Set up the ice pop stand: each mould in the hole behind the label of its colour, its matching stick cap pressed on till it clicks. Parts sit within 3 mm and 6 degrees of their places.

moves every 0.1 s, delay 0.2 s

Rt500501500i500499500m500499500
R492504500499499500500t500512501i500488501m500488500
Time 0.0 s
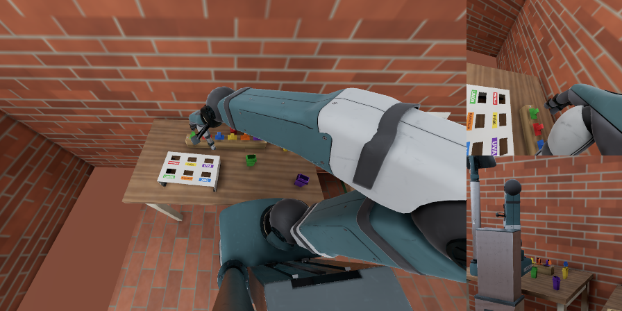C559 R472610338500600500434500575096t515488623i521606624m504606625e549530256 E494559

R480510499498498500500t500511501i500487501
R466518498495498500500t500514501i500487501m500488500
R456523496492499499500t500513500i500488500m500488500
R450525495490500499500t500502500i500499500m500499500
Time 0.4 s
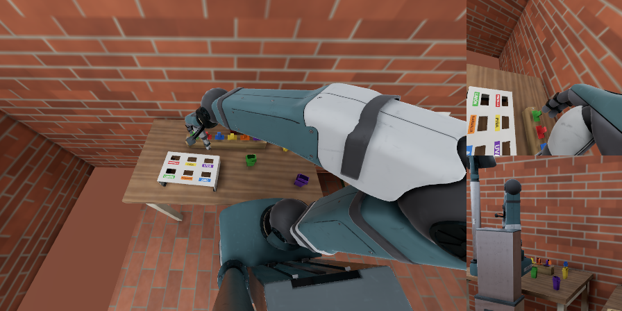C559 R465614337500600496433503574079t515500624i521592626m504595625e544529262 E494559

R448526494489502498500t500512500i500493500m500496500
R447526493489503498500t500504500i500497500m500495500
R447526492489505497500t500504500i500497500m500495500
R447526491489506496500m500499500
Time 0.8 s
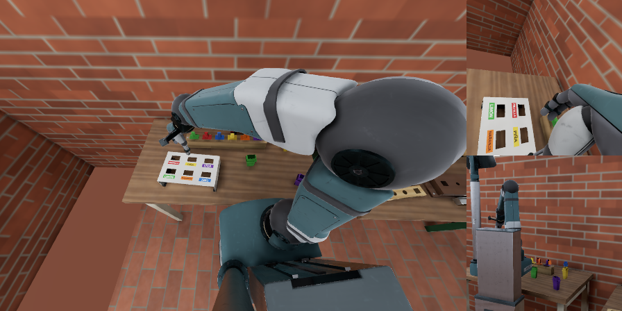C559 R442626335503598479435518574059t515511625i521584626m504586625e527529277 E494559

R447526491489507495500t501515498i500490499m500496499
R448526491489508495500t500501500i500499500m500499500
R448526490490508494500t500511499i500492499m500494499
R449526489491508494500t499492500i500505500m500500501
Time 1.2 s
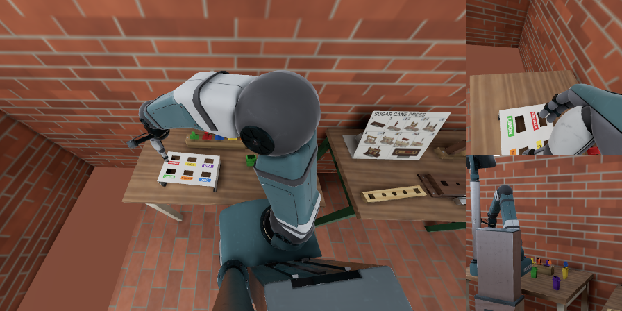C559 R424635331507593465443533576048t516518624i521579625m504584625e506537288 E494559

R449526488492509494500
R449526488493509494500m500502500
R449525487494508493500
R449525487494508493500
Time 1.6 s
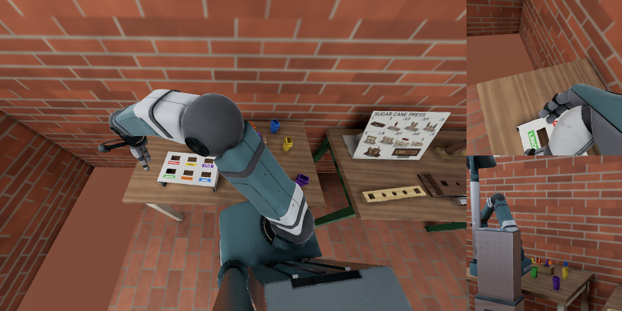C559 R403645327511588453456547577056t515512624i521583625m504583626e486551294 E494559

R450525487495507493500
R454523487496506494500
R461519489498505496500
R474512492499503498500
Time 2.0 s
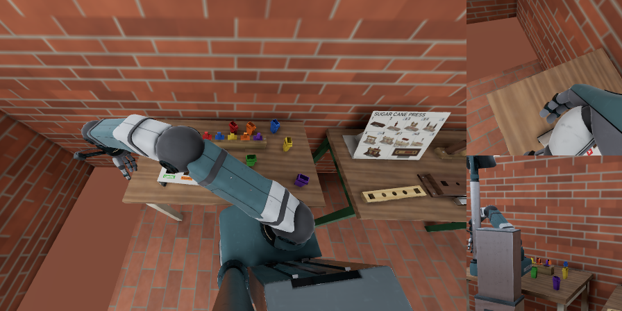C559 R383656321516582445470557577058t515511624i521583625m504584625e468575296 E494559

R488504496
hold
hold
hold
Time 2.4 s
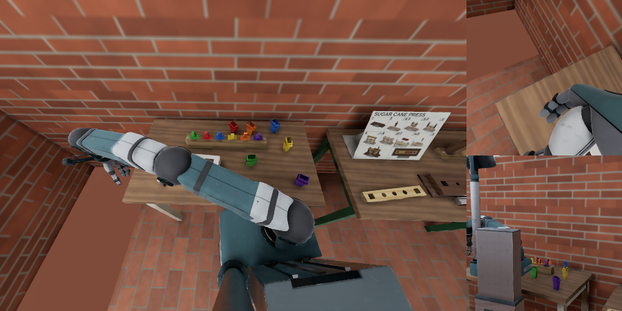C559 R376659319516581444473558577058t515511624i521583625m504584625e462588296 E494559

hold
hold
B500500495
B499500487
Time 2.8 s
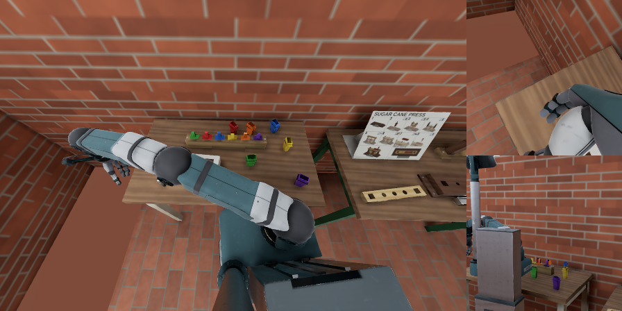C559 R376659319516581444473558577058t515511624i521583625m504584625e462587296 E494559

B498500476
R501500501 B497500467
R501500501 B496500459
B495500451
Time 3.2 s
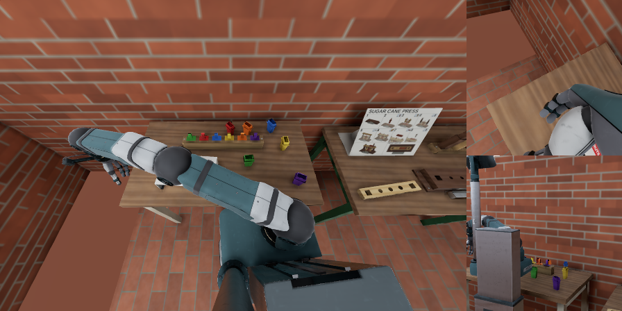C559 R376659319516581444473558577058t515511624i521583625m504584625e462587296 E494559

R501500501 B495500443
B495500436
B494500430
R500500501500501500500 B493500425
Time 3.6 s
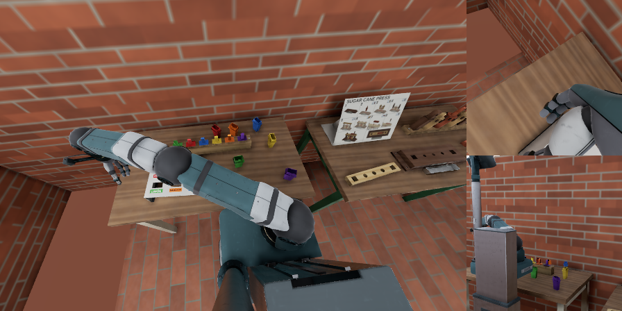C559 R376659319516581444473558577058t515511624i521583625m504584625e461587295 E494559

B492501420
B492501416
R501499501 B492501414
B493501413
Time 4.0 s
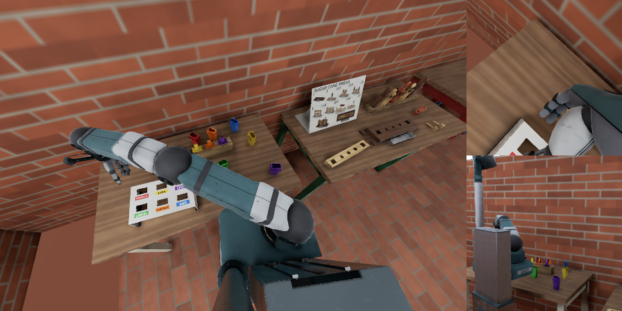C559 R376659319515581444474558577058t515511624i521583625m504584625e462588297 E494559

B493501412
B492501413
B492501414
B492501417
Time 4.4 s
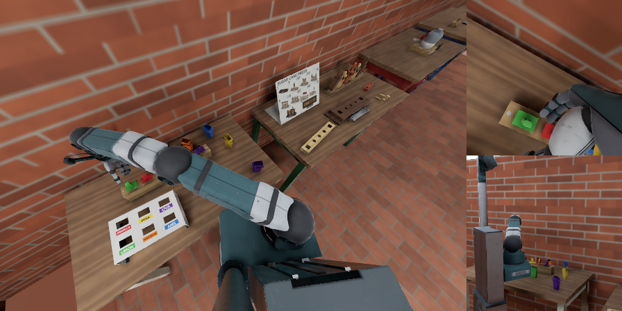C559 R376659320515581444474558577058t515511624i521583625m504584625e462587297 E494559

B493501421
B493501426
R500500499 B494501431
B495501437
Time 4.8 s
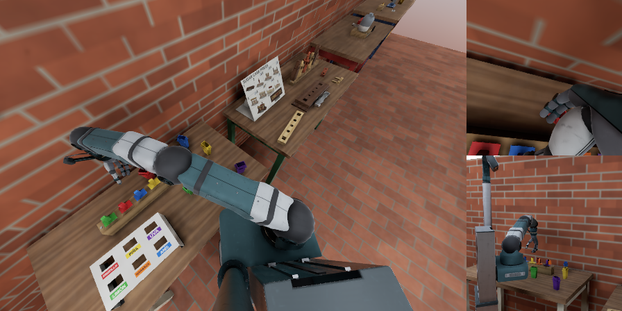C559 R376659320515581444474558577058t515511624i521583625m504584625e462587297 E494559

R500500499 B496500445
B496500452
B496500459
B497500468
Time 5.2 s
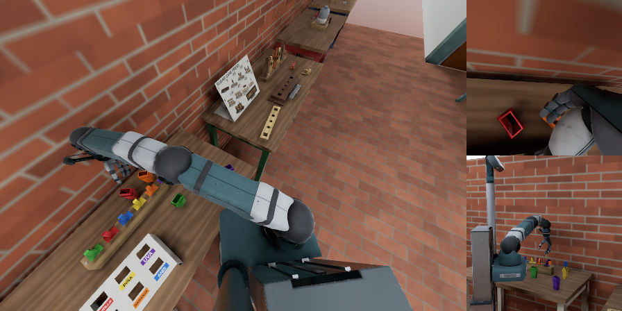C559 R376659319515581444474558577058t515511624i521583625m504584625e462587296 E494559

R500500499 B498500478
R500500499500499500500 B499500487
R499500498
hold
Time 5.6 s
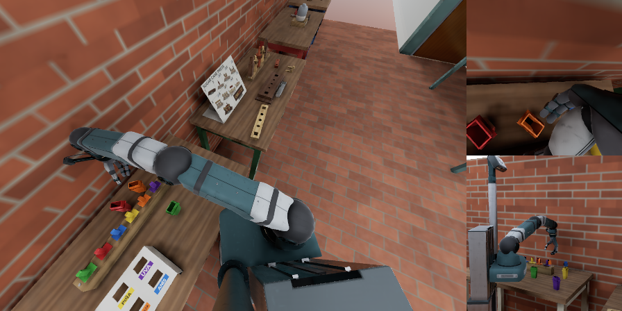C559 R376659319515581444473558577058t515511624i521583625m504584625e462587296 E494559

hold
hold
hold
E511500
E535499
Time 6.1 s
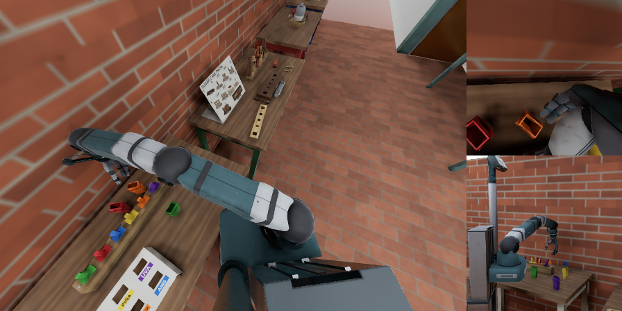C559 R376659319516581444473558577058t515511624i521583625m504584625e462588296 E494559

E567498
E601496
E629495
E649495
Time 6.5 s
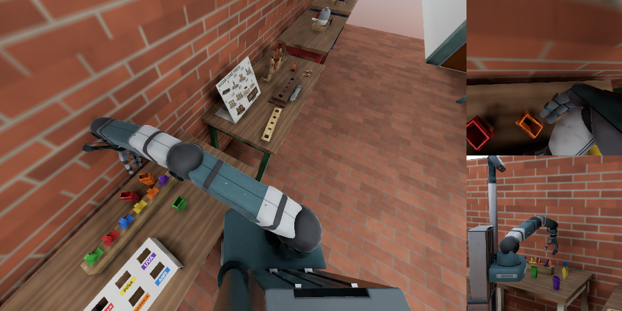C558 R397659342504581442489558581058t515511624i521583625m504584625e476588303 E506558

E659495
E656495
E642495
E618496
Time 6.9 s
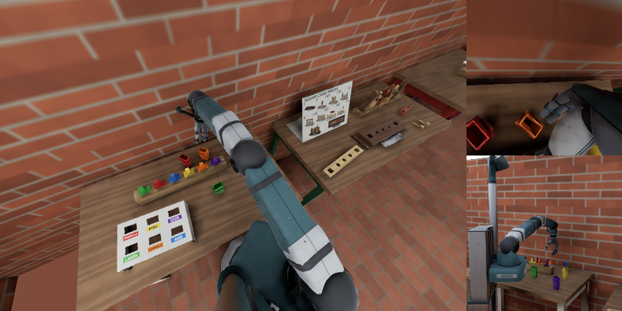C557 R480659381469581451539558572058t515511624i521583625m504584625e521588302 E542557

E585497
E550498
hold
hold
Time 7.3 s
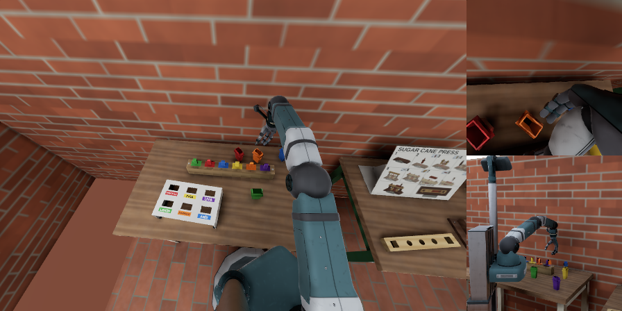C556 R542659376451581468565558549058t515511624i521583625m504584625e547588287 E566556

hold
hold
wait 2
R500511500
R501522500
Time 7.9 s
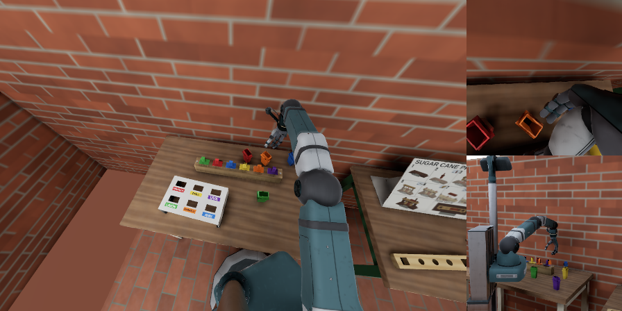C556 R547659374451581469566558547058t515511624i521583625m504584625e549588285 E567556

R502534500500499500500
R502538500
R501537500
R500530500
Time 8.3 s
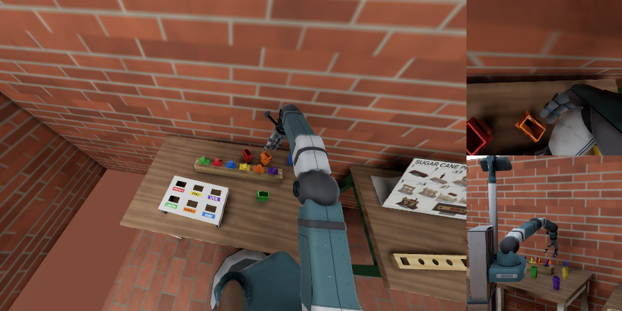C556 R547669374451581469566558548058t515511624i521583625m504584625e549594287 E567556

R500522500
R500516500
R500510499
hold
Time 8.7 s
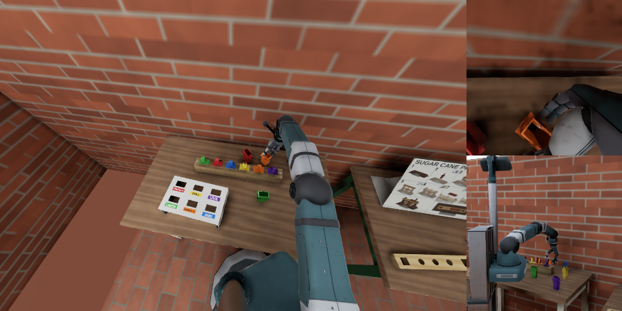C556 R547681374451581469566558548058t515511624i521583625m504584625e549599288 E567556

hold
hold
hold
R500500500t500506500i500495500m500495500
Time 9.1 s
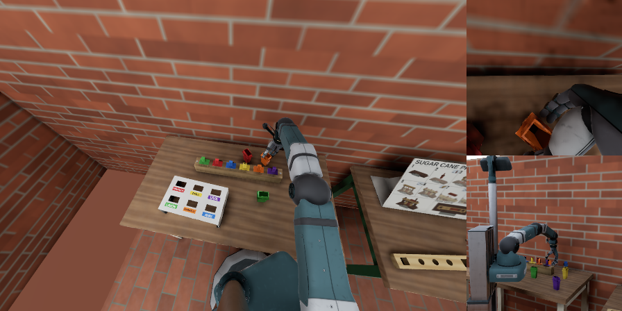C556 R547683374451581469566558548058t515511624i521583625m504584625e549599288 E567556

R500501500
Ri500495500m500495500
R500501500t500504500i500495500m500495500
Rt500504500i500495500m500495500
Ri500495500m500495500
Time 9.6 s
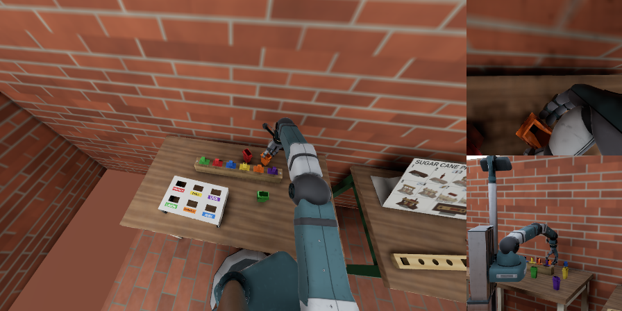C556 R547683374451581469566558548048t515516624i521578625m504579625e549600288 E567556

Rt500503500i500495500m500495500
Rt500503500i500495500m500496500
Rt500503500i500495500m500496500
Rt500499500i500495500m500495500
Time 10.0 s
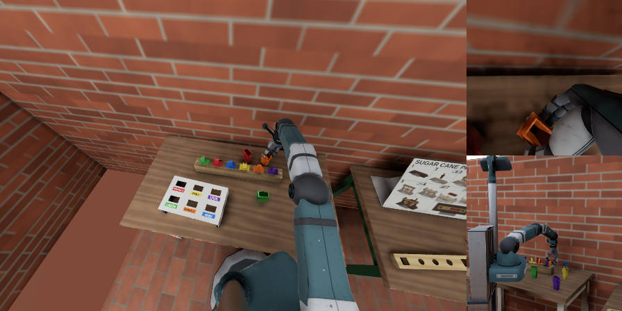C556 R547683374451581469566558548038t515519624i521572625m504572625e549600288 E567556

Ri500500499
R500498500t501503500i500498500m500501500
R500491500t501509499i500497499m500501500
R500480500t501512498i500494499m500499499
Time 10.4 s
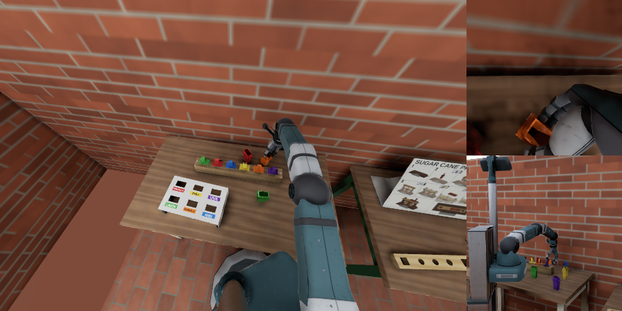C556 R547683374451581469566558548035t515518624i521569625m504568625e549600288 E567556

R500466499i500493498
R500456499i500492498m500496499
R500449499
R499449496500498500500t500507499
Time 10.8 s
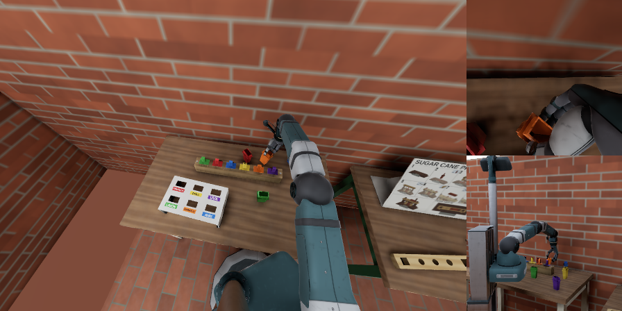C556 R547673374451581469566558548029t515525623i521568625m504569625e549593286 E567556

R494458486502492499500
R488471475504486499500
R485482468505483499500
R486488468505482498500
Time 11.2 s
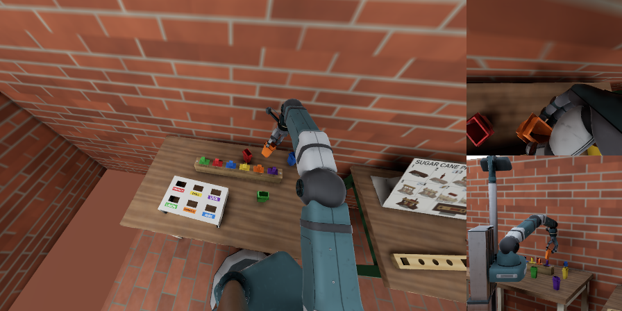C556 R545655370453582468562557554028t515524624i521566625m504568625e548576280 E567556

R487493470505482498500
R487495471505482498500
R487497470505482498500
R487499469505482497500
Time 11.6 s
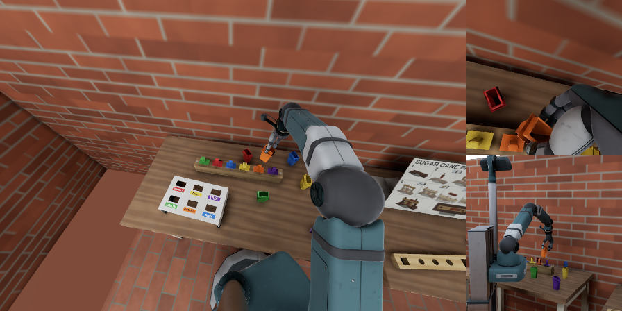C556 R540651358464586464548550572028t515524624i521566625m504568625e545559269 E567556

R487504470505483497500
R487510472505483497500
R490517478504486497500
R493521485503489498500
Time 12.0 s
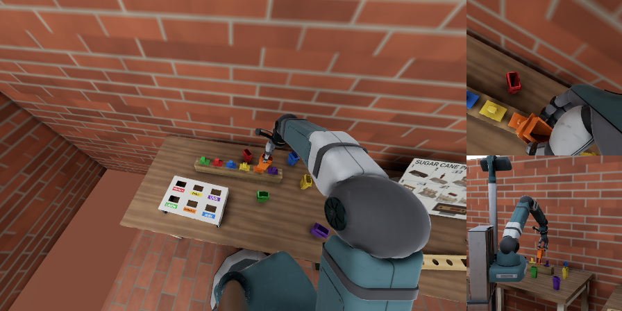C556 R535652346477590463530542585028t515524624i521566625m504568625e542550260 E567556

R497515493502493499500
R499506498
R500500500
hold
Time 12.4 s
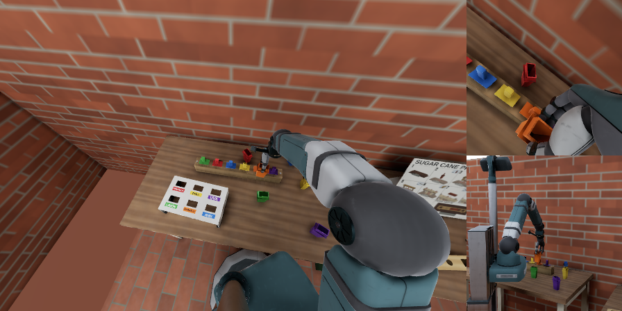C556 R533658340485592464519538591028t515524624i521566625m504568625e541549259 E567556

hold
B494500500
B485500500
B473500499
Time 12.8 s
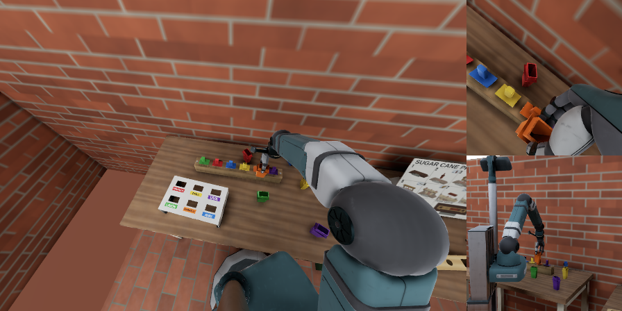C556 R533659340485592464519538590028t515524624i521566625m504568625e541549259 E567556

B462500500
B452500500
Rt502508499i499494499 B444500500
B438500500
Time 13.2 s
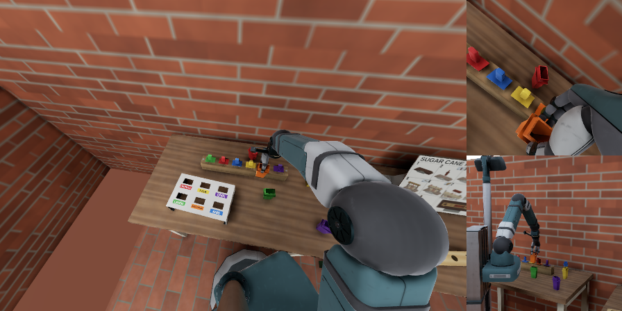C556 R533658340485592464519538590028t515524624i521566625m504568625e541549259 E567556

B433500500
R500500500500500500500 B429500500
B428500499
B429500499
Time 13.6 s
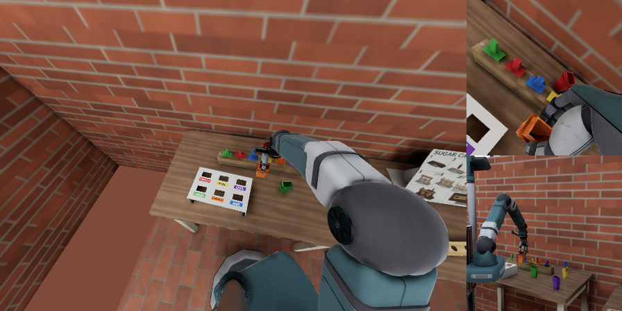C556 R533658341485592464519538591028t516524624i521567625m504568625e541549259 E567556

B432500500
B437500500
B443500500
B451500500
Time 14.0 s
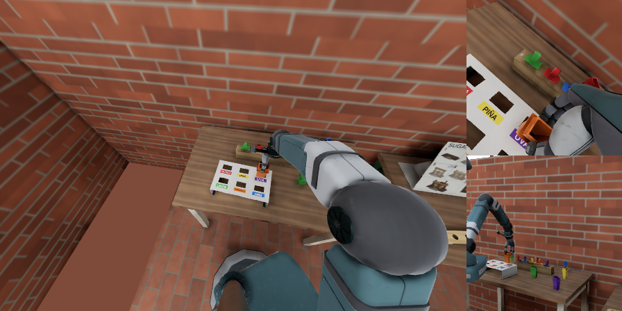C556 R533658341485592464519538591028t516524624i521567625m504568625e542549260 E567556

B461500500
B471500500
Rt500508498 B483500500
hold
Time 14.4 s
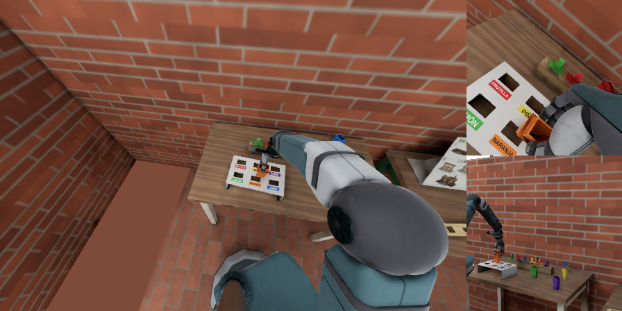C556 R534658341485592464519538591028t516524624i521567625m504568625e542549260 E567556

hold
hold
hold
R499499499
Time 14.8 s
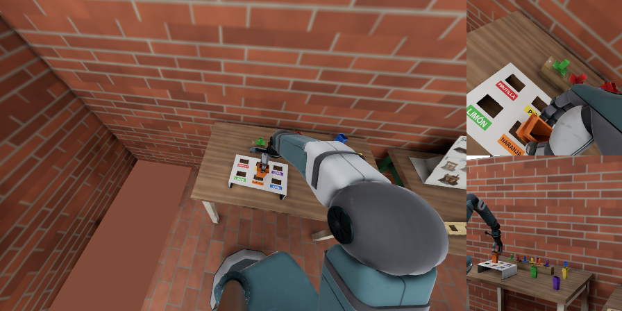C556 R533659341485592464519538590028t515524624i521567625m504568625e541549259 E567556

hold
hold
hold
R499510499500501500500
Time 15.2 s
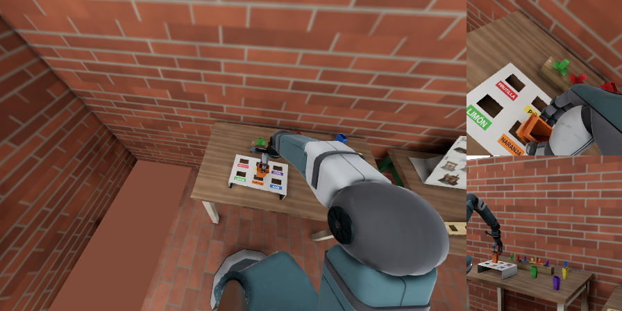C556 R533658341485592464519538590028t515524624i521567625m504568625e541549259 E567556

R498520499500502501500
R497530499500502501500
R497533499
R498530499
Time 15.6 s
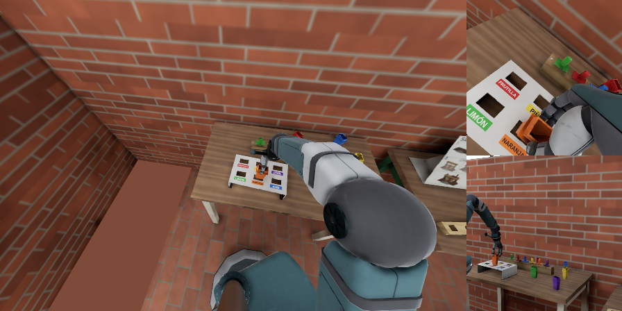C556 R533665340484592464520538590028t515524624i521567625m504568625e541552262 E567556

R499522500
R499516500
R499513500
R499508500t499507499
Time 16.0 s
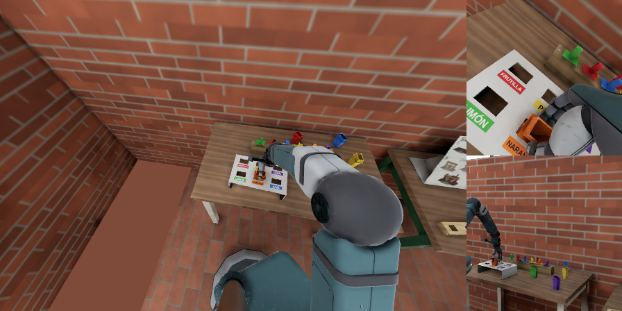C556 R532676340483592464520538590028t515524624i521567625m504568625e541556267 E567556

hold
hold
R500499499t500507499
R500498500t501502500i500498500m500499500
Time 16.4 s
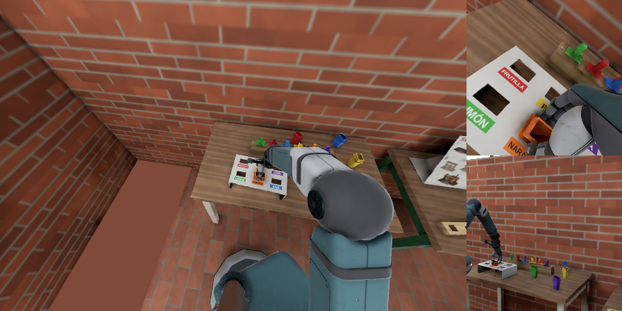C556 R532678340483592465521538590028t514524624i521566625m504567625e540557268 E567556

R500497500t501499500i500501500m500501500
R500496500t501497500i500504500m500503500
R500496500t500495500i500505500m500506500
R500494500t500486500i500517500m500515500
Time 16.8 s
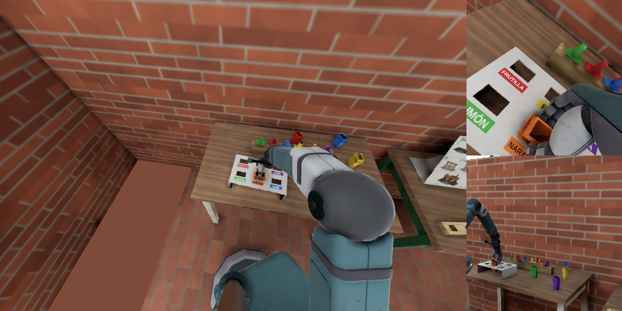C556 R532677340483592465520538590031t515522624i521568625m504569625e540557267 E567556

R500486500t500488500i500514500
R502478500t500492500m500509500
R511470502t500498500
R523467505499500499500
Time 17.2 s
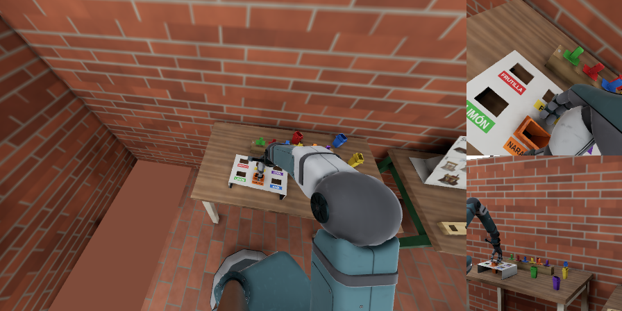C556 R532672340483592465521538590058t515510624i521583625m504583625e541554265 E567556

R539475508497500498500
R550488510496499498500
R557498511495498497500
R558501510495497498500
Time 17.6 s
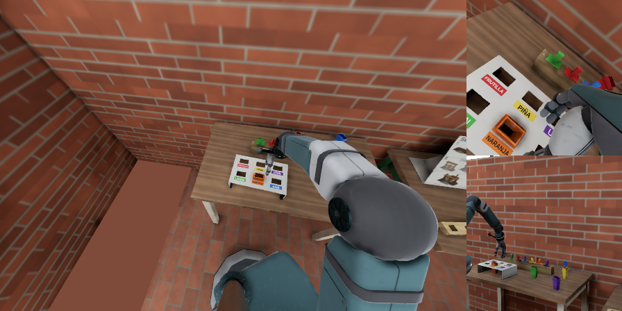C556 R546662343486591462521540589059t515510624i521584625m504583625e546553263 E567556

R558502509495496498500
R558503509495495498500
R559504509494494499500
R558504508495494499500
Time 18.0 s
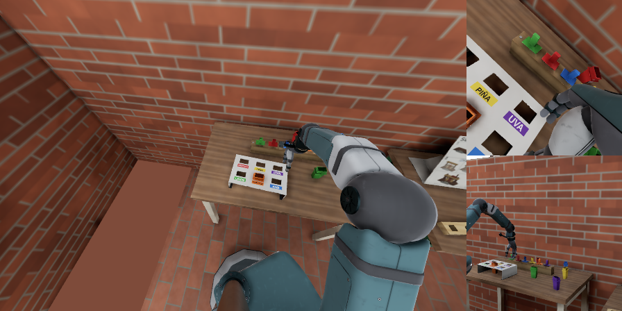C556 R569662347491589455518546587059t515510624i521584625m504583625e557560269 E567556

R558504506495494499500
R558503505496495500500
R558504505496495500500
R557504505496496501500
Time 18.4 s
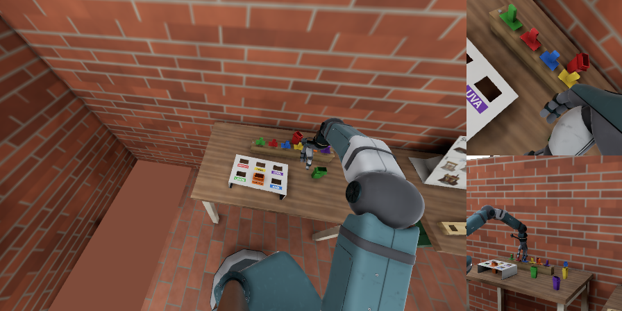C556 R593664350495585447512553584059t515510624i521584625m504583625e568572274 E567556

R550503503497497501500
R540502502498498501500
R523501501
hold
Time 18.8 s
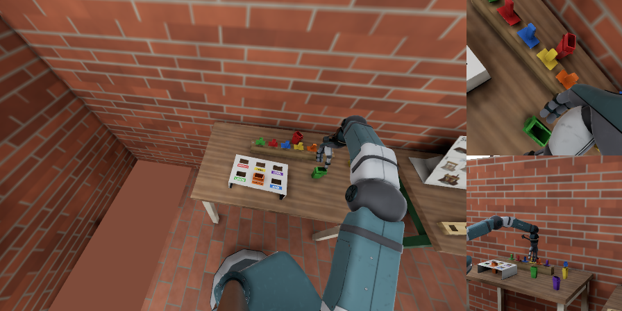C556 R613665351497582443507557582059t515510624i521584625m504583625e578590278 E567556

R501499501
R500499500500500500500
R500500500
hold
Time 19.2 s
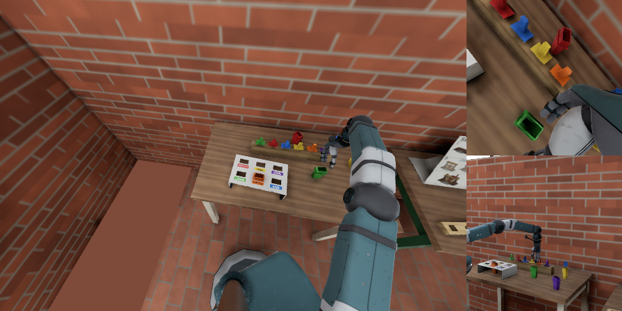C556 R616665351497582443507557582059t515510624i521584625m504583625e580593278 E567556

R499502500
R500512500
R500525500
R501534500
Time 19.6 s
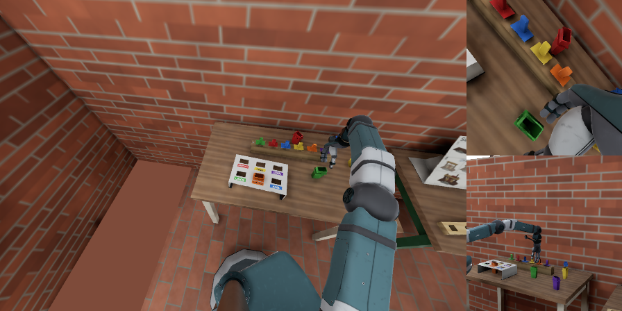C556 R616667351497582443507557582059t515510624i521584625m504583625e580594278 E567556

R500535500
R500528500
R500521500
R500511500
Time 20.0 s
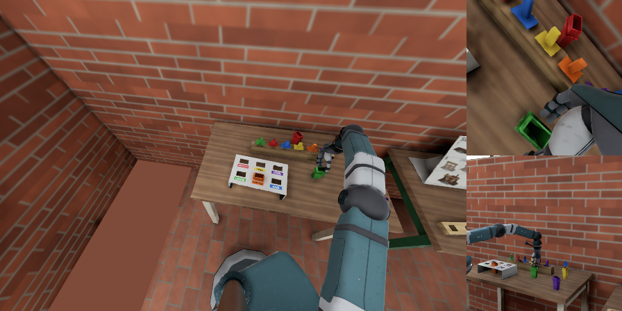C556 R616680351497582442507558581059t515510624i521584625m504583625e580600280 E567556

R500504500
hold
hold
R500501500t500506500i500495500m500495500
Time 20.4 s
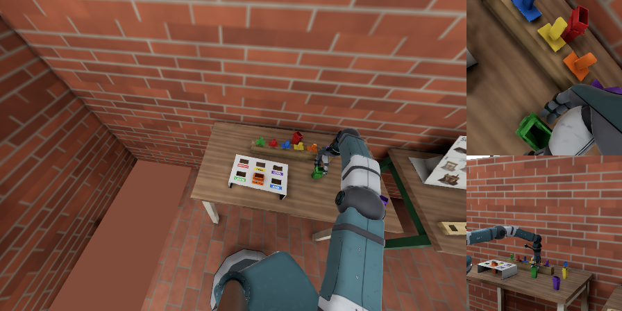C556 R616683351497582443507557582059t515510624i521584625m504583625e581602280 E567556

hold
R500501500t500506500i500495500m500495500
R500501500t500504500i500495500m500495500
Rt500504500i500495500m500495500
Rt500504500i500495500m500495500
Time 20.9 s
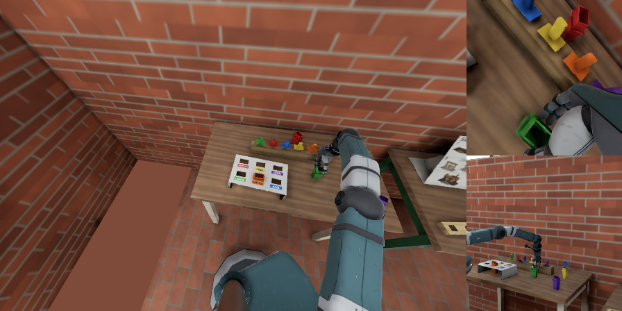C556 R616683351497582443507557582048t515515624i521579625m504578625e581603280 E567556

Rt500504500i500495500m500495500
Rt500504500i500495500m500495500
Rt500504500i500495500m500495500
Rt500499500i500495500m500495500
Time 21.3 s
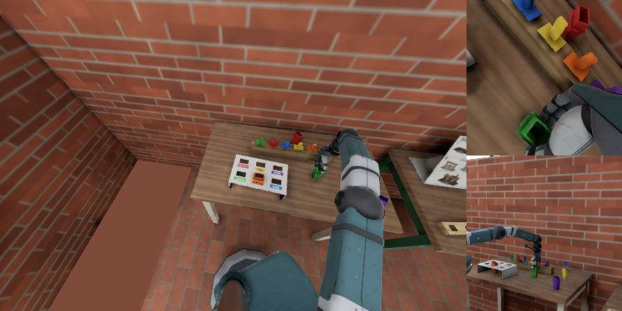C556 R616683351497582443507557582037t515520624i521572625m504572625e581603280 E567556

Rt500501500i500499500m500500499
R500498499t500505499i500498499m500500499
R500491499t501510498i500497498m500499499
R499481500501501500500t501511498i500494499m500497500
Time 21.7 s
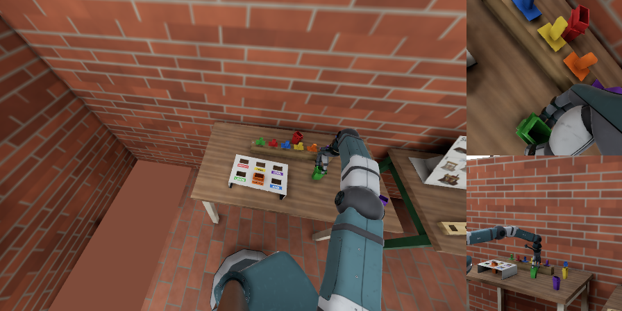C556 R616683351497582443507557582033t515520624i521569625m504569625e581603280 E567556

R496470500502505499500i500494499m500496500
R491464499503509499500t500507499
R484465498505513499500t500507499i500493499m500496499
R478470497506516499500t500508499m500496499
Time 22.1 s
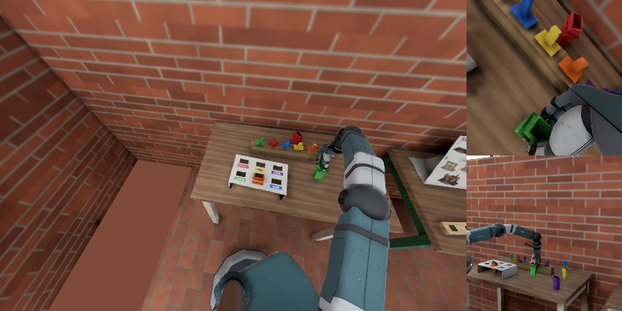C556 R615675351495583445511556582028t515525624i521568625m504568625e579592278 E567556

R475475496507517499500
R474478496508517500500
R473479497508517500500
R472479496508516501500
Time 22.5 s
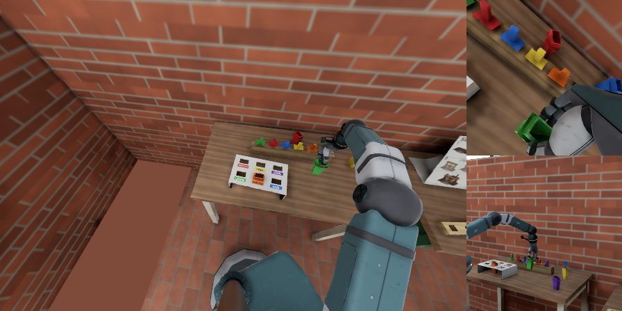C556 R606663350485588454530548582028t515524624i521567625m504567625e573572272 E567556

R473480496507514501500
R476482497506511501500
R485489498503506501500
hold
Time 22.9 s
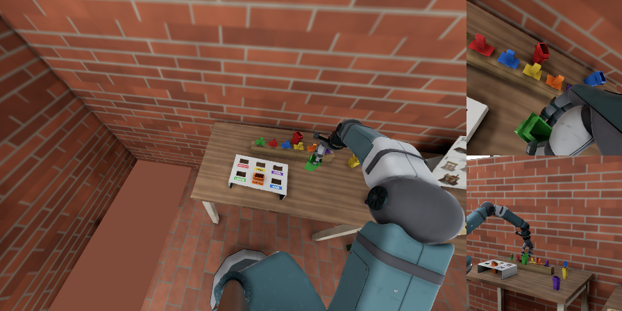C556 R594655350476592469547539579028t515524624i521567625m504567625e566559265 E567556

hold
hold
R500499500 B499500501
B495500509
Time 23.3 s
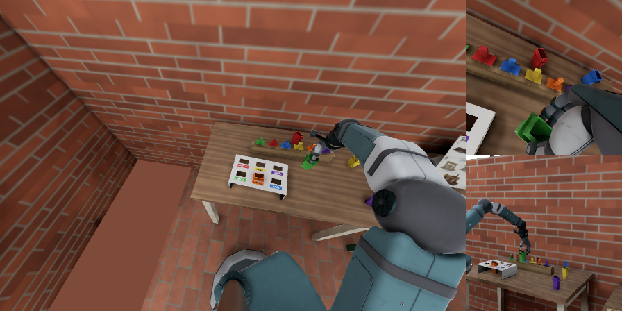C556 R591654349474592471549538578028t515524624i521567625m504567625e565558264 E567556

B486500525
R498500500 B475499544
B465498559
R496498499 B460498567
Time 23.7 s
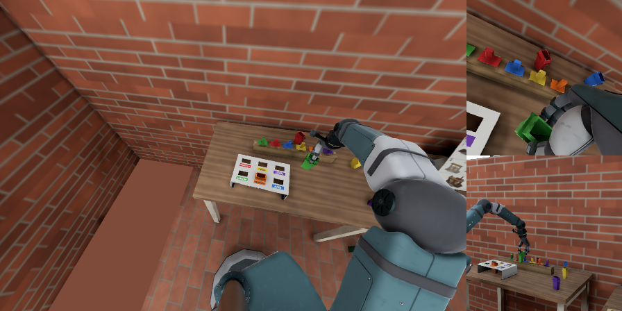C556 R591654349474592471549539578028t515524624i521567625m504567625e561558264 E567556

R499499499 B458497570
B460497568
B464498561
B472499545
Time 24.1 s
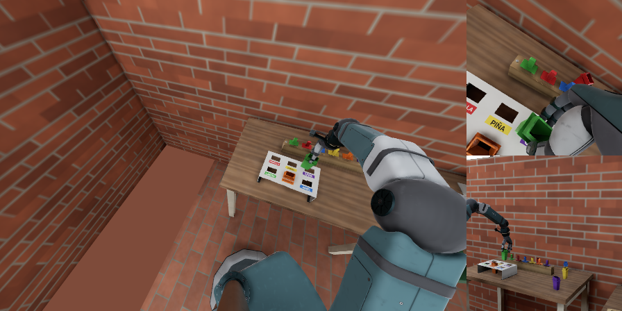C556 R591654350474592471549539578028t515524624i521567625m504567625e562558265 E567556

R503500499 B482499530
hold
R503500500
hold
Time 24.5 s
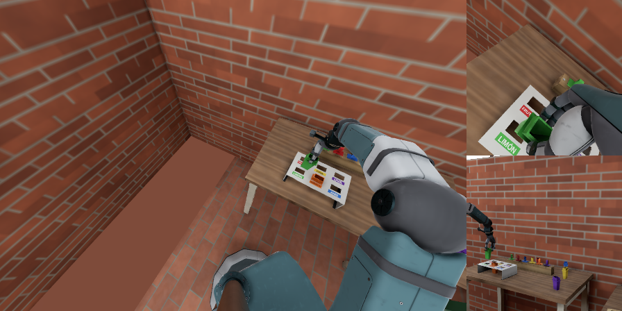C556 R592653349474592471549538578028t515524624i521567625m504567625e566558265 E567556

hold
hold
hold
hold
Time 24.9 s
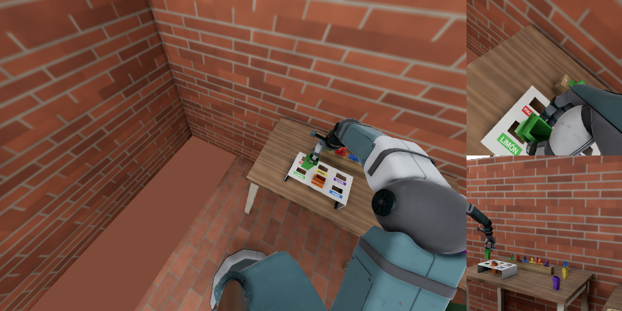C556 R592653349474592471549538578028t515524624i521567625m504567625e566558264 E567556

R501511499
R500524499
R499537500501500500500t501509498m500496498
R498541501
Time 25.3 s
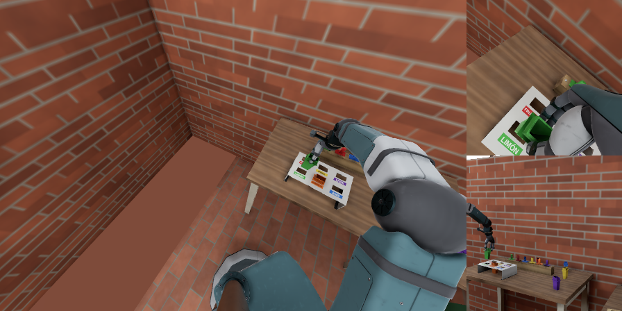C556 R592656349474592471549539578028t515524624i521567625m504567625e566560266 E567556

R498537500
R498529500
R499521500
R499515500
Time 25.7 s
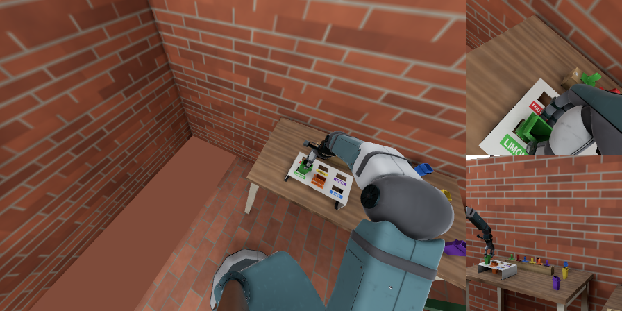C556 R591671349474592471549538578027t515525624i521567625m504567625e567566270 E567556

R499508500
hold
hold
hold
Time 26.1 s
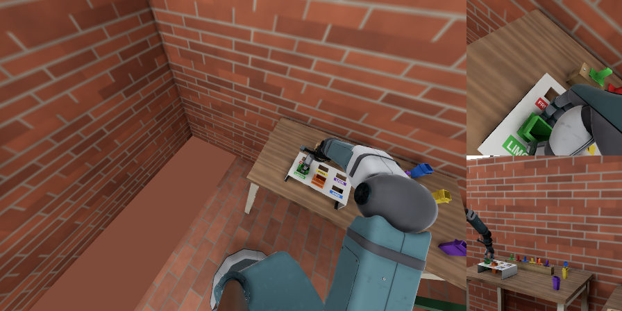C556 R590677350474592472549538578027t515525624i521567625m504567625e568568271 E567556

hold
Rt501507499i500495499m500497499
R500498500t500502500i500498500m500499500
Rt500499500i500501500m500501500
R500497500t500497500i500503500m500503500
R501496499t500495500i500505500m500505500
R501493499t500485500i500517500m500516500
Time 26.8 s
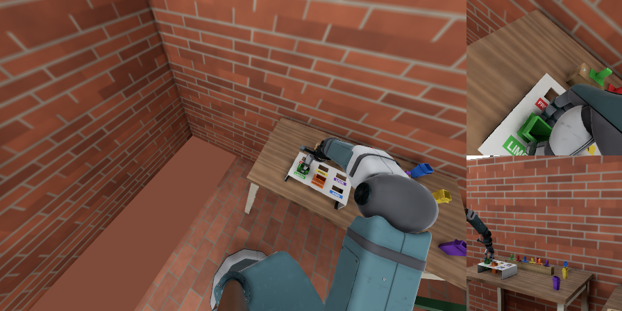C556 R590676350474592472549538578030t515523624i521568626m504568625e567567271 E567556

R500486500t500488500i500514500m500514500
R501479500t500492500m500509500
R509470497500503500500t500498500i500502500
R521466494500507501500
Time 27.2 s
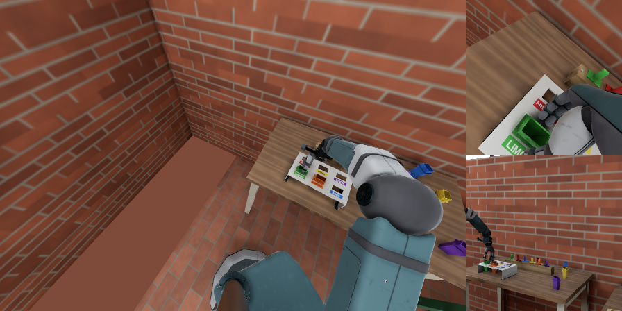C556 R590672350474592472549538578057t515511624i521583626m504582625e567565269 E567556

R536474489499512502500
R548486485498516503500
R554495483498518503500
R555498483499519503500
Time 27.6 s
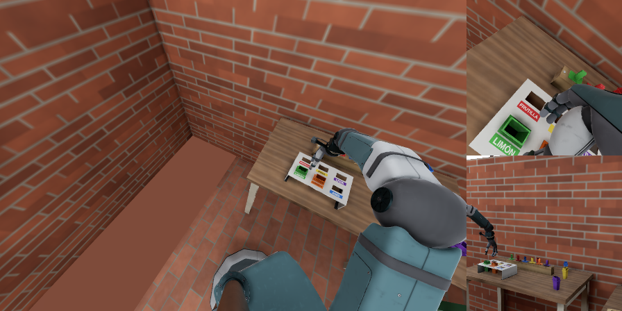C556 R601661347469592475558539572058t515510624i521583626m504583625e572561265 E567556

R554499482499519503500
R554500481499519503500
R553501481499519503500
R552501480499519503500
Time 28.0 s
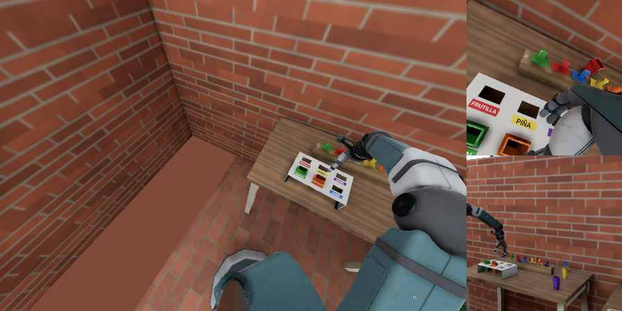C556 R625660339458589483574544551058t515510624i521583626m504583625e582565262 E567556

R552502479499519503500
R553502479499519503500
R553501478499519503500
R553501477499519503500
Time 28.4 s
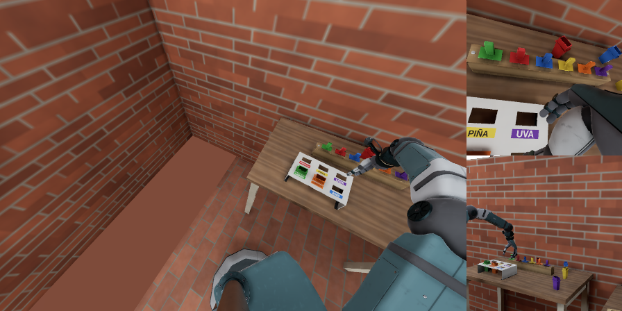C556 R643660332452588493582548531058t515510624i521583626m504583625e592572260 E567556

R553501476500518502500
R552502476500517502500
R546501478500514502500
R536501482499511502500
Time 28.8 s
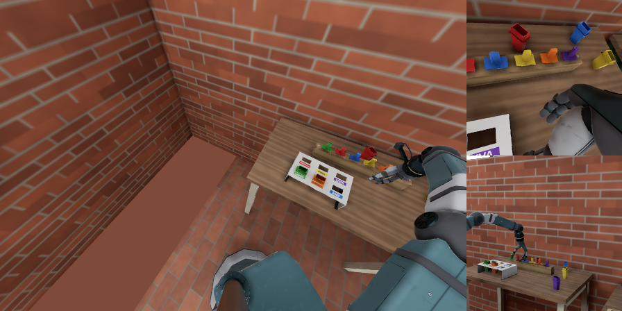C556 R664661324448586505586551508058t515510624i521583626m504583625e603584257 E567556

R521500490500506501500
hold
hold
hold
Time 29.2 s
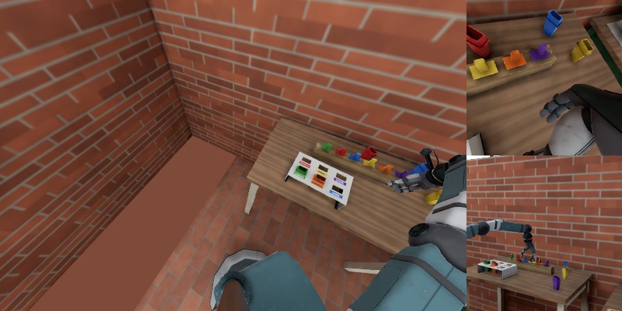C556 R677661318448584512585553496058t515510624i521583626m504583625e609595255 E567556

B501500500
B506500500
B515500500
B526500502
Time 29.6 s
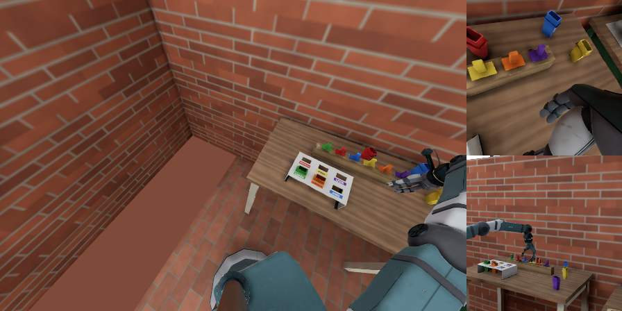C556 R677661318448585512585553497058t515510624i521583626m504583625e610595255 E567556

B537500506
B547501509
B556501509
B562502508
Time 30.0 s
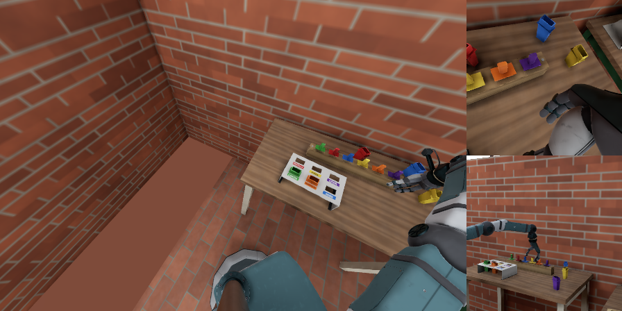C556 R677661318448585512585553497058t515510624i521583626m504583625e612595256 E567556

B567502506
B571502505
B572502502
R501501500 B571502502
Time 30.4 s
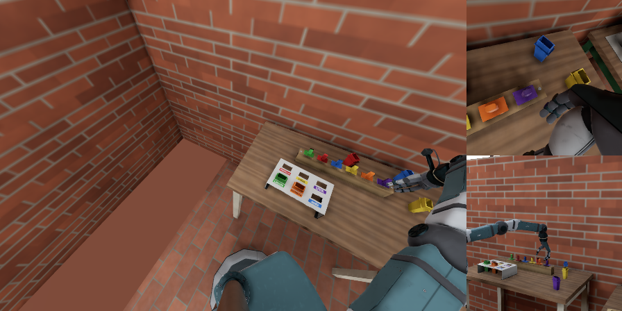C556 R677661318448585512585553497058t515510624i521583626m504583625e613595257 E567556

B568502500
B563502499
B557501498
B550501497
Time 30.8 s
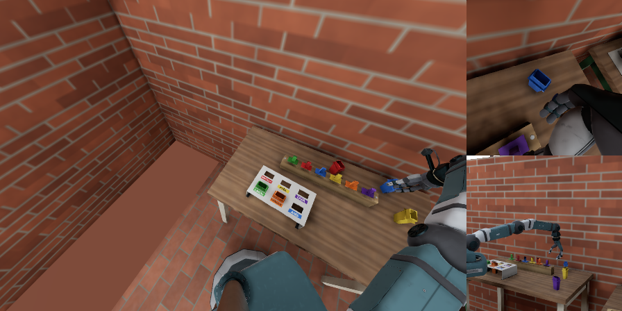C556 R677661318448584512585553497058t515510624i521583626m504583625e611595256 E567556

B540501497
B529501498
B518501498
hold
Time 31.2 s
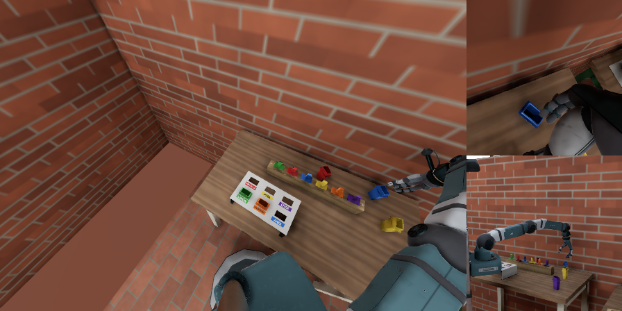C556 R676662318448584511585553497058t515510624i521583626m504583625e609596255 E567556

hold
hold
hold
hold
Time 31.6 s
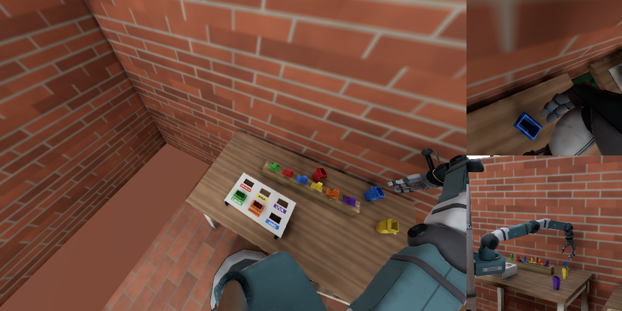C556 R677661318448585512585553497058t515510624i521583626m504583625e609595255 E567556

hold
hold
hold
hold
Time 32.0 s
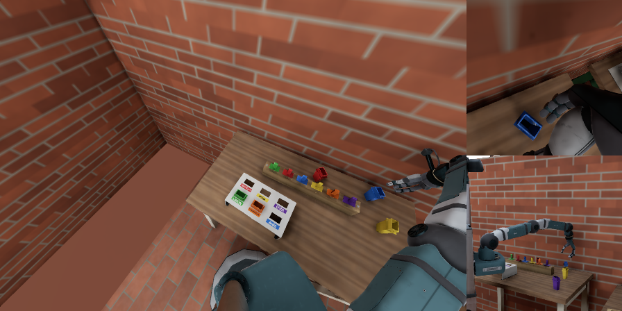C556 R677661318448585512585553497058t515510624i521583626m504583625e609595255 E567556

R501510501501501499500 B500500500
R501521502503502497500
R501531502504503496500
R501535502504503496500
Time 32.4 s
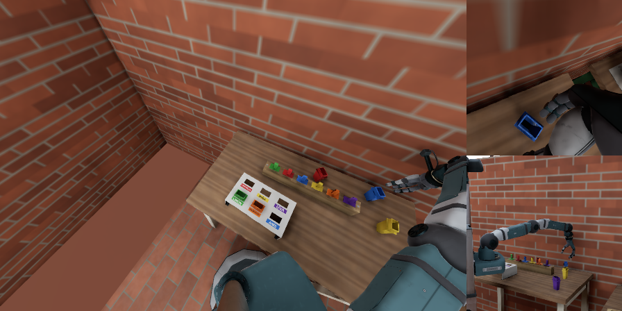C556 R677665319449585514586551496058t515510625i521583626m504583625e609594255 E567556

R501534501503502497500
R500529500
R500520500
R500515499
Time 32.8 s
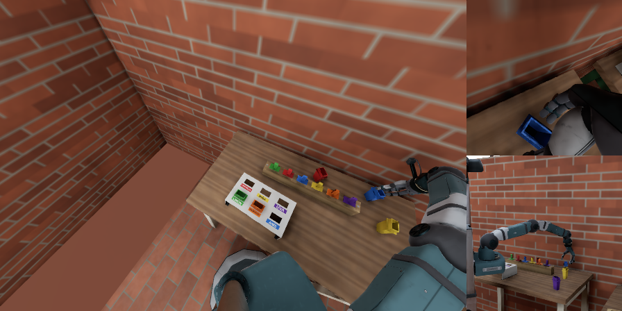C556 R677680319453587518588548496058t515510625i521583626m504583625e609595255 E567556

R500509500
hold
hold
hold
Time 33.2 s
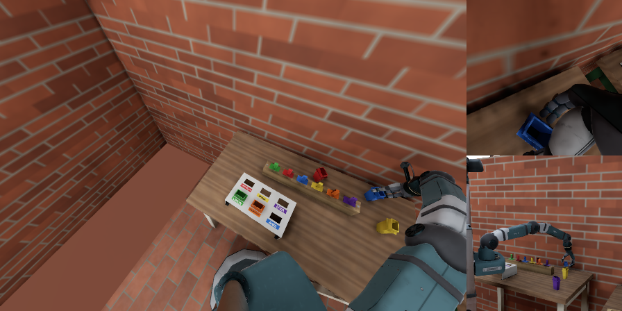C556 R677683319454587518588548496058t515510624i521583626m504583625e609597255 E567556

hold
R501501499t500505500i500495500m500495500
hold
R500501500t500505500m500495500
R500501500t500504500i500495500m500495500
Rt500504500i500494500m500495500
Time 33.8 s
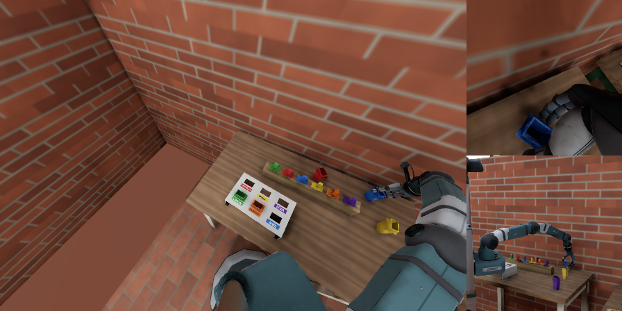C556 R678683319454587518588548496049t515514625i521579626m504579625e609597255 E567556

Rt500504500i500494500m500495500
Rt500504500i500494500m500495500
Rt500504500i500494500m500495500
R500501500t500504500i500494500m500495500
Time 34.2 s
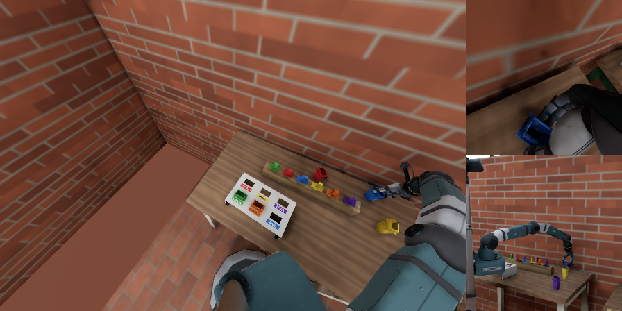C556 R678683319454587518588548496039t515519625i521572626m504572625e609598255 E567556

Rt500505500i500494500m500495500
R500500500t500500499i500498500m500495500
R499498500t500504499i500497499m500500499
R499489500t500507498i500495498m500500499
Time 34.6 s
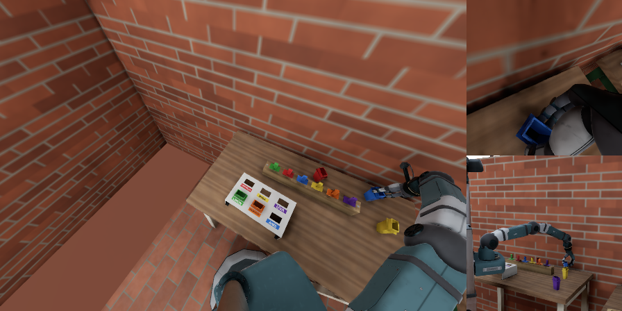C556 R678683319454587518588548496030t515522625i521567626m504567625e609598255 E567556

R500479500t501511498i500493498m500500499
R499464500500499500500
R495454500500497499500m500498500
R488448500500494499500i499493498m500497499
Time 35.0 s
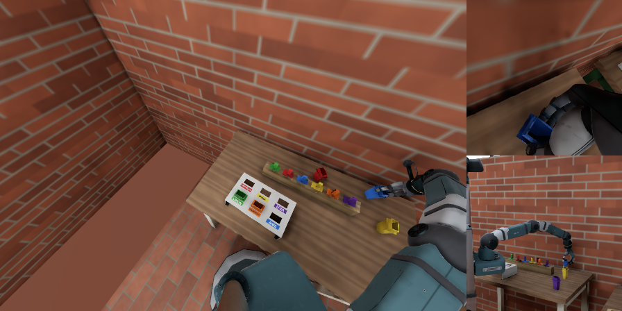C556 R677676319454587518588548496028t515524624i522566625m504568625e608593255 E567556

R479449499499493499500
R468456498499491499500
R459464498500490499500
R451475497500489498500
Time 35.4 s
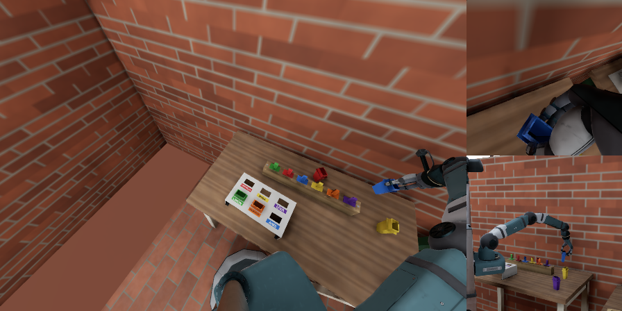C556 R669656319454588514589546504028t515524624i521566625m504567624e601575252 E567556

R447483496499488499500
R445492495499487499500
R444497495499486499500
R444501494499486498500
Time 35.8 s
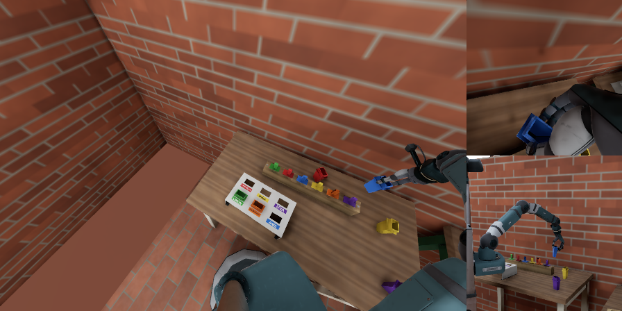C556 R649648317455589506588544519028t515524624i521566625m504567624e588556248 E567556

R444503493499486498500
R444504493499485498500
R443504492499485498500
R444503491500485498500
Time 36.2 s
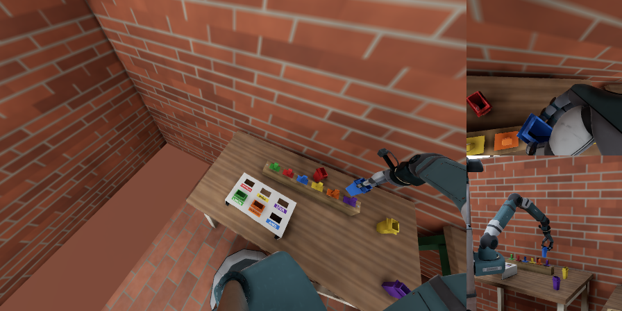C556 R626649314457590496583541537028t515524624i521566625m504567624e576546243 E567556

R444503490500485498500
R444503490499484498500
R444504490499484499500
R444505489499484499500
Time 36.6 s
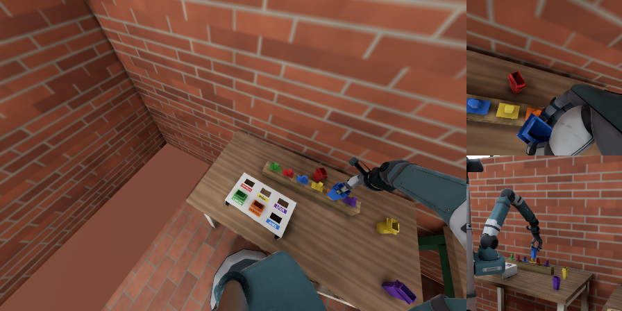C556 R604651309462592487575539554028t515524624i521566625m504567624e565539238 E567556

R444505487500484498500
R444507487500483498500
R446509487500483499500
R454513489500486499500
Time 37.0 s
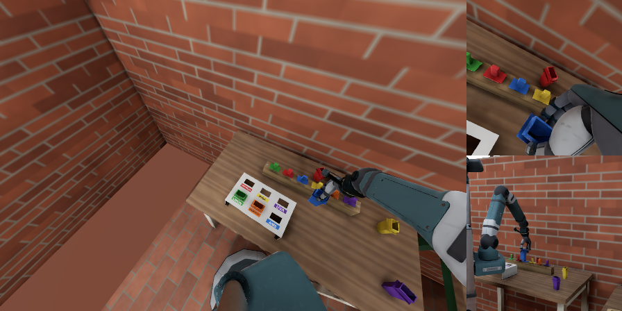C556 R582653303469593479561537570028t515524624i521566625m504567624e556535232 E567556

R465515492500489499500
R480511496
hold
R498500500
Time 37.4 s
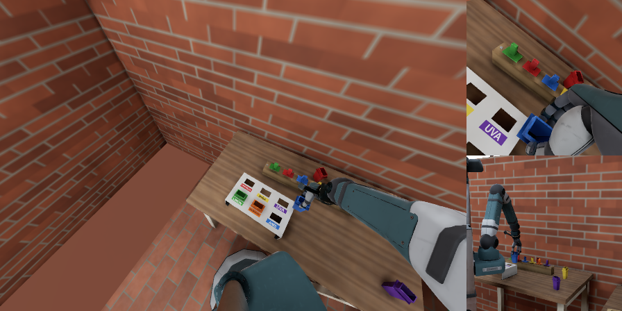C556 R568658299474593474549536579028t515524624i521566625m504567624e552534232 E567556

R499499500500500500500
B499500500
B490500500
B475500500
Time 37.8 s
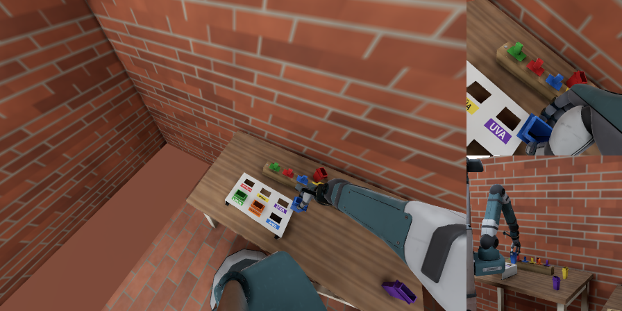C556 R567658299474593474549536579028t515524624i521566625m504567624e552534232 E567556

B460500501
B453500502
B455500502
B467500501
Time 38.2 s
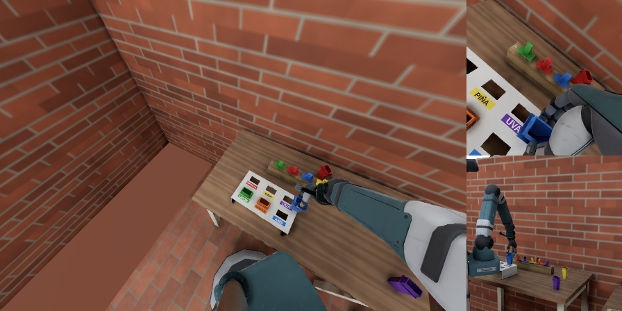C556 R568658300474593474549536579028t515524624i521566625m504567624e552534232 E567556

B484500501
R502501501
hold
hold
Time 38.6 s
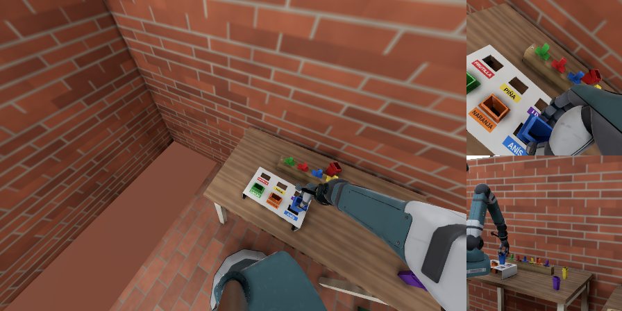C556 R568658299474593474550536579028t515524624i521566625m504567624e552534232 E567556

hold
hold
hold
R501510499501503500500
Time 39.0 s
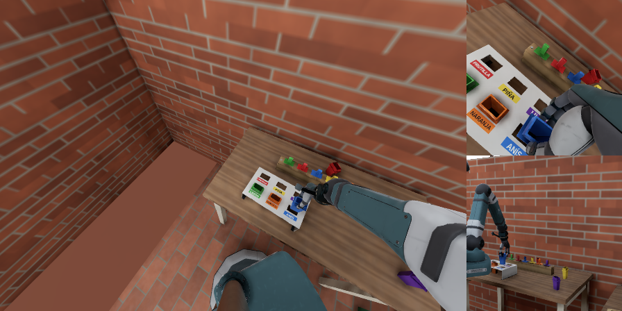C556 R567658299474593474549536579028t515524624i521566625m504567624e552534232 E567556

R502520498502505501500
R502529498
R501532499501502500500
R500529500
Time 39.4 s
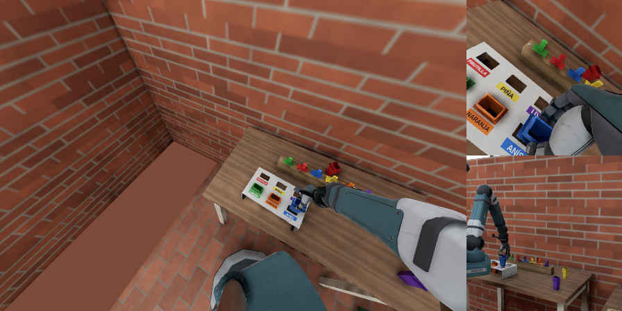C556 R568665299472593477553535577028t515524624i521566625m504567624e554536237 E567556

R500522500
R500516500500500500500
R500512499
R500507500
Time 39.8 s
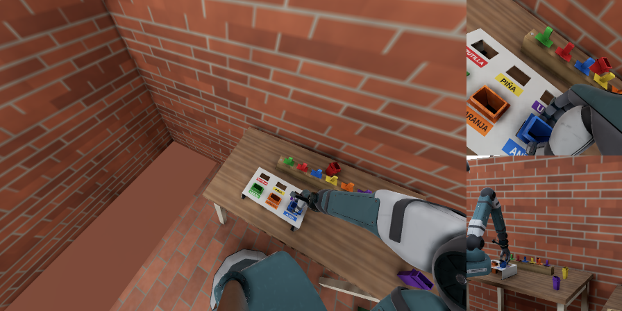C556 R568676299472593477553535577028t515524624i521566625m504567624e556540245 E567556

hold
R500500500
hold
Rt500507499i500495499
R500499500t500502500i500498500m500499500
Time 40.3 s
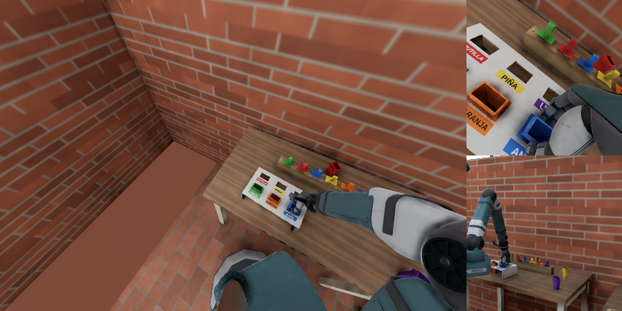C556 R568677299472593477553535577028t515523624i521566625m504567624e557541246 E567556

R500498500t500499500i500501500m500501500
R500497500t500497500i500503500m500503500
R500497500t500495500i500505500m500506500
R500496500t500485500i500518500m500515501
R500494500t500488500i500515500
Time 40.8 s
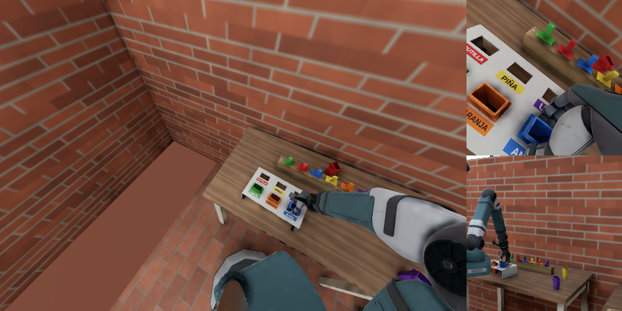C556 R568676299472593477553535577034t515520624i521569625m504570624e557541245 E567556

R500488500t500493500
R501480499
R508471496499502500500
R517466493499503500500m500501500
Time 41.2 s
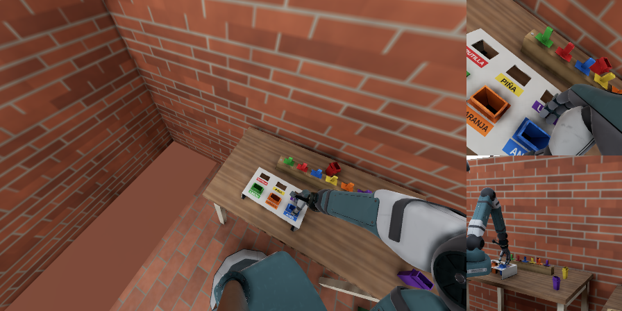C556 R568672299472593478553535577058t515510624i521584625m504583625e555538241 E567556

R531474488498505500500
R544486482497507499500
R551496479496508500500
R553499477496507500500
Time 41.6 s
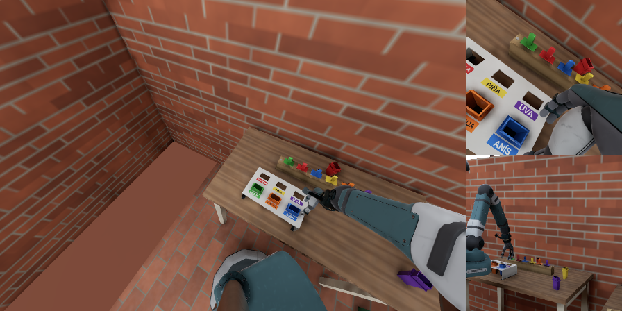C556 R579661295471593477559536572059t515510624i521584625m504583625e556535232 E567556

R552501476496506500500
R552502475496506500500
R553503474496506500500
R553503473496505501500
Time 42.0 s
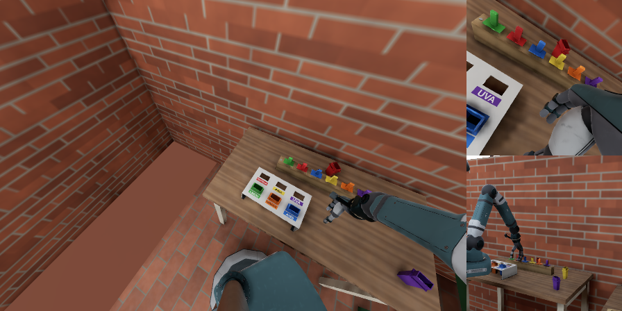C556 R601661284468591475566541563059t515510624i521584625m504583625e563536231 E567556

R552503472496504501500
R551503472496503501500
R550503471496503502500
R550503470496503502500
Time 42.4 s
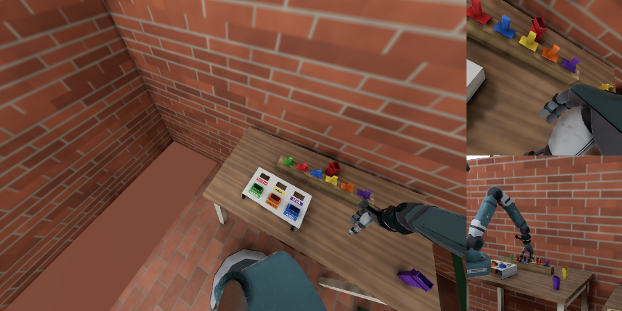C556 R619662275465590472569545557059t515510624i521584625m504583625e573539230 E567556

R549503469497502502500
R547503469497502502500
R547503468497502502500
R546503468497502502500
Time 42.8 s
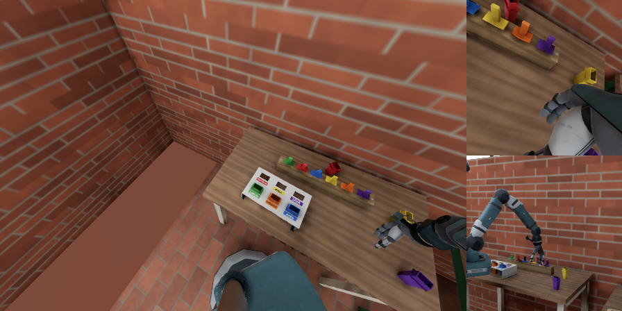C556 R639663263461587469570550552059t515510624i521584625m504583625e584544228 E567556

R545503467498501503500
R545502466498501503500
R545502466498502502500
R542503467499502502500
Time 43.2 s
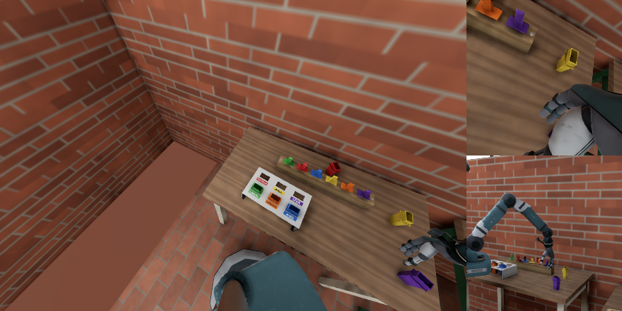C556 R657664250457584467568555548059t515510624i521584625m504583625e596551225 E567556

R536503470499502502500
R529502475
R517500485500501500500
hold
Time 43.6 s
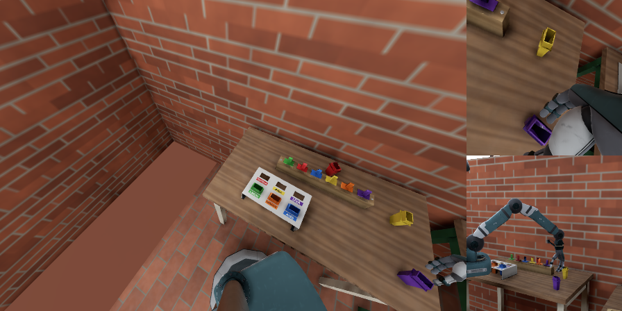C556 R672665238453582467568557546059t515510624i521584625m504583625e606559220 E567556

hold
hold
R500514500
R500527500
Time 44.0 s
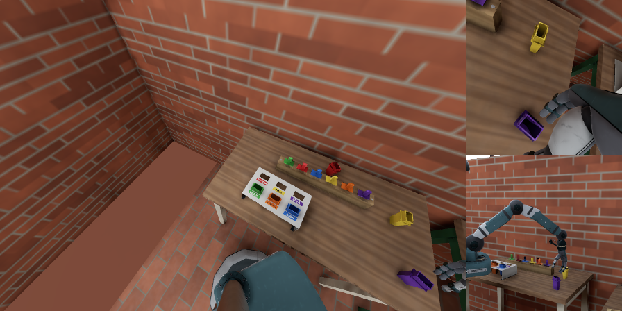C556 R673665236453582467569557545059t515510624i521584625m504583625e606559220 E567556

R500536500500499500500
R500534500
R500529500
R500521500
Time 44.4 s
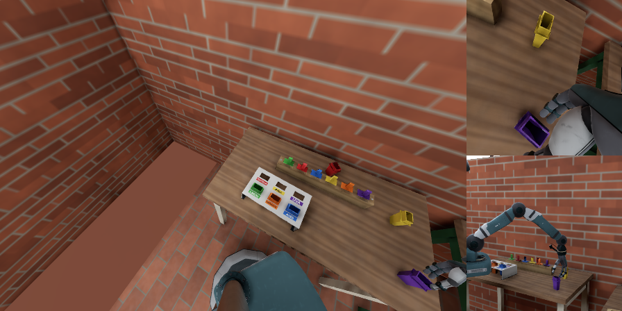C556 R673677236453582467568557546059t515510624i521584625m504583625e611565221 E567556

R500511500
hold
hold
R500501500t500506500i500495500m500495500
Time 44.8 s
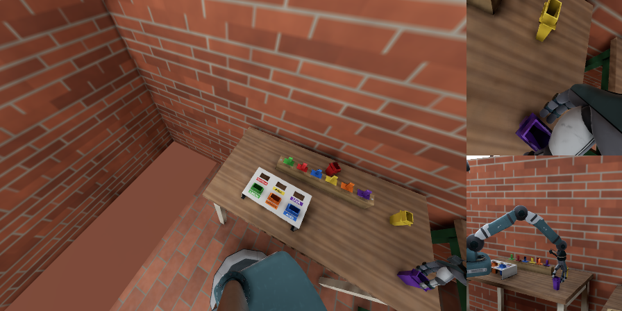C556 R673683236454582467568557546059t515510624i521584625m504583625e613568221 E567556

R500502500
Ri500495500m500495500
R500501500t500504500i500495500m500495500
Rt500504500i500495500m500495500
Ri500495500m500495500
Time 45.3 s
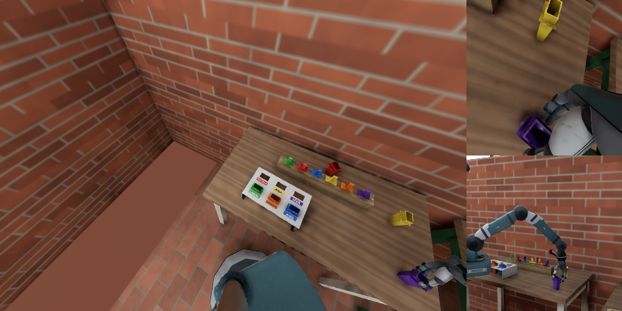C556 R673683236454582467568557546048t515515624i521579626m504578625e613568221 E567556

Rt500504500i500495500m500495500
Rt500504500i500494500m500495500
Rt500504500i500495500m500495500
R500501500t500500501i500494500m500495500
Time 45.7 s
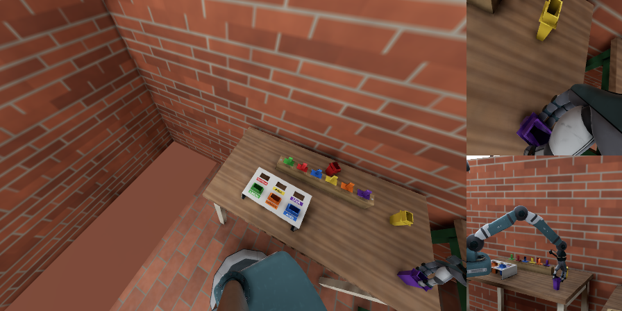C556 R674683236454582467568557546038t515519624i521572626m504572625e613569221 E567556

R500500499t500501500i500498500m500499500
R500498499t500505499i500497499m500500499
R500489500t501509498i500496498m500499499
R498479502t501512498i500492498m500495499
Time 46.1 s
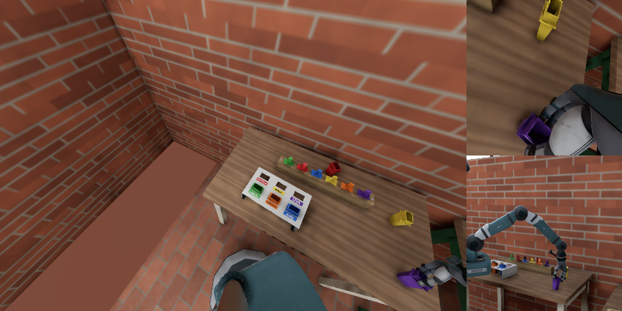C556 R674684236454582467568557546033t515520625i521568626m504568625e613568221 E567556

R489472512500499500500
R479471524500498499500t500509499
R469476535501497498500
R463483540501496498500
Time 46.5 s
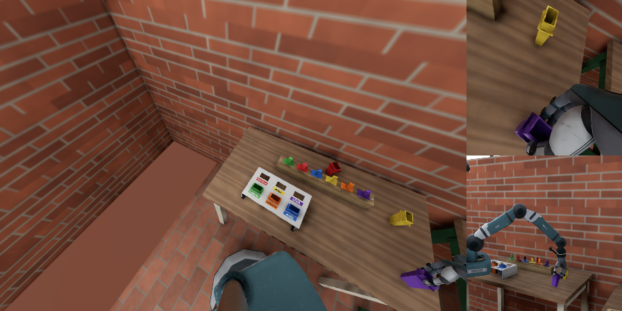C556 R671675239454582466568557547028t515524624i521566625m504567625e607561223 E567556

R460489541501496498500
R459491541502496498500
R458492541502496498500
R457493541502496498500
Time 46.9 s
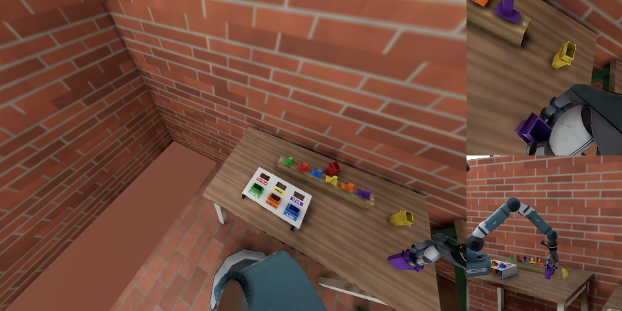C556 R656669255459584465567553551028t515524624i521566625m504567625e596552229 E567556

R457494540502497498500
R456494540503497498500
R455494539503496498500
R454494538503495499500
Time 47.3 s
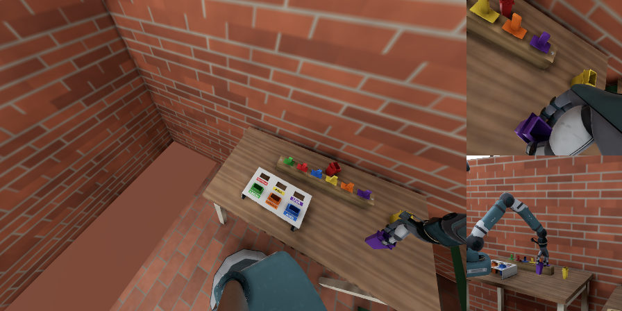C556 R639666271464587466566550557028t515524624i521566625m504567625e585546234 E567556

R454494538503495499500
R453494537503495499500
R453493536504495499500
R452493536504495499500
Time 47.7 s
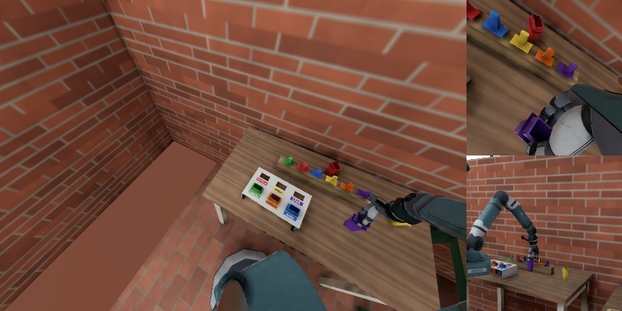C556 R621664287468589468563545563028t515524624i521566625m504567625e575543238 E567556

R451494535503495500500
R451494535503494500500
R451494534503493500500
R451494532503493500500
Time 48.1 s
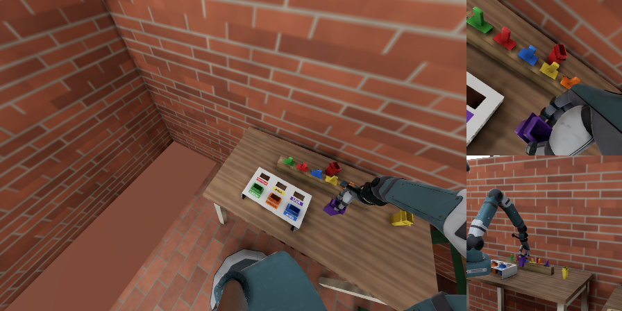C556 R602661301471591469558542570028t515524624i521566625m504567625e566541241 E567556

R455494528503494501500
R464495523502495501500
R479497514
R491499506501499500500
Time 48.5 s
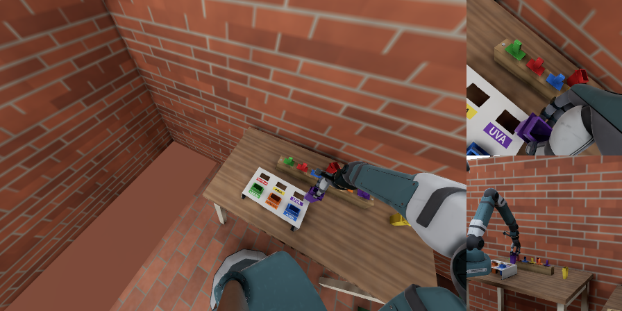C556 R584659313474592470551539577028t515524624i521566625m504567625e559540244 E567556

hold
hold
R499510499500501500500
R500520499500502501500
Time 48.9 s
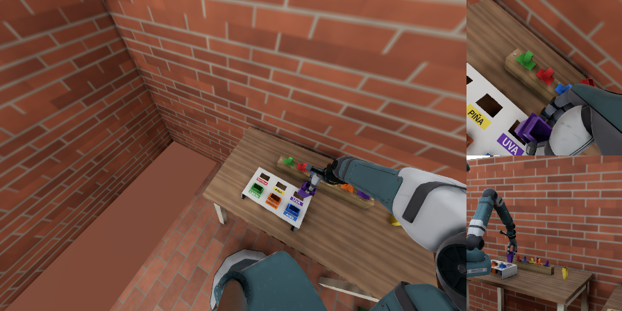C556 R580658315474592471549538578028t515524624i521566625m504567625e558540244 E567556

R499530500
R498532501501501500500
R497528501501500500500
R498521500
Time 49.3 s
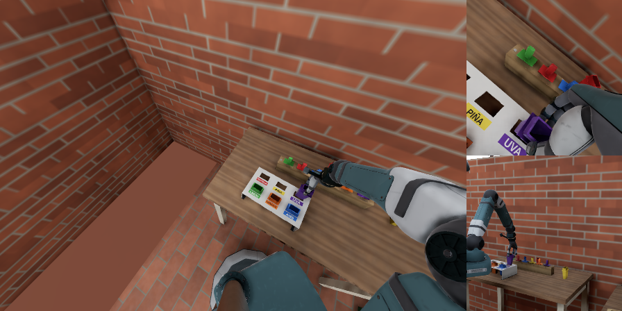C556 R580667315473592471551539577028t515524624i521566625m504567625e561545250 E567556

R499516500
R499513500
R499507500
hold
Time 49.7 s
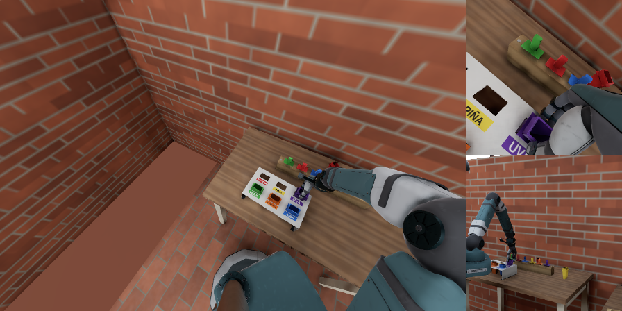C556 R579676316473592472551538577028t515524624i521566625m504567625e562548255 E567556

R500500500t502509498m501496498
hold
Rt501507499i499495499m500497499
R500499500t500502500i500498500m500499500
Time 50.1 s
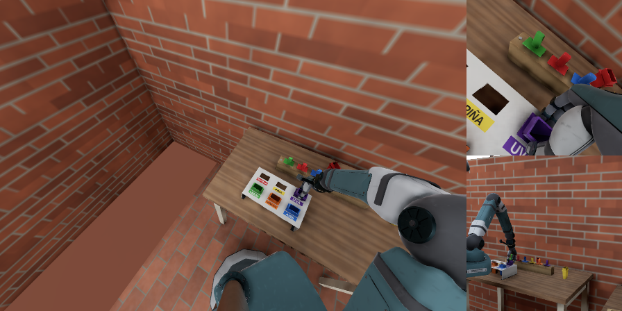C556 R579677316473592472551538577028t516524624i521566625m504567625e562548255 E567556

R500498499t499499500i500501500m499501500
R500497499t499497500i500503500m500504500
R500497500t499495500i500505500m500506500
R500496500t500485500i500517500m500517500
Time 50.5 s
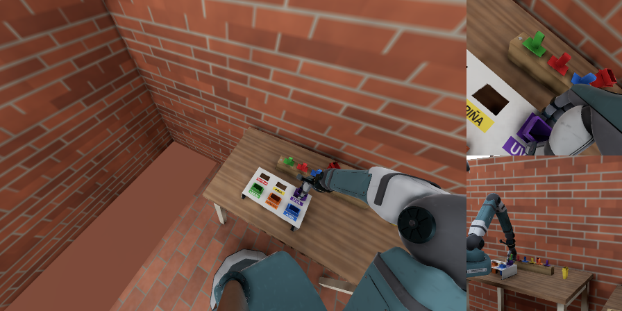C556 R579677316473592472551538577030t516523625i521567625m504568625e562548255 E567556

R500494500t500488500i500514500m500513500
R500487500t500493500
R502478499
R510470498500503500500
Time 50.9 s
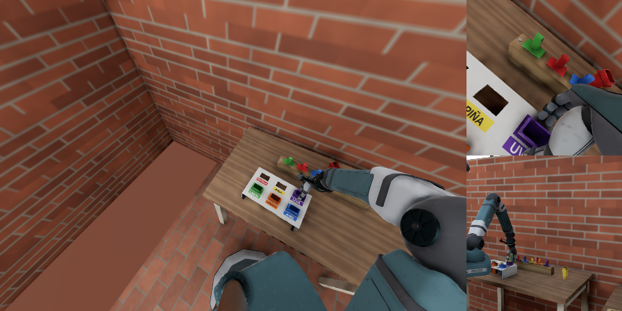C556 R579675316473592472551538577057t515510625i521582626m504583625e561547253 E567556

R521467497500508501500
R535475496499513502500
R545487495499517502500
R550496493499519503500
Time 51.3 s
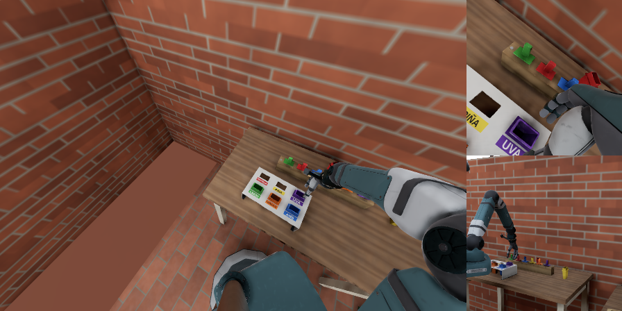C556 R584663315471592474556538574058t515510625i521583625m504583625e562542246 E567556

R550499492500520503500
R550501491500520502500
R549502491500519502500
R549502490500519503500
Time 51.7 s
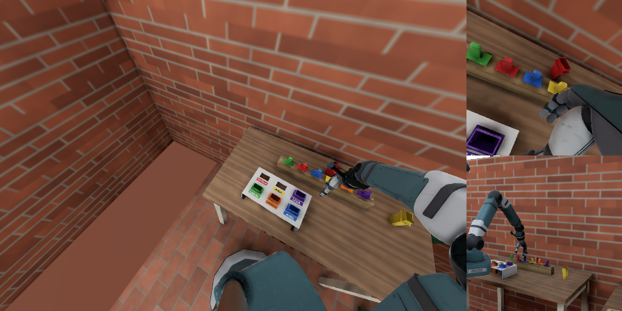C556 R603661313461590483572542556058t515510625i521583625m504583625e570545246 E567556

R549502490500519503500
R549502489500519503500
R549502488500519502500
R549503488501519502500
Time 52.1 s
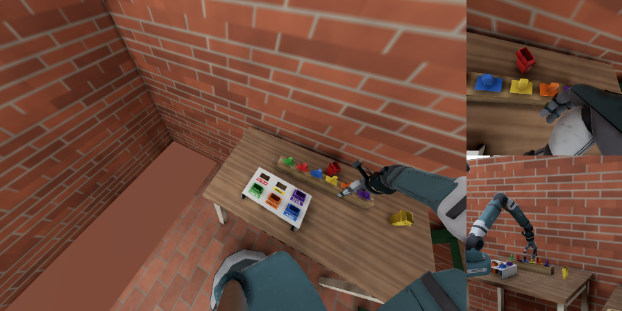C556 R623662310454589494583545534058t515510625i521583625m504583625e580549246 E567556

R548503487501519502500
R549503486500520503500
R550502486500520503500
R551502485500519502500
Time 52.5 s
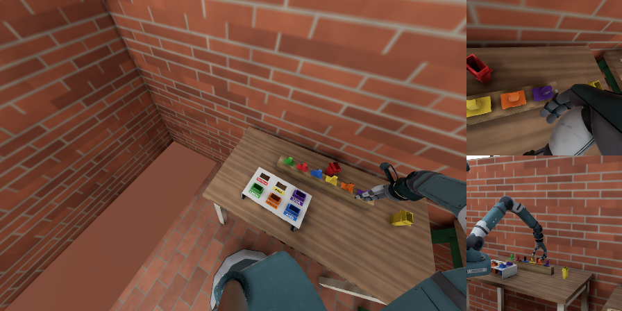C556 R642663305451587507587548511058t515510625i521583625m504583625e589556245 E567556

R551502484501519502500
R553503482501519502500
R554503481500519502500
R554503481500518502500
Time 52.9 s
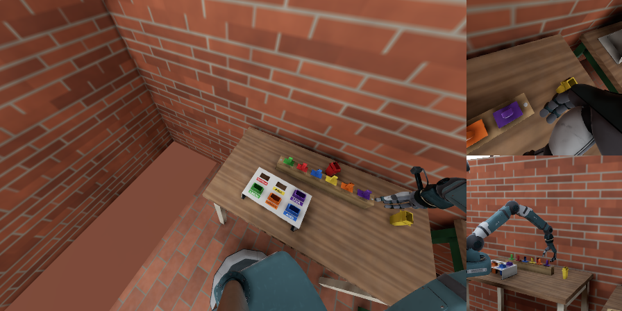C556 R663663300452585521585552487058t515510625i521583625m504583625e600565244 E567556

R553503481500517502500
R547503483501515501500
R537502485501512501500
R521500491
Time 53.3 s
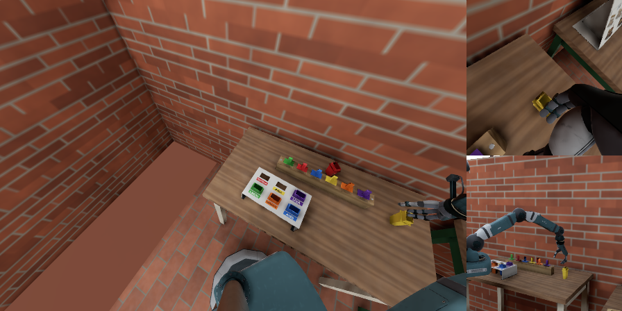C556 R685665293455583533577554466058t515510625i521583625m504583625e612579241 E567556

R507500497500502500500
hold
hold
R503513499
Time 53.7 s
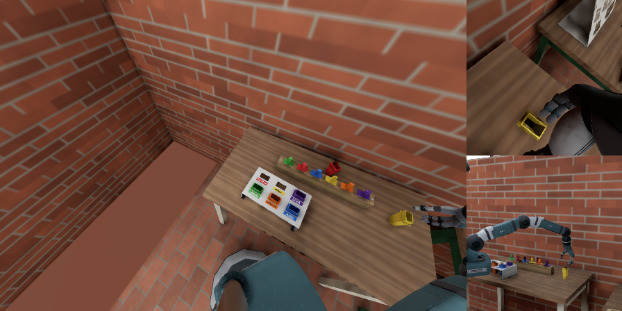C556 R692665290458583536573555460058t515510625i521583625m504583625e614584240 E567556

R506526499500501500500
R505535499
R502534500
R500529499
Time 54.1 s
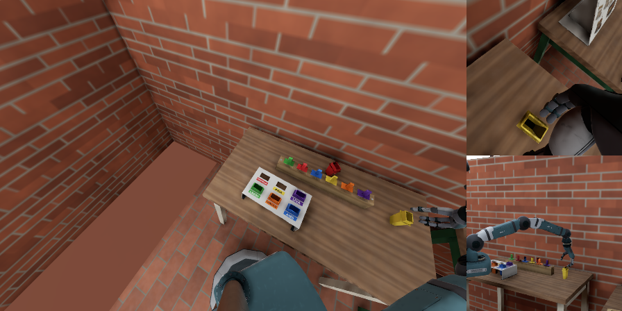C556 R694672290458583537573555460058t515510625i521583625m504583625e616590241 E567556

R500521500
R500511500
R500504500
hold
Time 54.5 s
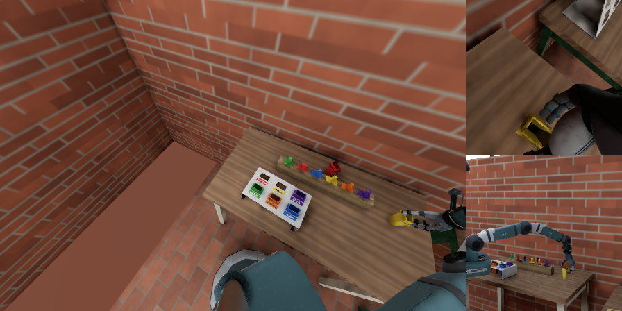C556 R694683289458583537573555460058t515510625i521583625m504583625e617595241 E567556

hold
Rt500505500i500495500m500495500
R500501500
Rt500505500i500495500m500495500
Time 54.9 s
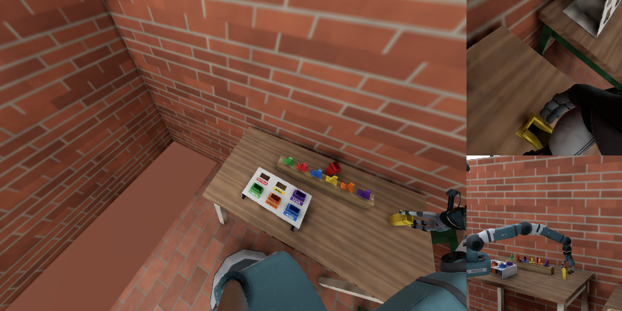C556 R694683289458583537573555460057t515511625i521583625m504583625e617595241 E567556

R500501500t500504500i500495500m500495500
Rt500504500i500495500m500495500
R500501500t500504500i500495500m500495500
Rt500504500i500495500m500495500
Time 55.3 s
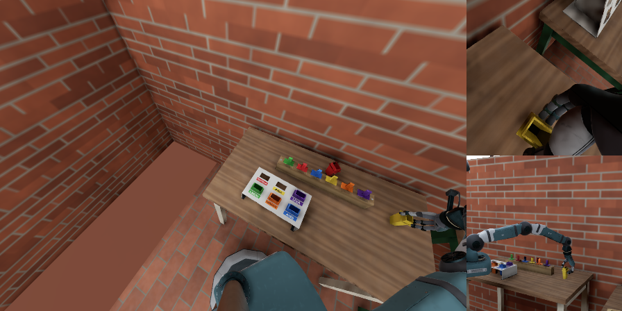C556 R694683289458583537573555460044t515517625i521576625m504576625e617596241 E567556

Rt500505500i500495500m500495500
Rt500505500i500495500m500495500
Rt500500499i500495500m500499500
Rt500499500i500494500m500501500
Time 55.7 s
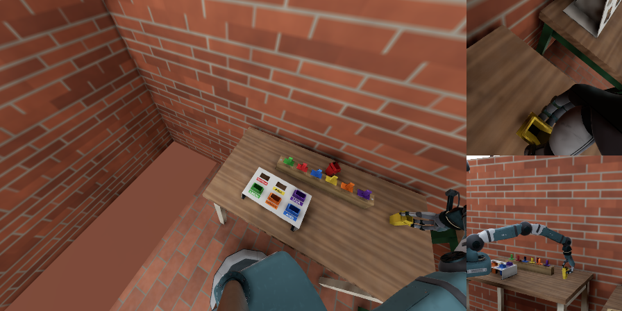C556 R694684289458583537573555460034t515521625i521570626m504571625e618596241 E567556

R500498500i500494500
R500489500t500501500i500499500m500499500
R499477500t501507499i500498499m500497499
R494464503500498499500t501511498i500496498m500496499
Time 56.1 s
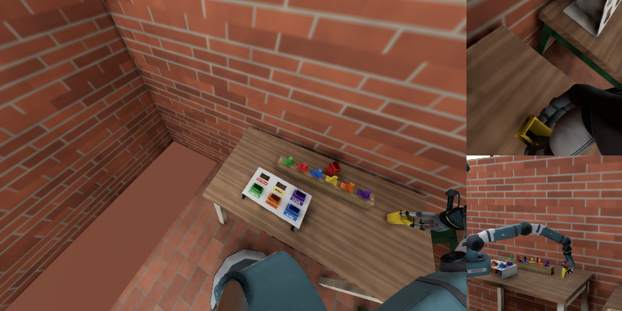C556 R694682289458583537573555460034t515519625i521566626m504571625e617595241 E567556

R486455507500495499500t501511498i499493498m500496499
R472457513500491498500
R460466518500488498500i499491498m500497500
R452476522500486498500t501509499
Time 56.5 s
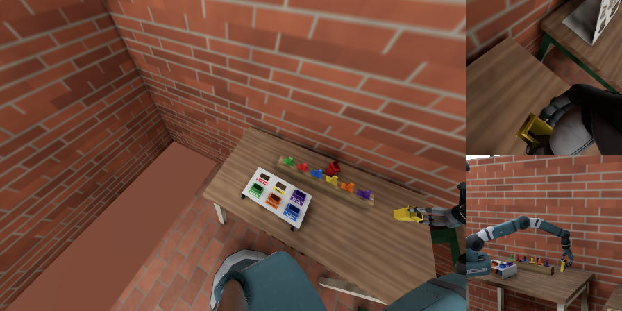C556 R688666292457584535576554465028t515524624i521566625m504568625e612581241 E567556

R450483523500485499500
R448490522500484499500
R446494522500484498500
R445496522500483498500
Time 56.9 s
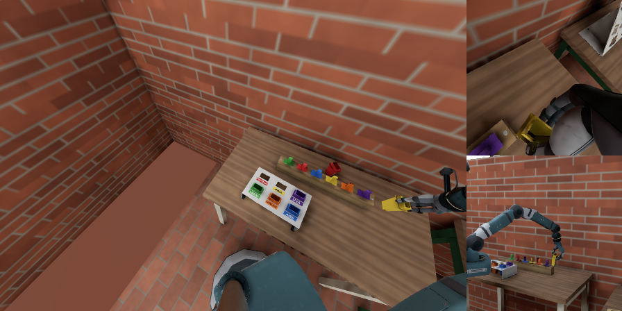C556 R668659301453585525584552481028t515523624i521566625m504567625e600564243 E567556

R444496522500483498500
R444497520500482498500
R444497520500482498500
R444497519500482498500
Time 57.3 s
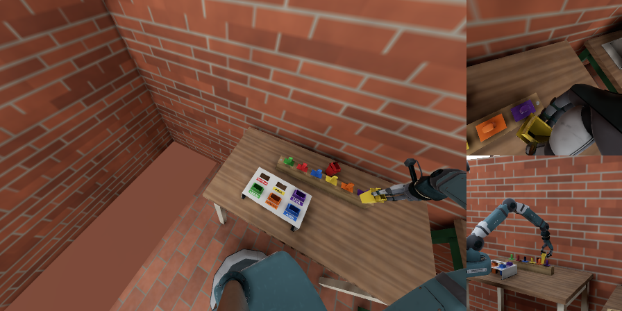C556 R645658309452586514587548503028t515524624i521566625m504567625e588555245 E567556

R444497519500481498500
R443497518500481498500
R442497517500481498500
R441497517501481498500
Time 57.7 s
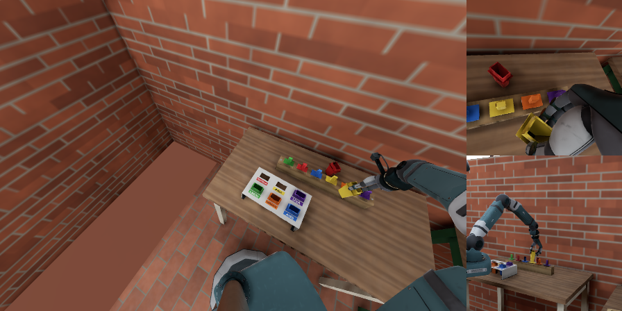C556 R623657316453588501585546526028t515524624i521566625m504567625e577549247 E567556

R441497516501480498500
R441497515501480498500
R441497514501480498500
R440498513501480498500
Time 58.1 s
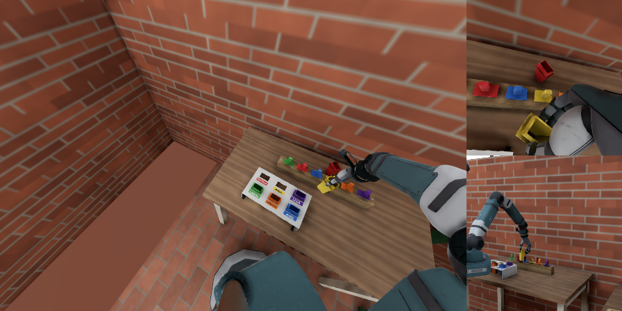C556 R600656321457590489576542549028t515524624i521566625m504567625e567544247 E567556

R440498513501480498500t500509498i500492498m500498499
R440500512501481498500
R441502511501482499500
R449508509500484499500
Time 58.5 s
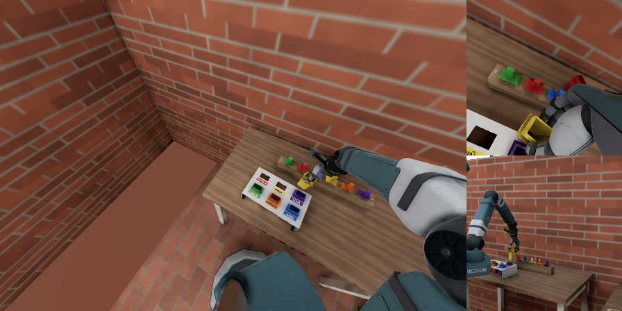C556 R576655326465591479561539569028t515524624i521566625m504567625e558542248 E567556

R461511506500488499500
R478509504501494500500
R491503502501498500500
R498500500
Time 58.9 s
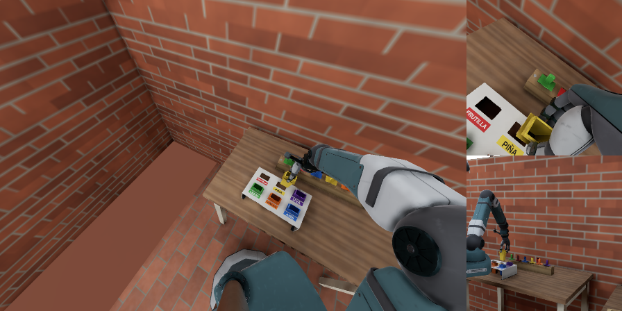C556 R561659328470592474548538579028t515524624i521566625m504567625e552543250 E567556

hold
R500501500
R501509500500503501500
R503519499501506502500
R502528499501506502500
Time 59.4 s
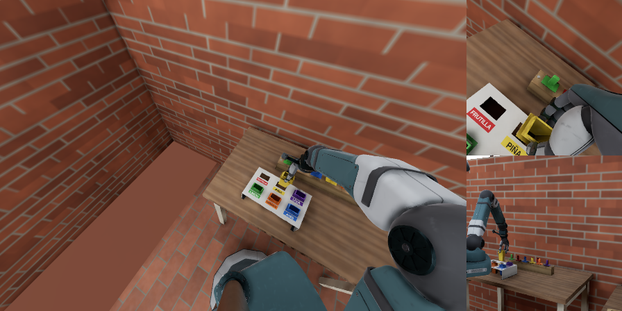C556 R560659329470592475548537579028t515524624i521566625m504567625e552543251 E567556

R500532499
R499529499
R499522500500500500500
R499516500
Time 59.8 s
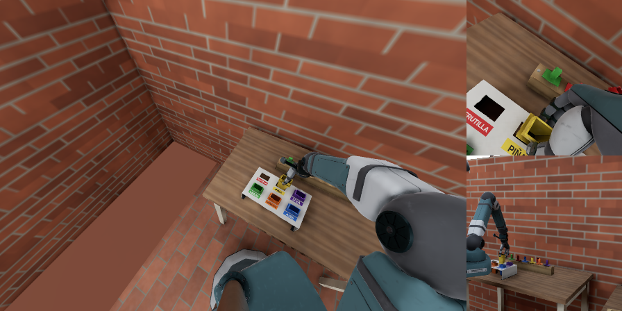C556 R560670328467592477553538576028t515524624i521566625m504567625e553548257 E567556

R499513500
hold
R500502500
hold
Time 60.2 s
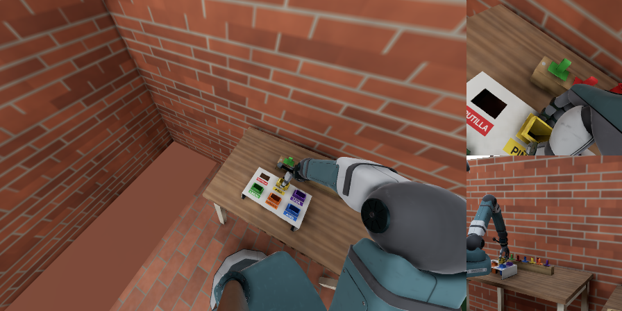C556 R560677328467592477553538576028t515524624i521566625m504567625e554551260 E567556

hold
Rt501505499i500496499m500498499
R500498500t501500500i500499500m500499500
R500497500t500498500i500502500m500502500
R500497499t500496500i500504500m500505500
R500496499t500490500i500514500m500512500
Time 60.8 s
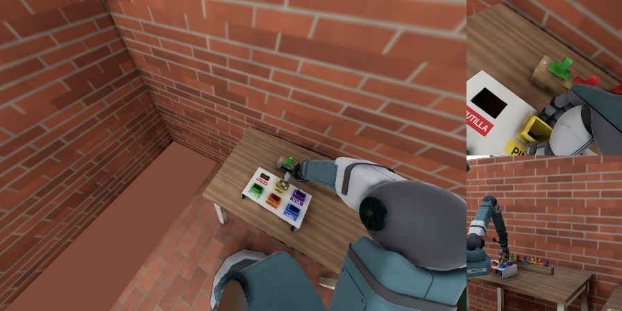C556 R560677328467592477553538576029t515522624i521566626m504567625e554551260 E567556

R500494500t500486500i500518499m500515500
R500486500t500490500i500513499m500511500
R502478501t500496500i500505500
R510469504500503500500
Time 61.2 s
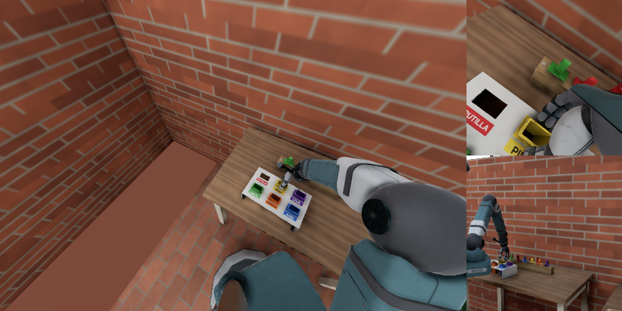C556 R560675328467592477553538576054t515512624i521581625m504580625e554549258 E567556

R521466508500507501500
R536474514499512502500
R548485519499515502500
R555494520499517503500
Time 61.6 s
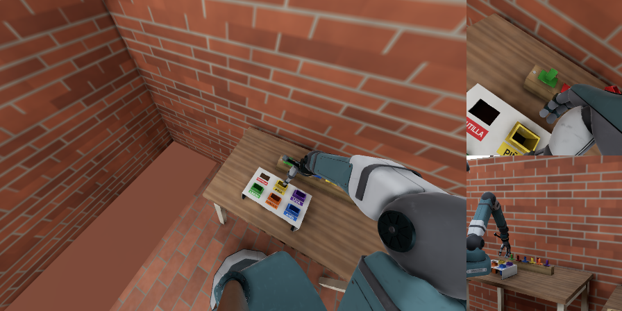C556 R565663331465591480557538573059t515510624i521583626m504583625e556546254 E567556

R556497520499518503500
R557499519499518503500
R557500518500517503500
R557501517500517502500
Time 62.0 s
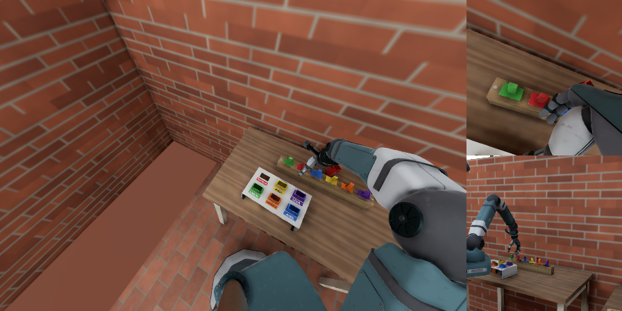C556 R589660341457589488573543554059t515510624i521583626m504583625e565553259 E567556

R557501516500517502500
R557501515500517503500
R557502515500516502500
R557504514500515502500
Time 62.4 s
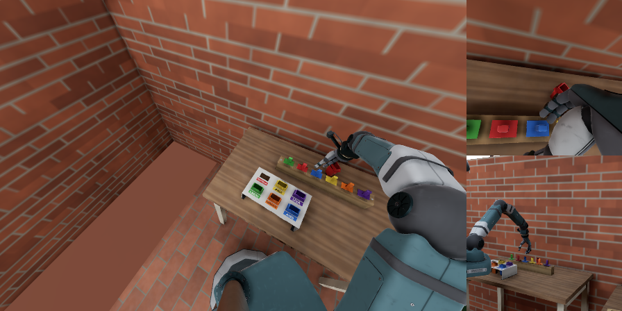C556 R609660347452588497581545537058t515510624i521583626m504583625e576564265 E567556

R555507513500514502500
R546511511500512502500
R535513508500509501500
R519509504501505500500
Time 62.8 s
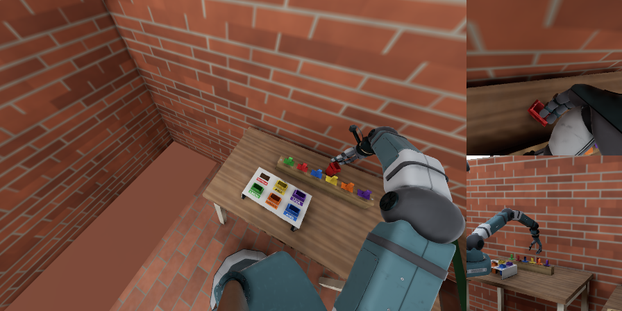C556 R632662353450586507585549519058t515510624i521583626m504583625e587582270 E567556

R508503501
hold
hold
R499512501
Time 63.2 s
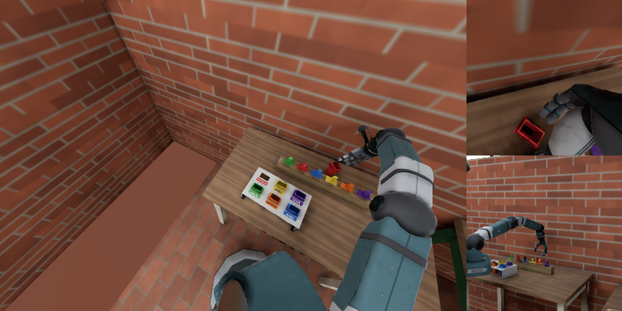C556 R639665354450586510586549513058t515510624i521583626m504583625e590589271 E567556

R497525502
R497534501
R499535501
R500529500500501500500
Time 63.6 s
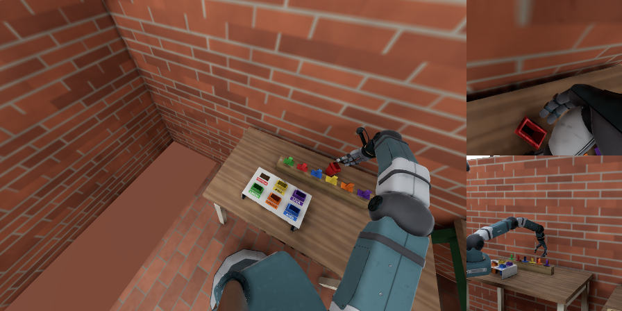C556 R638671355450586510586549514058t515510624i521583626m504583625e590592272 E567556

R500521500
R500511499
hold
hold
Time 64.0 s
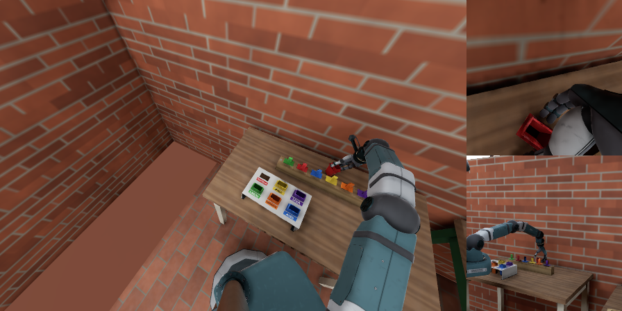C556 R638682355449586510586549513058t515510624i521583626m504583625e591598273 E567556

hold
R500500500t500507500i500495500m500495500
R500501500
Rm500495500
R500501500t500504500i500495500m500495500
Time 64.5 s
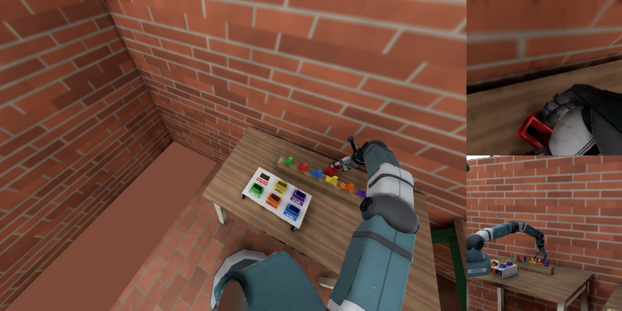C556 R638683355450586511586549513053t515513624i521581626m504581625e591598273 E567556

R500501500t500504500i500495500m500495500
Ri500494500m500495500
Rt500504500i500494500m500495500
Rt500504500i500494500m500495500
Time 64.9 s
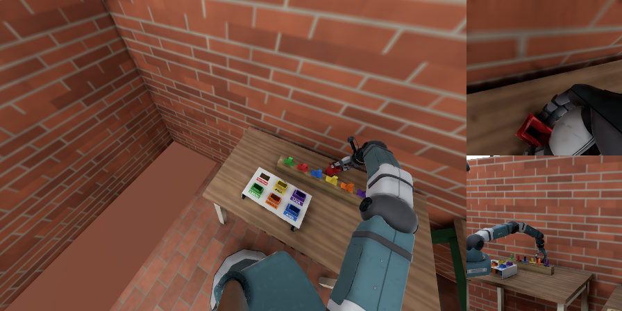C556 R638683355450586511586549513040t515519624i521574626m504574625e591598273 E567556

Rt500504500i500494500m500495500
Rt500504500i500494500m500495500
Rt500501500i500498500m501500500
R500498500t500504499i500497499m501500500
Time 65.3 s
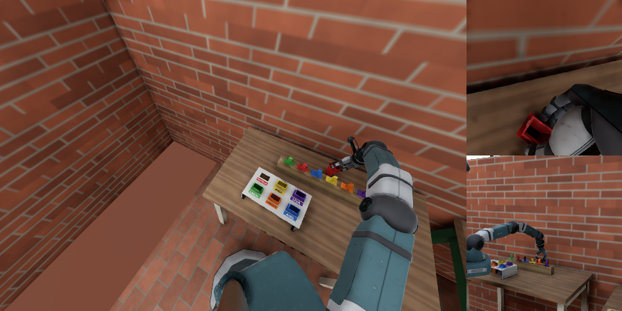C556 R638683355450586511586549513032t515522625i521569626m504569625e591598273 E567556

R500490500t501508498i500495498m500500499
R500479500t501510498i499493498m500498499
R498465500500498499500
R495454500500495499500t501509498i499492498m500497499
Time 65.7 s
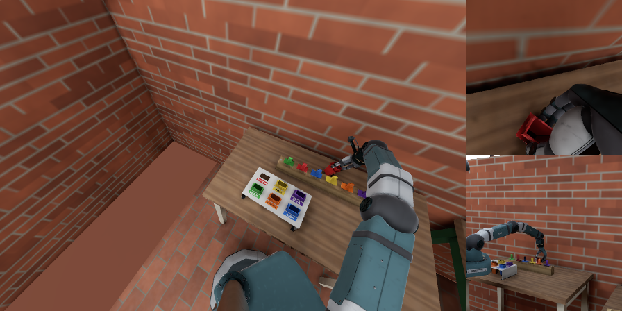C556 R638681355450586511586549513029t515524624i521567625m504569625e591596272 E567556

R488448500500493498500i500492498
R479450500500491498500
R468457500500488498500
R458465501500486498500
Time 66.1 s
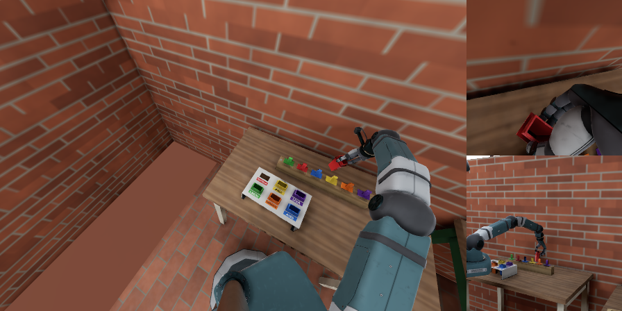C556 R635663355450587508586547519028t515525624i521567625m504568624e587582270 E567556

R450475501500484498500
R446485500500483498500
R444494498500483497500
R444500498500483497500
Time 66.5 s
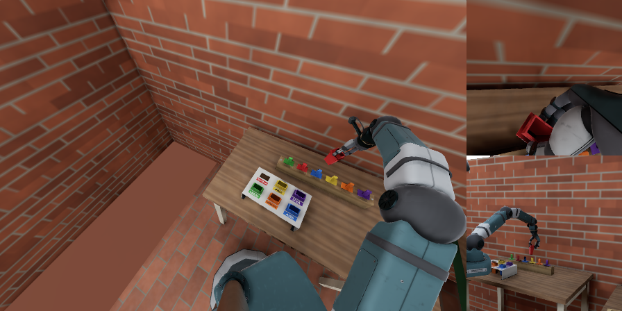C556 R618650355453588498582544537028t515525624i521567625m504568624e577567267 E567556

R443503498500482497500
R443505498500482497500
R443506497501483497500
R443507495501483498500
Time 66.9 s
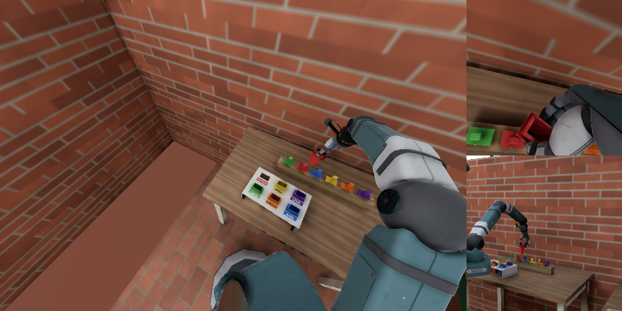C556 R595650354458590487572541557028t515525624i521567625m504568624e566558264 E567556

R443508495501483498500
R446511495500483498500
R455514496500486498500
R466516496500490499500
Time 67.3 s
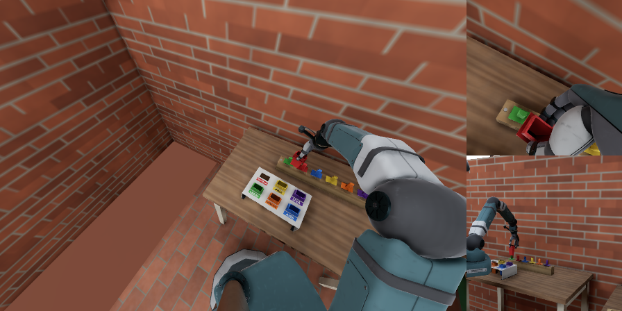C556 R573653351466592479557538573028t515525624i521567625m504568624e557554263 E567556

R481511498501495499500
R492504499500498500500
hold
R500500500500500500500
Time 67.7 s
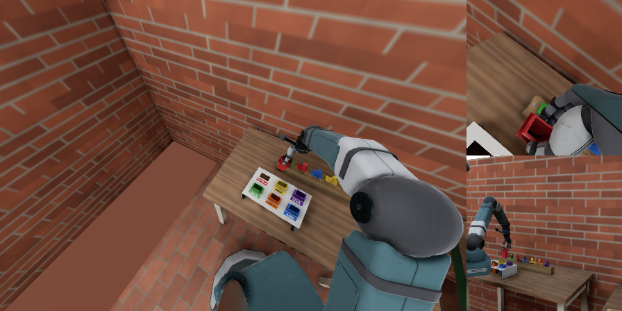C556 R561659350470592476548536580028t515525624i521567625m504568624e553553263 E567556

R500500500
hold
hold
hold
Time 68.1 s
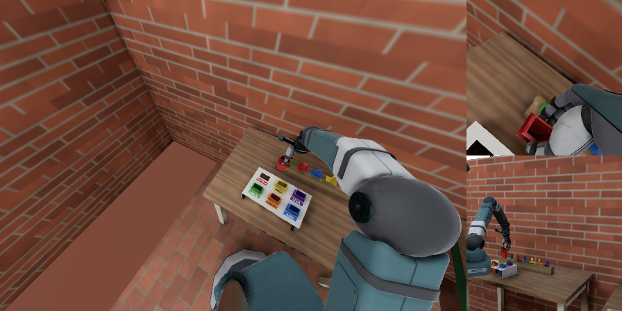C556 R561659350470592476548537580028t515525624i521567625m504568624e553554263 E567556

R501500500 B496500501
B483500501
B466500500
R497498498 B454500500
B452500500
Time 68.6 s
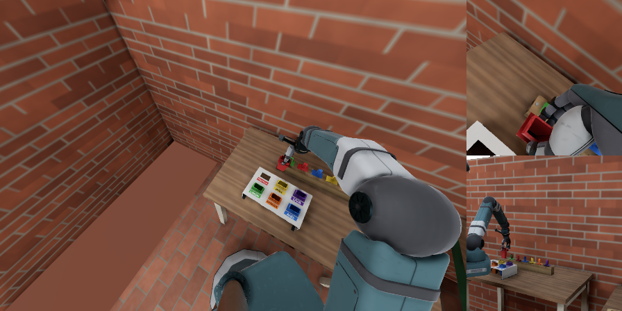C556 R560659350470592475548537580028t515525624i521567625m504568624e550554262 E567556

B460500500
B476500500
hold
hold
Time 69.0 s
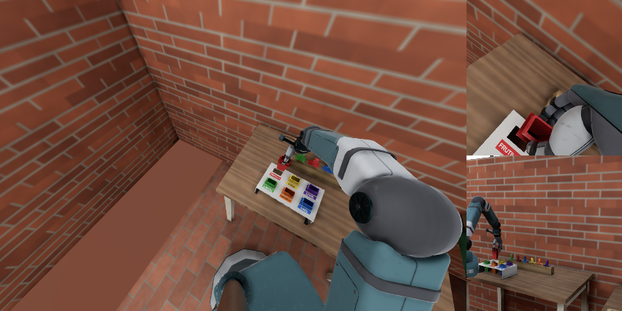C556 R562658350470592476548536580028t515525624i521567625m504568624e553553263 E567556

hold
hold
hold
hold
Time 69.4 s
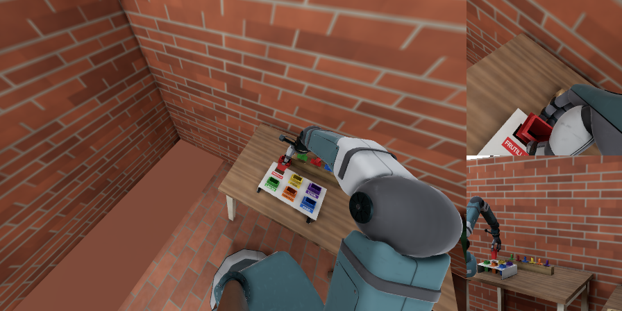C556 R561659350470592476548537580028t515525624i521567625m504568624e553554263 E567556

hold
R502509499500502501500
R504519498500505501500
R504529498500505501500t500508499m500497500
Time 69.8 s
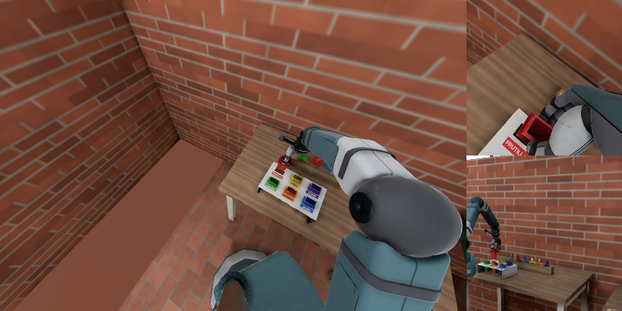C556 R561659350470592476548537580028t515525624i521567625m504568624e553554264 E567556

R502532499
R500529499
R499523500
R500516500
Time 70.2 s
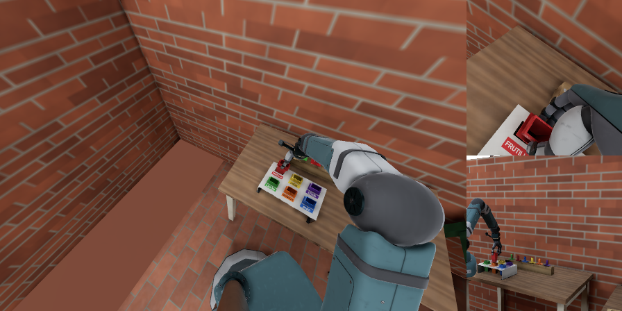C556 R562672349468592477552537577028t515524624i521567625m504568625e555559268 E567556

R500513499
R500507500
hold
hold
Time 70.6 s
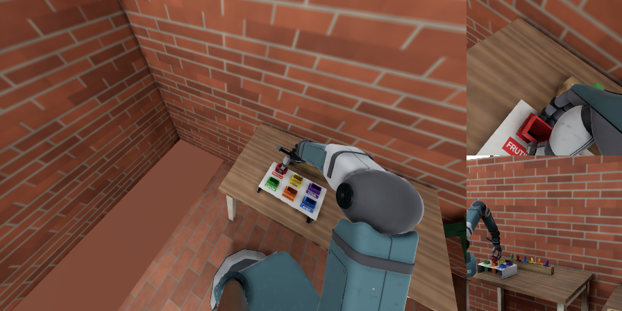C556 R562677349468592477551537577028t515524624i521566625m504568625e555562270 E567556

hold
R500499499t500505499i500496499m500499499
R500498499t501500500i500499500m500499500
R500497500t500498500i500502500m500502500
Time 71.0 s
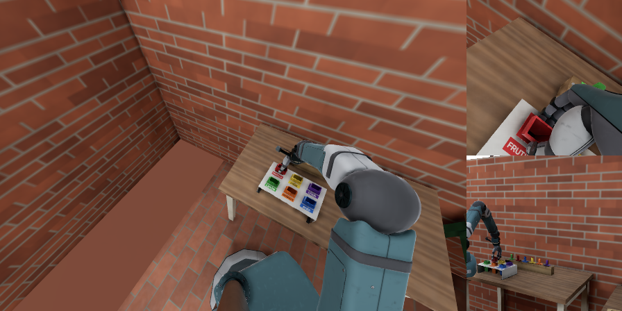C556 R562677349468592477551537577028t514524624i521567625m504568625e555562270 E567556

R500497500t500496500i500504500m500504500
R500496500t500490500i500512500m500512500
R500494500t500486500i500516500m500514500
R500489500t500490500i500512500
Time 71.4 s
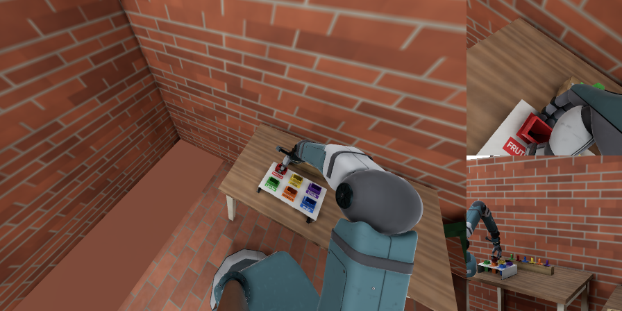C556 R562676349468592477551537577038t515519624i521572625m504573625e555561270 E567556

R500483500t500495500
R500474500
R500466499t501500500
R500465500
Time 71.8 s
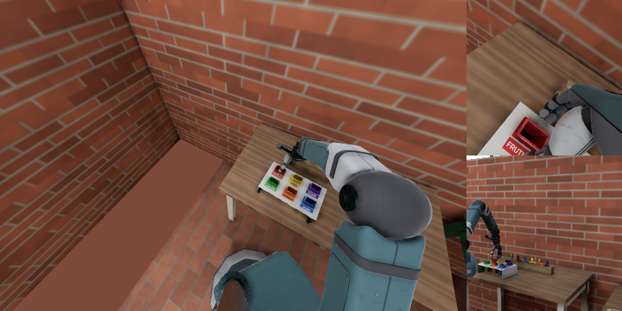C556 R562670349468592477551537577059t514510624i521583625m504583625e554558267 E567556

R500471500
R500483500
hold
R500499500
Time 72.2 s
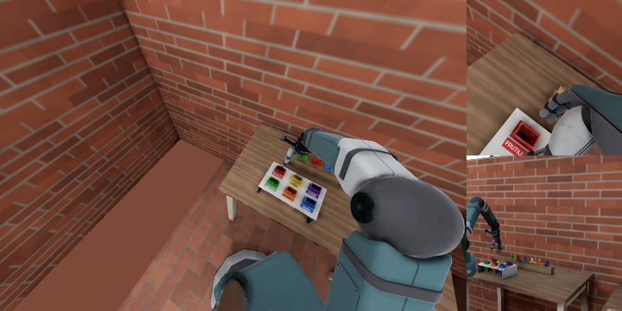C556 R562658350468592477552537577059t515510624i521584625m504583625e554553263 E567556

hold
hold
Rt500498501i499503501m500495499
Rt499491501i497511501m500482490
Rt500484500i496517500m501463469
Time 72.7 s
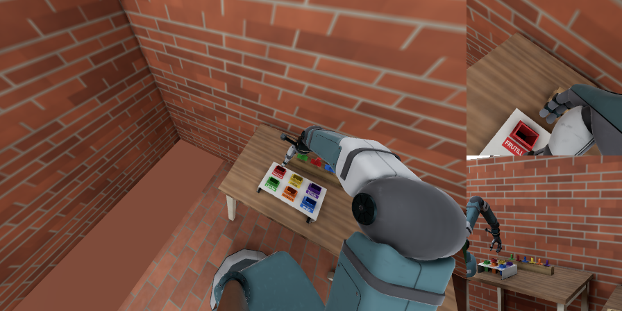C556 R562658350468592477551537577059t515509625i521584626m504582625e554553263 E567556

Rt500482498i495517497m502467459
Rt500486497i496511497m502481462
Rt500493498m501495478
Rt500497499
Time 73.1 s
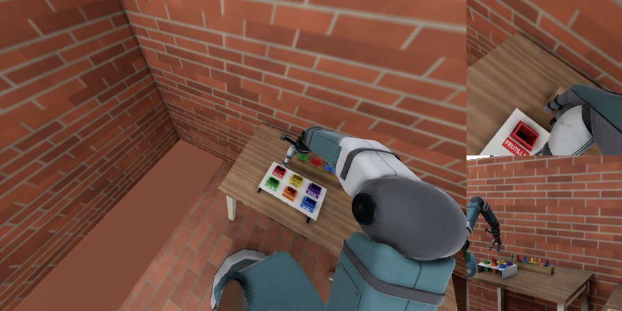C556 R562658350468592477551537577068t515491624i516604624m506545584e554553263 E567556

Rm500500497
hold
Rm500500499
R500500499501499500500t500514502i500486502
R499500499504496498500t500518502i500482502
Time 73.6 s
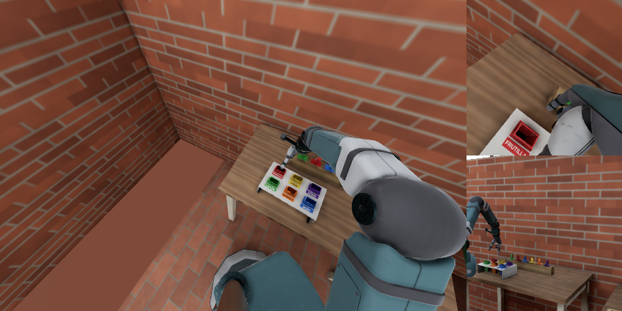C556 R562658350468592477551537577072t515488623i515606624m506544575e554553263 E567556

R497501500507492496500t500516501i500484501
R496501499510489495500t500511500i500488500
R496502499511488493500t500511500i500489500
R497501499512487492500t500514500i500488500
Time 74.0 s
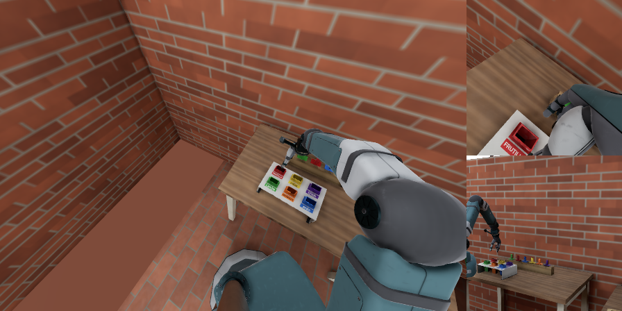C556 R561658350474595482545528585044t515506625i515586625m506544574e553551261 E567556

R496502499513487492500t500512500i500488500
R496502498513487491500t500509500i500489500
R496502498512488490500t500508500i500495500
R496501498512488490500t500503500i500496500
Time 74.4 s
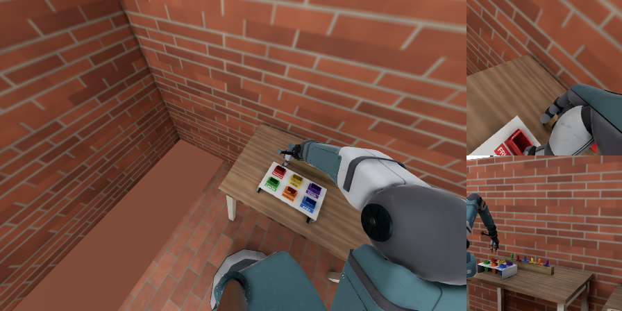C556 R560659350490599498528505596021t515521625i515571626m506544574e551548257 E567556

R496502499512488490500t501500500i500499500
R496503498512489489500t501503499i501494499m500500499
R496503498512490489500t500502500i500499500m500499500
R496503498511491490500m500500501
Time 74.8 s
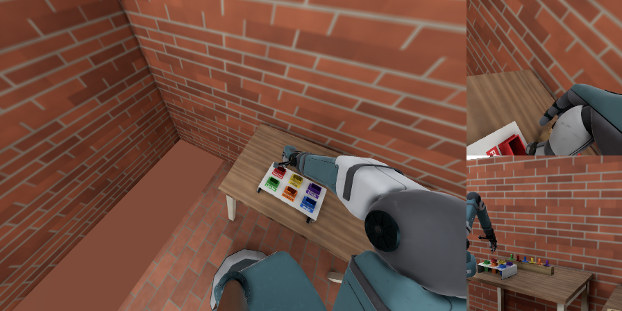C556 R560660350502599512514488598018t515523625i515568625m506544574e550546255 E567556

R496502499508493493500m500500501
R498501500504497496500
hold
R500501499500500500500
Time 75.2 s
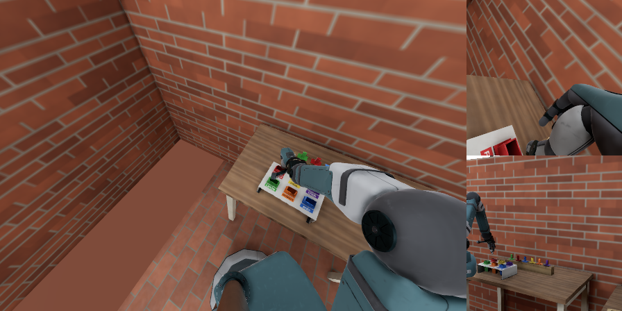C556 R559660350511596525502475597016t515525625i515568626m506543575e549547256 E567556

hold
hold
B501500498
B507500490
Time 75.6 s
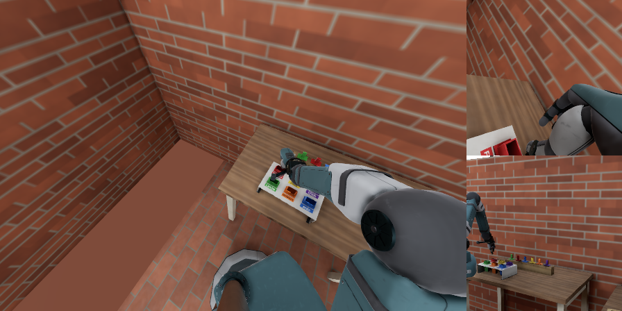C556 R558661350511596524502475597016t515525625i515568626m506543575e549547256 E567556

B518500476
R503500501 B529499460
B539498445
R502500500 B547497435
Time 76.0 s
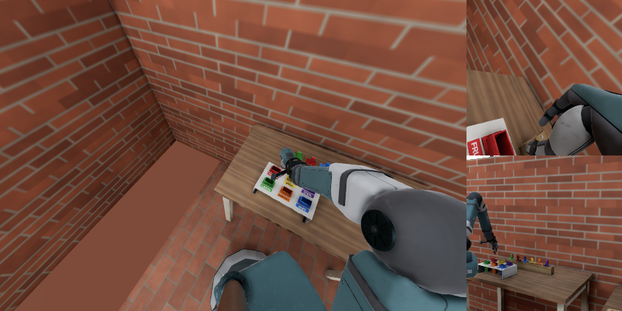C556 R559661350511596524502475597016t515525625i515568626m506543575e550547256 E567556

R501500499 B553497429
B556496425
B555496424
B553496426
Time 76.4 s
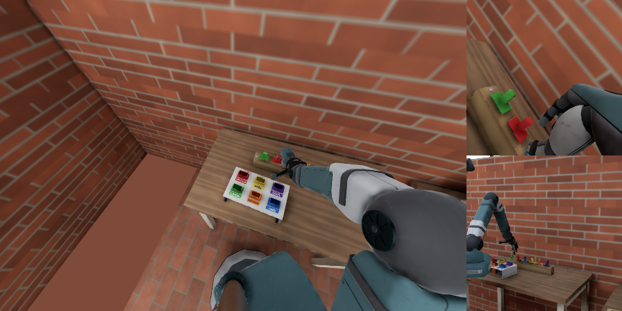C556 R559661350511596524502475597016t515525625i515568626m506543575e549547256 E567556

B549497434
B542497443
R499499499 B533498455
B522499470
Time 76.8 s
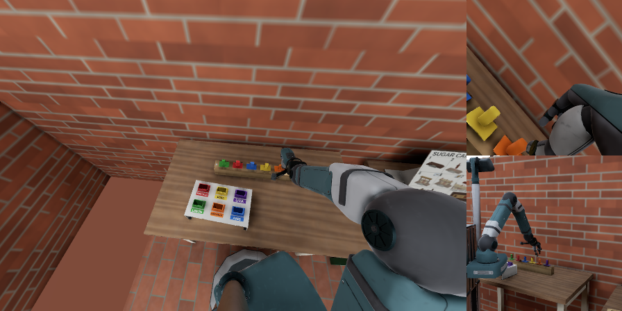C556 R559661350511596524502475597016t515525625i515568626m506543575e549547256 E567556

R498499499 B511499487
R497499500
hold
R500500499
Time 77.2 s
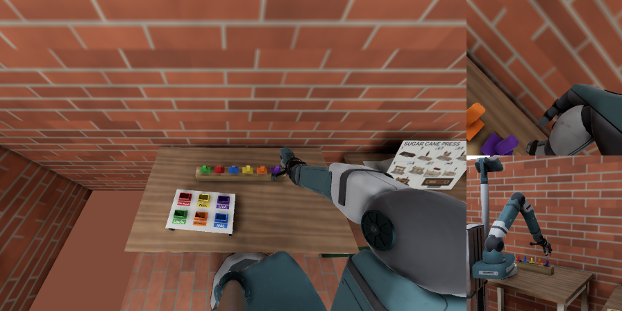C556 R558661350510596524502475597016t515525625i515568626m506543575e549547256 E567556

hold
hold
hold
R496510499500499500500 B500500500
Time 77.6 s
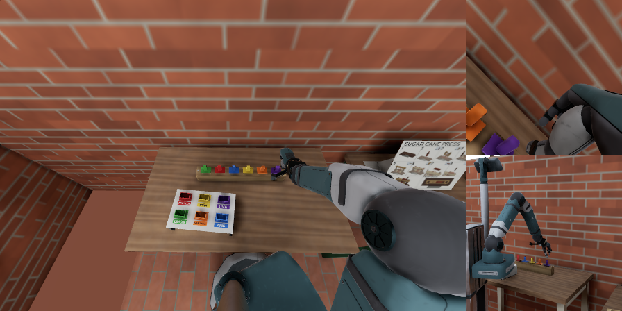C556 R558661350511596524502475597016t515525625i515568626m506543575e549547256 E567556

R493520499
R493526500
R495525500
R498522499500500500500
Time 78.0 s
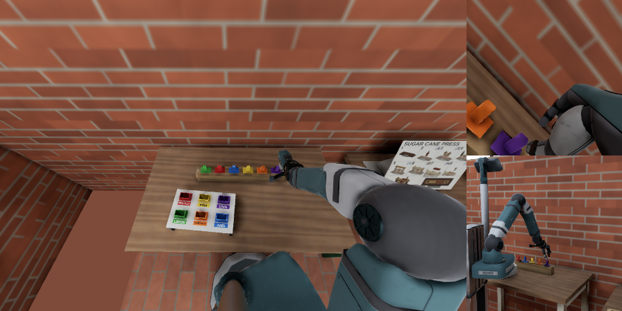C556 R557667350510596524501475597016t515525625i515568626m506543575e549550260 E567556

R499516500
R500509500
hold
hold
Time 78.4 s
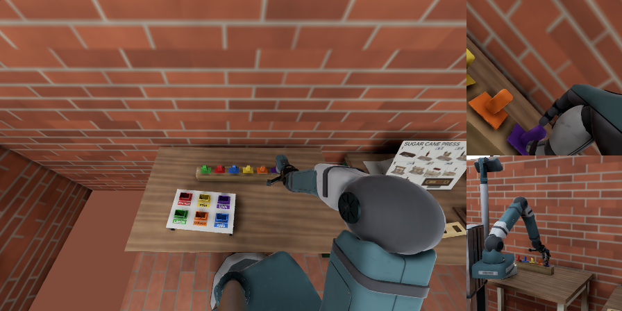C556 R556674349510596524501475597016t515525625i515568626m506543575e549554264 E567556

hold
R500501500500500500500t500506500i500494500
hold
R500502500t500506500i500494500
Rt500506500i500494500
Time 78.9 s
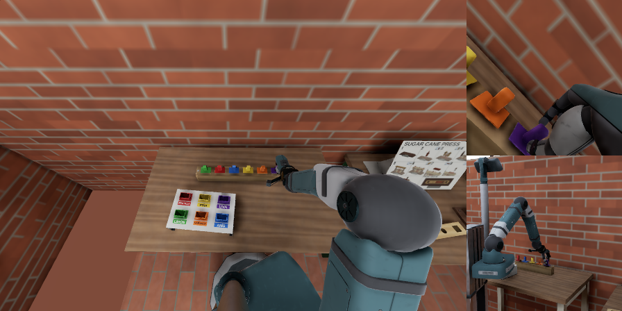C556 R556675349510596524501475597010t515529625i515564626m506543575e550554265 E567556

R500501500t500505500i501494500
Rt500505500i501494500
R500501500t500503499i500496499
Rt501507497i501493497m500500498
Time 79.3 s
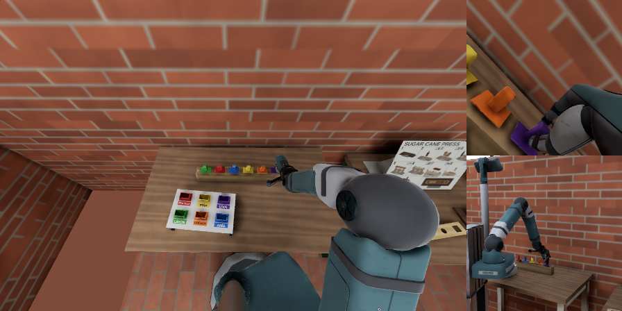C556 R556675350510596524501475597002t515534625i516559626m506543575e550555265 E567556

R500500500t501511496i502489496m500500497
R500498499t501512496i502489496
R500491499i502489496m500500497
R500482500m500500497
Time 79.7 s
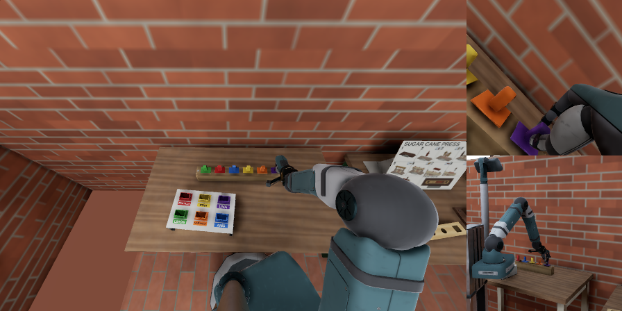C556 R556675349510596524501475597000t515535624i516557625m506544572e549555265 E567556

R500470500m500500497
R499459499m500500497
R495453496500499500500
R488455493499497500500m500500497
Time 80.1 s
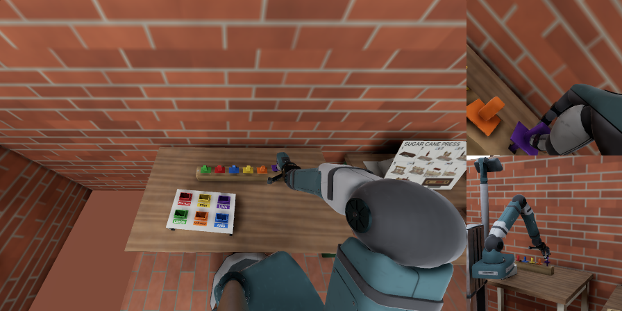C556 R556662349510596524501475597000t515535624i517557625m506544568e549548258 E567556

R475467485498494499500
R465481478497492499500t502512496m500500497
R464491477497492499500
R470495481498494500500m500501497
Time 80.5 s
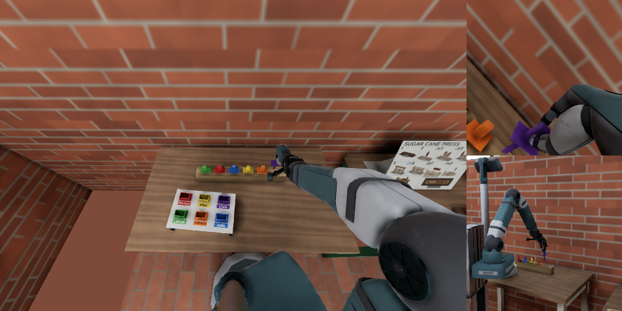C556 R547650344509597523494477597000t515535624i517557625m506544566e545539245 E567556

R482498489499496500500
R492499496
hold
hold
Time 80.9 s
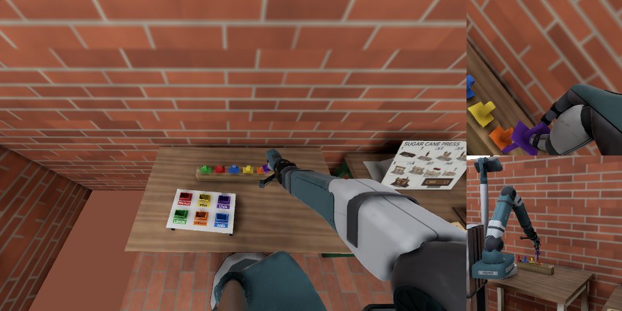C556 R539649339509597522488479597001t515535624i517557625m506545563e543537241 E567556

hold
hold
B498500499
B490500497
B479500493
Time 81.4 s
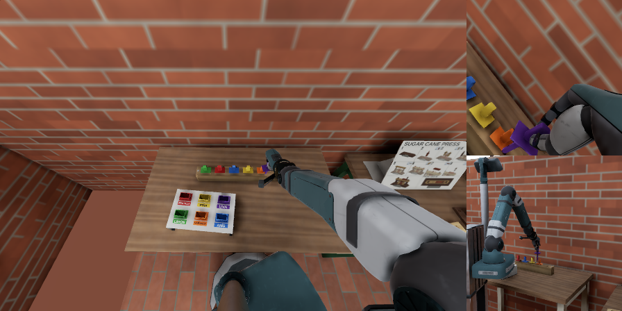C556 R539649339508597522488479597001t515535624i517557625m506545563e542537241 E567556

B467500488
B457501483
B448501480
B441501479
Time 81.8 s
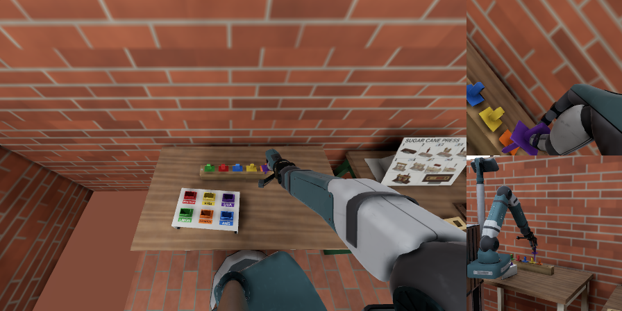C556 R539649339508597522488479597001t515535624i517557625m506545563e542537241 E567556

B435501478
B431502476
R501500500 B429502475
B428502477
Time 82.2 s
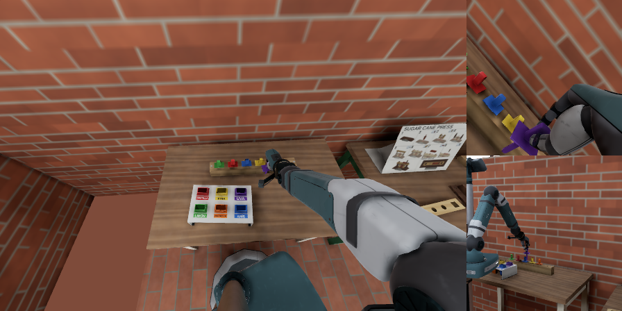C556 R539649339508597522488479597001t515535624i517557625m506545563e543537241 E567556

B430502478
B434502479
B440501481
R500500500 B448501484
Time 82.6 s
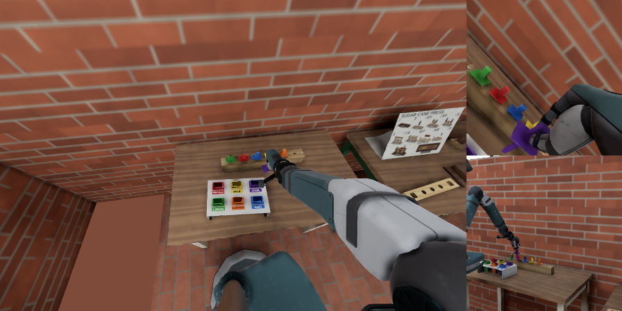C556 R539649339509597522488479597001t515535624i517557625m506545563e543537242 E567556

B457501486
B467501489
B478500494
Rt503512496 B489500498
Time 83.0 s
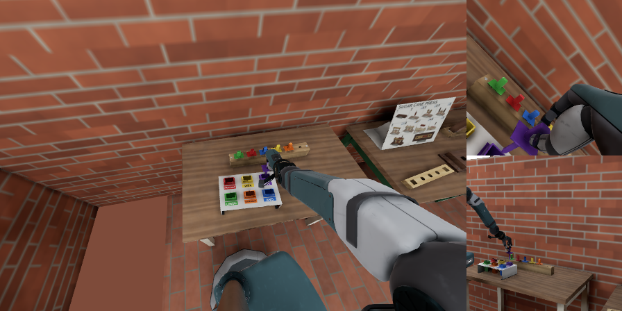C556 R539649339508597522488479597001t515535624i517557625m506545563e543537241 E567556

hold
hold
hold
hold
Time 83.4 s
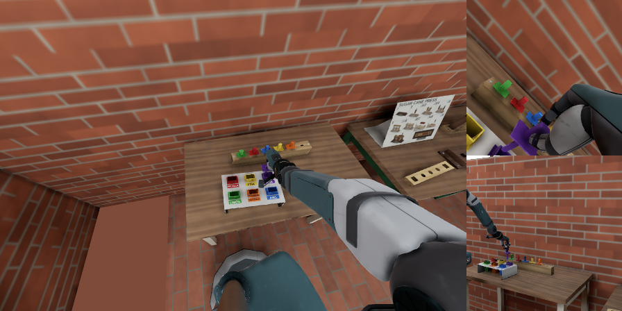C556 R539649339508597522488479597001t517535624i517557625m506545563e542537241 E567556

hold
hold
R508510503498500499500
R514521506495501498500
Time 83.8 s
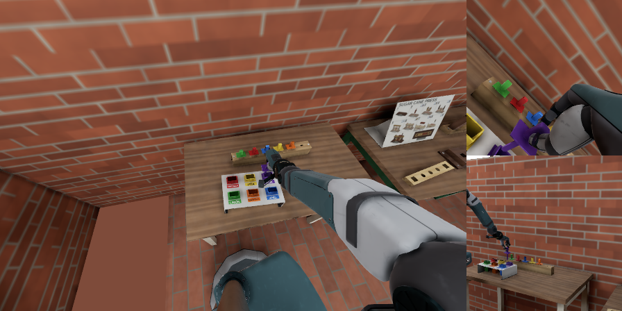C556 R539649339508597522488479597001t517535624i517557625m506545563e542537241 E567556

R513534506495500498500
R507538503
R502533500
R501523499500500500500
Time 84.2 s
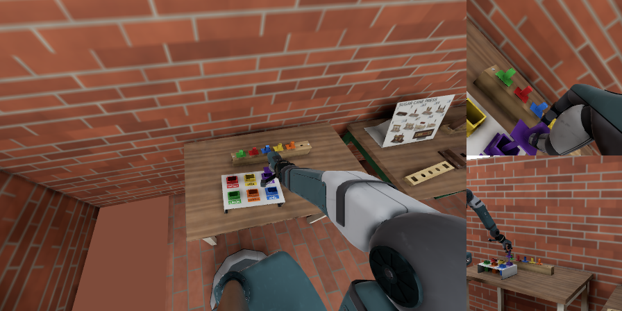C556 R543661340511598516488485598001t517535624i517557625m506545563e544543251 E567556

R501515500
R500511500
R500506500
hold
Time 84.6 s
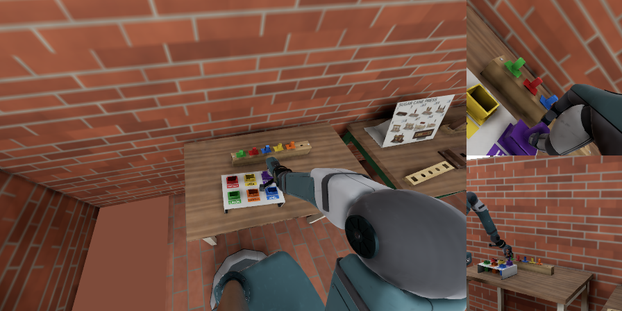C556 R543668341511598516488485598001t517535624i517557625m506545563e544547256 E567556

Rt500511497
hold
Rt501515495i502487495
R500503499t502523491i503479491m500500501
R500506499t503527488i504475488
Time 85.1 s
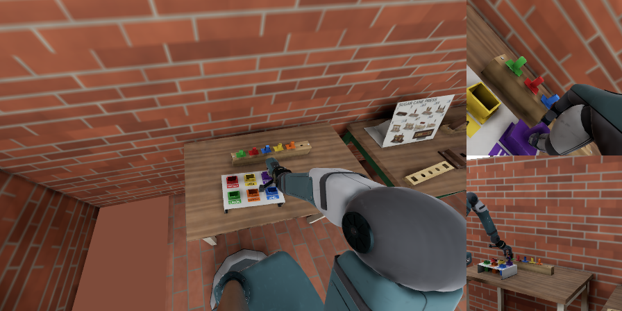C556 R543669341511598517488485598001t517535624i517557625m506545563e544547257 E567556

R500509499t503527488i504474487
R500511499m500500499
R500513499
R500515499t502526489i505473487
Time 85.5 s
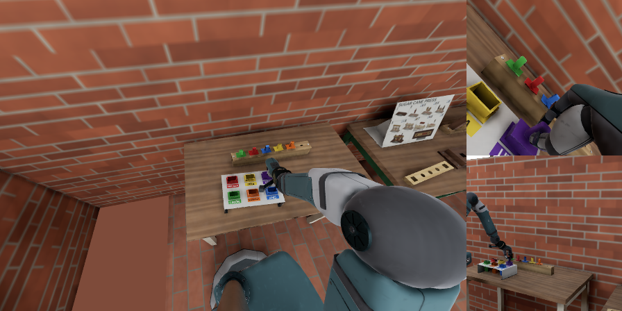C556 R543670341511598517488484598000t516537624i516557625m506545564e544548258 E567556

R500517499
R501517500
R501517500
hold
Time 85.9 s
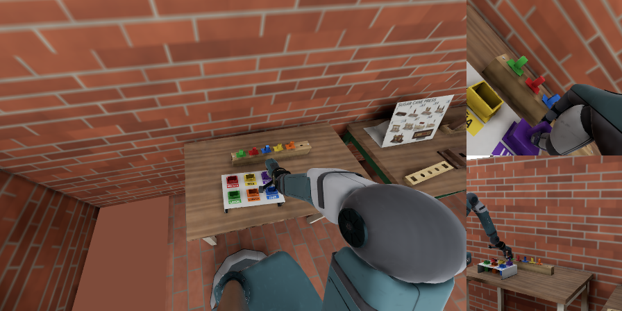C556 R543671341511598518488483598000t515538623i516558625m506545563e544549260 E567556

hold
R500509500t503519493i503478491
R500506500t501507498i501492498
R500504501t500499500i499501500
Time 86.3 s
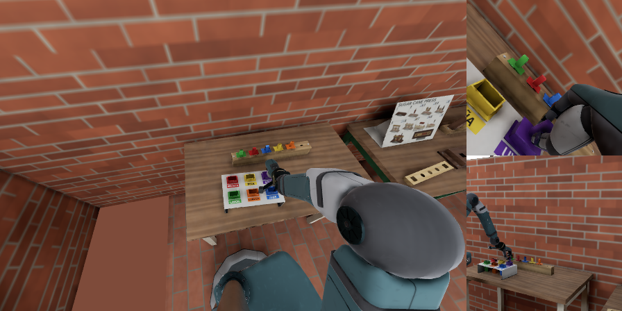C556 R543671341511598518488484598000t515538623i518558626m506545563e544549259 E567556

R499500501t499497500i498503500
R500491501t500495500i499504499
R500479500t500489500i498509499m500499505
R500463499m500499506
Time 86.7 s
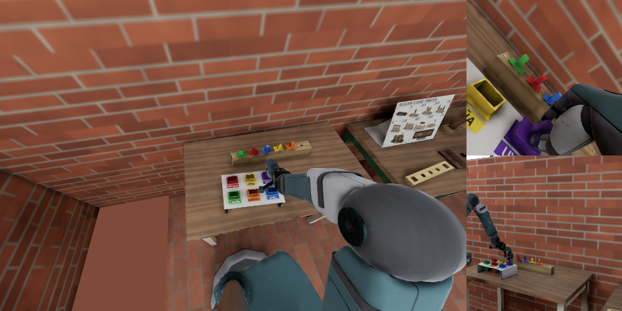C556 R543670340511598516488485598003t514535623i517562626m506545563e544547257 E567556

R500453500500499499500t500493501i498505500m500500506
R500447501m500500506
R501445502500498498500m500500505
R502443504501498498500i500499500m500499504
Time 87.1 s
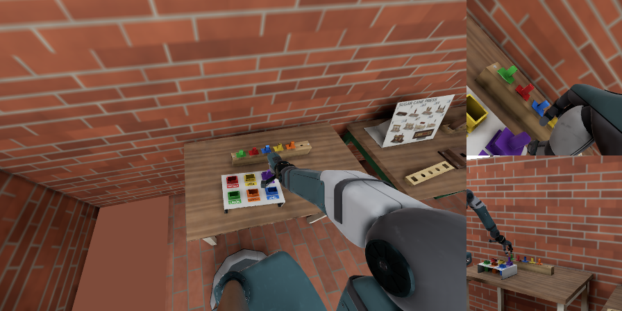C556 R543653340512598517487485598016t514525624i515569625m506544569e544539245 E567556

R503443506501498498500m500500502
R504445511500499498500m500500502
R507448517500499498500
R512459527500500498500
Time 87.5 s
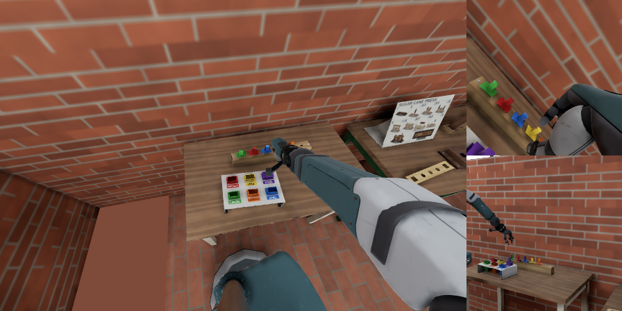C556 R544630343514597518484484597016t514525624i515569625m507543573e544534233 E567556

R517471537501500497500
R520490545501501497500
R522506549
R523515550501501497500
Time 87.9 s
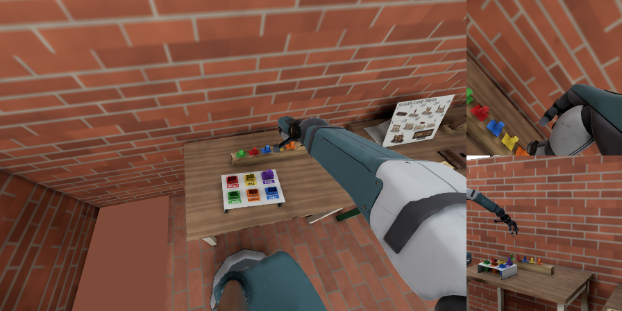C556 R550617357518597518484485597016t514525624i515568625m507543574e545536238 E567556

R523519548501501497500
R521527543501500497500
R518537536501500497500
R515546528
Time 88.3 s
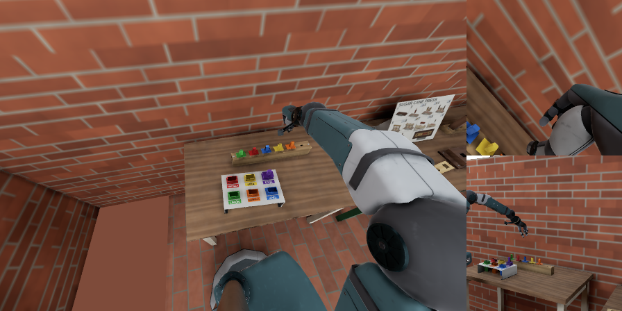C556 R559625376521596518484485598016t514525624i515568625m507543574e548547256 E567556

R511552520502499498500
R506555513502498497500
R503556507
R502549504501499498500
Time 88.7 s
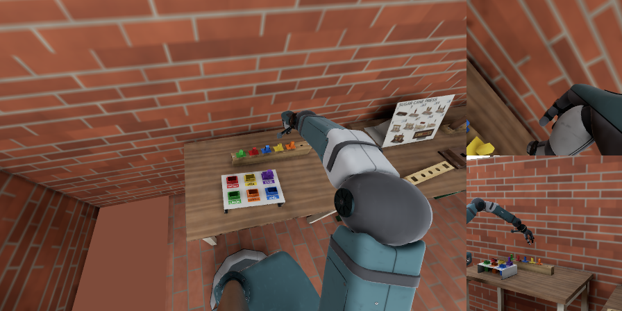C556 R564645385524595519482485597016t514525624i515568625m507543574e551559269 E567556

R501539501
R500522500500499499500
hold
R500500500
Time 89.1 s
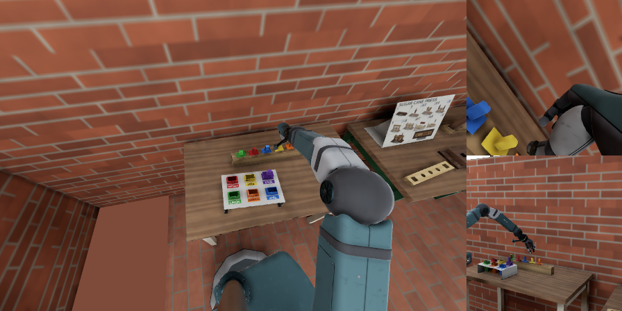C556 R565661386526595520481485597016t514525624i515568625m507543574e551567275 E567556

hold
R500501500
R500510500
R500520499500501501500
R500525499
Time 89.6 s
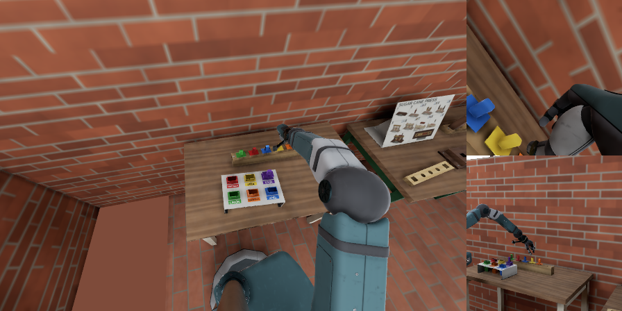C556 R565662387526595520480485597016t514525624i515568625m507543574e551568275 E567556

R500525500
R500521500
R500517499
R500509499
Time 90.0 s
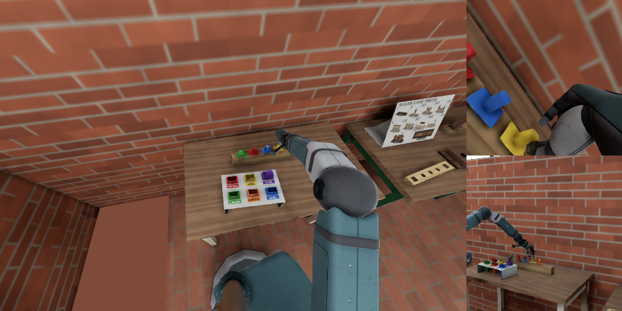C556 R565672386525595519481485597016t514525624i515568625m507543574e552573278 E567556

R500503500
hold
hold
R500501500t501505500i500495500
hold
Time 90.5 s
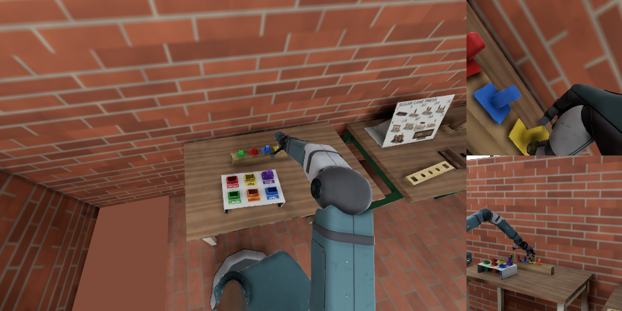C556 R565675386525595520481485597016t514525624i515568625m507543574e552574279 E567556

R500501500t500505500i500495500
R500501499t500504500i500495500
Rt500504500i501495500
R500501500t500504500i501495500
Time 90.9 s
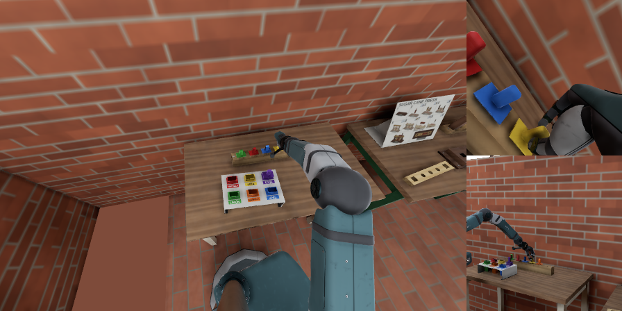C556 R565675386525595520481485597007t515531624i515563625m507543574e552575279 E567556

R500501500t500504500i501495500
Rt500505500i500496500
Rt500502499i500497499
R500498500t501507497i501493497m500500498
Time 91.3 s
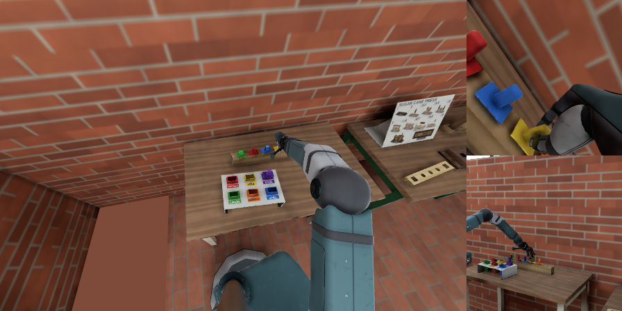C556 R565675386525595520481485597002t515534625i516558626m507543574e552575279 E567556

R500490500t501511496i502489496m500500497
R500478500
R500463499t501511497m500500497
R500451499m500500497
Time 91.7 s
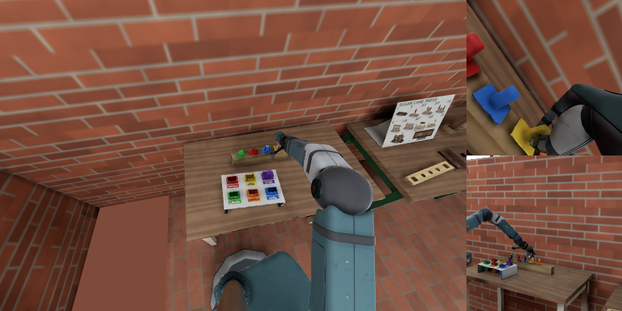C556 R565671386525595520481485597000t515535624i516557625m507543572e552572278 E567556

R501443497m500500497
R503442493m500500497
R506443486499501500500
R508445480m500500497
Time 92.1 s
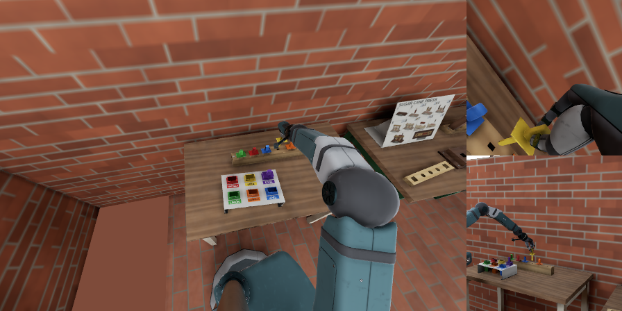C556 R565650385526595520481485597000t515535624i516557625m507544569e551561270 E567556

R510447475499502500500
R512449472499502500500i501489496m500500497
R512450470499502500500
R512454470499502500500
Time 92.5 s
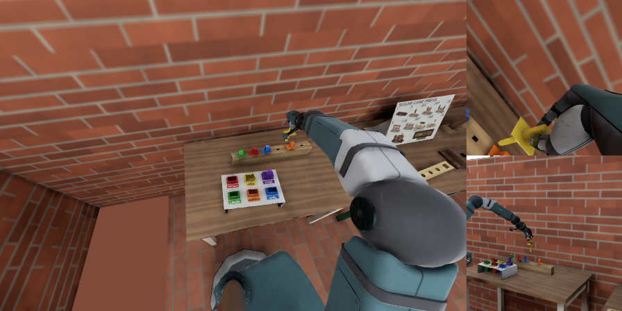C556 R569628376526595518484486598000t515535624i516557625m507544566e551548258 E567556

R512476470499503500500m500501498
R512504472
R508532481499502500500
R505548490
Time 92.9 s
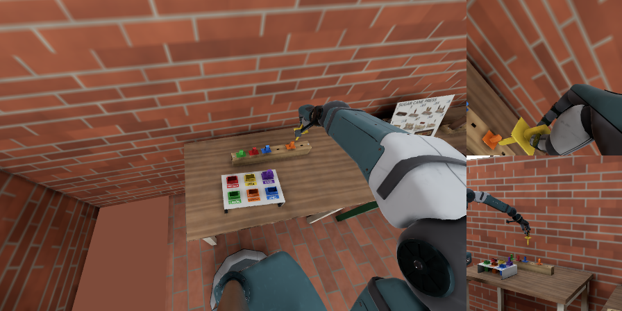C556 R573618364527595517487486598001t515535624i516557625m507545563e551540246 E567556

R502551496499500500500
R501542499
R501524499
hold
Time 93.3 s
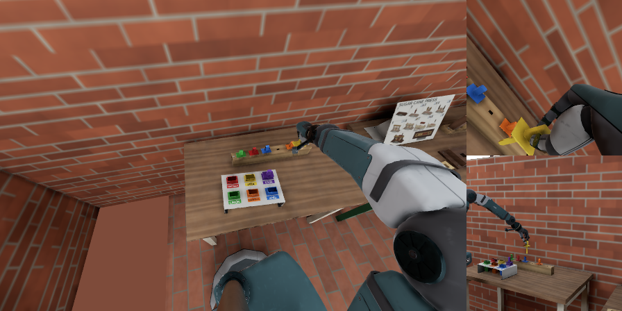C556 R574637361527595515488487598001t515535624i516557625m507545563e552543251 E567556

hold
hold
hold
R500500500 B493500500
B481500500
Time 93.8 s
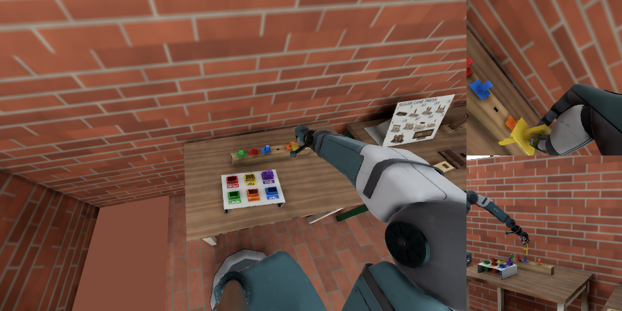C556 R574639361527595516488487598001t515535624i516557625m507545563e552544252 E567556

B466500500
B454500500
B444500500
B438500500
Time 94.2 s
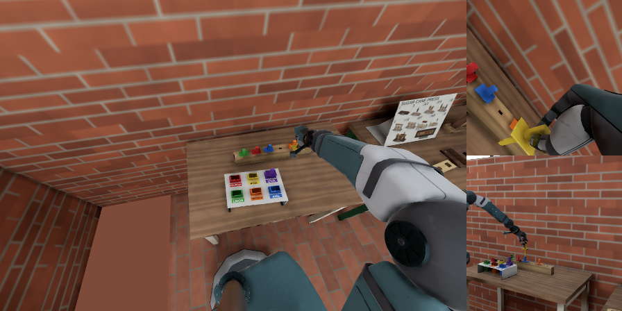C556 R574639361527595515488487598001t515535624i516557625m507545563e550544251 E567556

B434500500
B434500500
B437500500
B444500500
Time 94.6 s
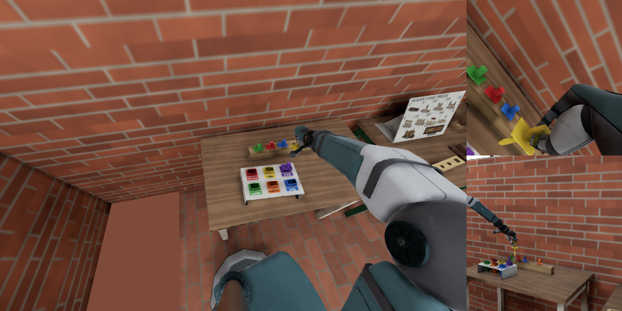C556 R574639361527595516488487598001t515535624i516557625m507545563e549544250 E567556

B454500500
B466500500
B480500500
hold
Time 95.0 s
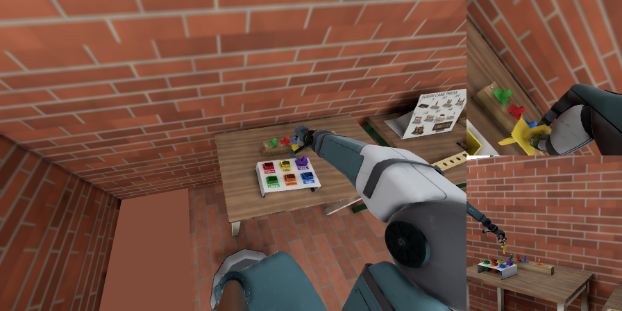C556 R575639361528595516488487598001t515535624i516557625m507545563e552544251 E567556

hold
hold
hold
hold
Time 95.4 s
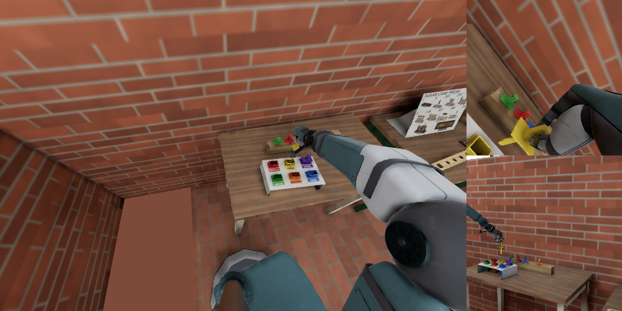C556 R574639361527595516488487598001t515535624i516557625m507545563e552544252 E567556

hold
hold
R501512500
R501526499500501501500
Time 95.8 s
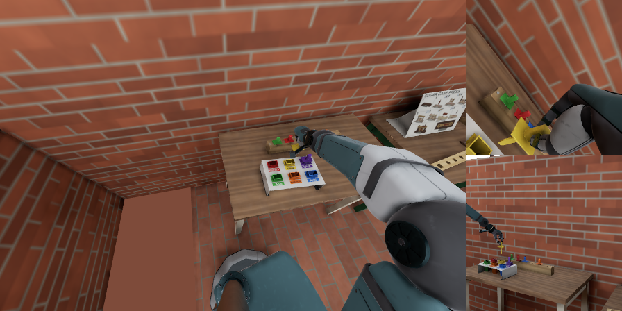C556 R574639361527595516488487598001t515535624i516557625m507545563e552544252 E567556

R503541500500502502500
R503547500500503502500
R502546500
R500541499
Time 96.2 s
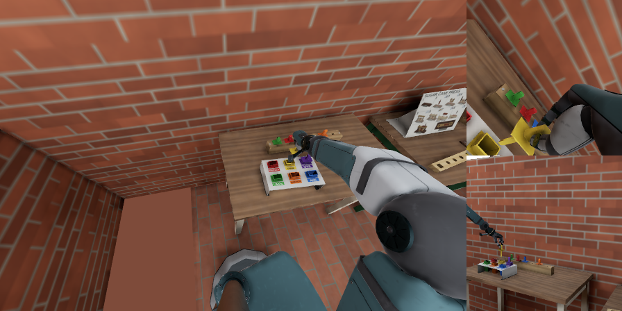C556 R575651361526595515490487599001t515535624i516557625m507545563e554549258 E567556

R500531499
R500521500
R500513500
R499510500
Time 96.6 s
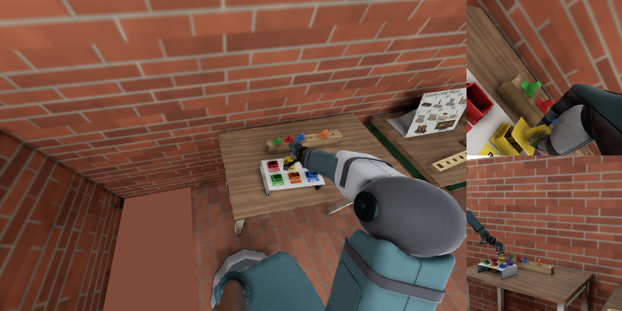C556 R575667361525596515491487599001t515535624i516557625m507545563e556556265 E567556

hold
R500502500
R500502500500500500500
hold
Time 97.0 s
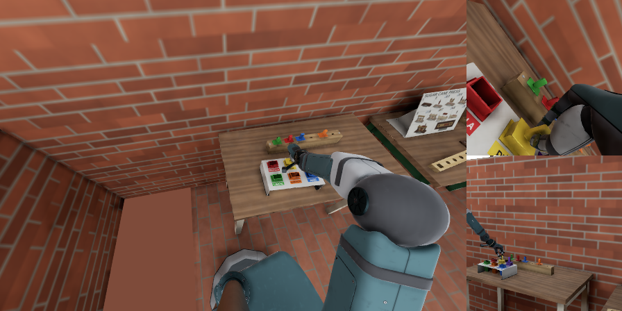C556 R575669361526596515491487599001t515535624i516557625m507545563e556557266 E567556

Rt502514495i502487495
R500505499t503522491i504479490m500500501
R500507499t504526489i505475488
R500510499t504526489i505474488m499500500
R500512499i505474487m500500499
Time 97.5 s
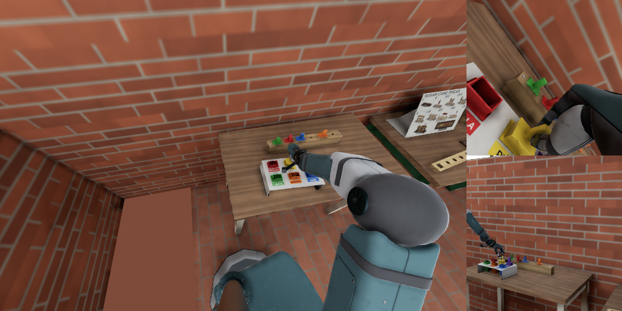C556 R575670361526595516491486599000t514536624i516557625m507545564e556557267 E567556

R500514499
R500516499
R500519499
R500520499
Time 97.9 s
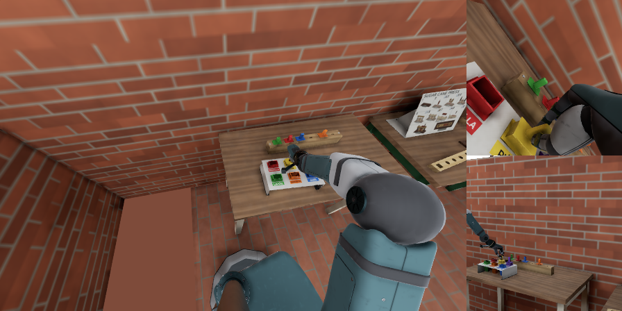C556 R575670361526595516491485599000t514537623i516557625m507545563e556558268 E567556

hold
hold
R500509500t504519493i504479491
R500505500t501506498i501493498
R500502501t500499500i500501500
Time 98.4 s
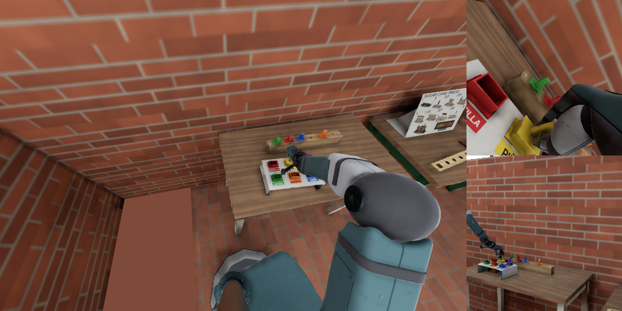C556 R575672361526595516491485599000t512538623i516558625m507545563e556559268 E567556

R500498501t500497500i500503500
R501489500t500495500i500504500
R500478500t501490501i499509500m500499505
R499465501t502491501m500499504
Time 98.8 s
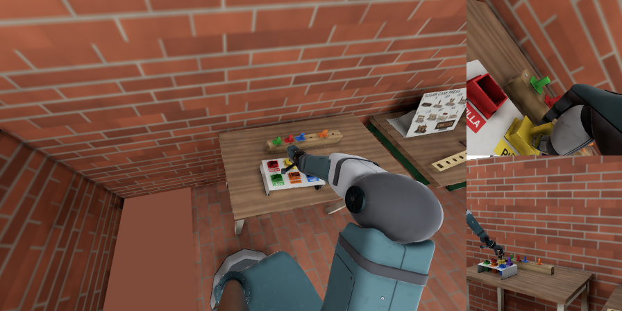C556 R575671360525596515491487599003t512535623i516560625m507545563e556557266 E567556

R498457506m499499508
R495463522500498500500t502498500
R491477538501497499500t501499500m500501504
R488495549501496499500m500500502
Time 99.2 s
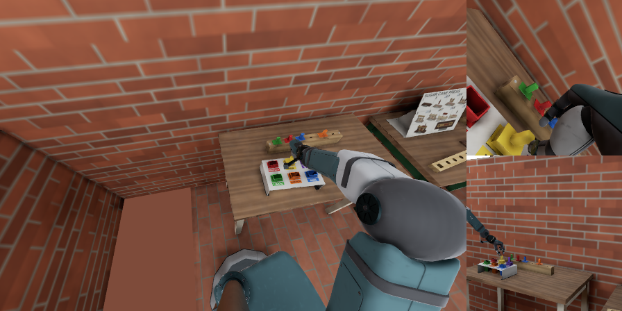C556 R575657362525596515491487599015t514526624i515569625m506543569e554552261 E567556

R486506552501496499500i500499500m500500502
R485513551501496500500m500500502
R486514550502496500500m500500502
R487513544502497500500
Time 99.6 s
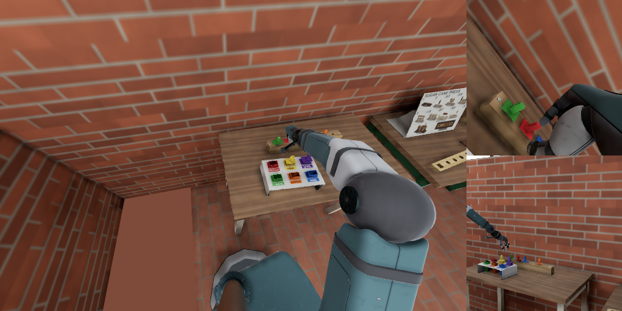C556 R570655382525595517485486598016t515525624i515569625m506543572e553564272 E567556

R489511535502497500500
R493507520
R497503507501499500500
hold
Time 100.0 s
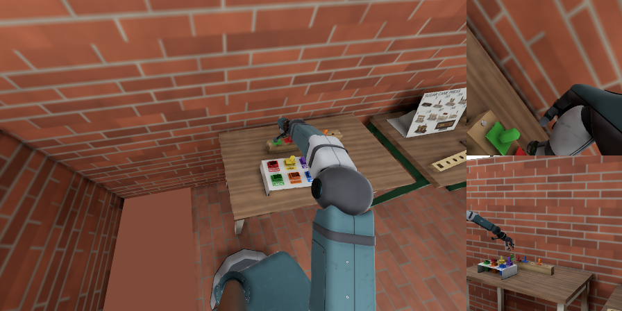C556 R565660398525595519481485597015t514525624i515569625m506543574e552578281 E567556

hold
R499510499
R499521498
R499528497
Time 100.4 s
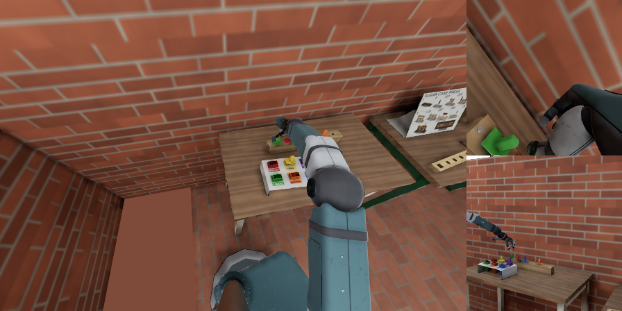C556 R565660399525595520481485597015t515525624i515569625m506543574e552578281 E567556

R500526499
R500522499
R500516500
R500509499
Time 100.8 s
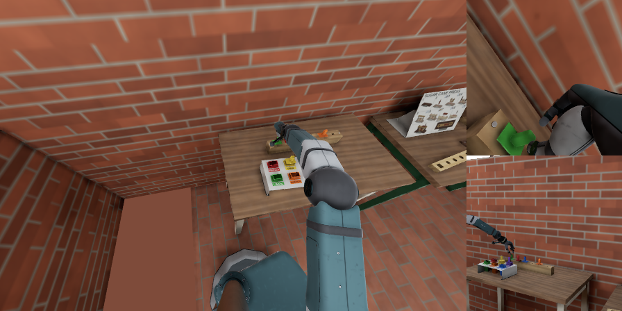C556 R565671398525595520481485597015t515525624i515569625m506543574e552583283 E567556

R500503500
hold
hold
R500501499t500504500i500495500
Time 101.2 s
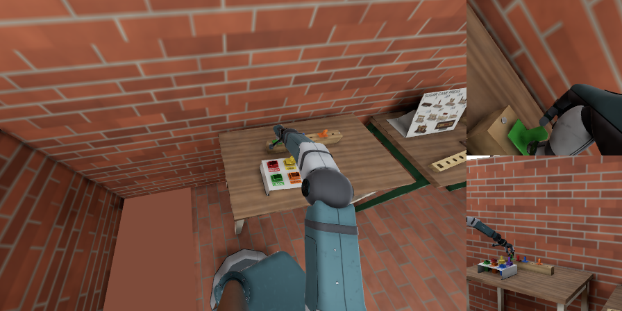C556 R565674398525595520481485597015t515525624i515569625m506543574e552585284 E567556

hold
R500501500i500494500
R500501500t501504500i501494500
R500502500i501494500
Rt501503500i501494500
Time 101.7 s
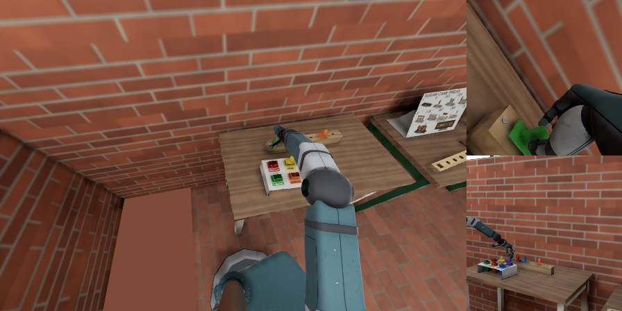C556 R564675398525595520481485597009t515529624i515563626m506543574e552585284 E567556

Rt500503500i500495500
Rt500503500i500497500
Rt499500500i500498499
R501498500t500504499i501494498m500500499
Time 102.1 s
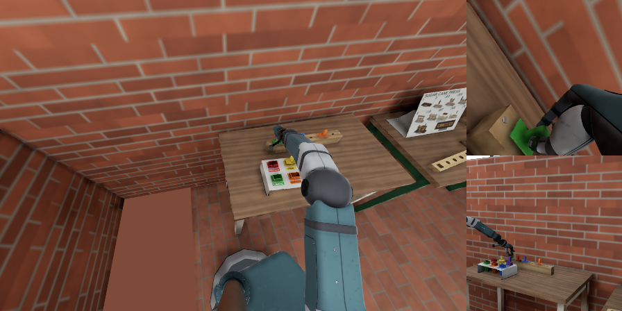C556 R564675398525595520481485597003t515532624i516557626m506543574e552585284 E567556

R501491500t501508497i502490496m500500497
R500481500t501512496i502489496
R500468499m500500497
R500458498m500500497
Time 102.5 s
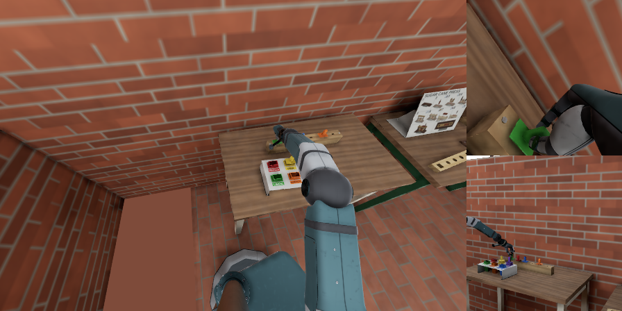C556 R565673398525595520481485597002t515533624i516555625m506543572e552583283 E567556

R501452492m500500497
R502454484m500500497
R504460471499501500500
R505469459t502511497m500500497
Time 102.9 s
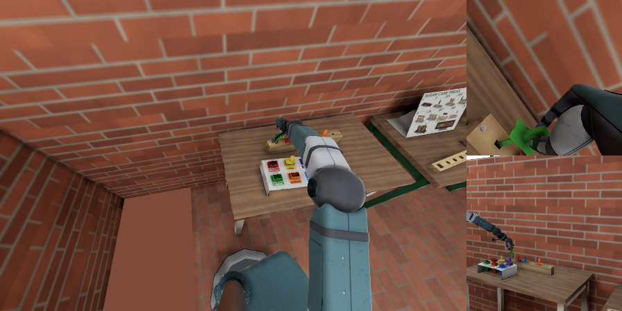C556 R565656396525595520481484597001t515533624i516555625m506544569e551571277 E567556

R506476452499502500500
R506480450
R506482449499502500500m500501497
R506482448498502500500
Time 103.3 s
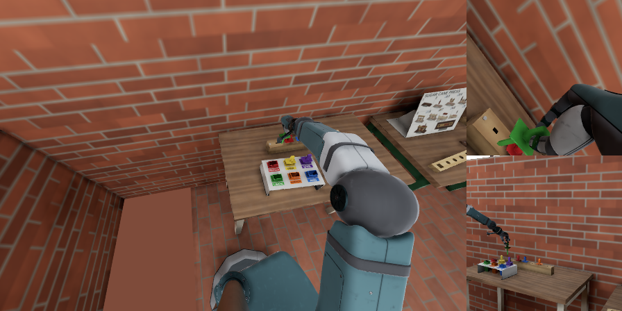C556 R566644380526595519483485597001t515533624i516555625m507544566e551553264 E567556

R506483448498502500500
R506488449
R505504453499502500500
R505520460499502500500
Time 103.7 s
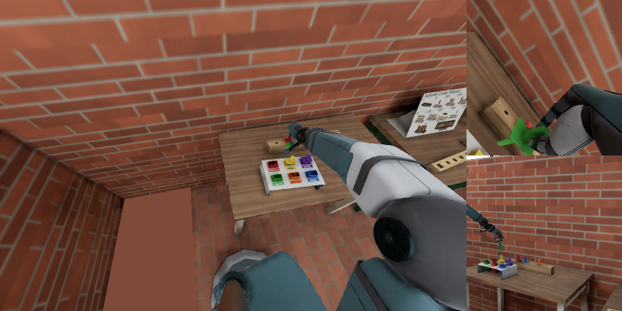C556 R568637359527595518485486598002t515533624i516555625m507545563e550541247 E567556

R504531474
R502531488
R501521496499500500500
R501508499499500500500
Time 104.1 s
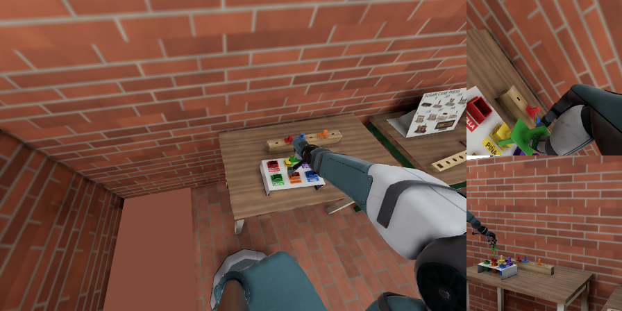C556 R570645345527595517487486598002t515533624i516555625m507545563e551539245 E567556

hold
hold
B499500500
B490500500
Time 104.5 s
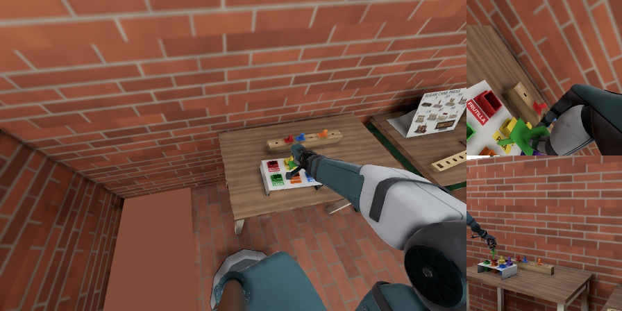C556 R570649345527595516487487598002t515533624i516555625m507545563e551540246 E567556

R500500500 B476500500
B462500500
B459500500
B466500500
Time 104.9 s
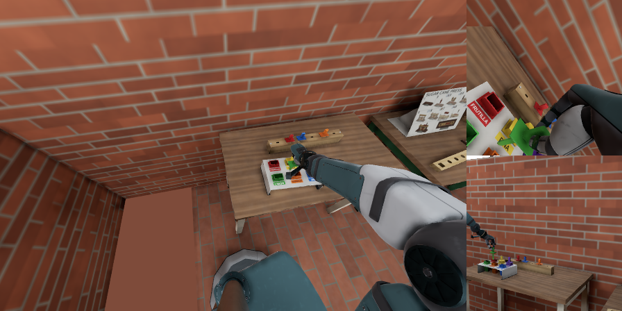C556 R570649345527595516487487598002t515533624i516555625m507545563e550540246 E567556

B483500500
R503501501
hold
hold
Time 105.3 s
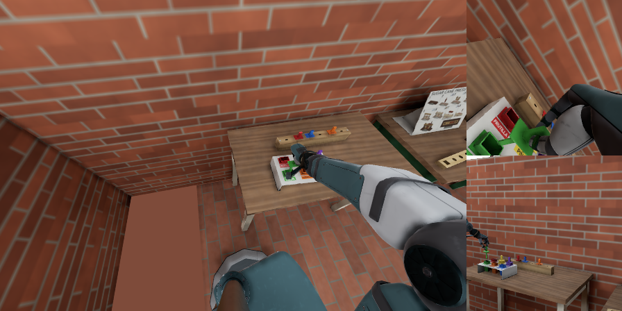C556 R570649345527595516487487598002t515533624i516555625m507545563e551540246 E567556

hold
hold
hold
R502513500500502502500
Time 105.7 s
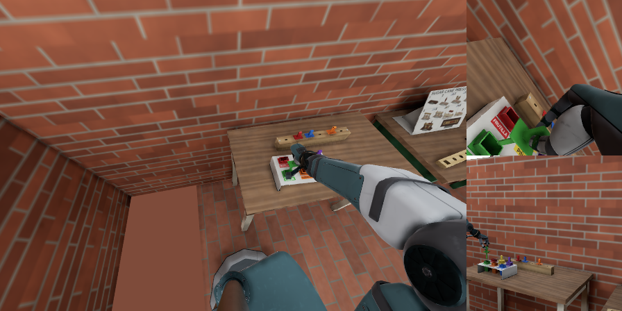C556 R570649345527595516487487598002t515533624i516555625m507545563e551540246 E567556

R502526500500504504500
R503537501500504503500
R502538501500502502500
R500531500
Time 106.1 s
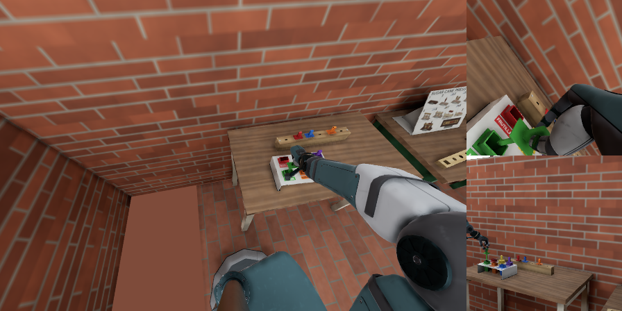C556 R570655345525596515491487599002t515533624i516555625m507545563e552544252 E567556

R500521499
R500514499
R500510499
R500506500
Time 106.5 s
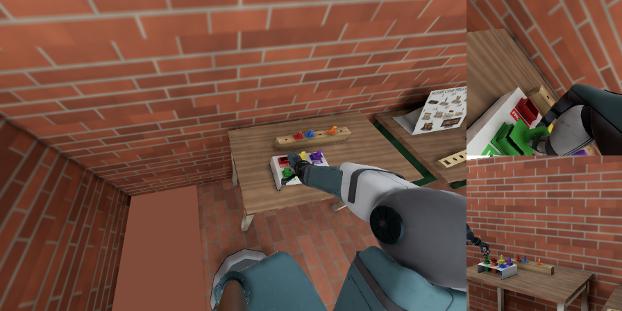C556 R571667345524596514492487599002t515533624i516555625m507545563e554549258 E567556

R500502500
hold
hold
R500503500t503519494i503484494
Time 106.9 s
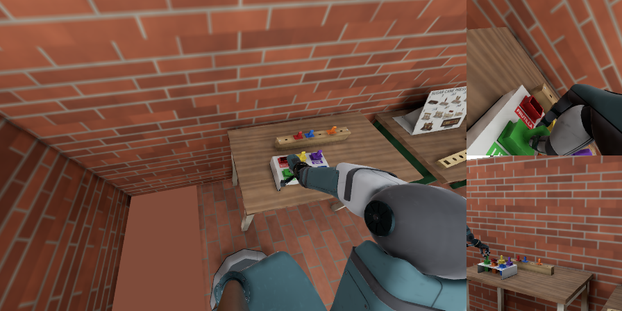C556 R571669345524596515492487599002t515533624i516555625m507545563e554549259 E567556

R500506499t504527489i505476488
R500508499i504475488
R500511499500500500500t504526489i504474487
R500513499
R500515499t503525489i505473486
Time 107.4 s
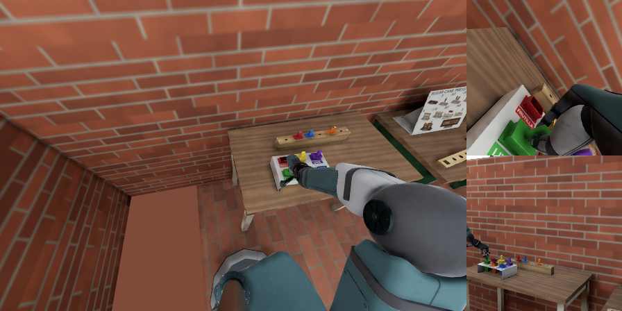C556 R571669345524596516492486599000t515535623i516555625m507545563e554550260 E567556

R500517499
R501519499
R501518500
hold
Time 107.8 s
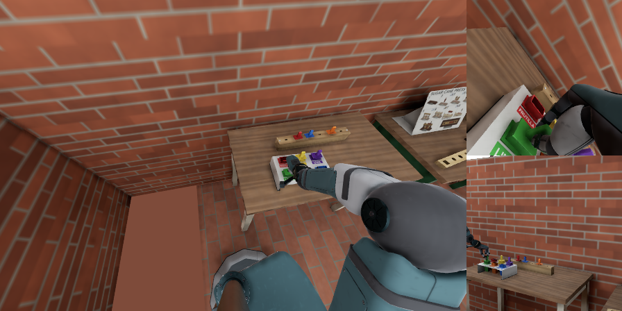C556 R571671345524596516492485599000t513536622i517556625m507545563e555551261 E567556

hold
R500509500t504518494i503478491
R500506500t501506498i501492497
R500504500t500499500i500501500
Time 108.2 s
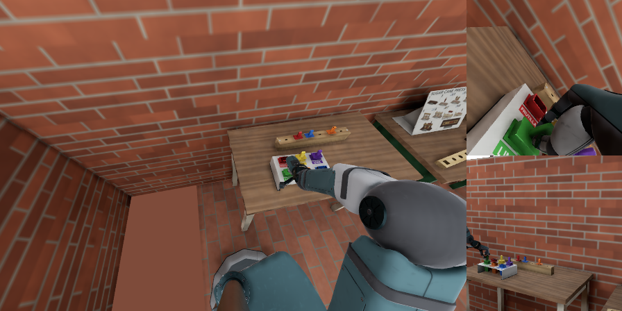C556 R571672345524596516492485599000t512536622i517556625m507545563e555551261 E567556

R500501501t500497500i499503500
R500493501t500495500i499504500
R500482500t502489501i499511499m500501503
R500471500t502490501m500499505
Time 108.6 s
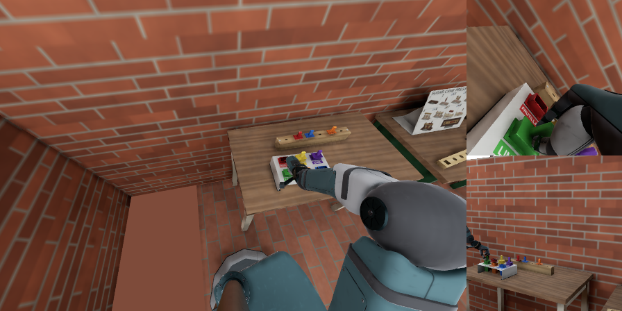C556 R570670345524596515492487599005t512532623i516560626m507545563e554550260 E567556

R499464503t502495502i499507500m500499508
R495467516502500501500m500499508
R490476529505499502500
R486489539506499502500t501501500m500500502
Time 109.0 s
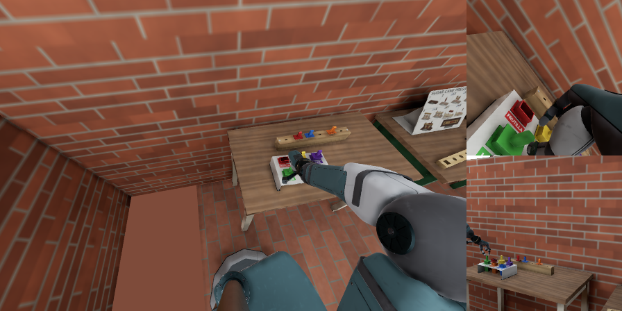C556 R570658347523596516492485599017t514525624i515569625m507544571e552545254 E567556

R485500541506499502500m500500502
R488510533506499502500
R491515522
R495512510503500501500
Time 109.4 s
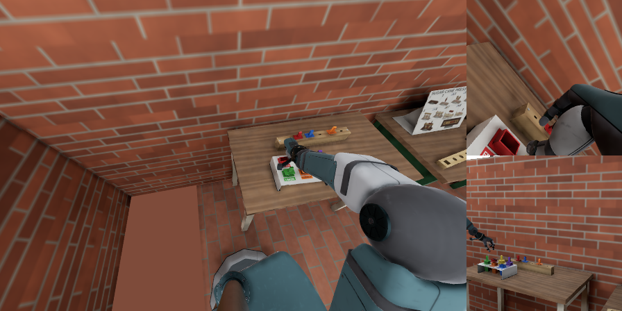C556 R565657363521595524491478597016t515526624i515569626m507543574e551550260 E567556

R498505503
R500500500501500500500
hold
hold
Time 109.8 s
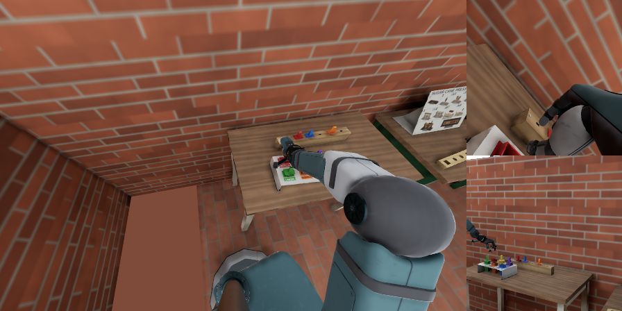C556 R563660366520594526491475596016t515526624i515569626m507543574e551553263 E567556

B505500501
B512500502
B522500503
B531500504
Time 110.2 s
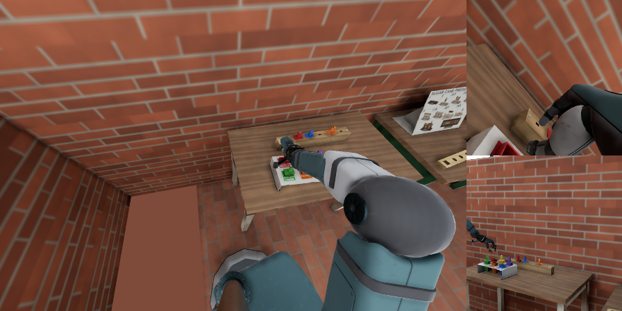C556 R564660366520594526491475596016t515526624i515569626m507543574e552553264 E567556

B540500505
B548500507
B555500508
B561501509
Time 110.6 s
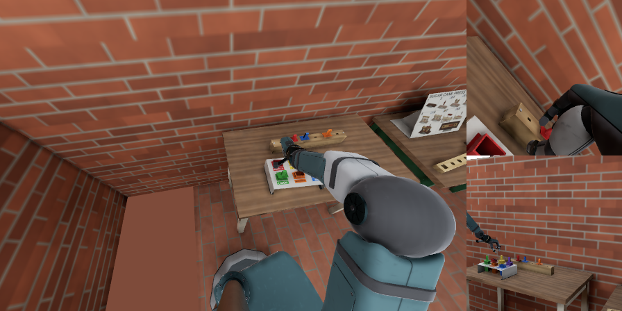C556 R564660366520594526491475596016t515526624i515569626m507543574e551553263 E567556

B566501510
B570501509
B573501508
B575501509
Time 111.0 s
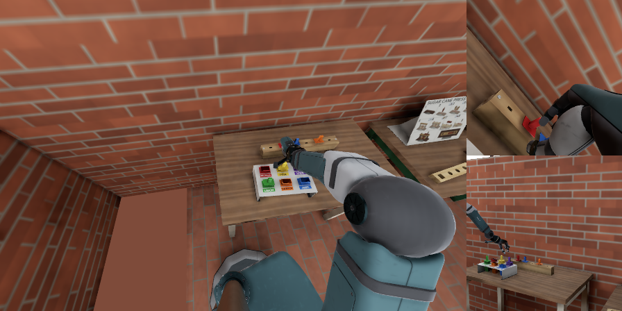C556 R564660366520594526491475596016t515526624i515569626m507543574e551553263 E567556

B575501509
B574501509
B571501509
B569500509
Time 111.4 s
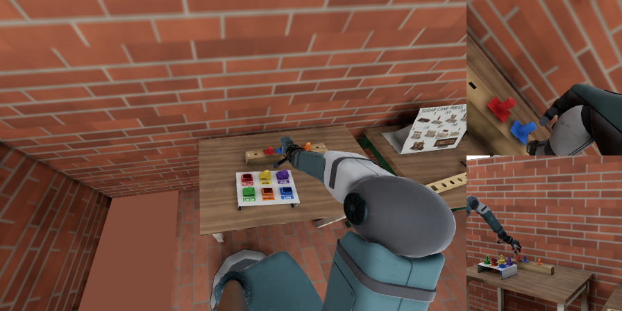C556 R563660365520594526491475596016t515526624i515569626m507543574e551553263 E567556

B564500508
B559500508
B552500508
B545500506
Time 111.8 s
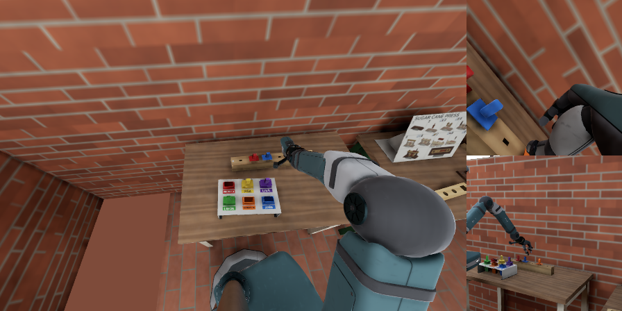C556 R563660365520595526491475596016t515526624i515569626m507543574e550553263 E567556

B537500506
B528500505
B519500503
B509500501
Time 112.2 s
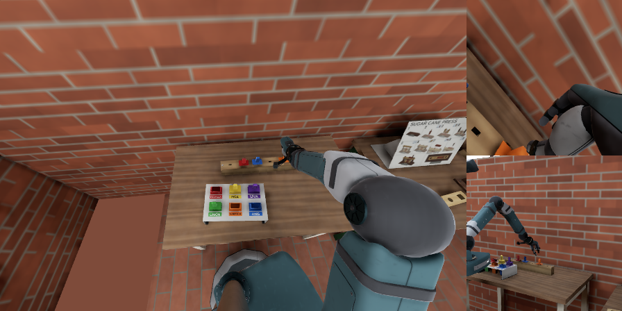C556 R563660365520595526491475596016t515526624i515569626m507543574e550553263 E567556

hold
hold
hold
hold
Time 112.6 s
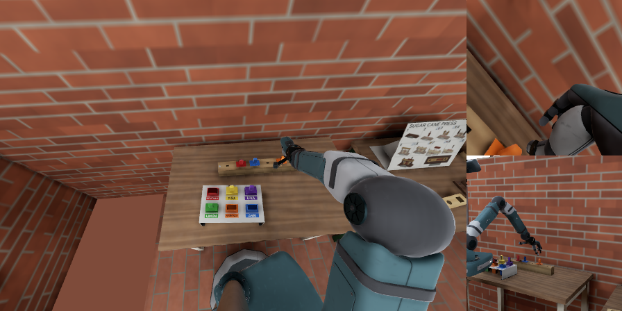C556 R563660366520594526491475596016t515526624i515569626m507543574e551553263 E567556

hold
hold
R503511498
R506522497500501500500
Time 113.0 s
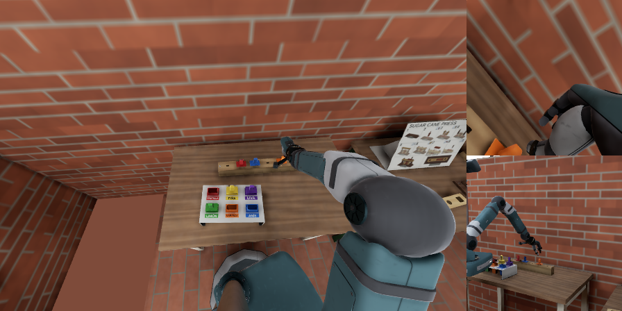C556 R563660365520594526491475596016t515526624i515569626m507543574e551553263 E567556

R506529497
R504528499
R502524499
R501518500
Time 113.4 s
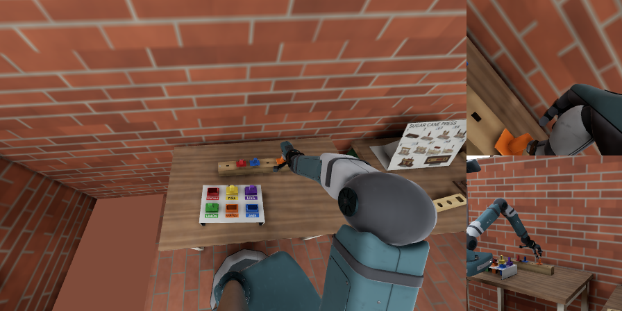C556 R565671365520594526492475597016t515526624i515569626m507543574e552558268 E567556

R500510500
hold
R500500499
R500500499500500500500
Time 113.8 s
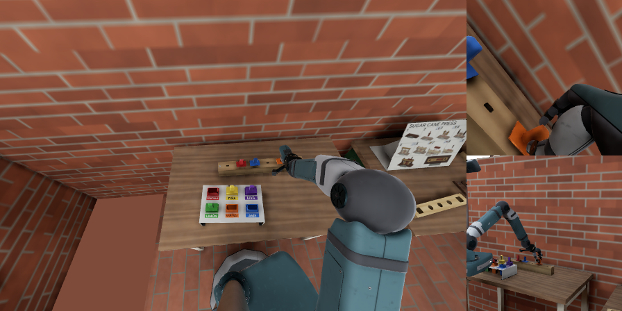C556 R565675365520594526492475597016t515526624i515569626m507543574e553561270 E567556

Rt500505500i500495500
hold
R500501500i500494500
Rt500504500i500494500
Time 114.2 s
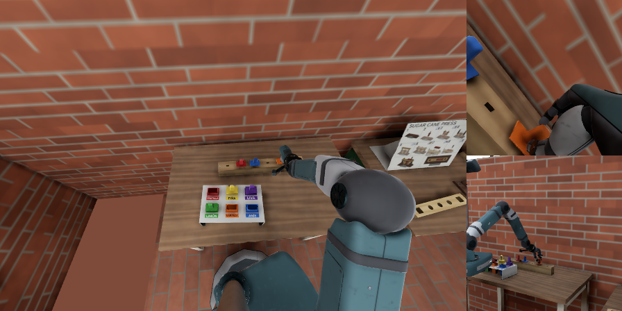C556 R565675365520594526492475597011t515529624i515566626m507543574e553561270 E567556

R500501500t500504500i500494500
R500501500t500504500i501494500
Rt500504500i501495500
R500501499t500501500i500498500
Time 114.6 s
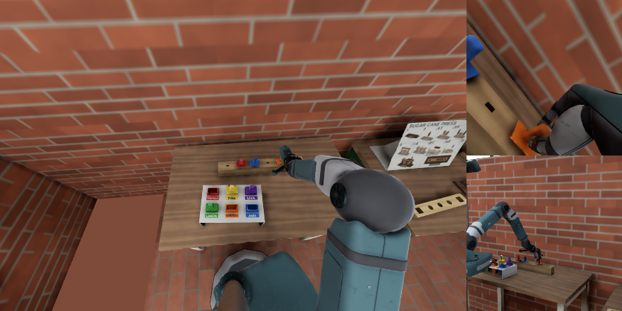C556 R565675365520594526492475597003t515533624i516559626m507544574e553562271 E567556

R500501499t500504499i500495498m500500499
Rt501508497i502490496m500500497
R500498500t501511496i502488495
R500490500t501511496m500500497
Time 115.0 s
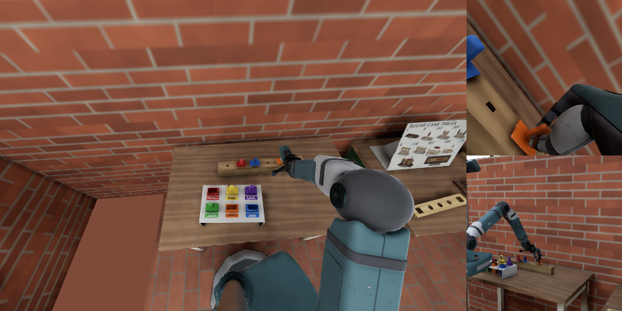C556 R565676365520594526492475597001t515534624i516557625m507544573e553562271 E567556

R500479500t501512496m500500497
R500465500m500500497
R501453500m500500497
R501445498
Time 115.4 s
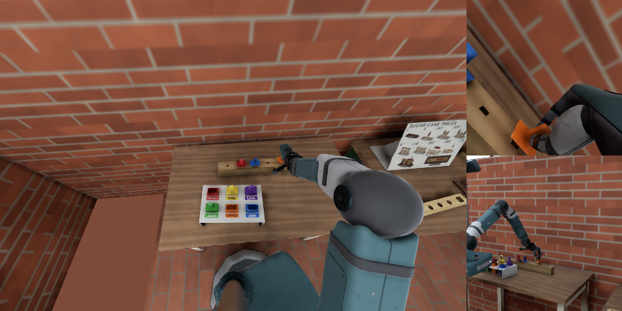C556 R565668364520594526492475597001t515535624i516557625m507544570e552557267 E567556

R501444493m500500497
R503446484499501500500
R506450475498501500500
R508457464498502500500m500500497
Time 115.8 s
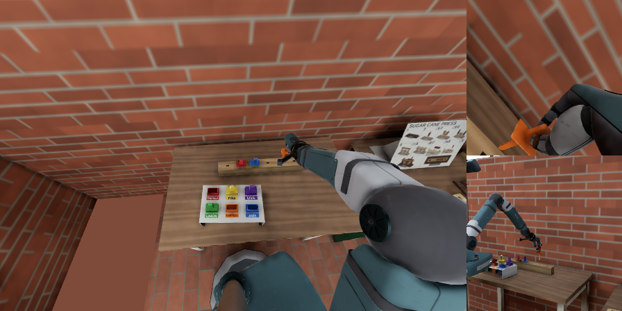C556 R566646362521594526493475597001t515535624i516557625m507544566e551545254 E567556

R509466456498503500500
R510479451498503500500
R510493450498503499500t502511497m500501498
R509518459498503500500
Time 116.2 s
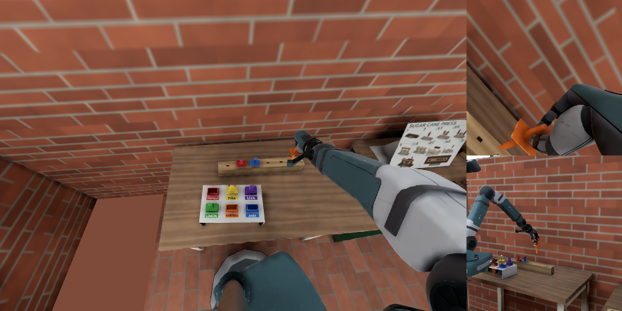C556 R569632345522595523496477597001t515535624i516557625m507544564e549535235 E567556

R506539471498502500500
R504547485498501500500
R503540494
R501523498
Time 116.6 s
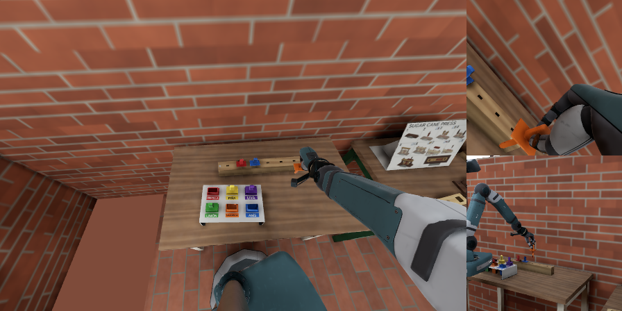C556 R571643332523595520499479598001t516534624i516556625m507545562e550534234 E567556

hold
R500500499
hold
hold
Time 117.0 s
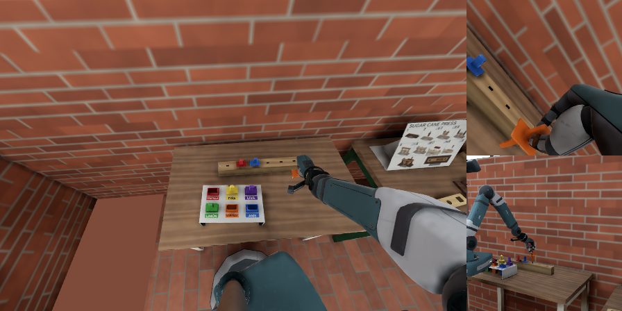C556 R572649332523595520499480598001t516534624i516556625m507545562e551536238 E567556

hold
B497500500
R500500500 B489500500
B478500500
B466500500
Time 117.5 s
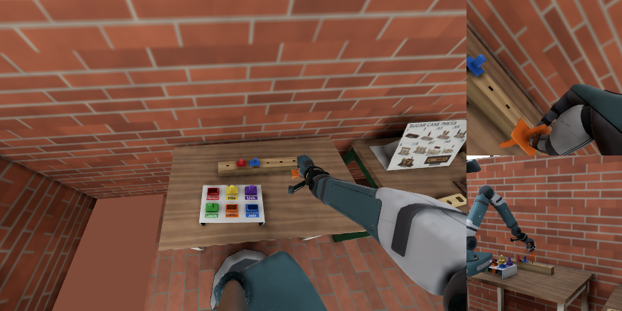C556 R571649331523595520499480598001t516534624i516556625m507545562e549536237 E567556

B454500501
B445500501
B438500501
B433500501
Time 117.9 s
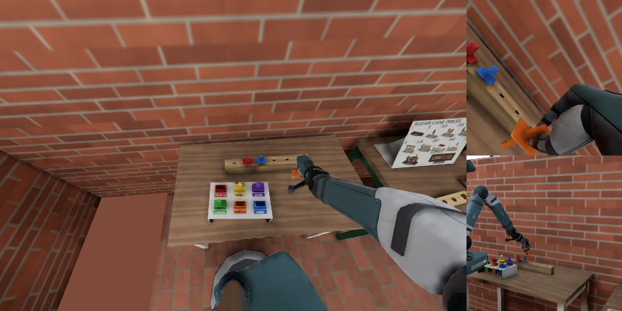C556 R571649332523595520499480598001t516534624i516556625m507545562e547536237 E567556

B430500501
B430500501
B432500500
B436500500
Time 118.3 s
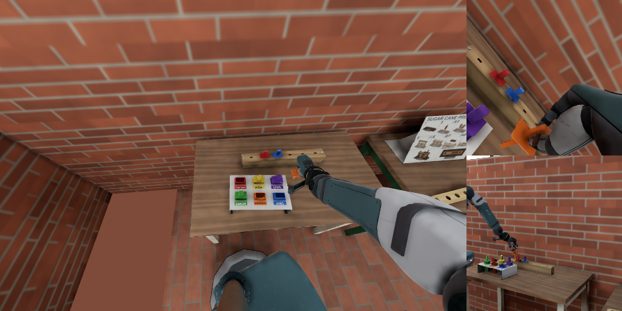C556 R572649332523595520499480598001t516534624i516556625m507545562e548536237 E567556

B442500500
B450500501
B460500501
B471500501
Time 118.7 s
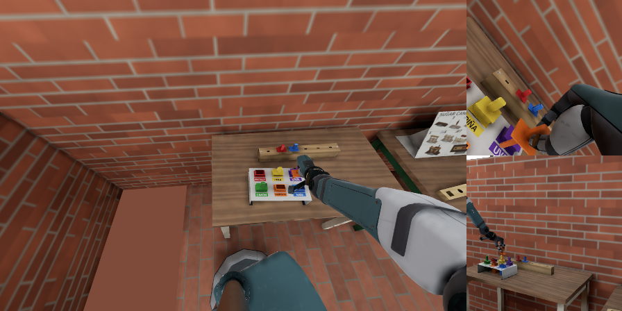C556 R572649332523595520499480598001t516534624i516556625m507545562e549536237 E567556

B484500500
hold
hold
Rt501512496i501490497
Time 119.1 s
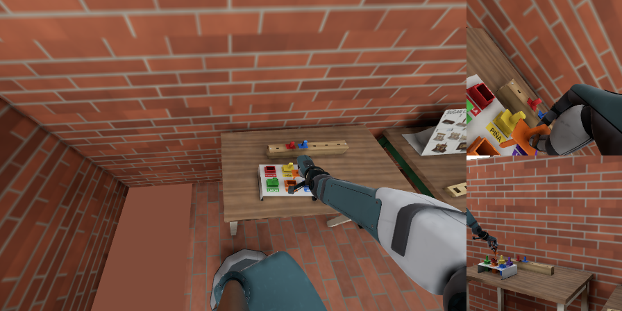C556 R572649332523595520499480598001t516534624i516556625m507545562e551536238 E567556

hold
hold
hold
hold
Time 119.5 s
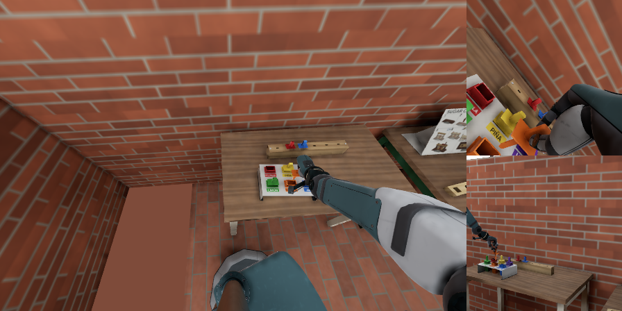C556 R572649332523595520499480598001t516535624i516557625m507545562e551536238 E567556

R499512497499501501500
R497525495498501502500
R498536496498501502500
R499538499
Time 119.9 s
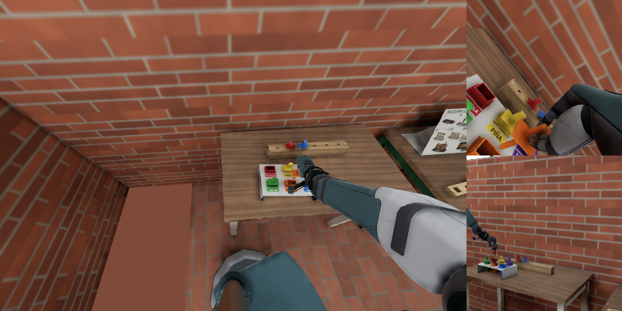C556 R571652331522596519500481598001t516535624i516557625m507545562e552538241 E567556

R500532499
R500523500
R500515499
R500511499
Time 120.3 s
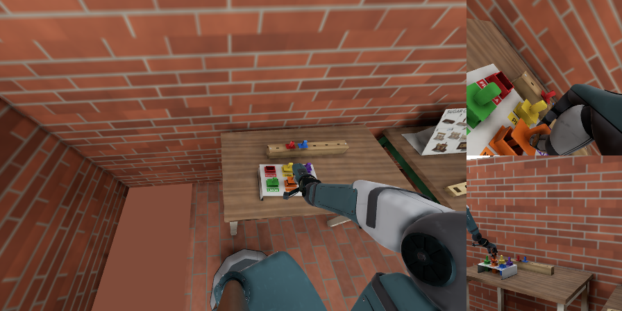C556 R571666330521596517501482598001t516535624i516557625m507545562e554544251 E567556

hold
R500502500
hold
hold
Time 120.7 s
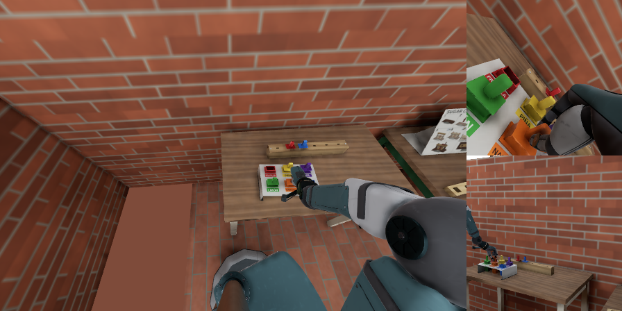C556 R571669330521596518501482598001t516535624i516557625m507545562e554545253 E567556

R500502500t501514496i502486495m500500501
R500505500t502523491i504478490
R500507500t503527488i505474487
R500510499i505473487
R500512499
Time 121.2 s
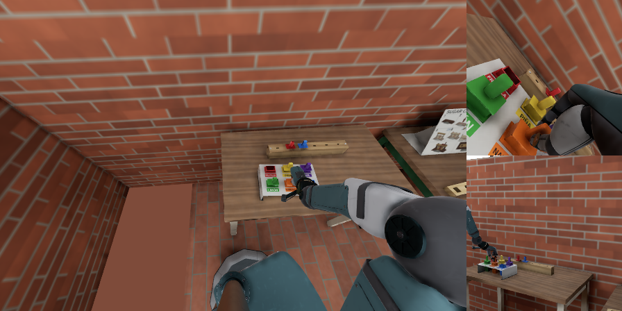C556 R571670331521596518501481598000t515536624i517557625m507545563e554545254 E567556

R500514499t503525489
R500515500i505472486
R500516500
R500516500
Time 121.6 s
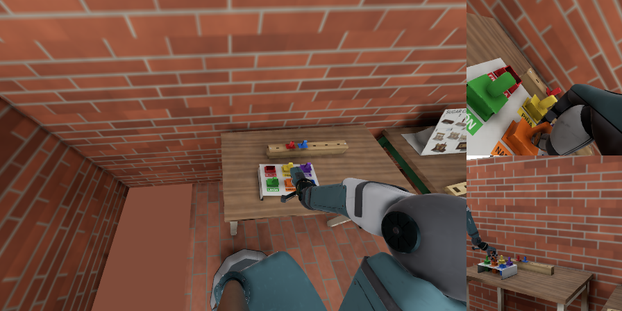C556 R571671331521596519501481598000t514538622i516558626m507545563e555546256 E567556

R501516501
hold
hold
R501510501t502512496i502485494
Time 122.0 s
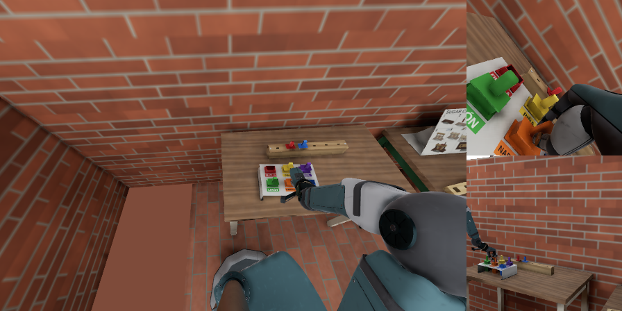C556 R571672331521596519501481598000t513539622i516558626m507545563e555547256 E567556

R501506501t500501500i500499500
R501503501t500498500i500502500
R501499502t500496500i500504500
R500489501t501490500i500510499m500500502
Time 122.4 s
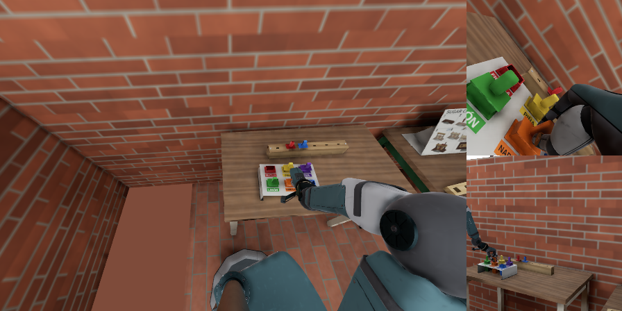C556 R571672330521596518501482598002t513536623i516560626m507545563e555546255 E567556

R499478500t501488501i499510499m500501504
R500464500i499506500m499500505
R500453500499500500500t501497501i500501500m499500506
R500446500499499499500t501500501m500499504
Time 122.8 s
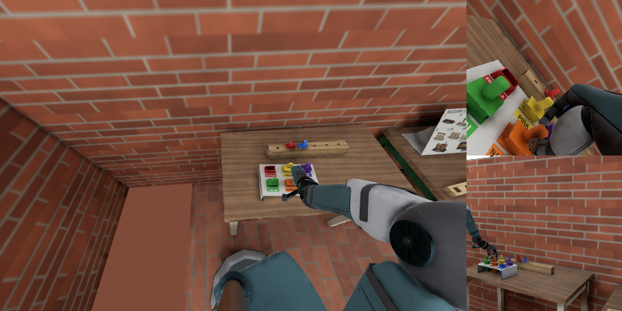C556 R571664330521596518500482598017t514526623i515570625m507545567e553542248 E567556

R500444500499498499500
R501444501499498499500m500500502
R501444503498498499500m500500502
R502444505498498498500
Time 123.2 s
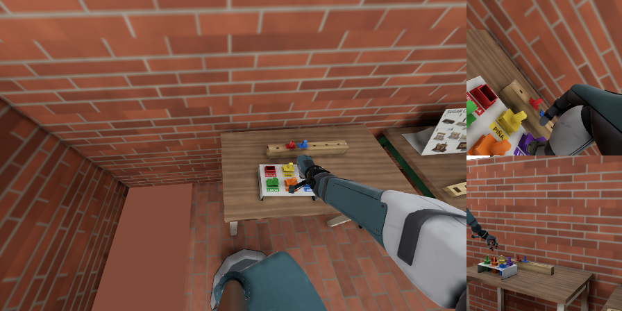C556 R571642330522596517499483599016t515525624i515569625m507544571e549534232 E567556

R504446508498498498500m500500502
R509460517498499498500
R513477528
R518501538498500498500m500499501
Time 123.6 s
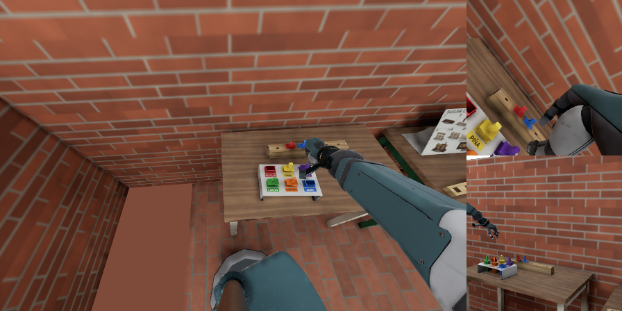C556 R573621334524596515496486599016t515525624i515569625m507544573e547531223 E567556

R520518543
R522527544499499498500
R522528545499499498500
R522529545499499498500
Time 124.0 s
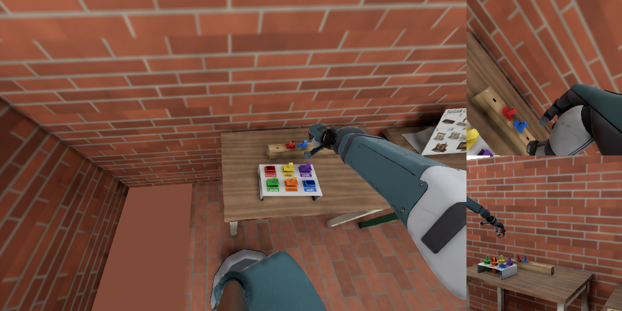C556 R580625350526596512495489599016t515525624i515569625m507543574e552537239 E567556

R522529545499499498500
R523529544499499498500
R523528544499499498500
R523529544
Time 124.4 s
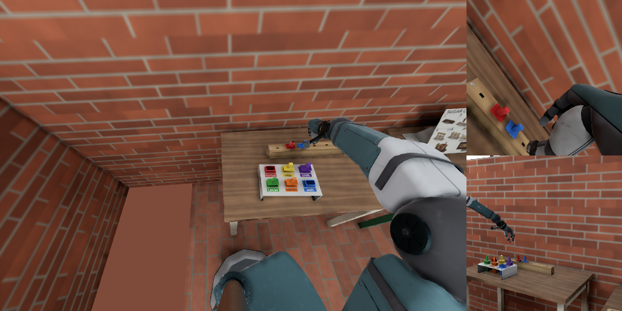C556 R589636368529595509494492599016t515525624i515569625m507543574e558549258 E567556

R522530544500499498500
R521533541500499498500
R518536535
R512538523500499499500
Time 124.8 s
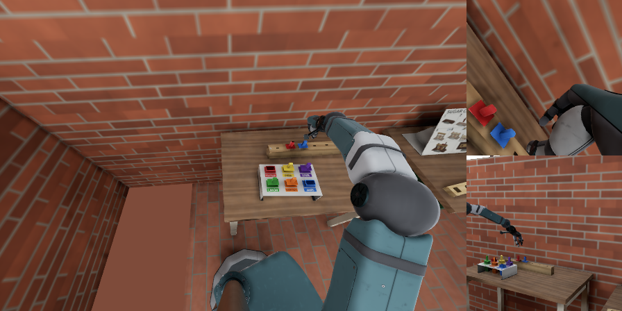C556 R598648386531595508493494600016t515525624i515569625m507543574e564569273 E567556

R506536512500499499500
R502522504
hold
R500500500
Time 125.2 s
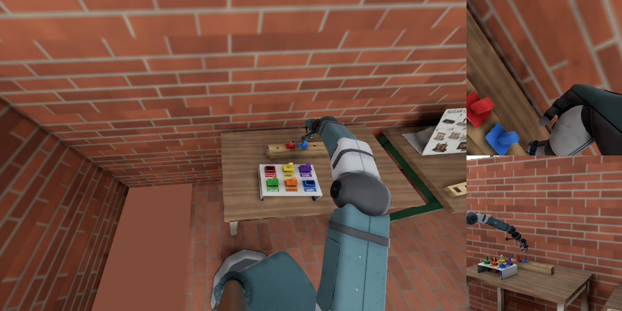C556 R602661392532595507492495600016t515525624i515569625m507543574e566583280 E567556

hold
R500502500
R500511500
R500520500
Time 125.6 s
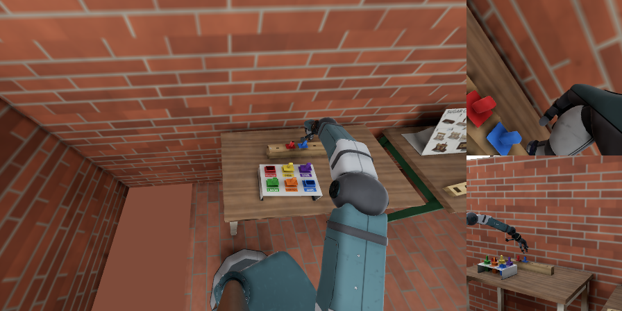C556 R602661392532594507492495600016t515525624i515569625m507543574e566583280 E567556

R500526500
R500525500
R500521499
R500516499
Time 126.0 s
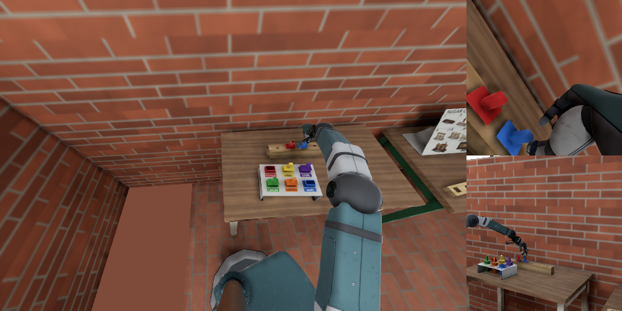C556 R602670392532595507492495600016t515525624i515569625m507543574e567587282 E567556

R500509500
R500503500
hold
hold
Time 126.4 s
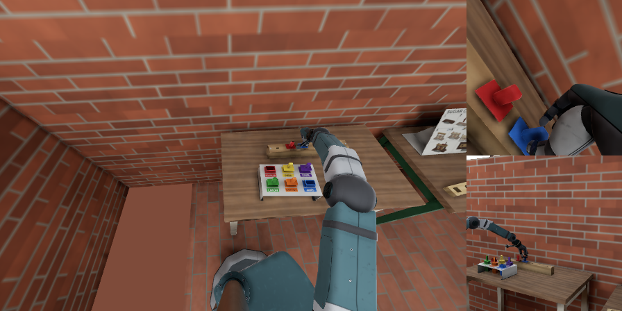C556 R602675392532594508492495600016t515525624i515569625m507543574e567590282 E567556

R500500500t500505500i499496500
R500501500
R500502500t500505500i500495500
Rt500504500i501495500
R500501500t500504500i501495500
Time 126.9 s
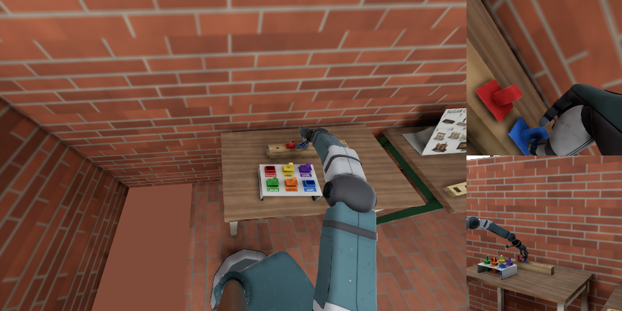C556 R602675392532594508492495600010t515529624i515566625m507543574e567590282 E567556

Rt500504500i500495500
R500501499t500505500i500495500
Rt500505500i500495500
Rt500503499i500497499
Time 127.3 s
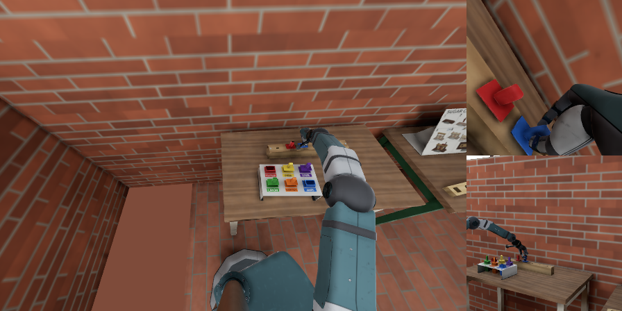C556 R602676392532594508492495600002t515534625i516560626m507543574e567590282 E567556

R500498500t501507497i501493497m500500498
R500491500t501511496i502489496m500500497
R500480500m500500497
R500465500t501511496m500500497
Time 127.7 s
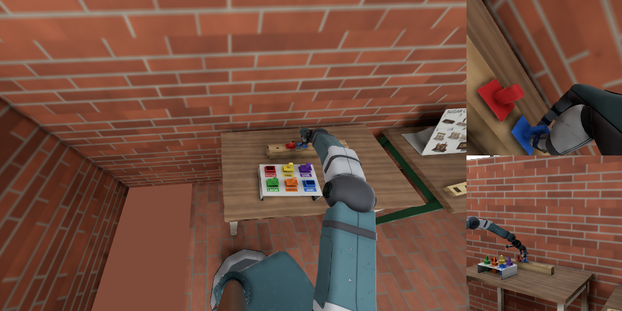C556 R602675392532594507492495600000t515535624i516558625m507543573e567590282 E567556

R500454498m500500497
R499452488500501500500m500500497
R498456476i502489496m500500497
R496463463
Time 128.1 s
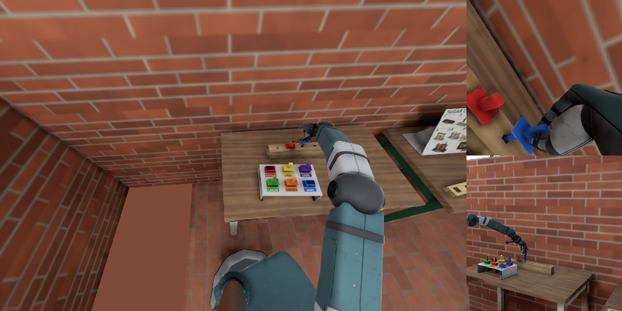C556 R602661391532594508492495600000t515536624i516558625m507544569e566579278 E567556

R494471454499501500500m500500497
R494477448499502500500
R494480447t501511497m500500497
R494482446499502500500
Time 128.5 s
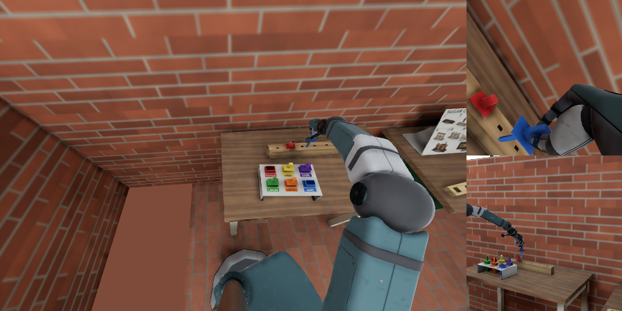C556 R600647376532594507493494600000t515536624i516558625m507544566e563558265 E567556

R494484446
R494487445499502500500m500501498
R493492445499502500500
R493504446498502501500
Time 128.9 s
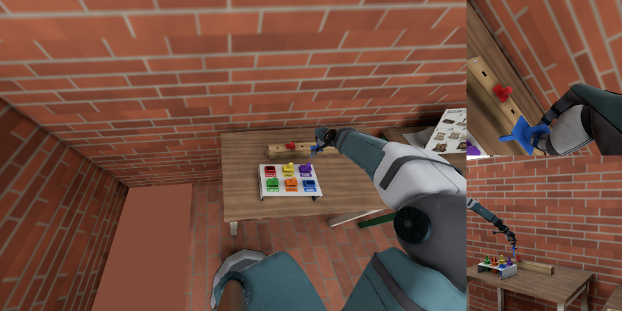C556 R596639352533594507496494600000t515536624i516558625m507544564e559543249 E567556

R494516451498502501500
R497526466
R499530482499501500500
R500522493
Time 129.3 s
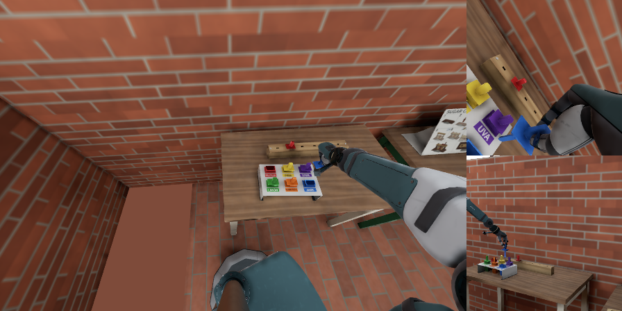C556 R594642334532594505498495600000t515536624i516558625m507545562e556537239 E567556

hold
hold
hold
R501512499503503501500
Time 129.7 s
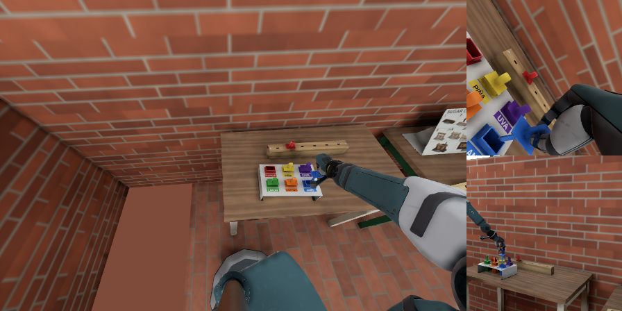C556 R593649331532595504499496600000t515536624i516558625m507545562e557538241 E567556

R502525497506505502500
R502536497506504502500
R501539498503502501500t502511496
R500533499501501500500
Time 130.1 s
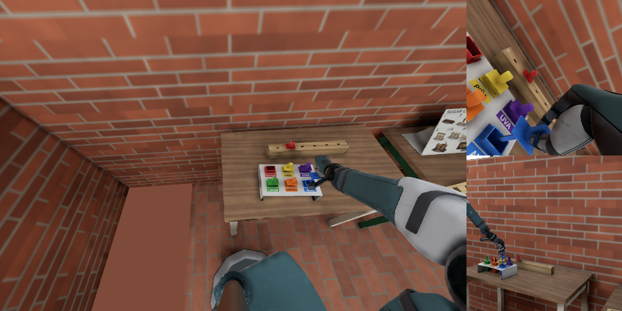C556 R594656330531595508503491600000t515536624i516558625m507545562e559541245 E567556

R500522500
R500514500
R500511499
R500506500
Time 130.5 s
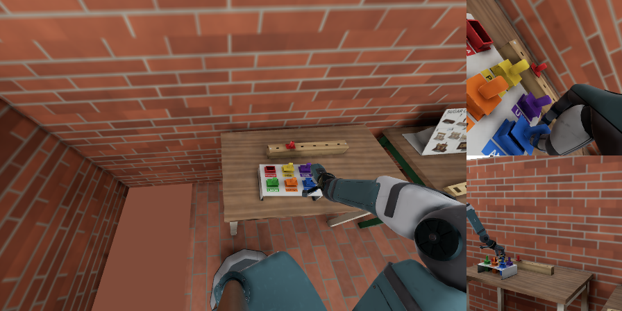C556 R594668330531595509504489599000t516536624i516558625m507545562e562546252 E567556

hold
R500502500500500500500
hold
hold
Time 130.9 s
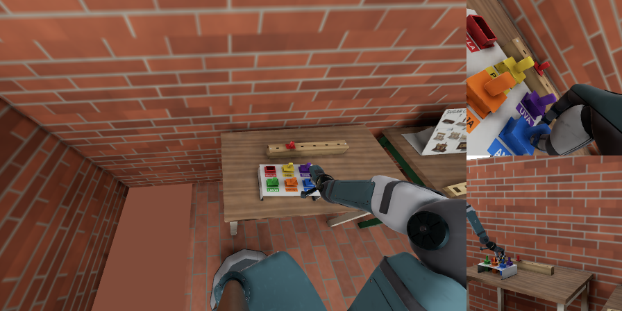C556 R594669330531595509504489599000t515536624i517558625m507545562e563547253 E567556

R500503500t503514496i502487495m500500501
R500505499t504522492i503479491
R500508499t504526489i504475488
R500511499t504526489i503474487
R499513499
R500514499t503525489
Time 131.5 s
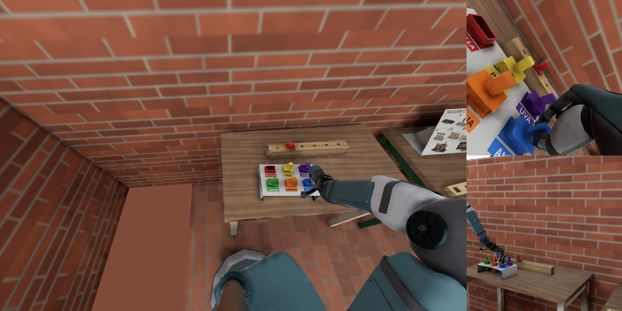C556 R594670330531595510504488599000t516538623i519558625m507545563e563548254 E567556

R501516499
R501517499
R501517500
R501514500
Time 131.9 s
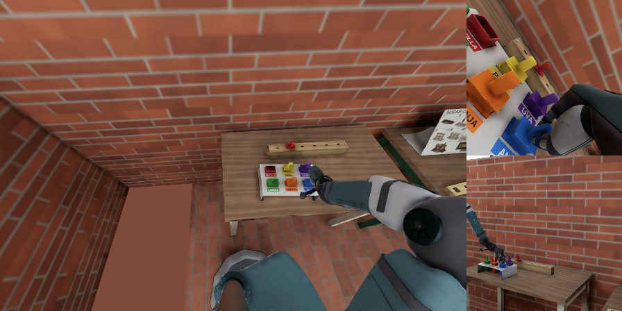C556 R594672331531594510504488599000t512539623i516558625m507545563e564549256 E567556

hold
hold
R501510500t503513496i502486495
R501507500t499500500i500499500
R501504500t500498500i500502500
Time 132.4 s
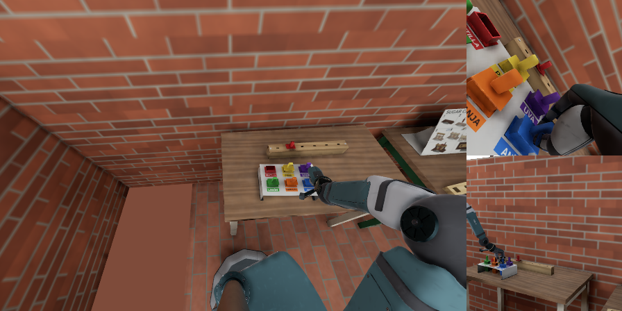C556 R594672331531594511504488599000t512538623i516558625m507545563e564549256 E567556

R501499501t500496500i500503500
R500488500t502490500i500508499m500500502
R500478500t503488501i500510500m500499505
R500466501t503492501i500506500m500499504
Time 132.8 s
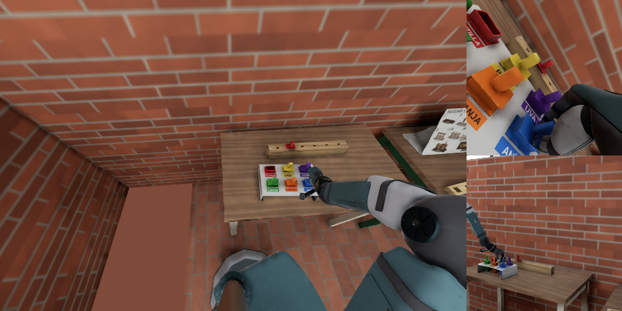C556 R594672330531595509504489599003t511535623i516561625m507545563e563548254 E567556

R499458505m499499507
R497461520501499500500m499500506
R495472536502497500500m500500505
R494489549502497501500i499499500
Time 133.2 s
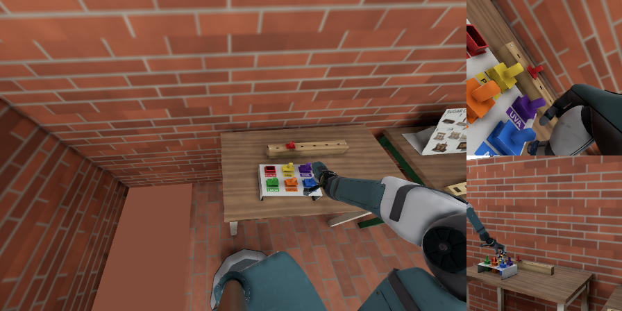C556 R594658331531595510504489599016t514525624i516569625m506543570e559542246 E567556

R492501553502497501500m500500502
R491507554503497501500
R490509554503496500500
R490510554503497500500
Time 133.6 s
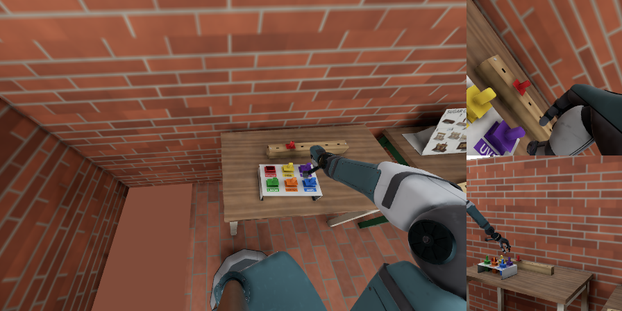C556 R591654351529595513500486599015t515525624i515568625m506543574e559548256 E567556

R490511553503497501500
R489511553503497501500
R489510552503497501500
R490509546503498500500
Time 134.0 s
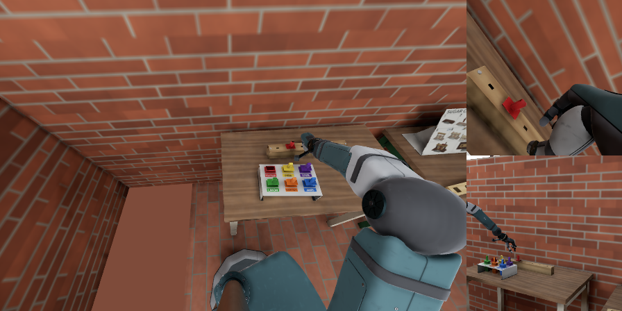C556 R588658373528595517496483599015t515525624i515568625m506543574e560561268 E567556

R491507536503498500500
R494504521
hold
hold
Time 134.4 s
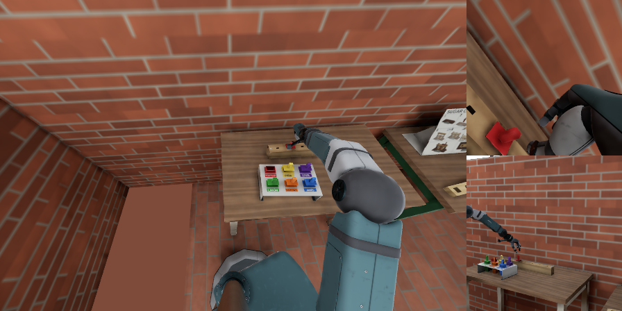C556 R584661390527594521493481598015t515525624i515568625m506543574e559572277 E567556

hold
R499510498
R498521498
R498527498
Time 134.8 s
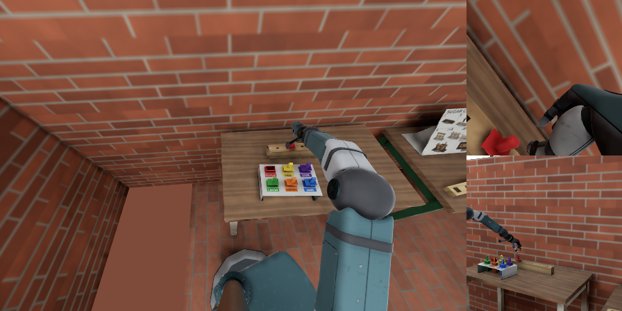C556 R584661391527594521493480598015t515525624i515568625m506543574e559573277 E567556

R498525498
R499521499
R500517499
R500509500
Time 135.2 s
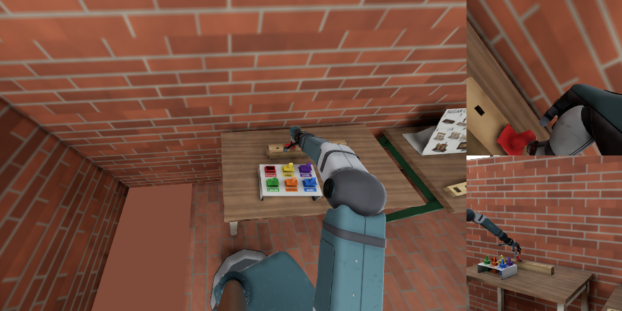C556 R583671390526594521492480598015t515525624i515568625m506543574e559578279 E567556

hold
hold
hold
R500501500t500504500i500496500
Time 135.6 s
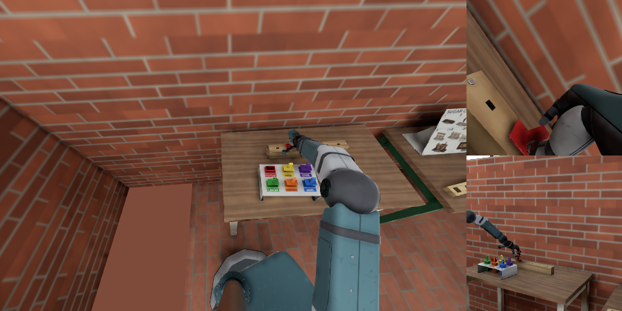C556 R583675390527594522492480598015t515525624i515568625m506543574e560579280 E567556

hold
R500501500t500504500i500495500
R500501500t500504500i500495500
Ri500495500
R500501500t500503500i500495500
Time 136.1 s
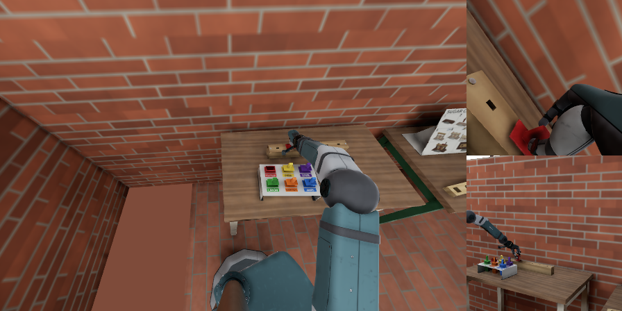C556 R583675390527594522492480598009t515529624i515564625m506543574e560579280 E567556

Rt500503500i500495500
R500501499t500504500i500495500
R500500499t500504500
R500498500t501502500i501497499
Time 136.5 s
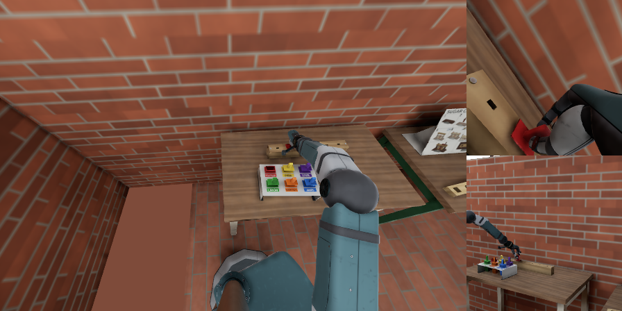C556 R583675390527594522492480598003t515533624i516559626m506543574e560580280 E567556

R500491500t501506498i501493497m500500498
R500481500t501510496i502489495m500500497
R500466499t501511496i502489496
R501456498t501512496m500500497
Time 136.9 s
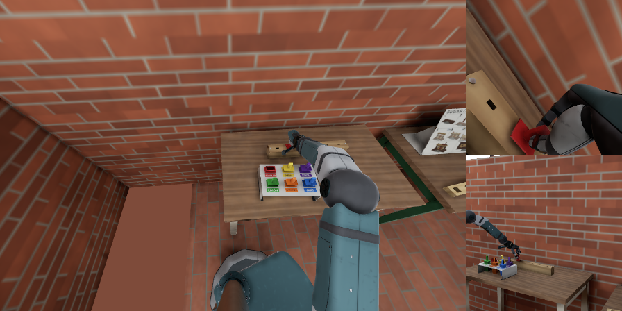C556 R583673390527594522492480598001t515534624i516557625m506544574e559577279 E567556

R504452492m500500497
R508456482499501500500t501511497m500500497
R513469467498503500500m500500497
R517482457498504500500
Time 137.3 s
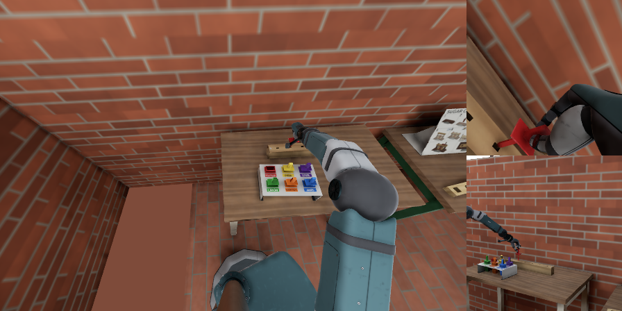C556 R584656388527594521493480598001t515534624i517556625m506544570e559566273 E567556

R517492457498504500500m500500497
R515496465498503500500
R509498480m500500497
R504500492
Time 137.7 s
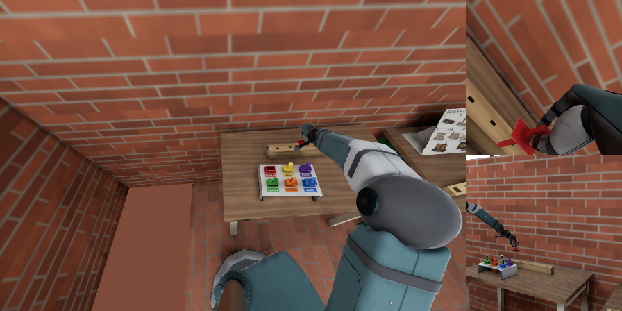C556 R590649371528594518498482598001t515534624i517556625m506544566e560554263 E567556

R502501499499500500500m500501497
R501500500
hold
hold
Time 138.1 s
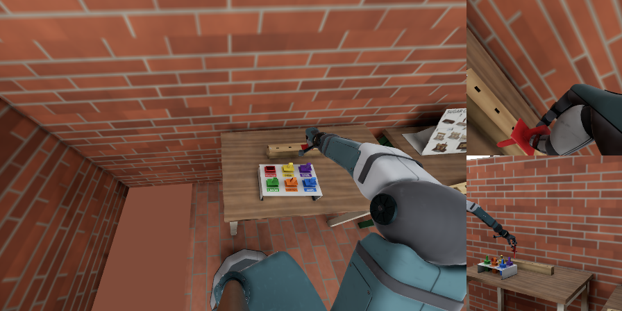C556 R591649369528594517498483599001t515534624i517556625m506544564e560553261 E567556

hold
B497500500
B486500500
B471500500
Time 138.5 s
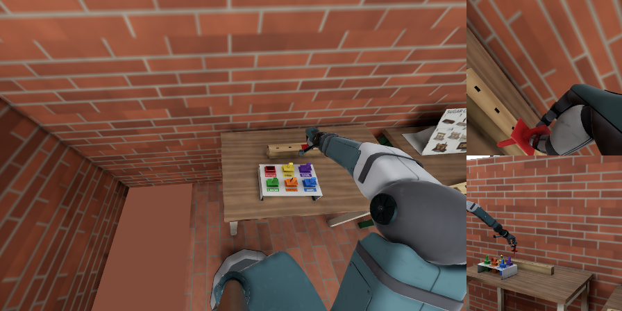C556 R591649369528595517498483599001t515534624i517556625m506545563e560553261 E567556

B456500501
B446500501
B439500501
B438500501
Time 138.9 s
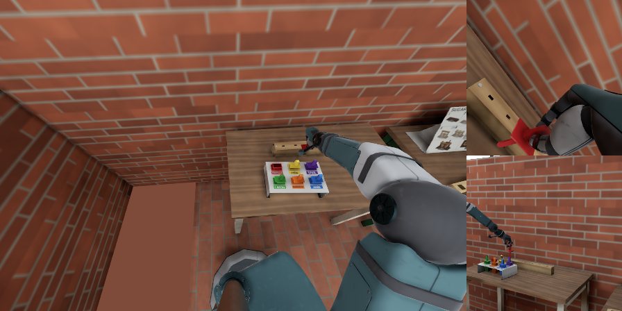C556 R591649369528594517498483599001t515534624i517556625m506545563e563553263 E567556

Rt502511497 B440500501
B447500501
B458500501
B472500501
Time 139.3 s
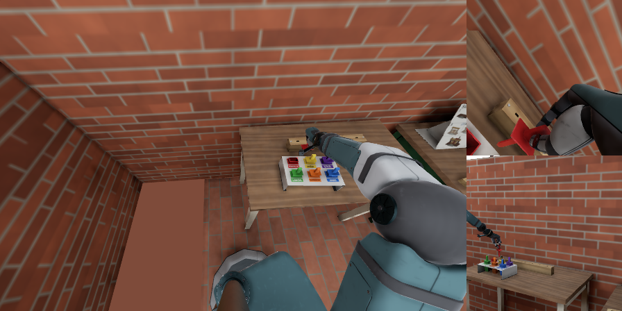C556 R592649369528594517498483599001t515534624i517556625m506545563e561553262 E567556

hold
hold
hold
hold
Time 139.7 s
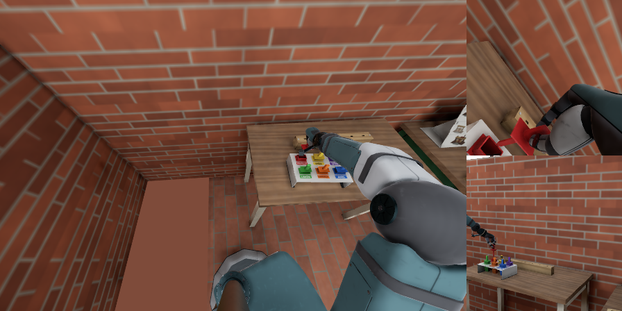C556 R592649369528594517498483599001t516534624i517556625m506545563e560553261 E567556

hold
hold
hold
hold
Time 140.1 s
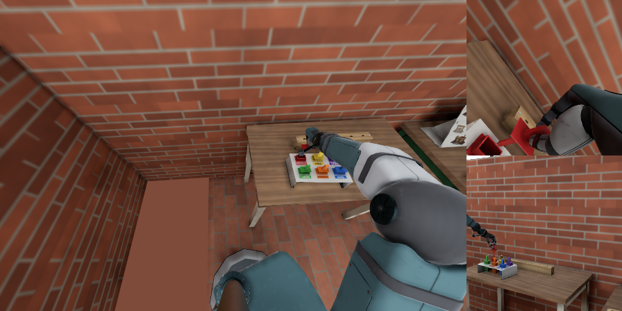C556 R591649369528594517498483599001t516534624i517556625m506545563e560553261 E567556

hold
R501512498499502502500
R502526497498503504500
R502537497498503503500
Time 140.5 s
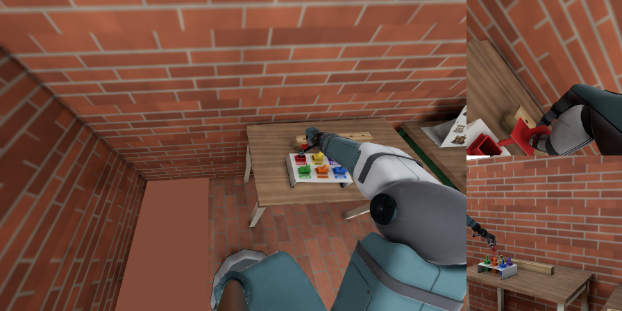C556 R592650368528595516499483599001t516534624i517556625m506545563e560554262 E567556

R501537499
R500530499
R500521500
R500515500
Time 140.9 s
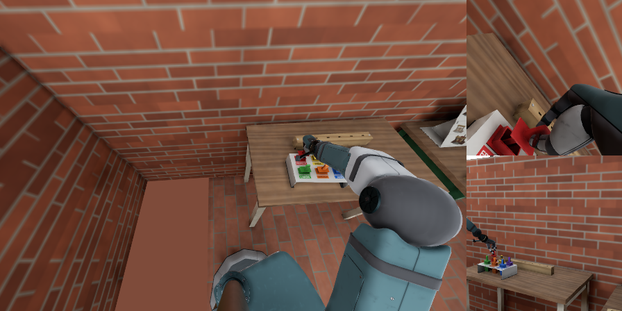C556 R592664368525596514502485599001t516534624i517556625m506545563e562560267 E567556

R500511500
hold
hold
R500501499
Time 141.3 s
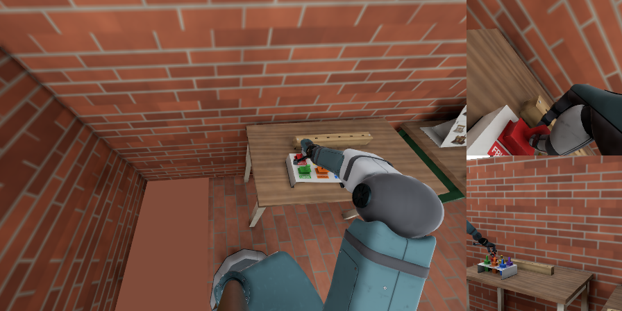C556 R592669368525596514502485599001t516534624i517556625m506545563e563563269 E567556

hold
Rt502514495i501487495
R500504500t503523491i503479491m500500501
R500507499t504527488i505475488
R500509499i505474487
R499511499m500500499
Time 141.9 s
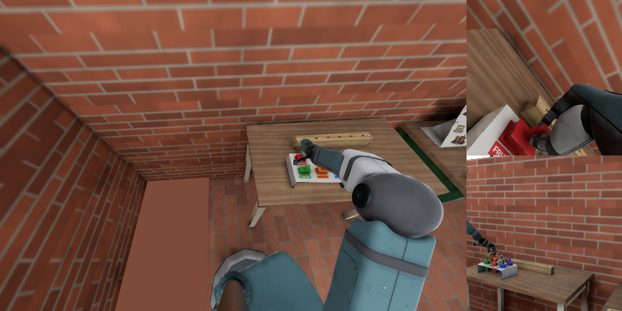C556 R592669368525596514502485599000t516536624i518556625m506545563e563563270 E567556

R499513499i505474488
R500516499
R500518499t504525490i506473487
R500519499
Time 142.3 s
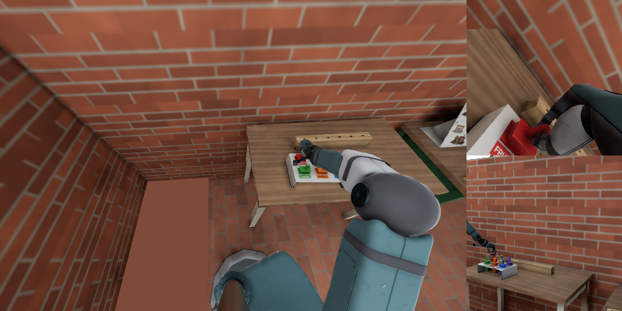C556 R592670368526595515502484599000t514537623i516557625m506545563e563564271 E567556

hold
R501518500
hold
hold
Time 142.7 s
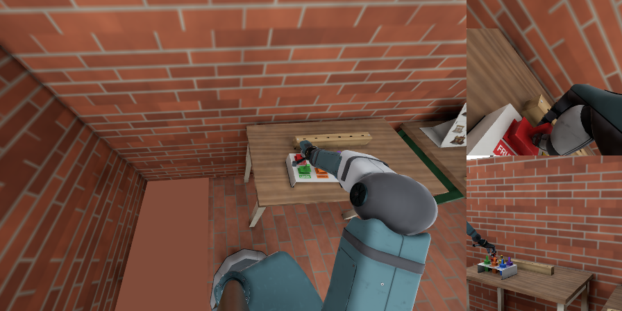C556 R592672368526595515502484599000t513537623i516557625m506545563e563564271 E567556

R501511500t503512496i503485495
R501507500t499500500i500499500
R501504500t500498500i500502500
R500499501t500496500i499503499
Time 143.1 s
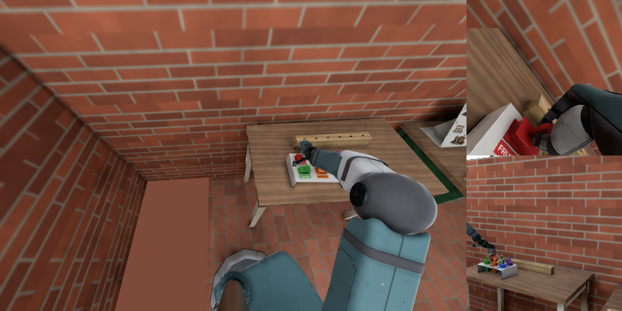C556 R592671368525596515502484599000t513537623i516558626m506545563e563564271 E567556

R500487500t501489500i499510499m500500502
R499476499t502474501i499525499m500497504
R499463497t502474501i500525500m500500506
R498455494t501483501i500516500m500500506
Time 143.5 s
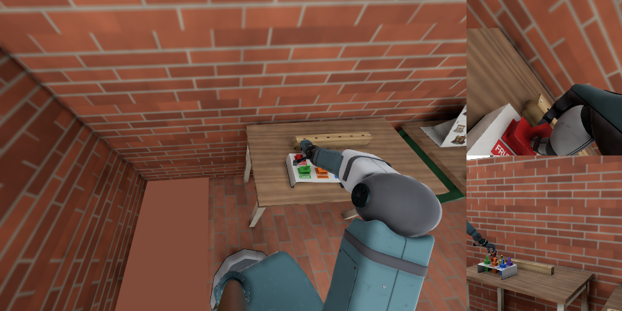C556 R592667367525596514502485599016t513525624i515570625m506544564e562561268 E567556

R495452482t501493500m500500506
R491457470m500500505
R490466467m500500504
R492475471
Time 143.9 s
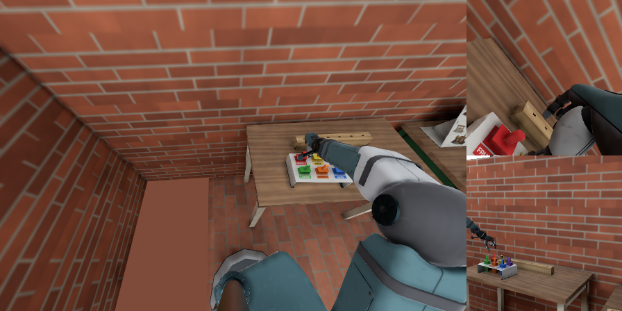C556 R589648359525596514502485599042t515508624i515586625m506543572e559549257 E567556

R495487483
R499495493
hold
hold
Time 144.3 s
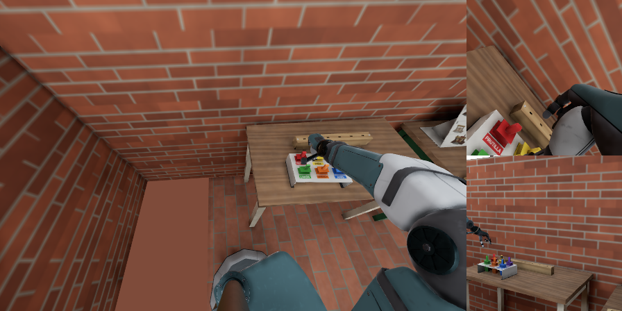C556 R587643353525596514502485599042t515508624i515586625m506544574e557543249 E567556

R500500500
hold
hold
hold
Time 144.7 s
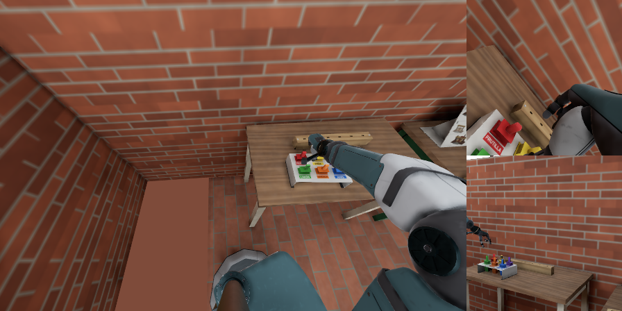C556 R588643353525596514502485599042t515508624i515586625m506544574e557543249 E567556

hold
hold
hold
hold
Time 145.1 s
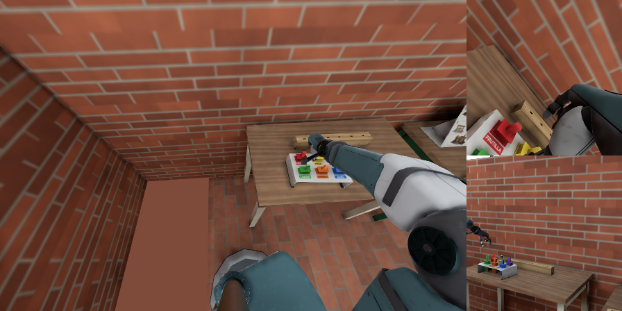C556 R587643353525596514502485599042t515508624i515586625m506544574e557543249 E567556

hold
hold
hold
hold
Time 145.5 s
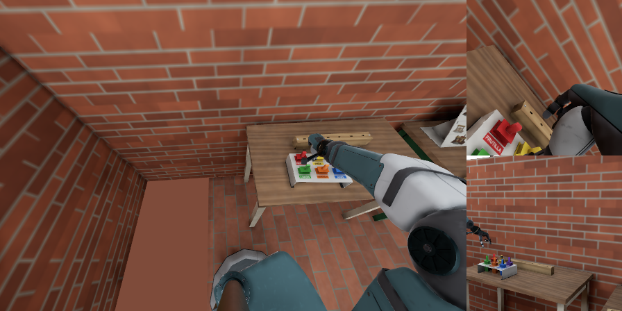C556 R587643353525596514502485599042t515508624i515586625m506544574e557543249 E567556

done
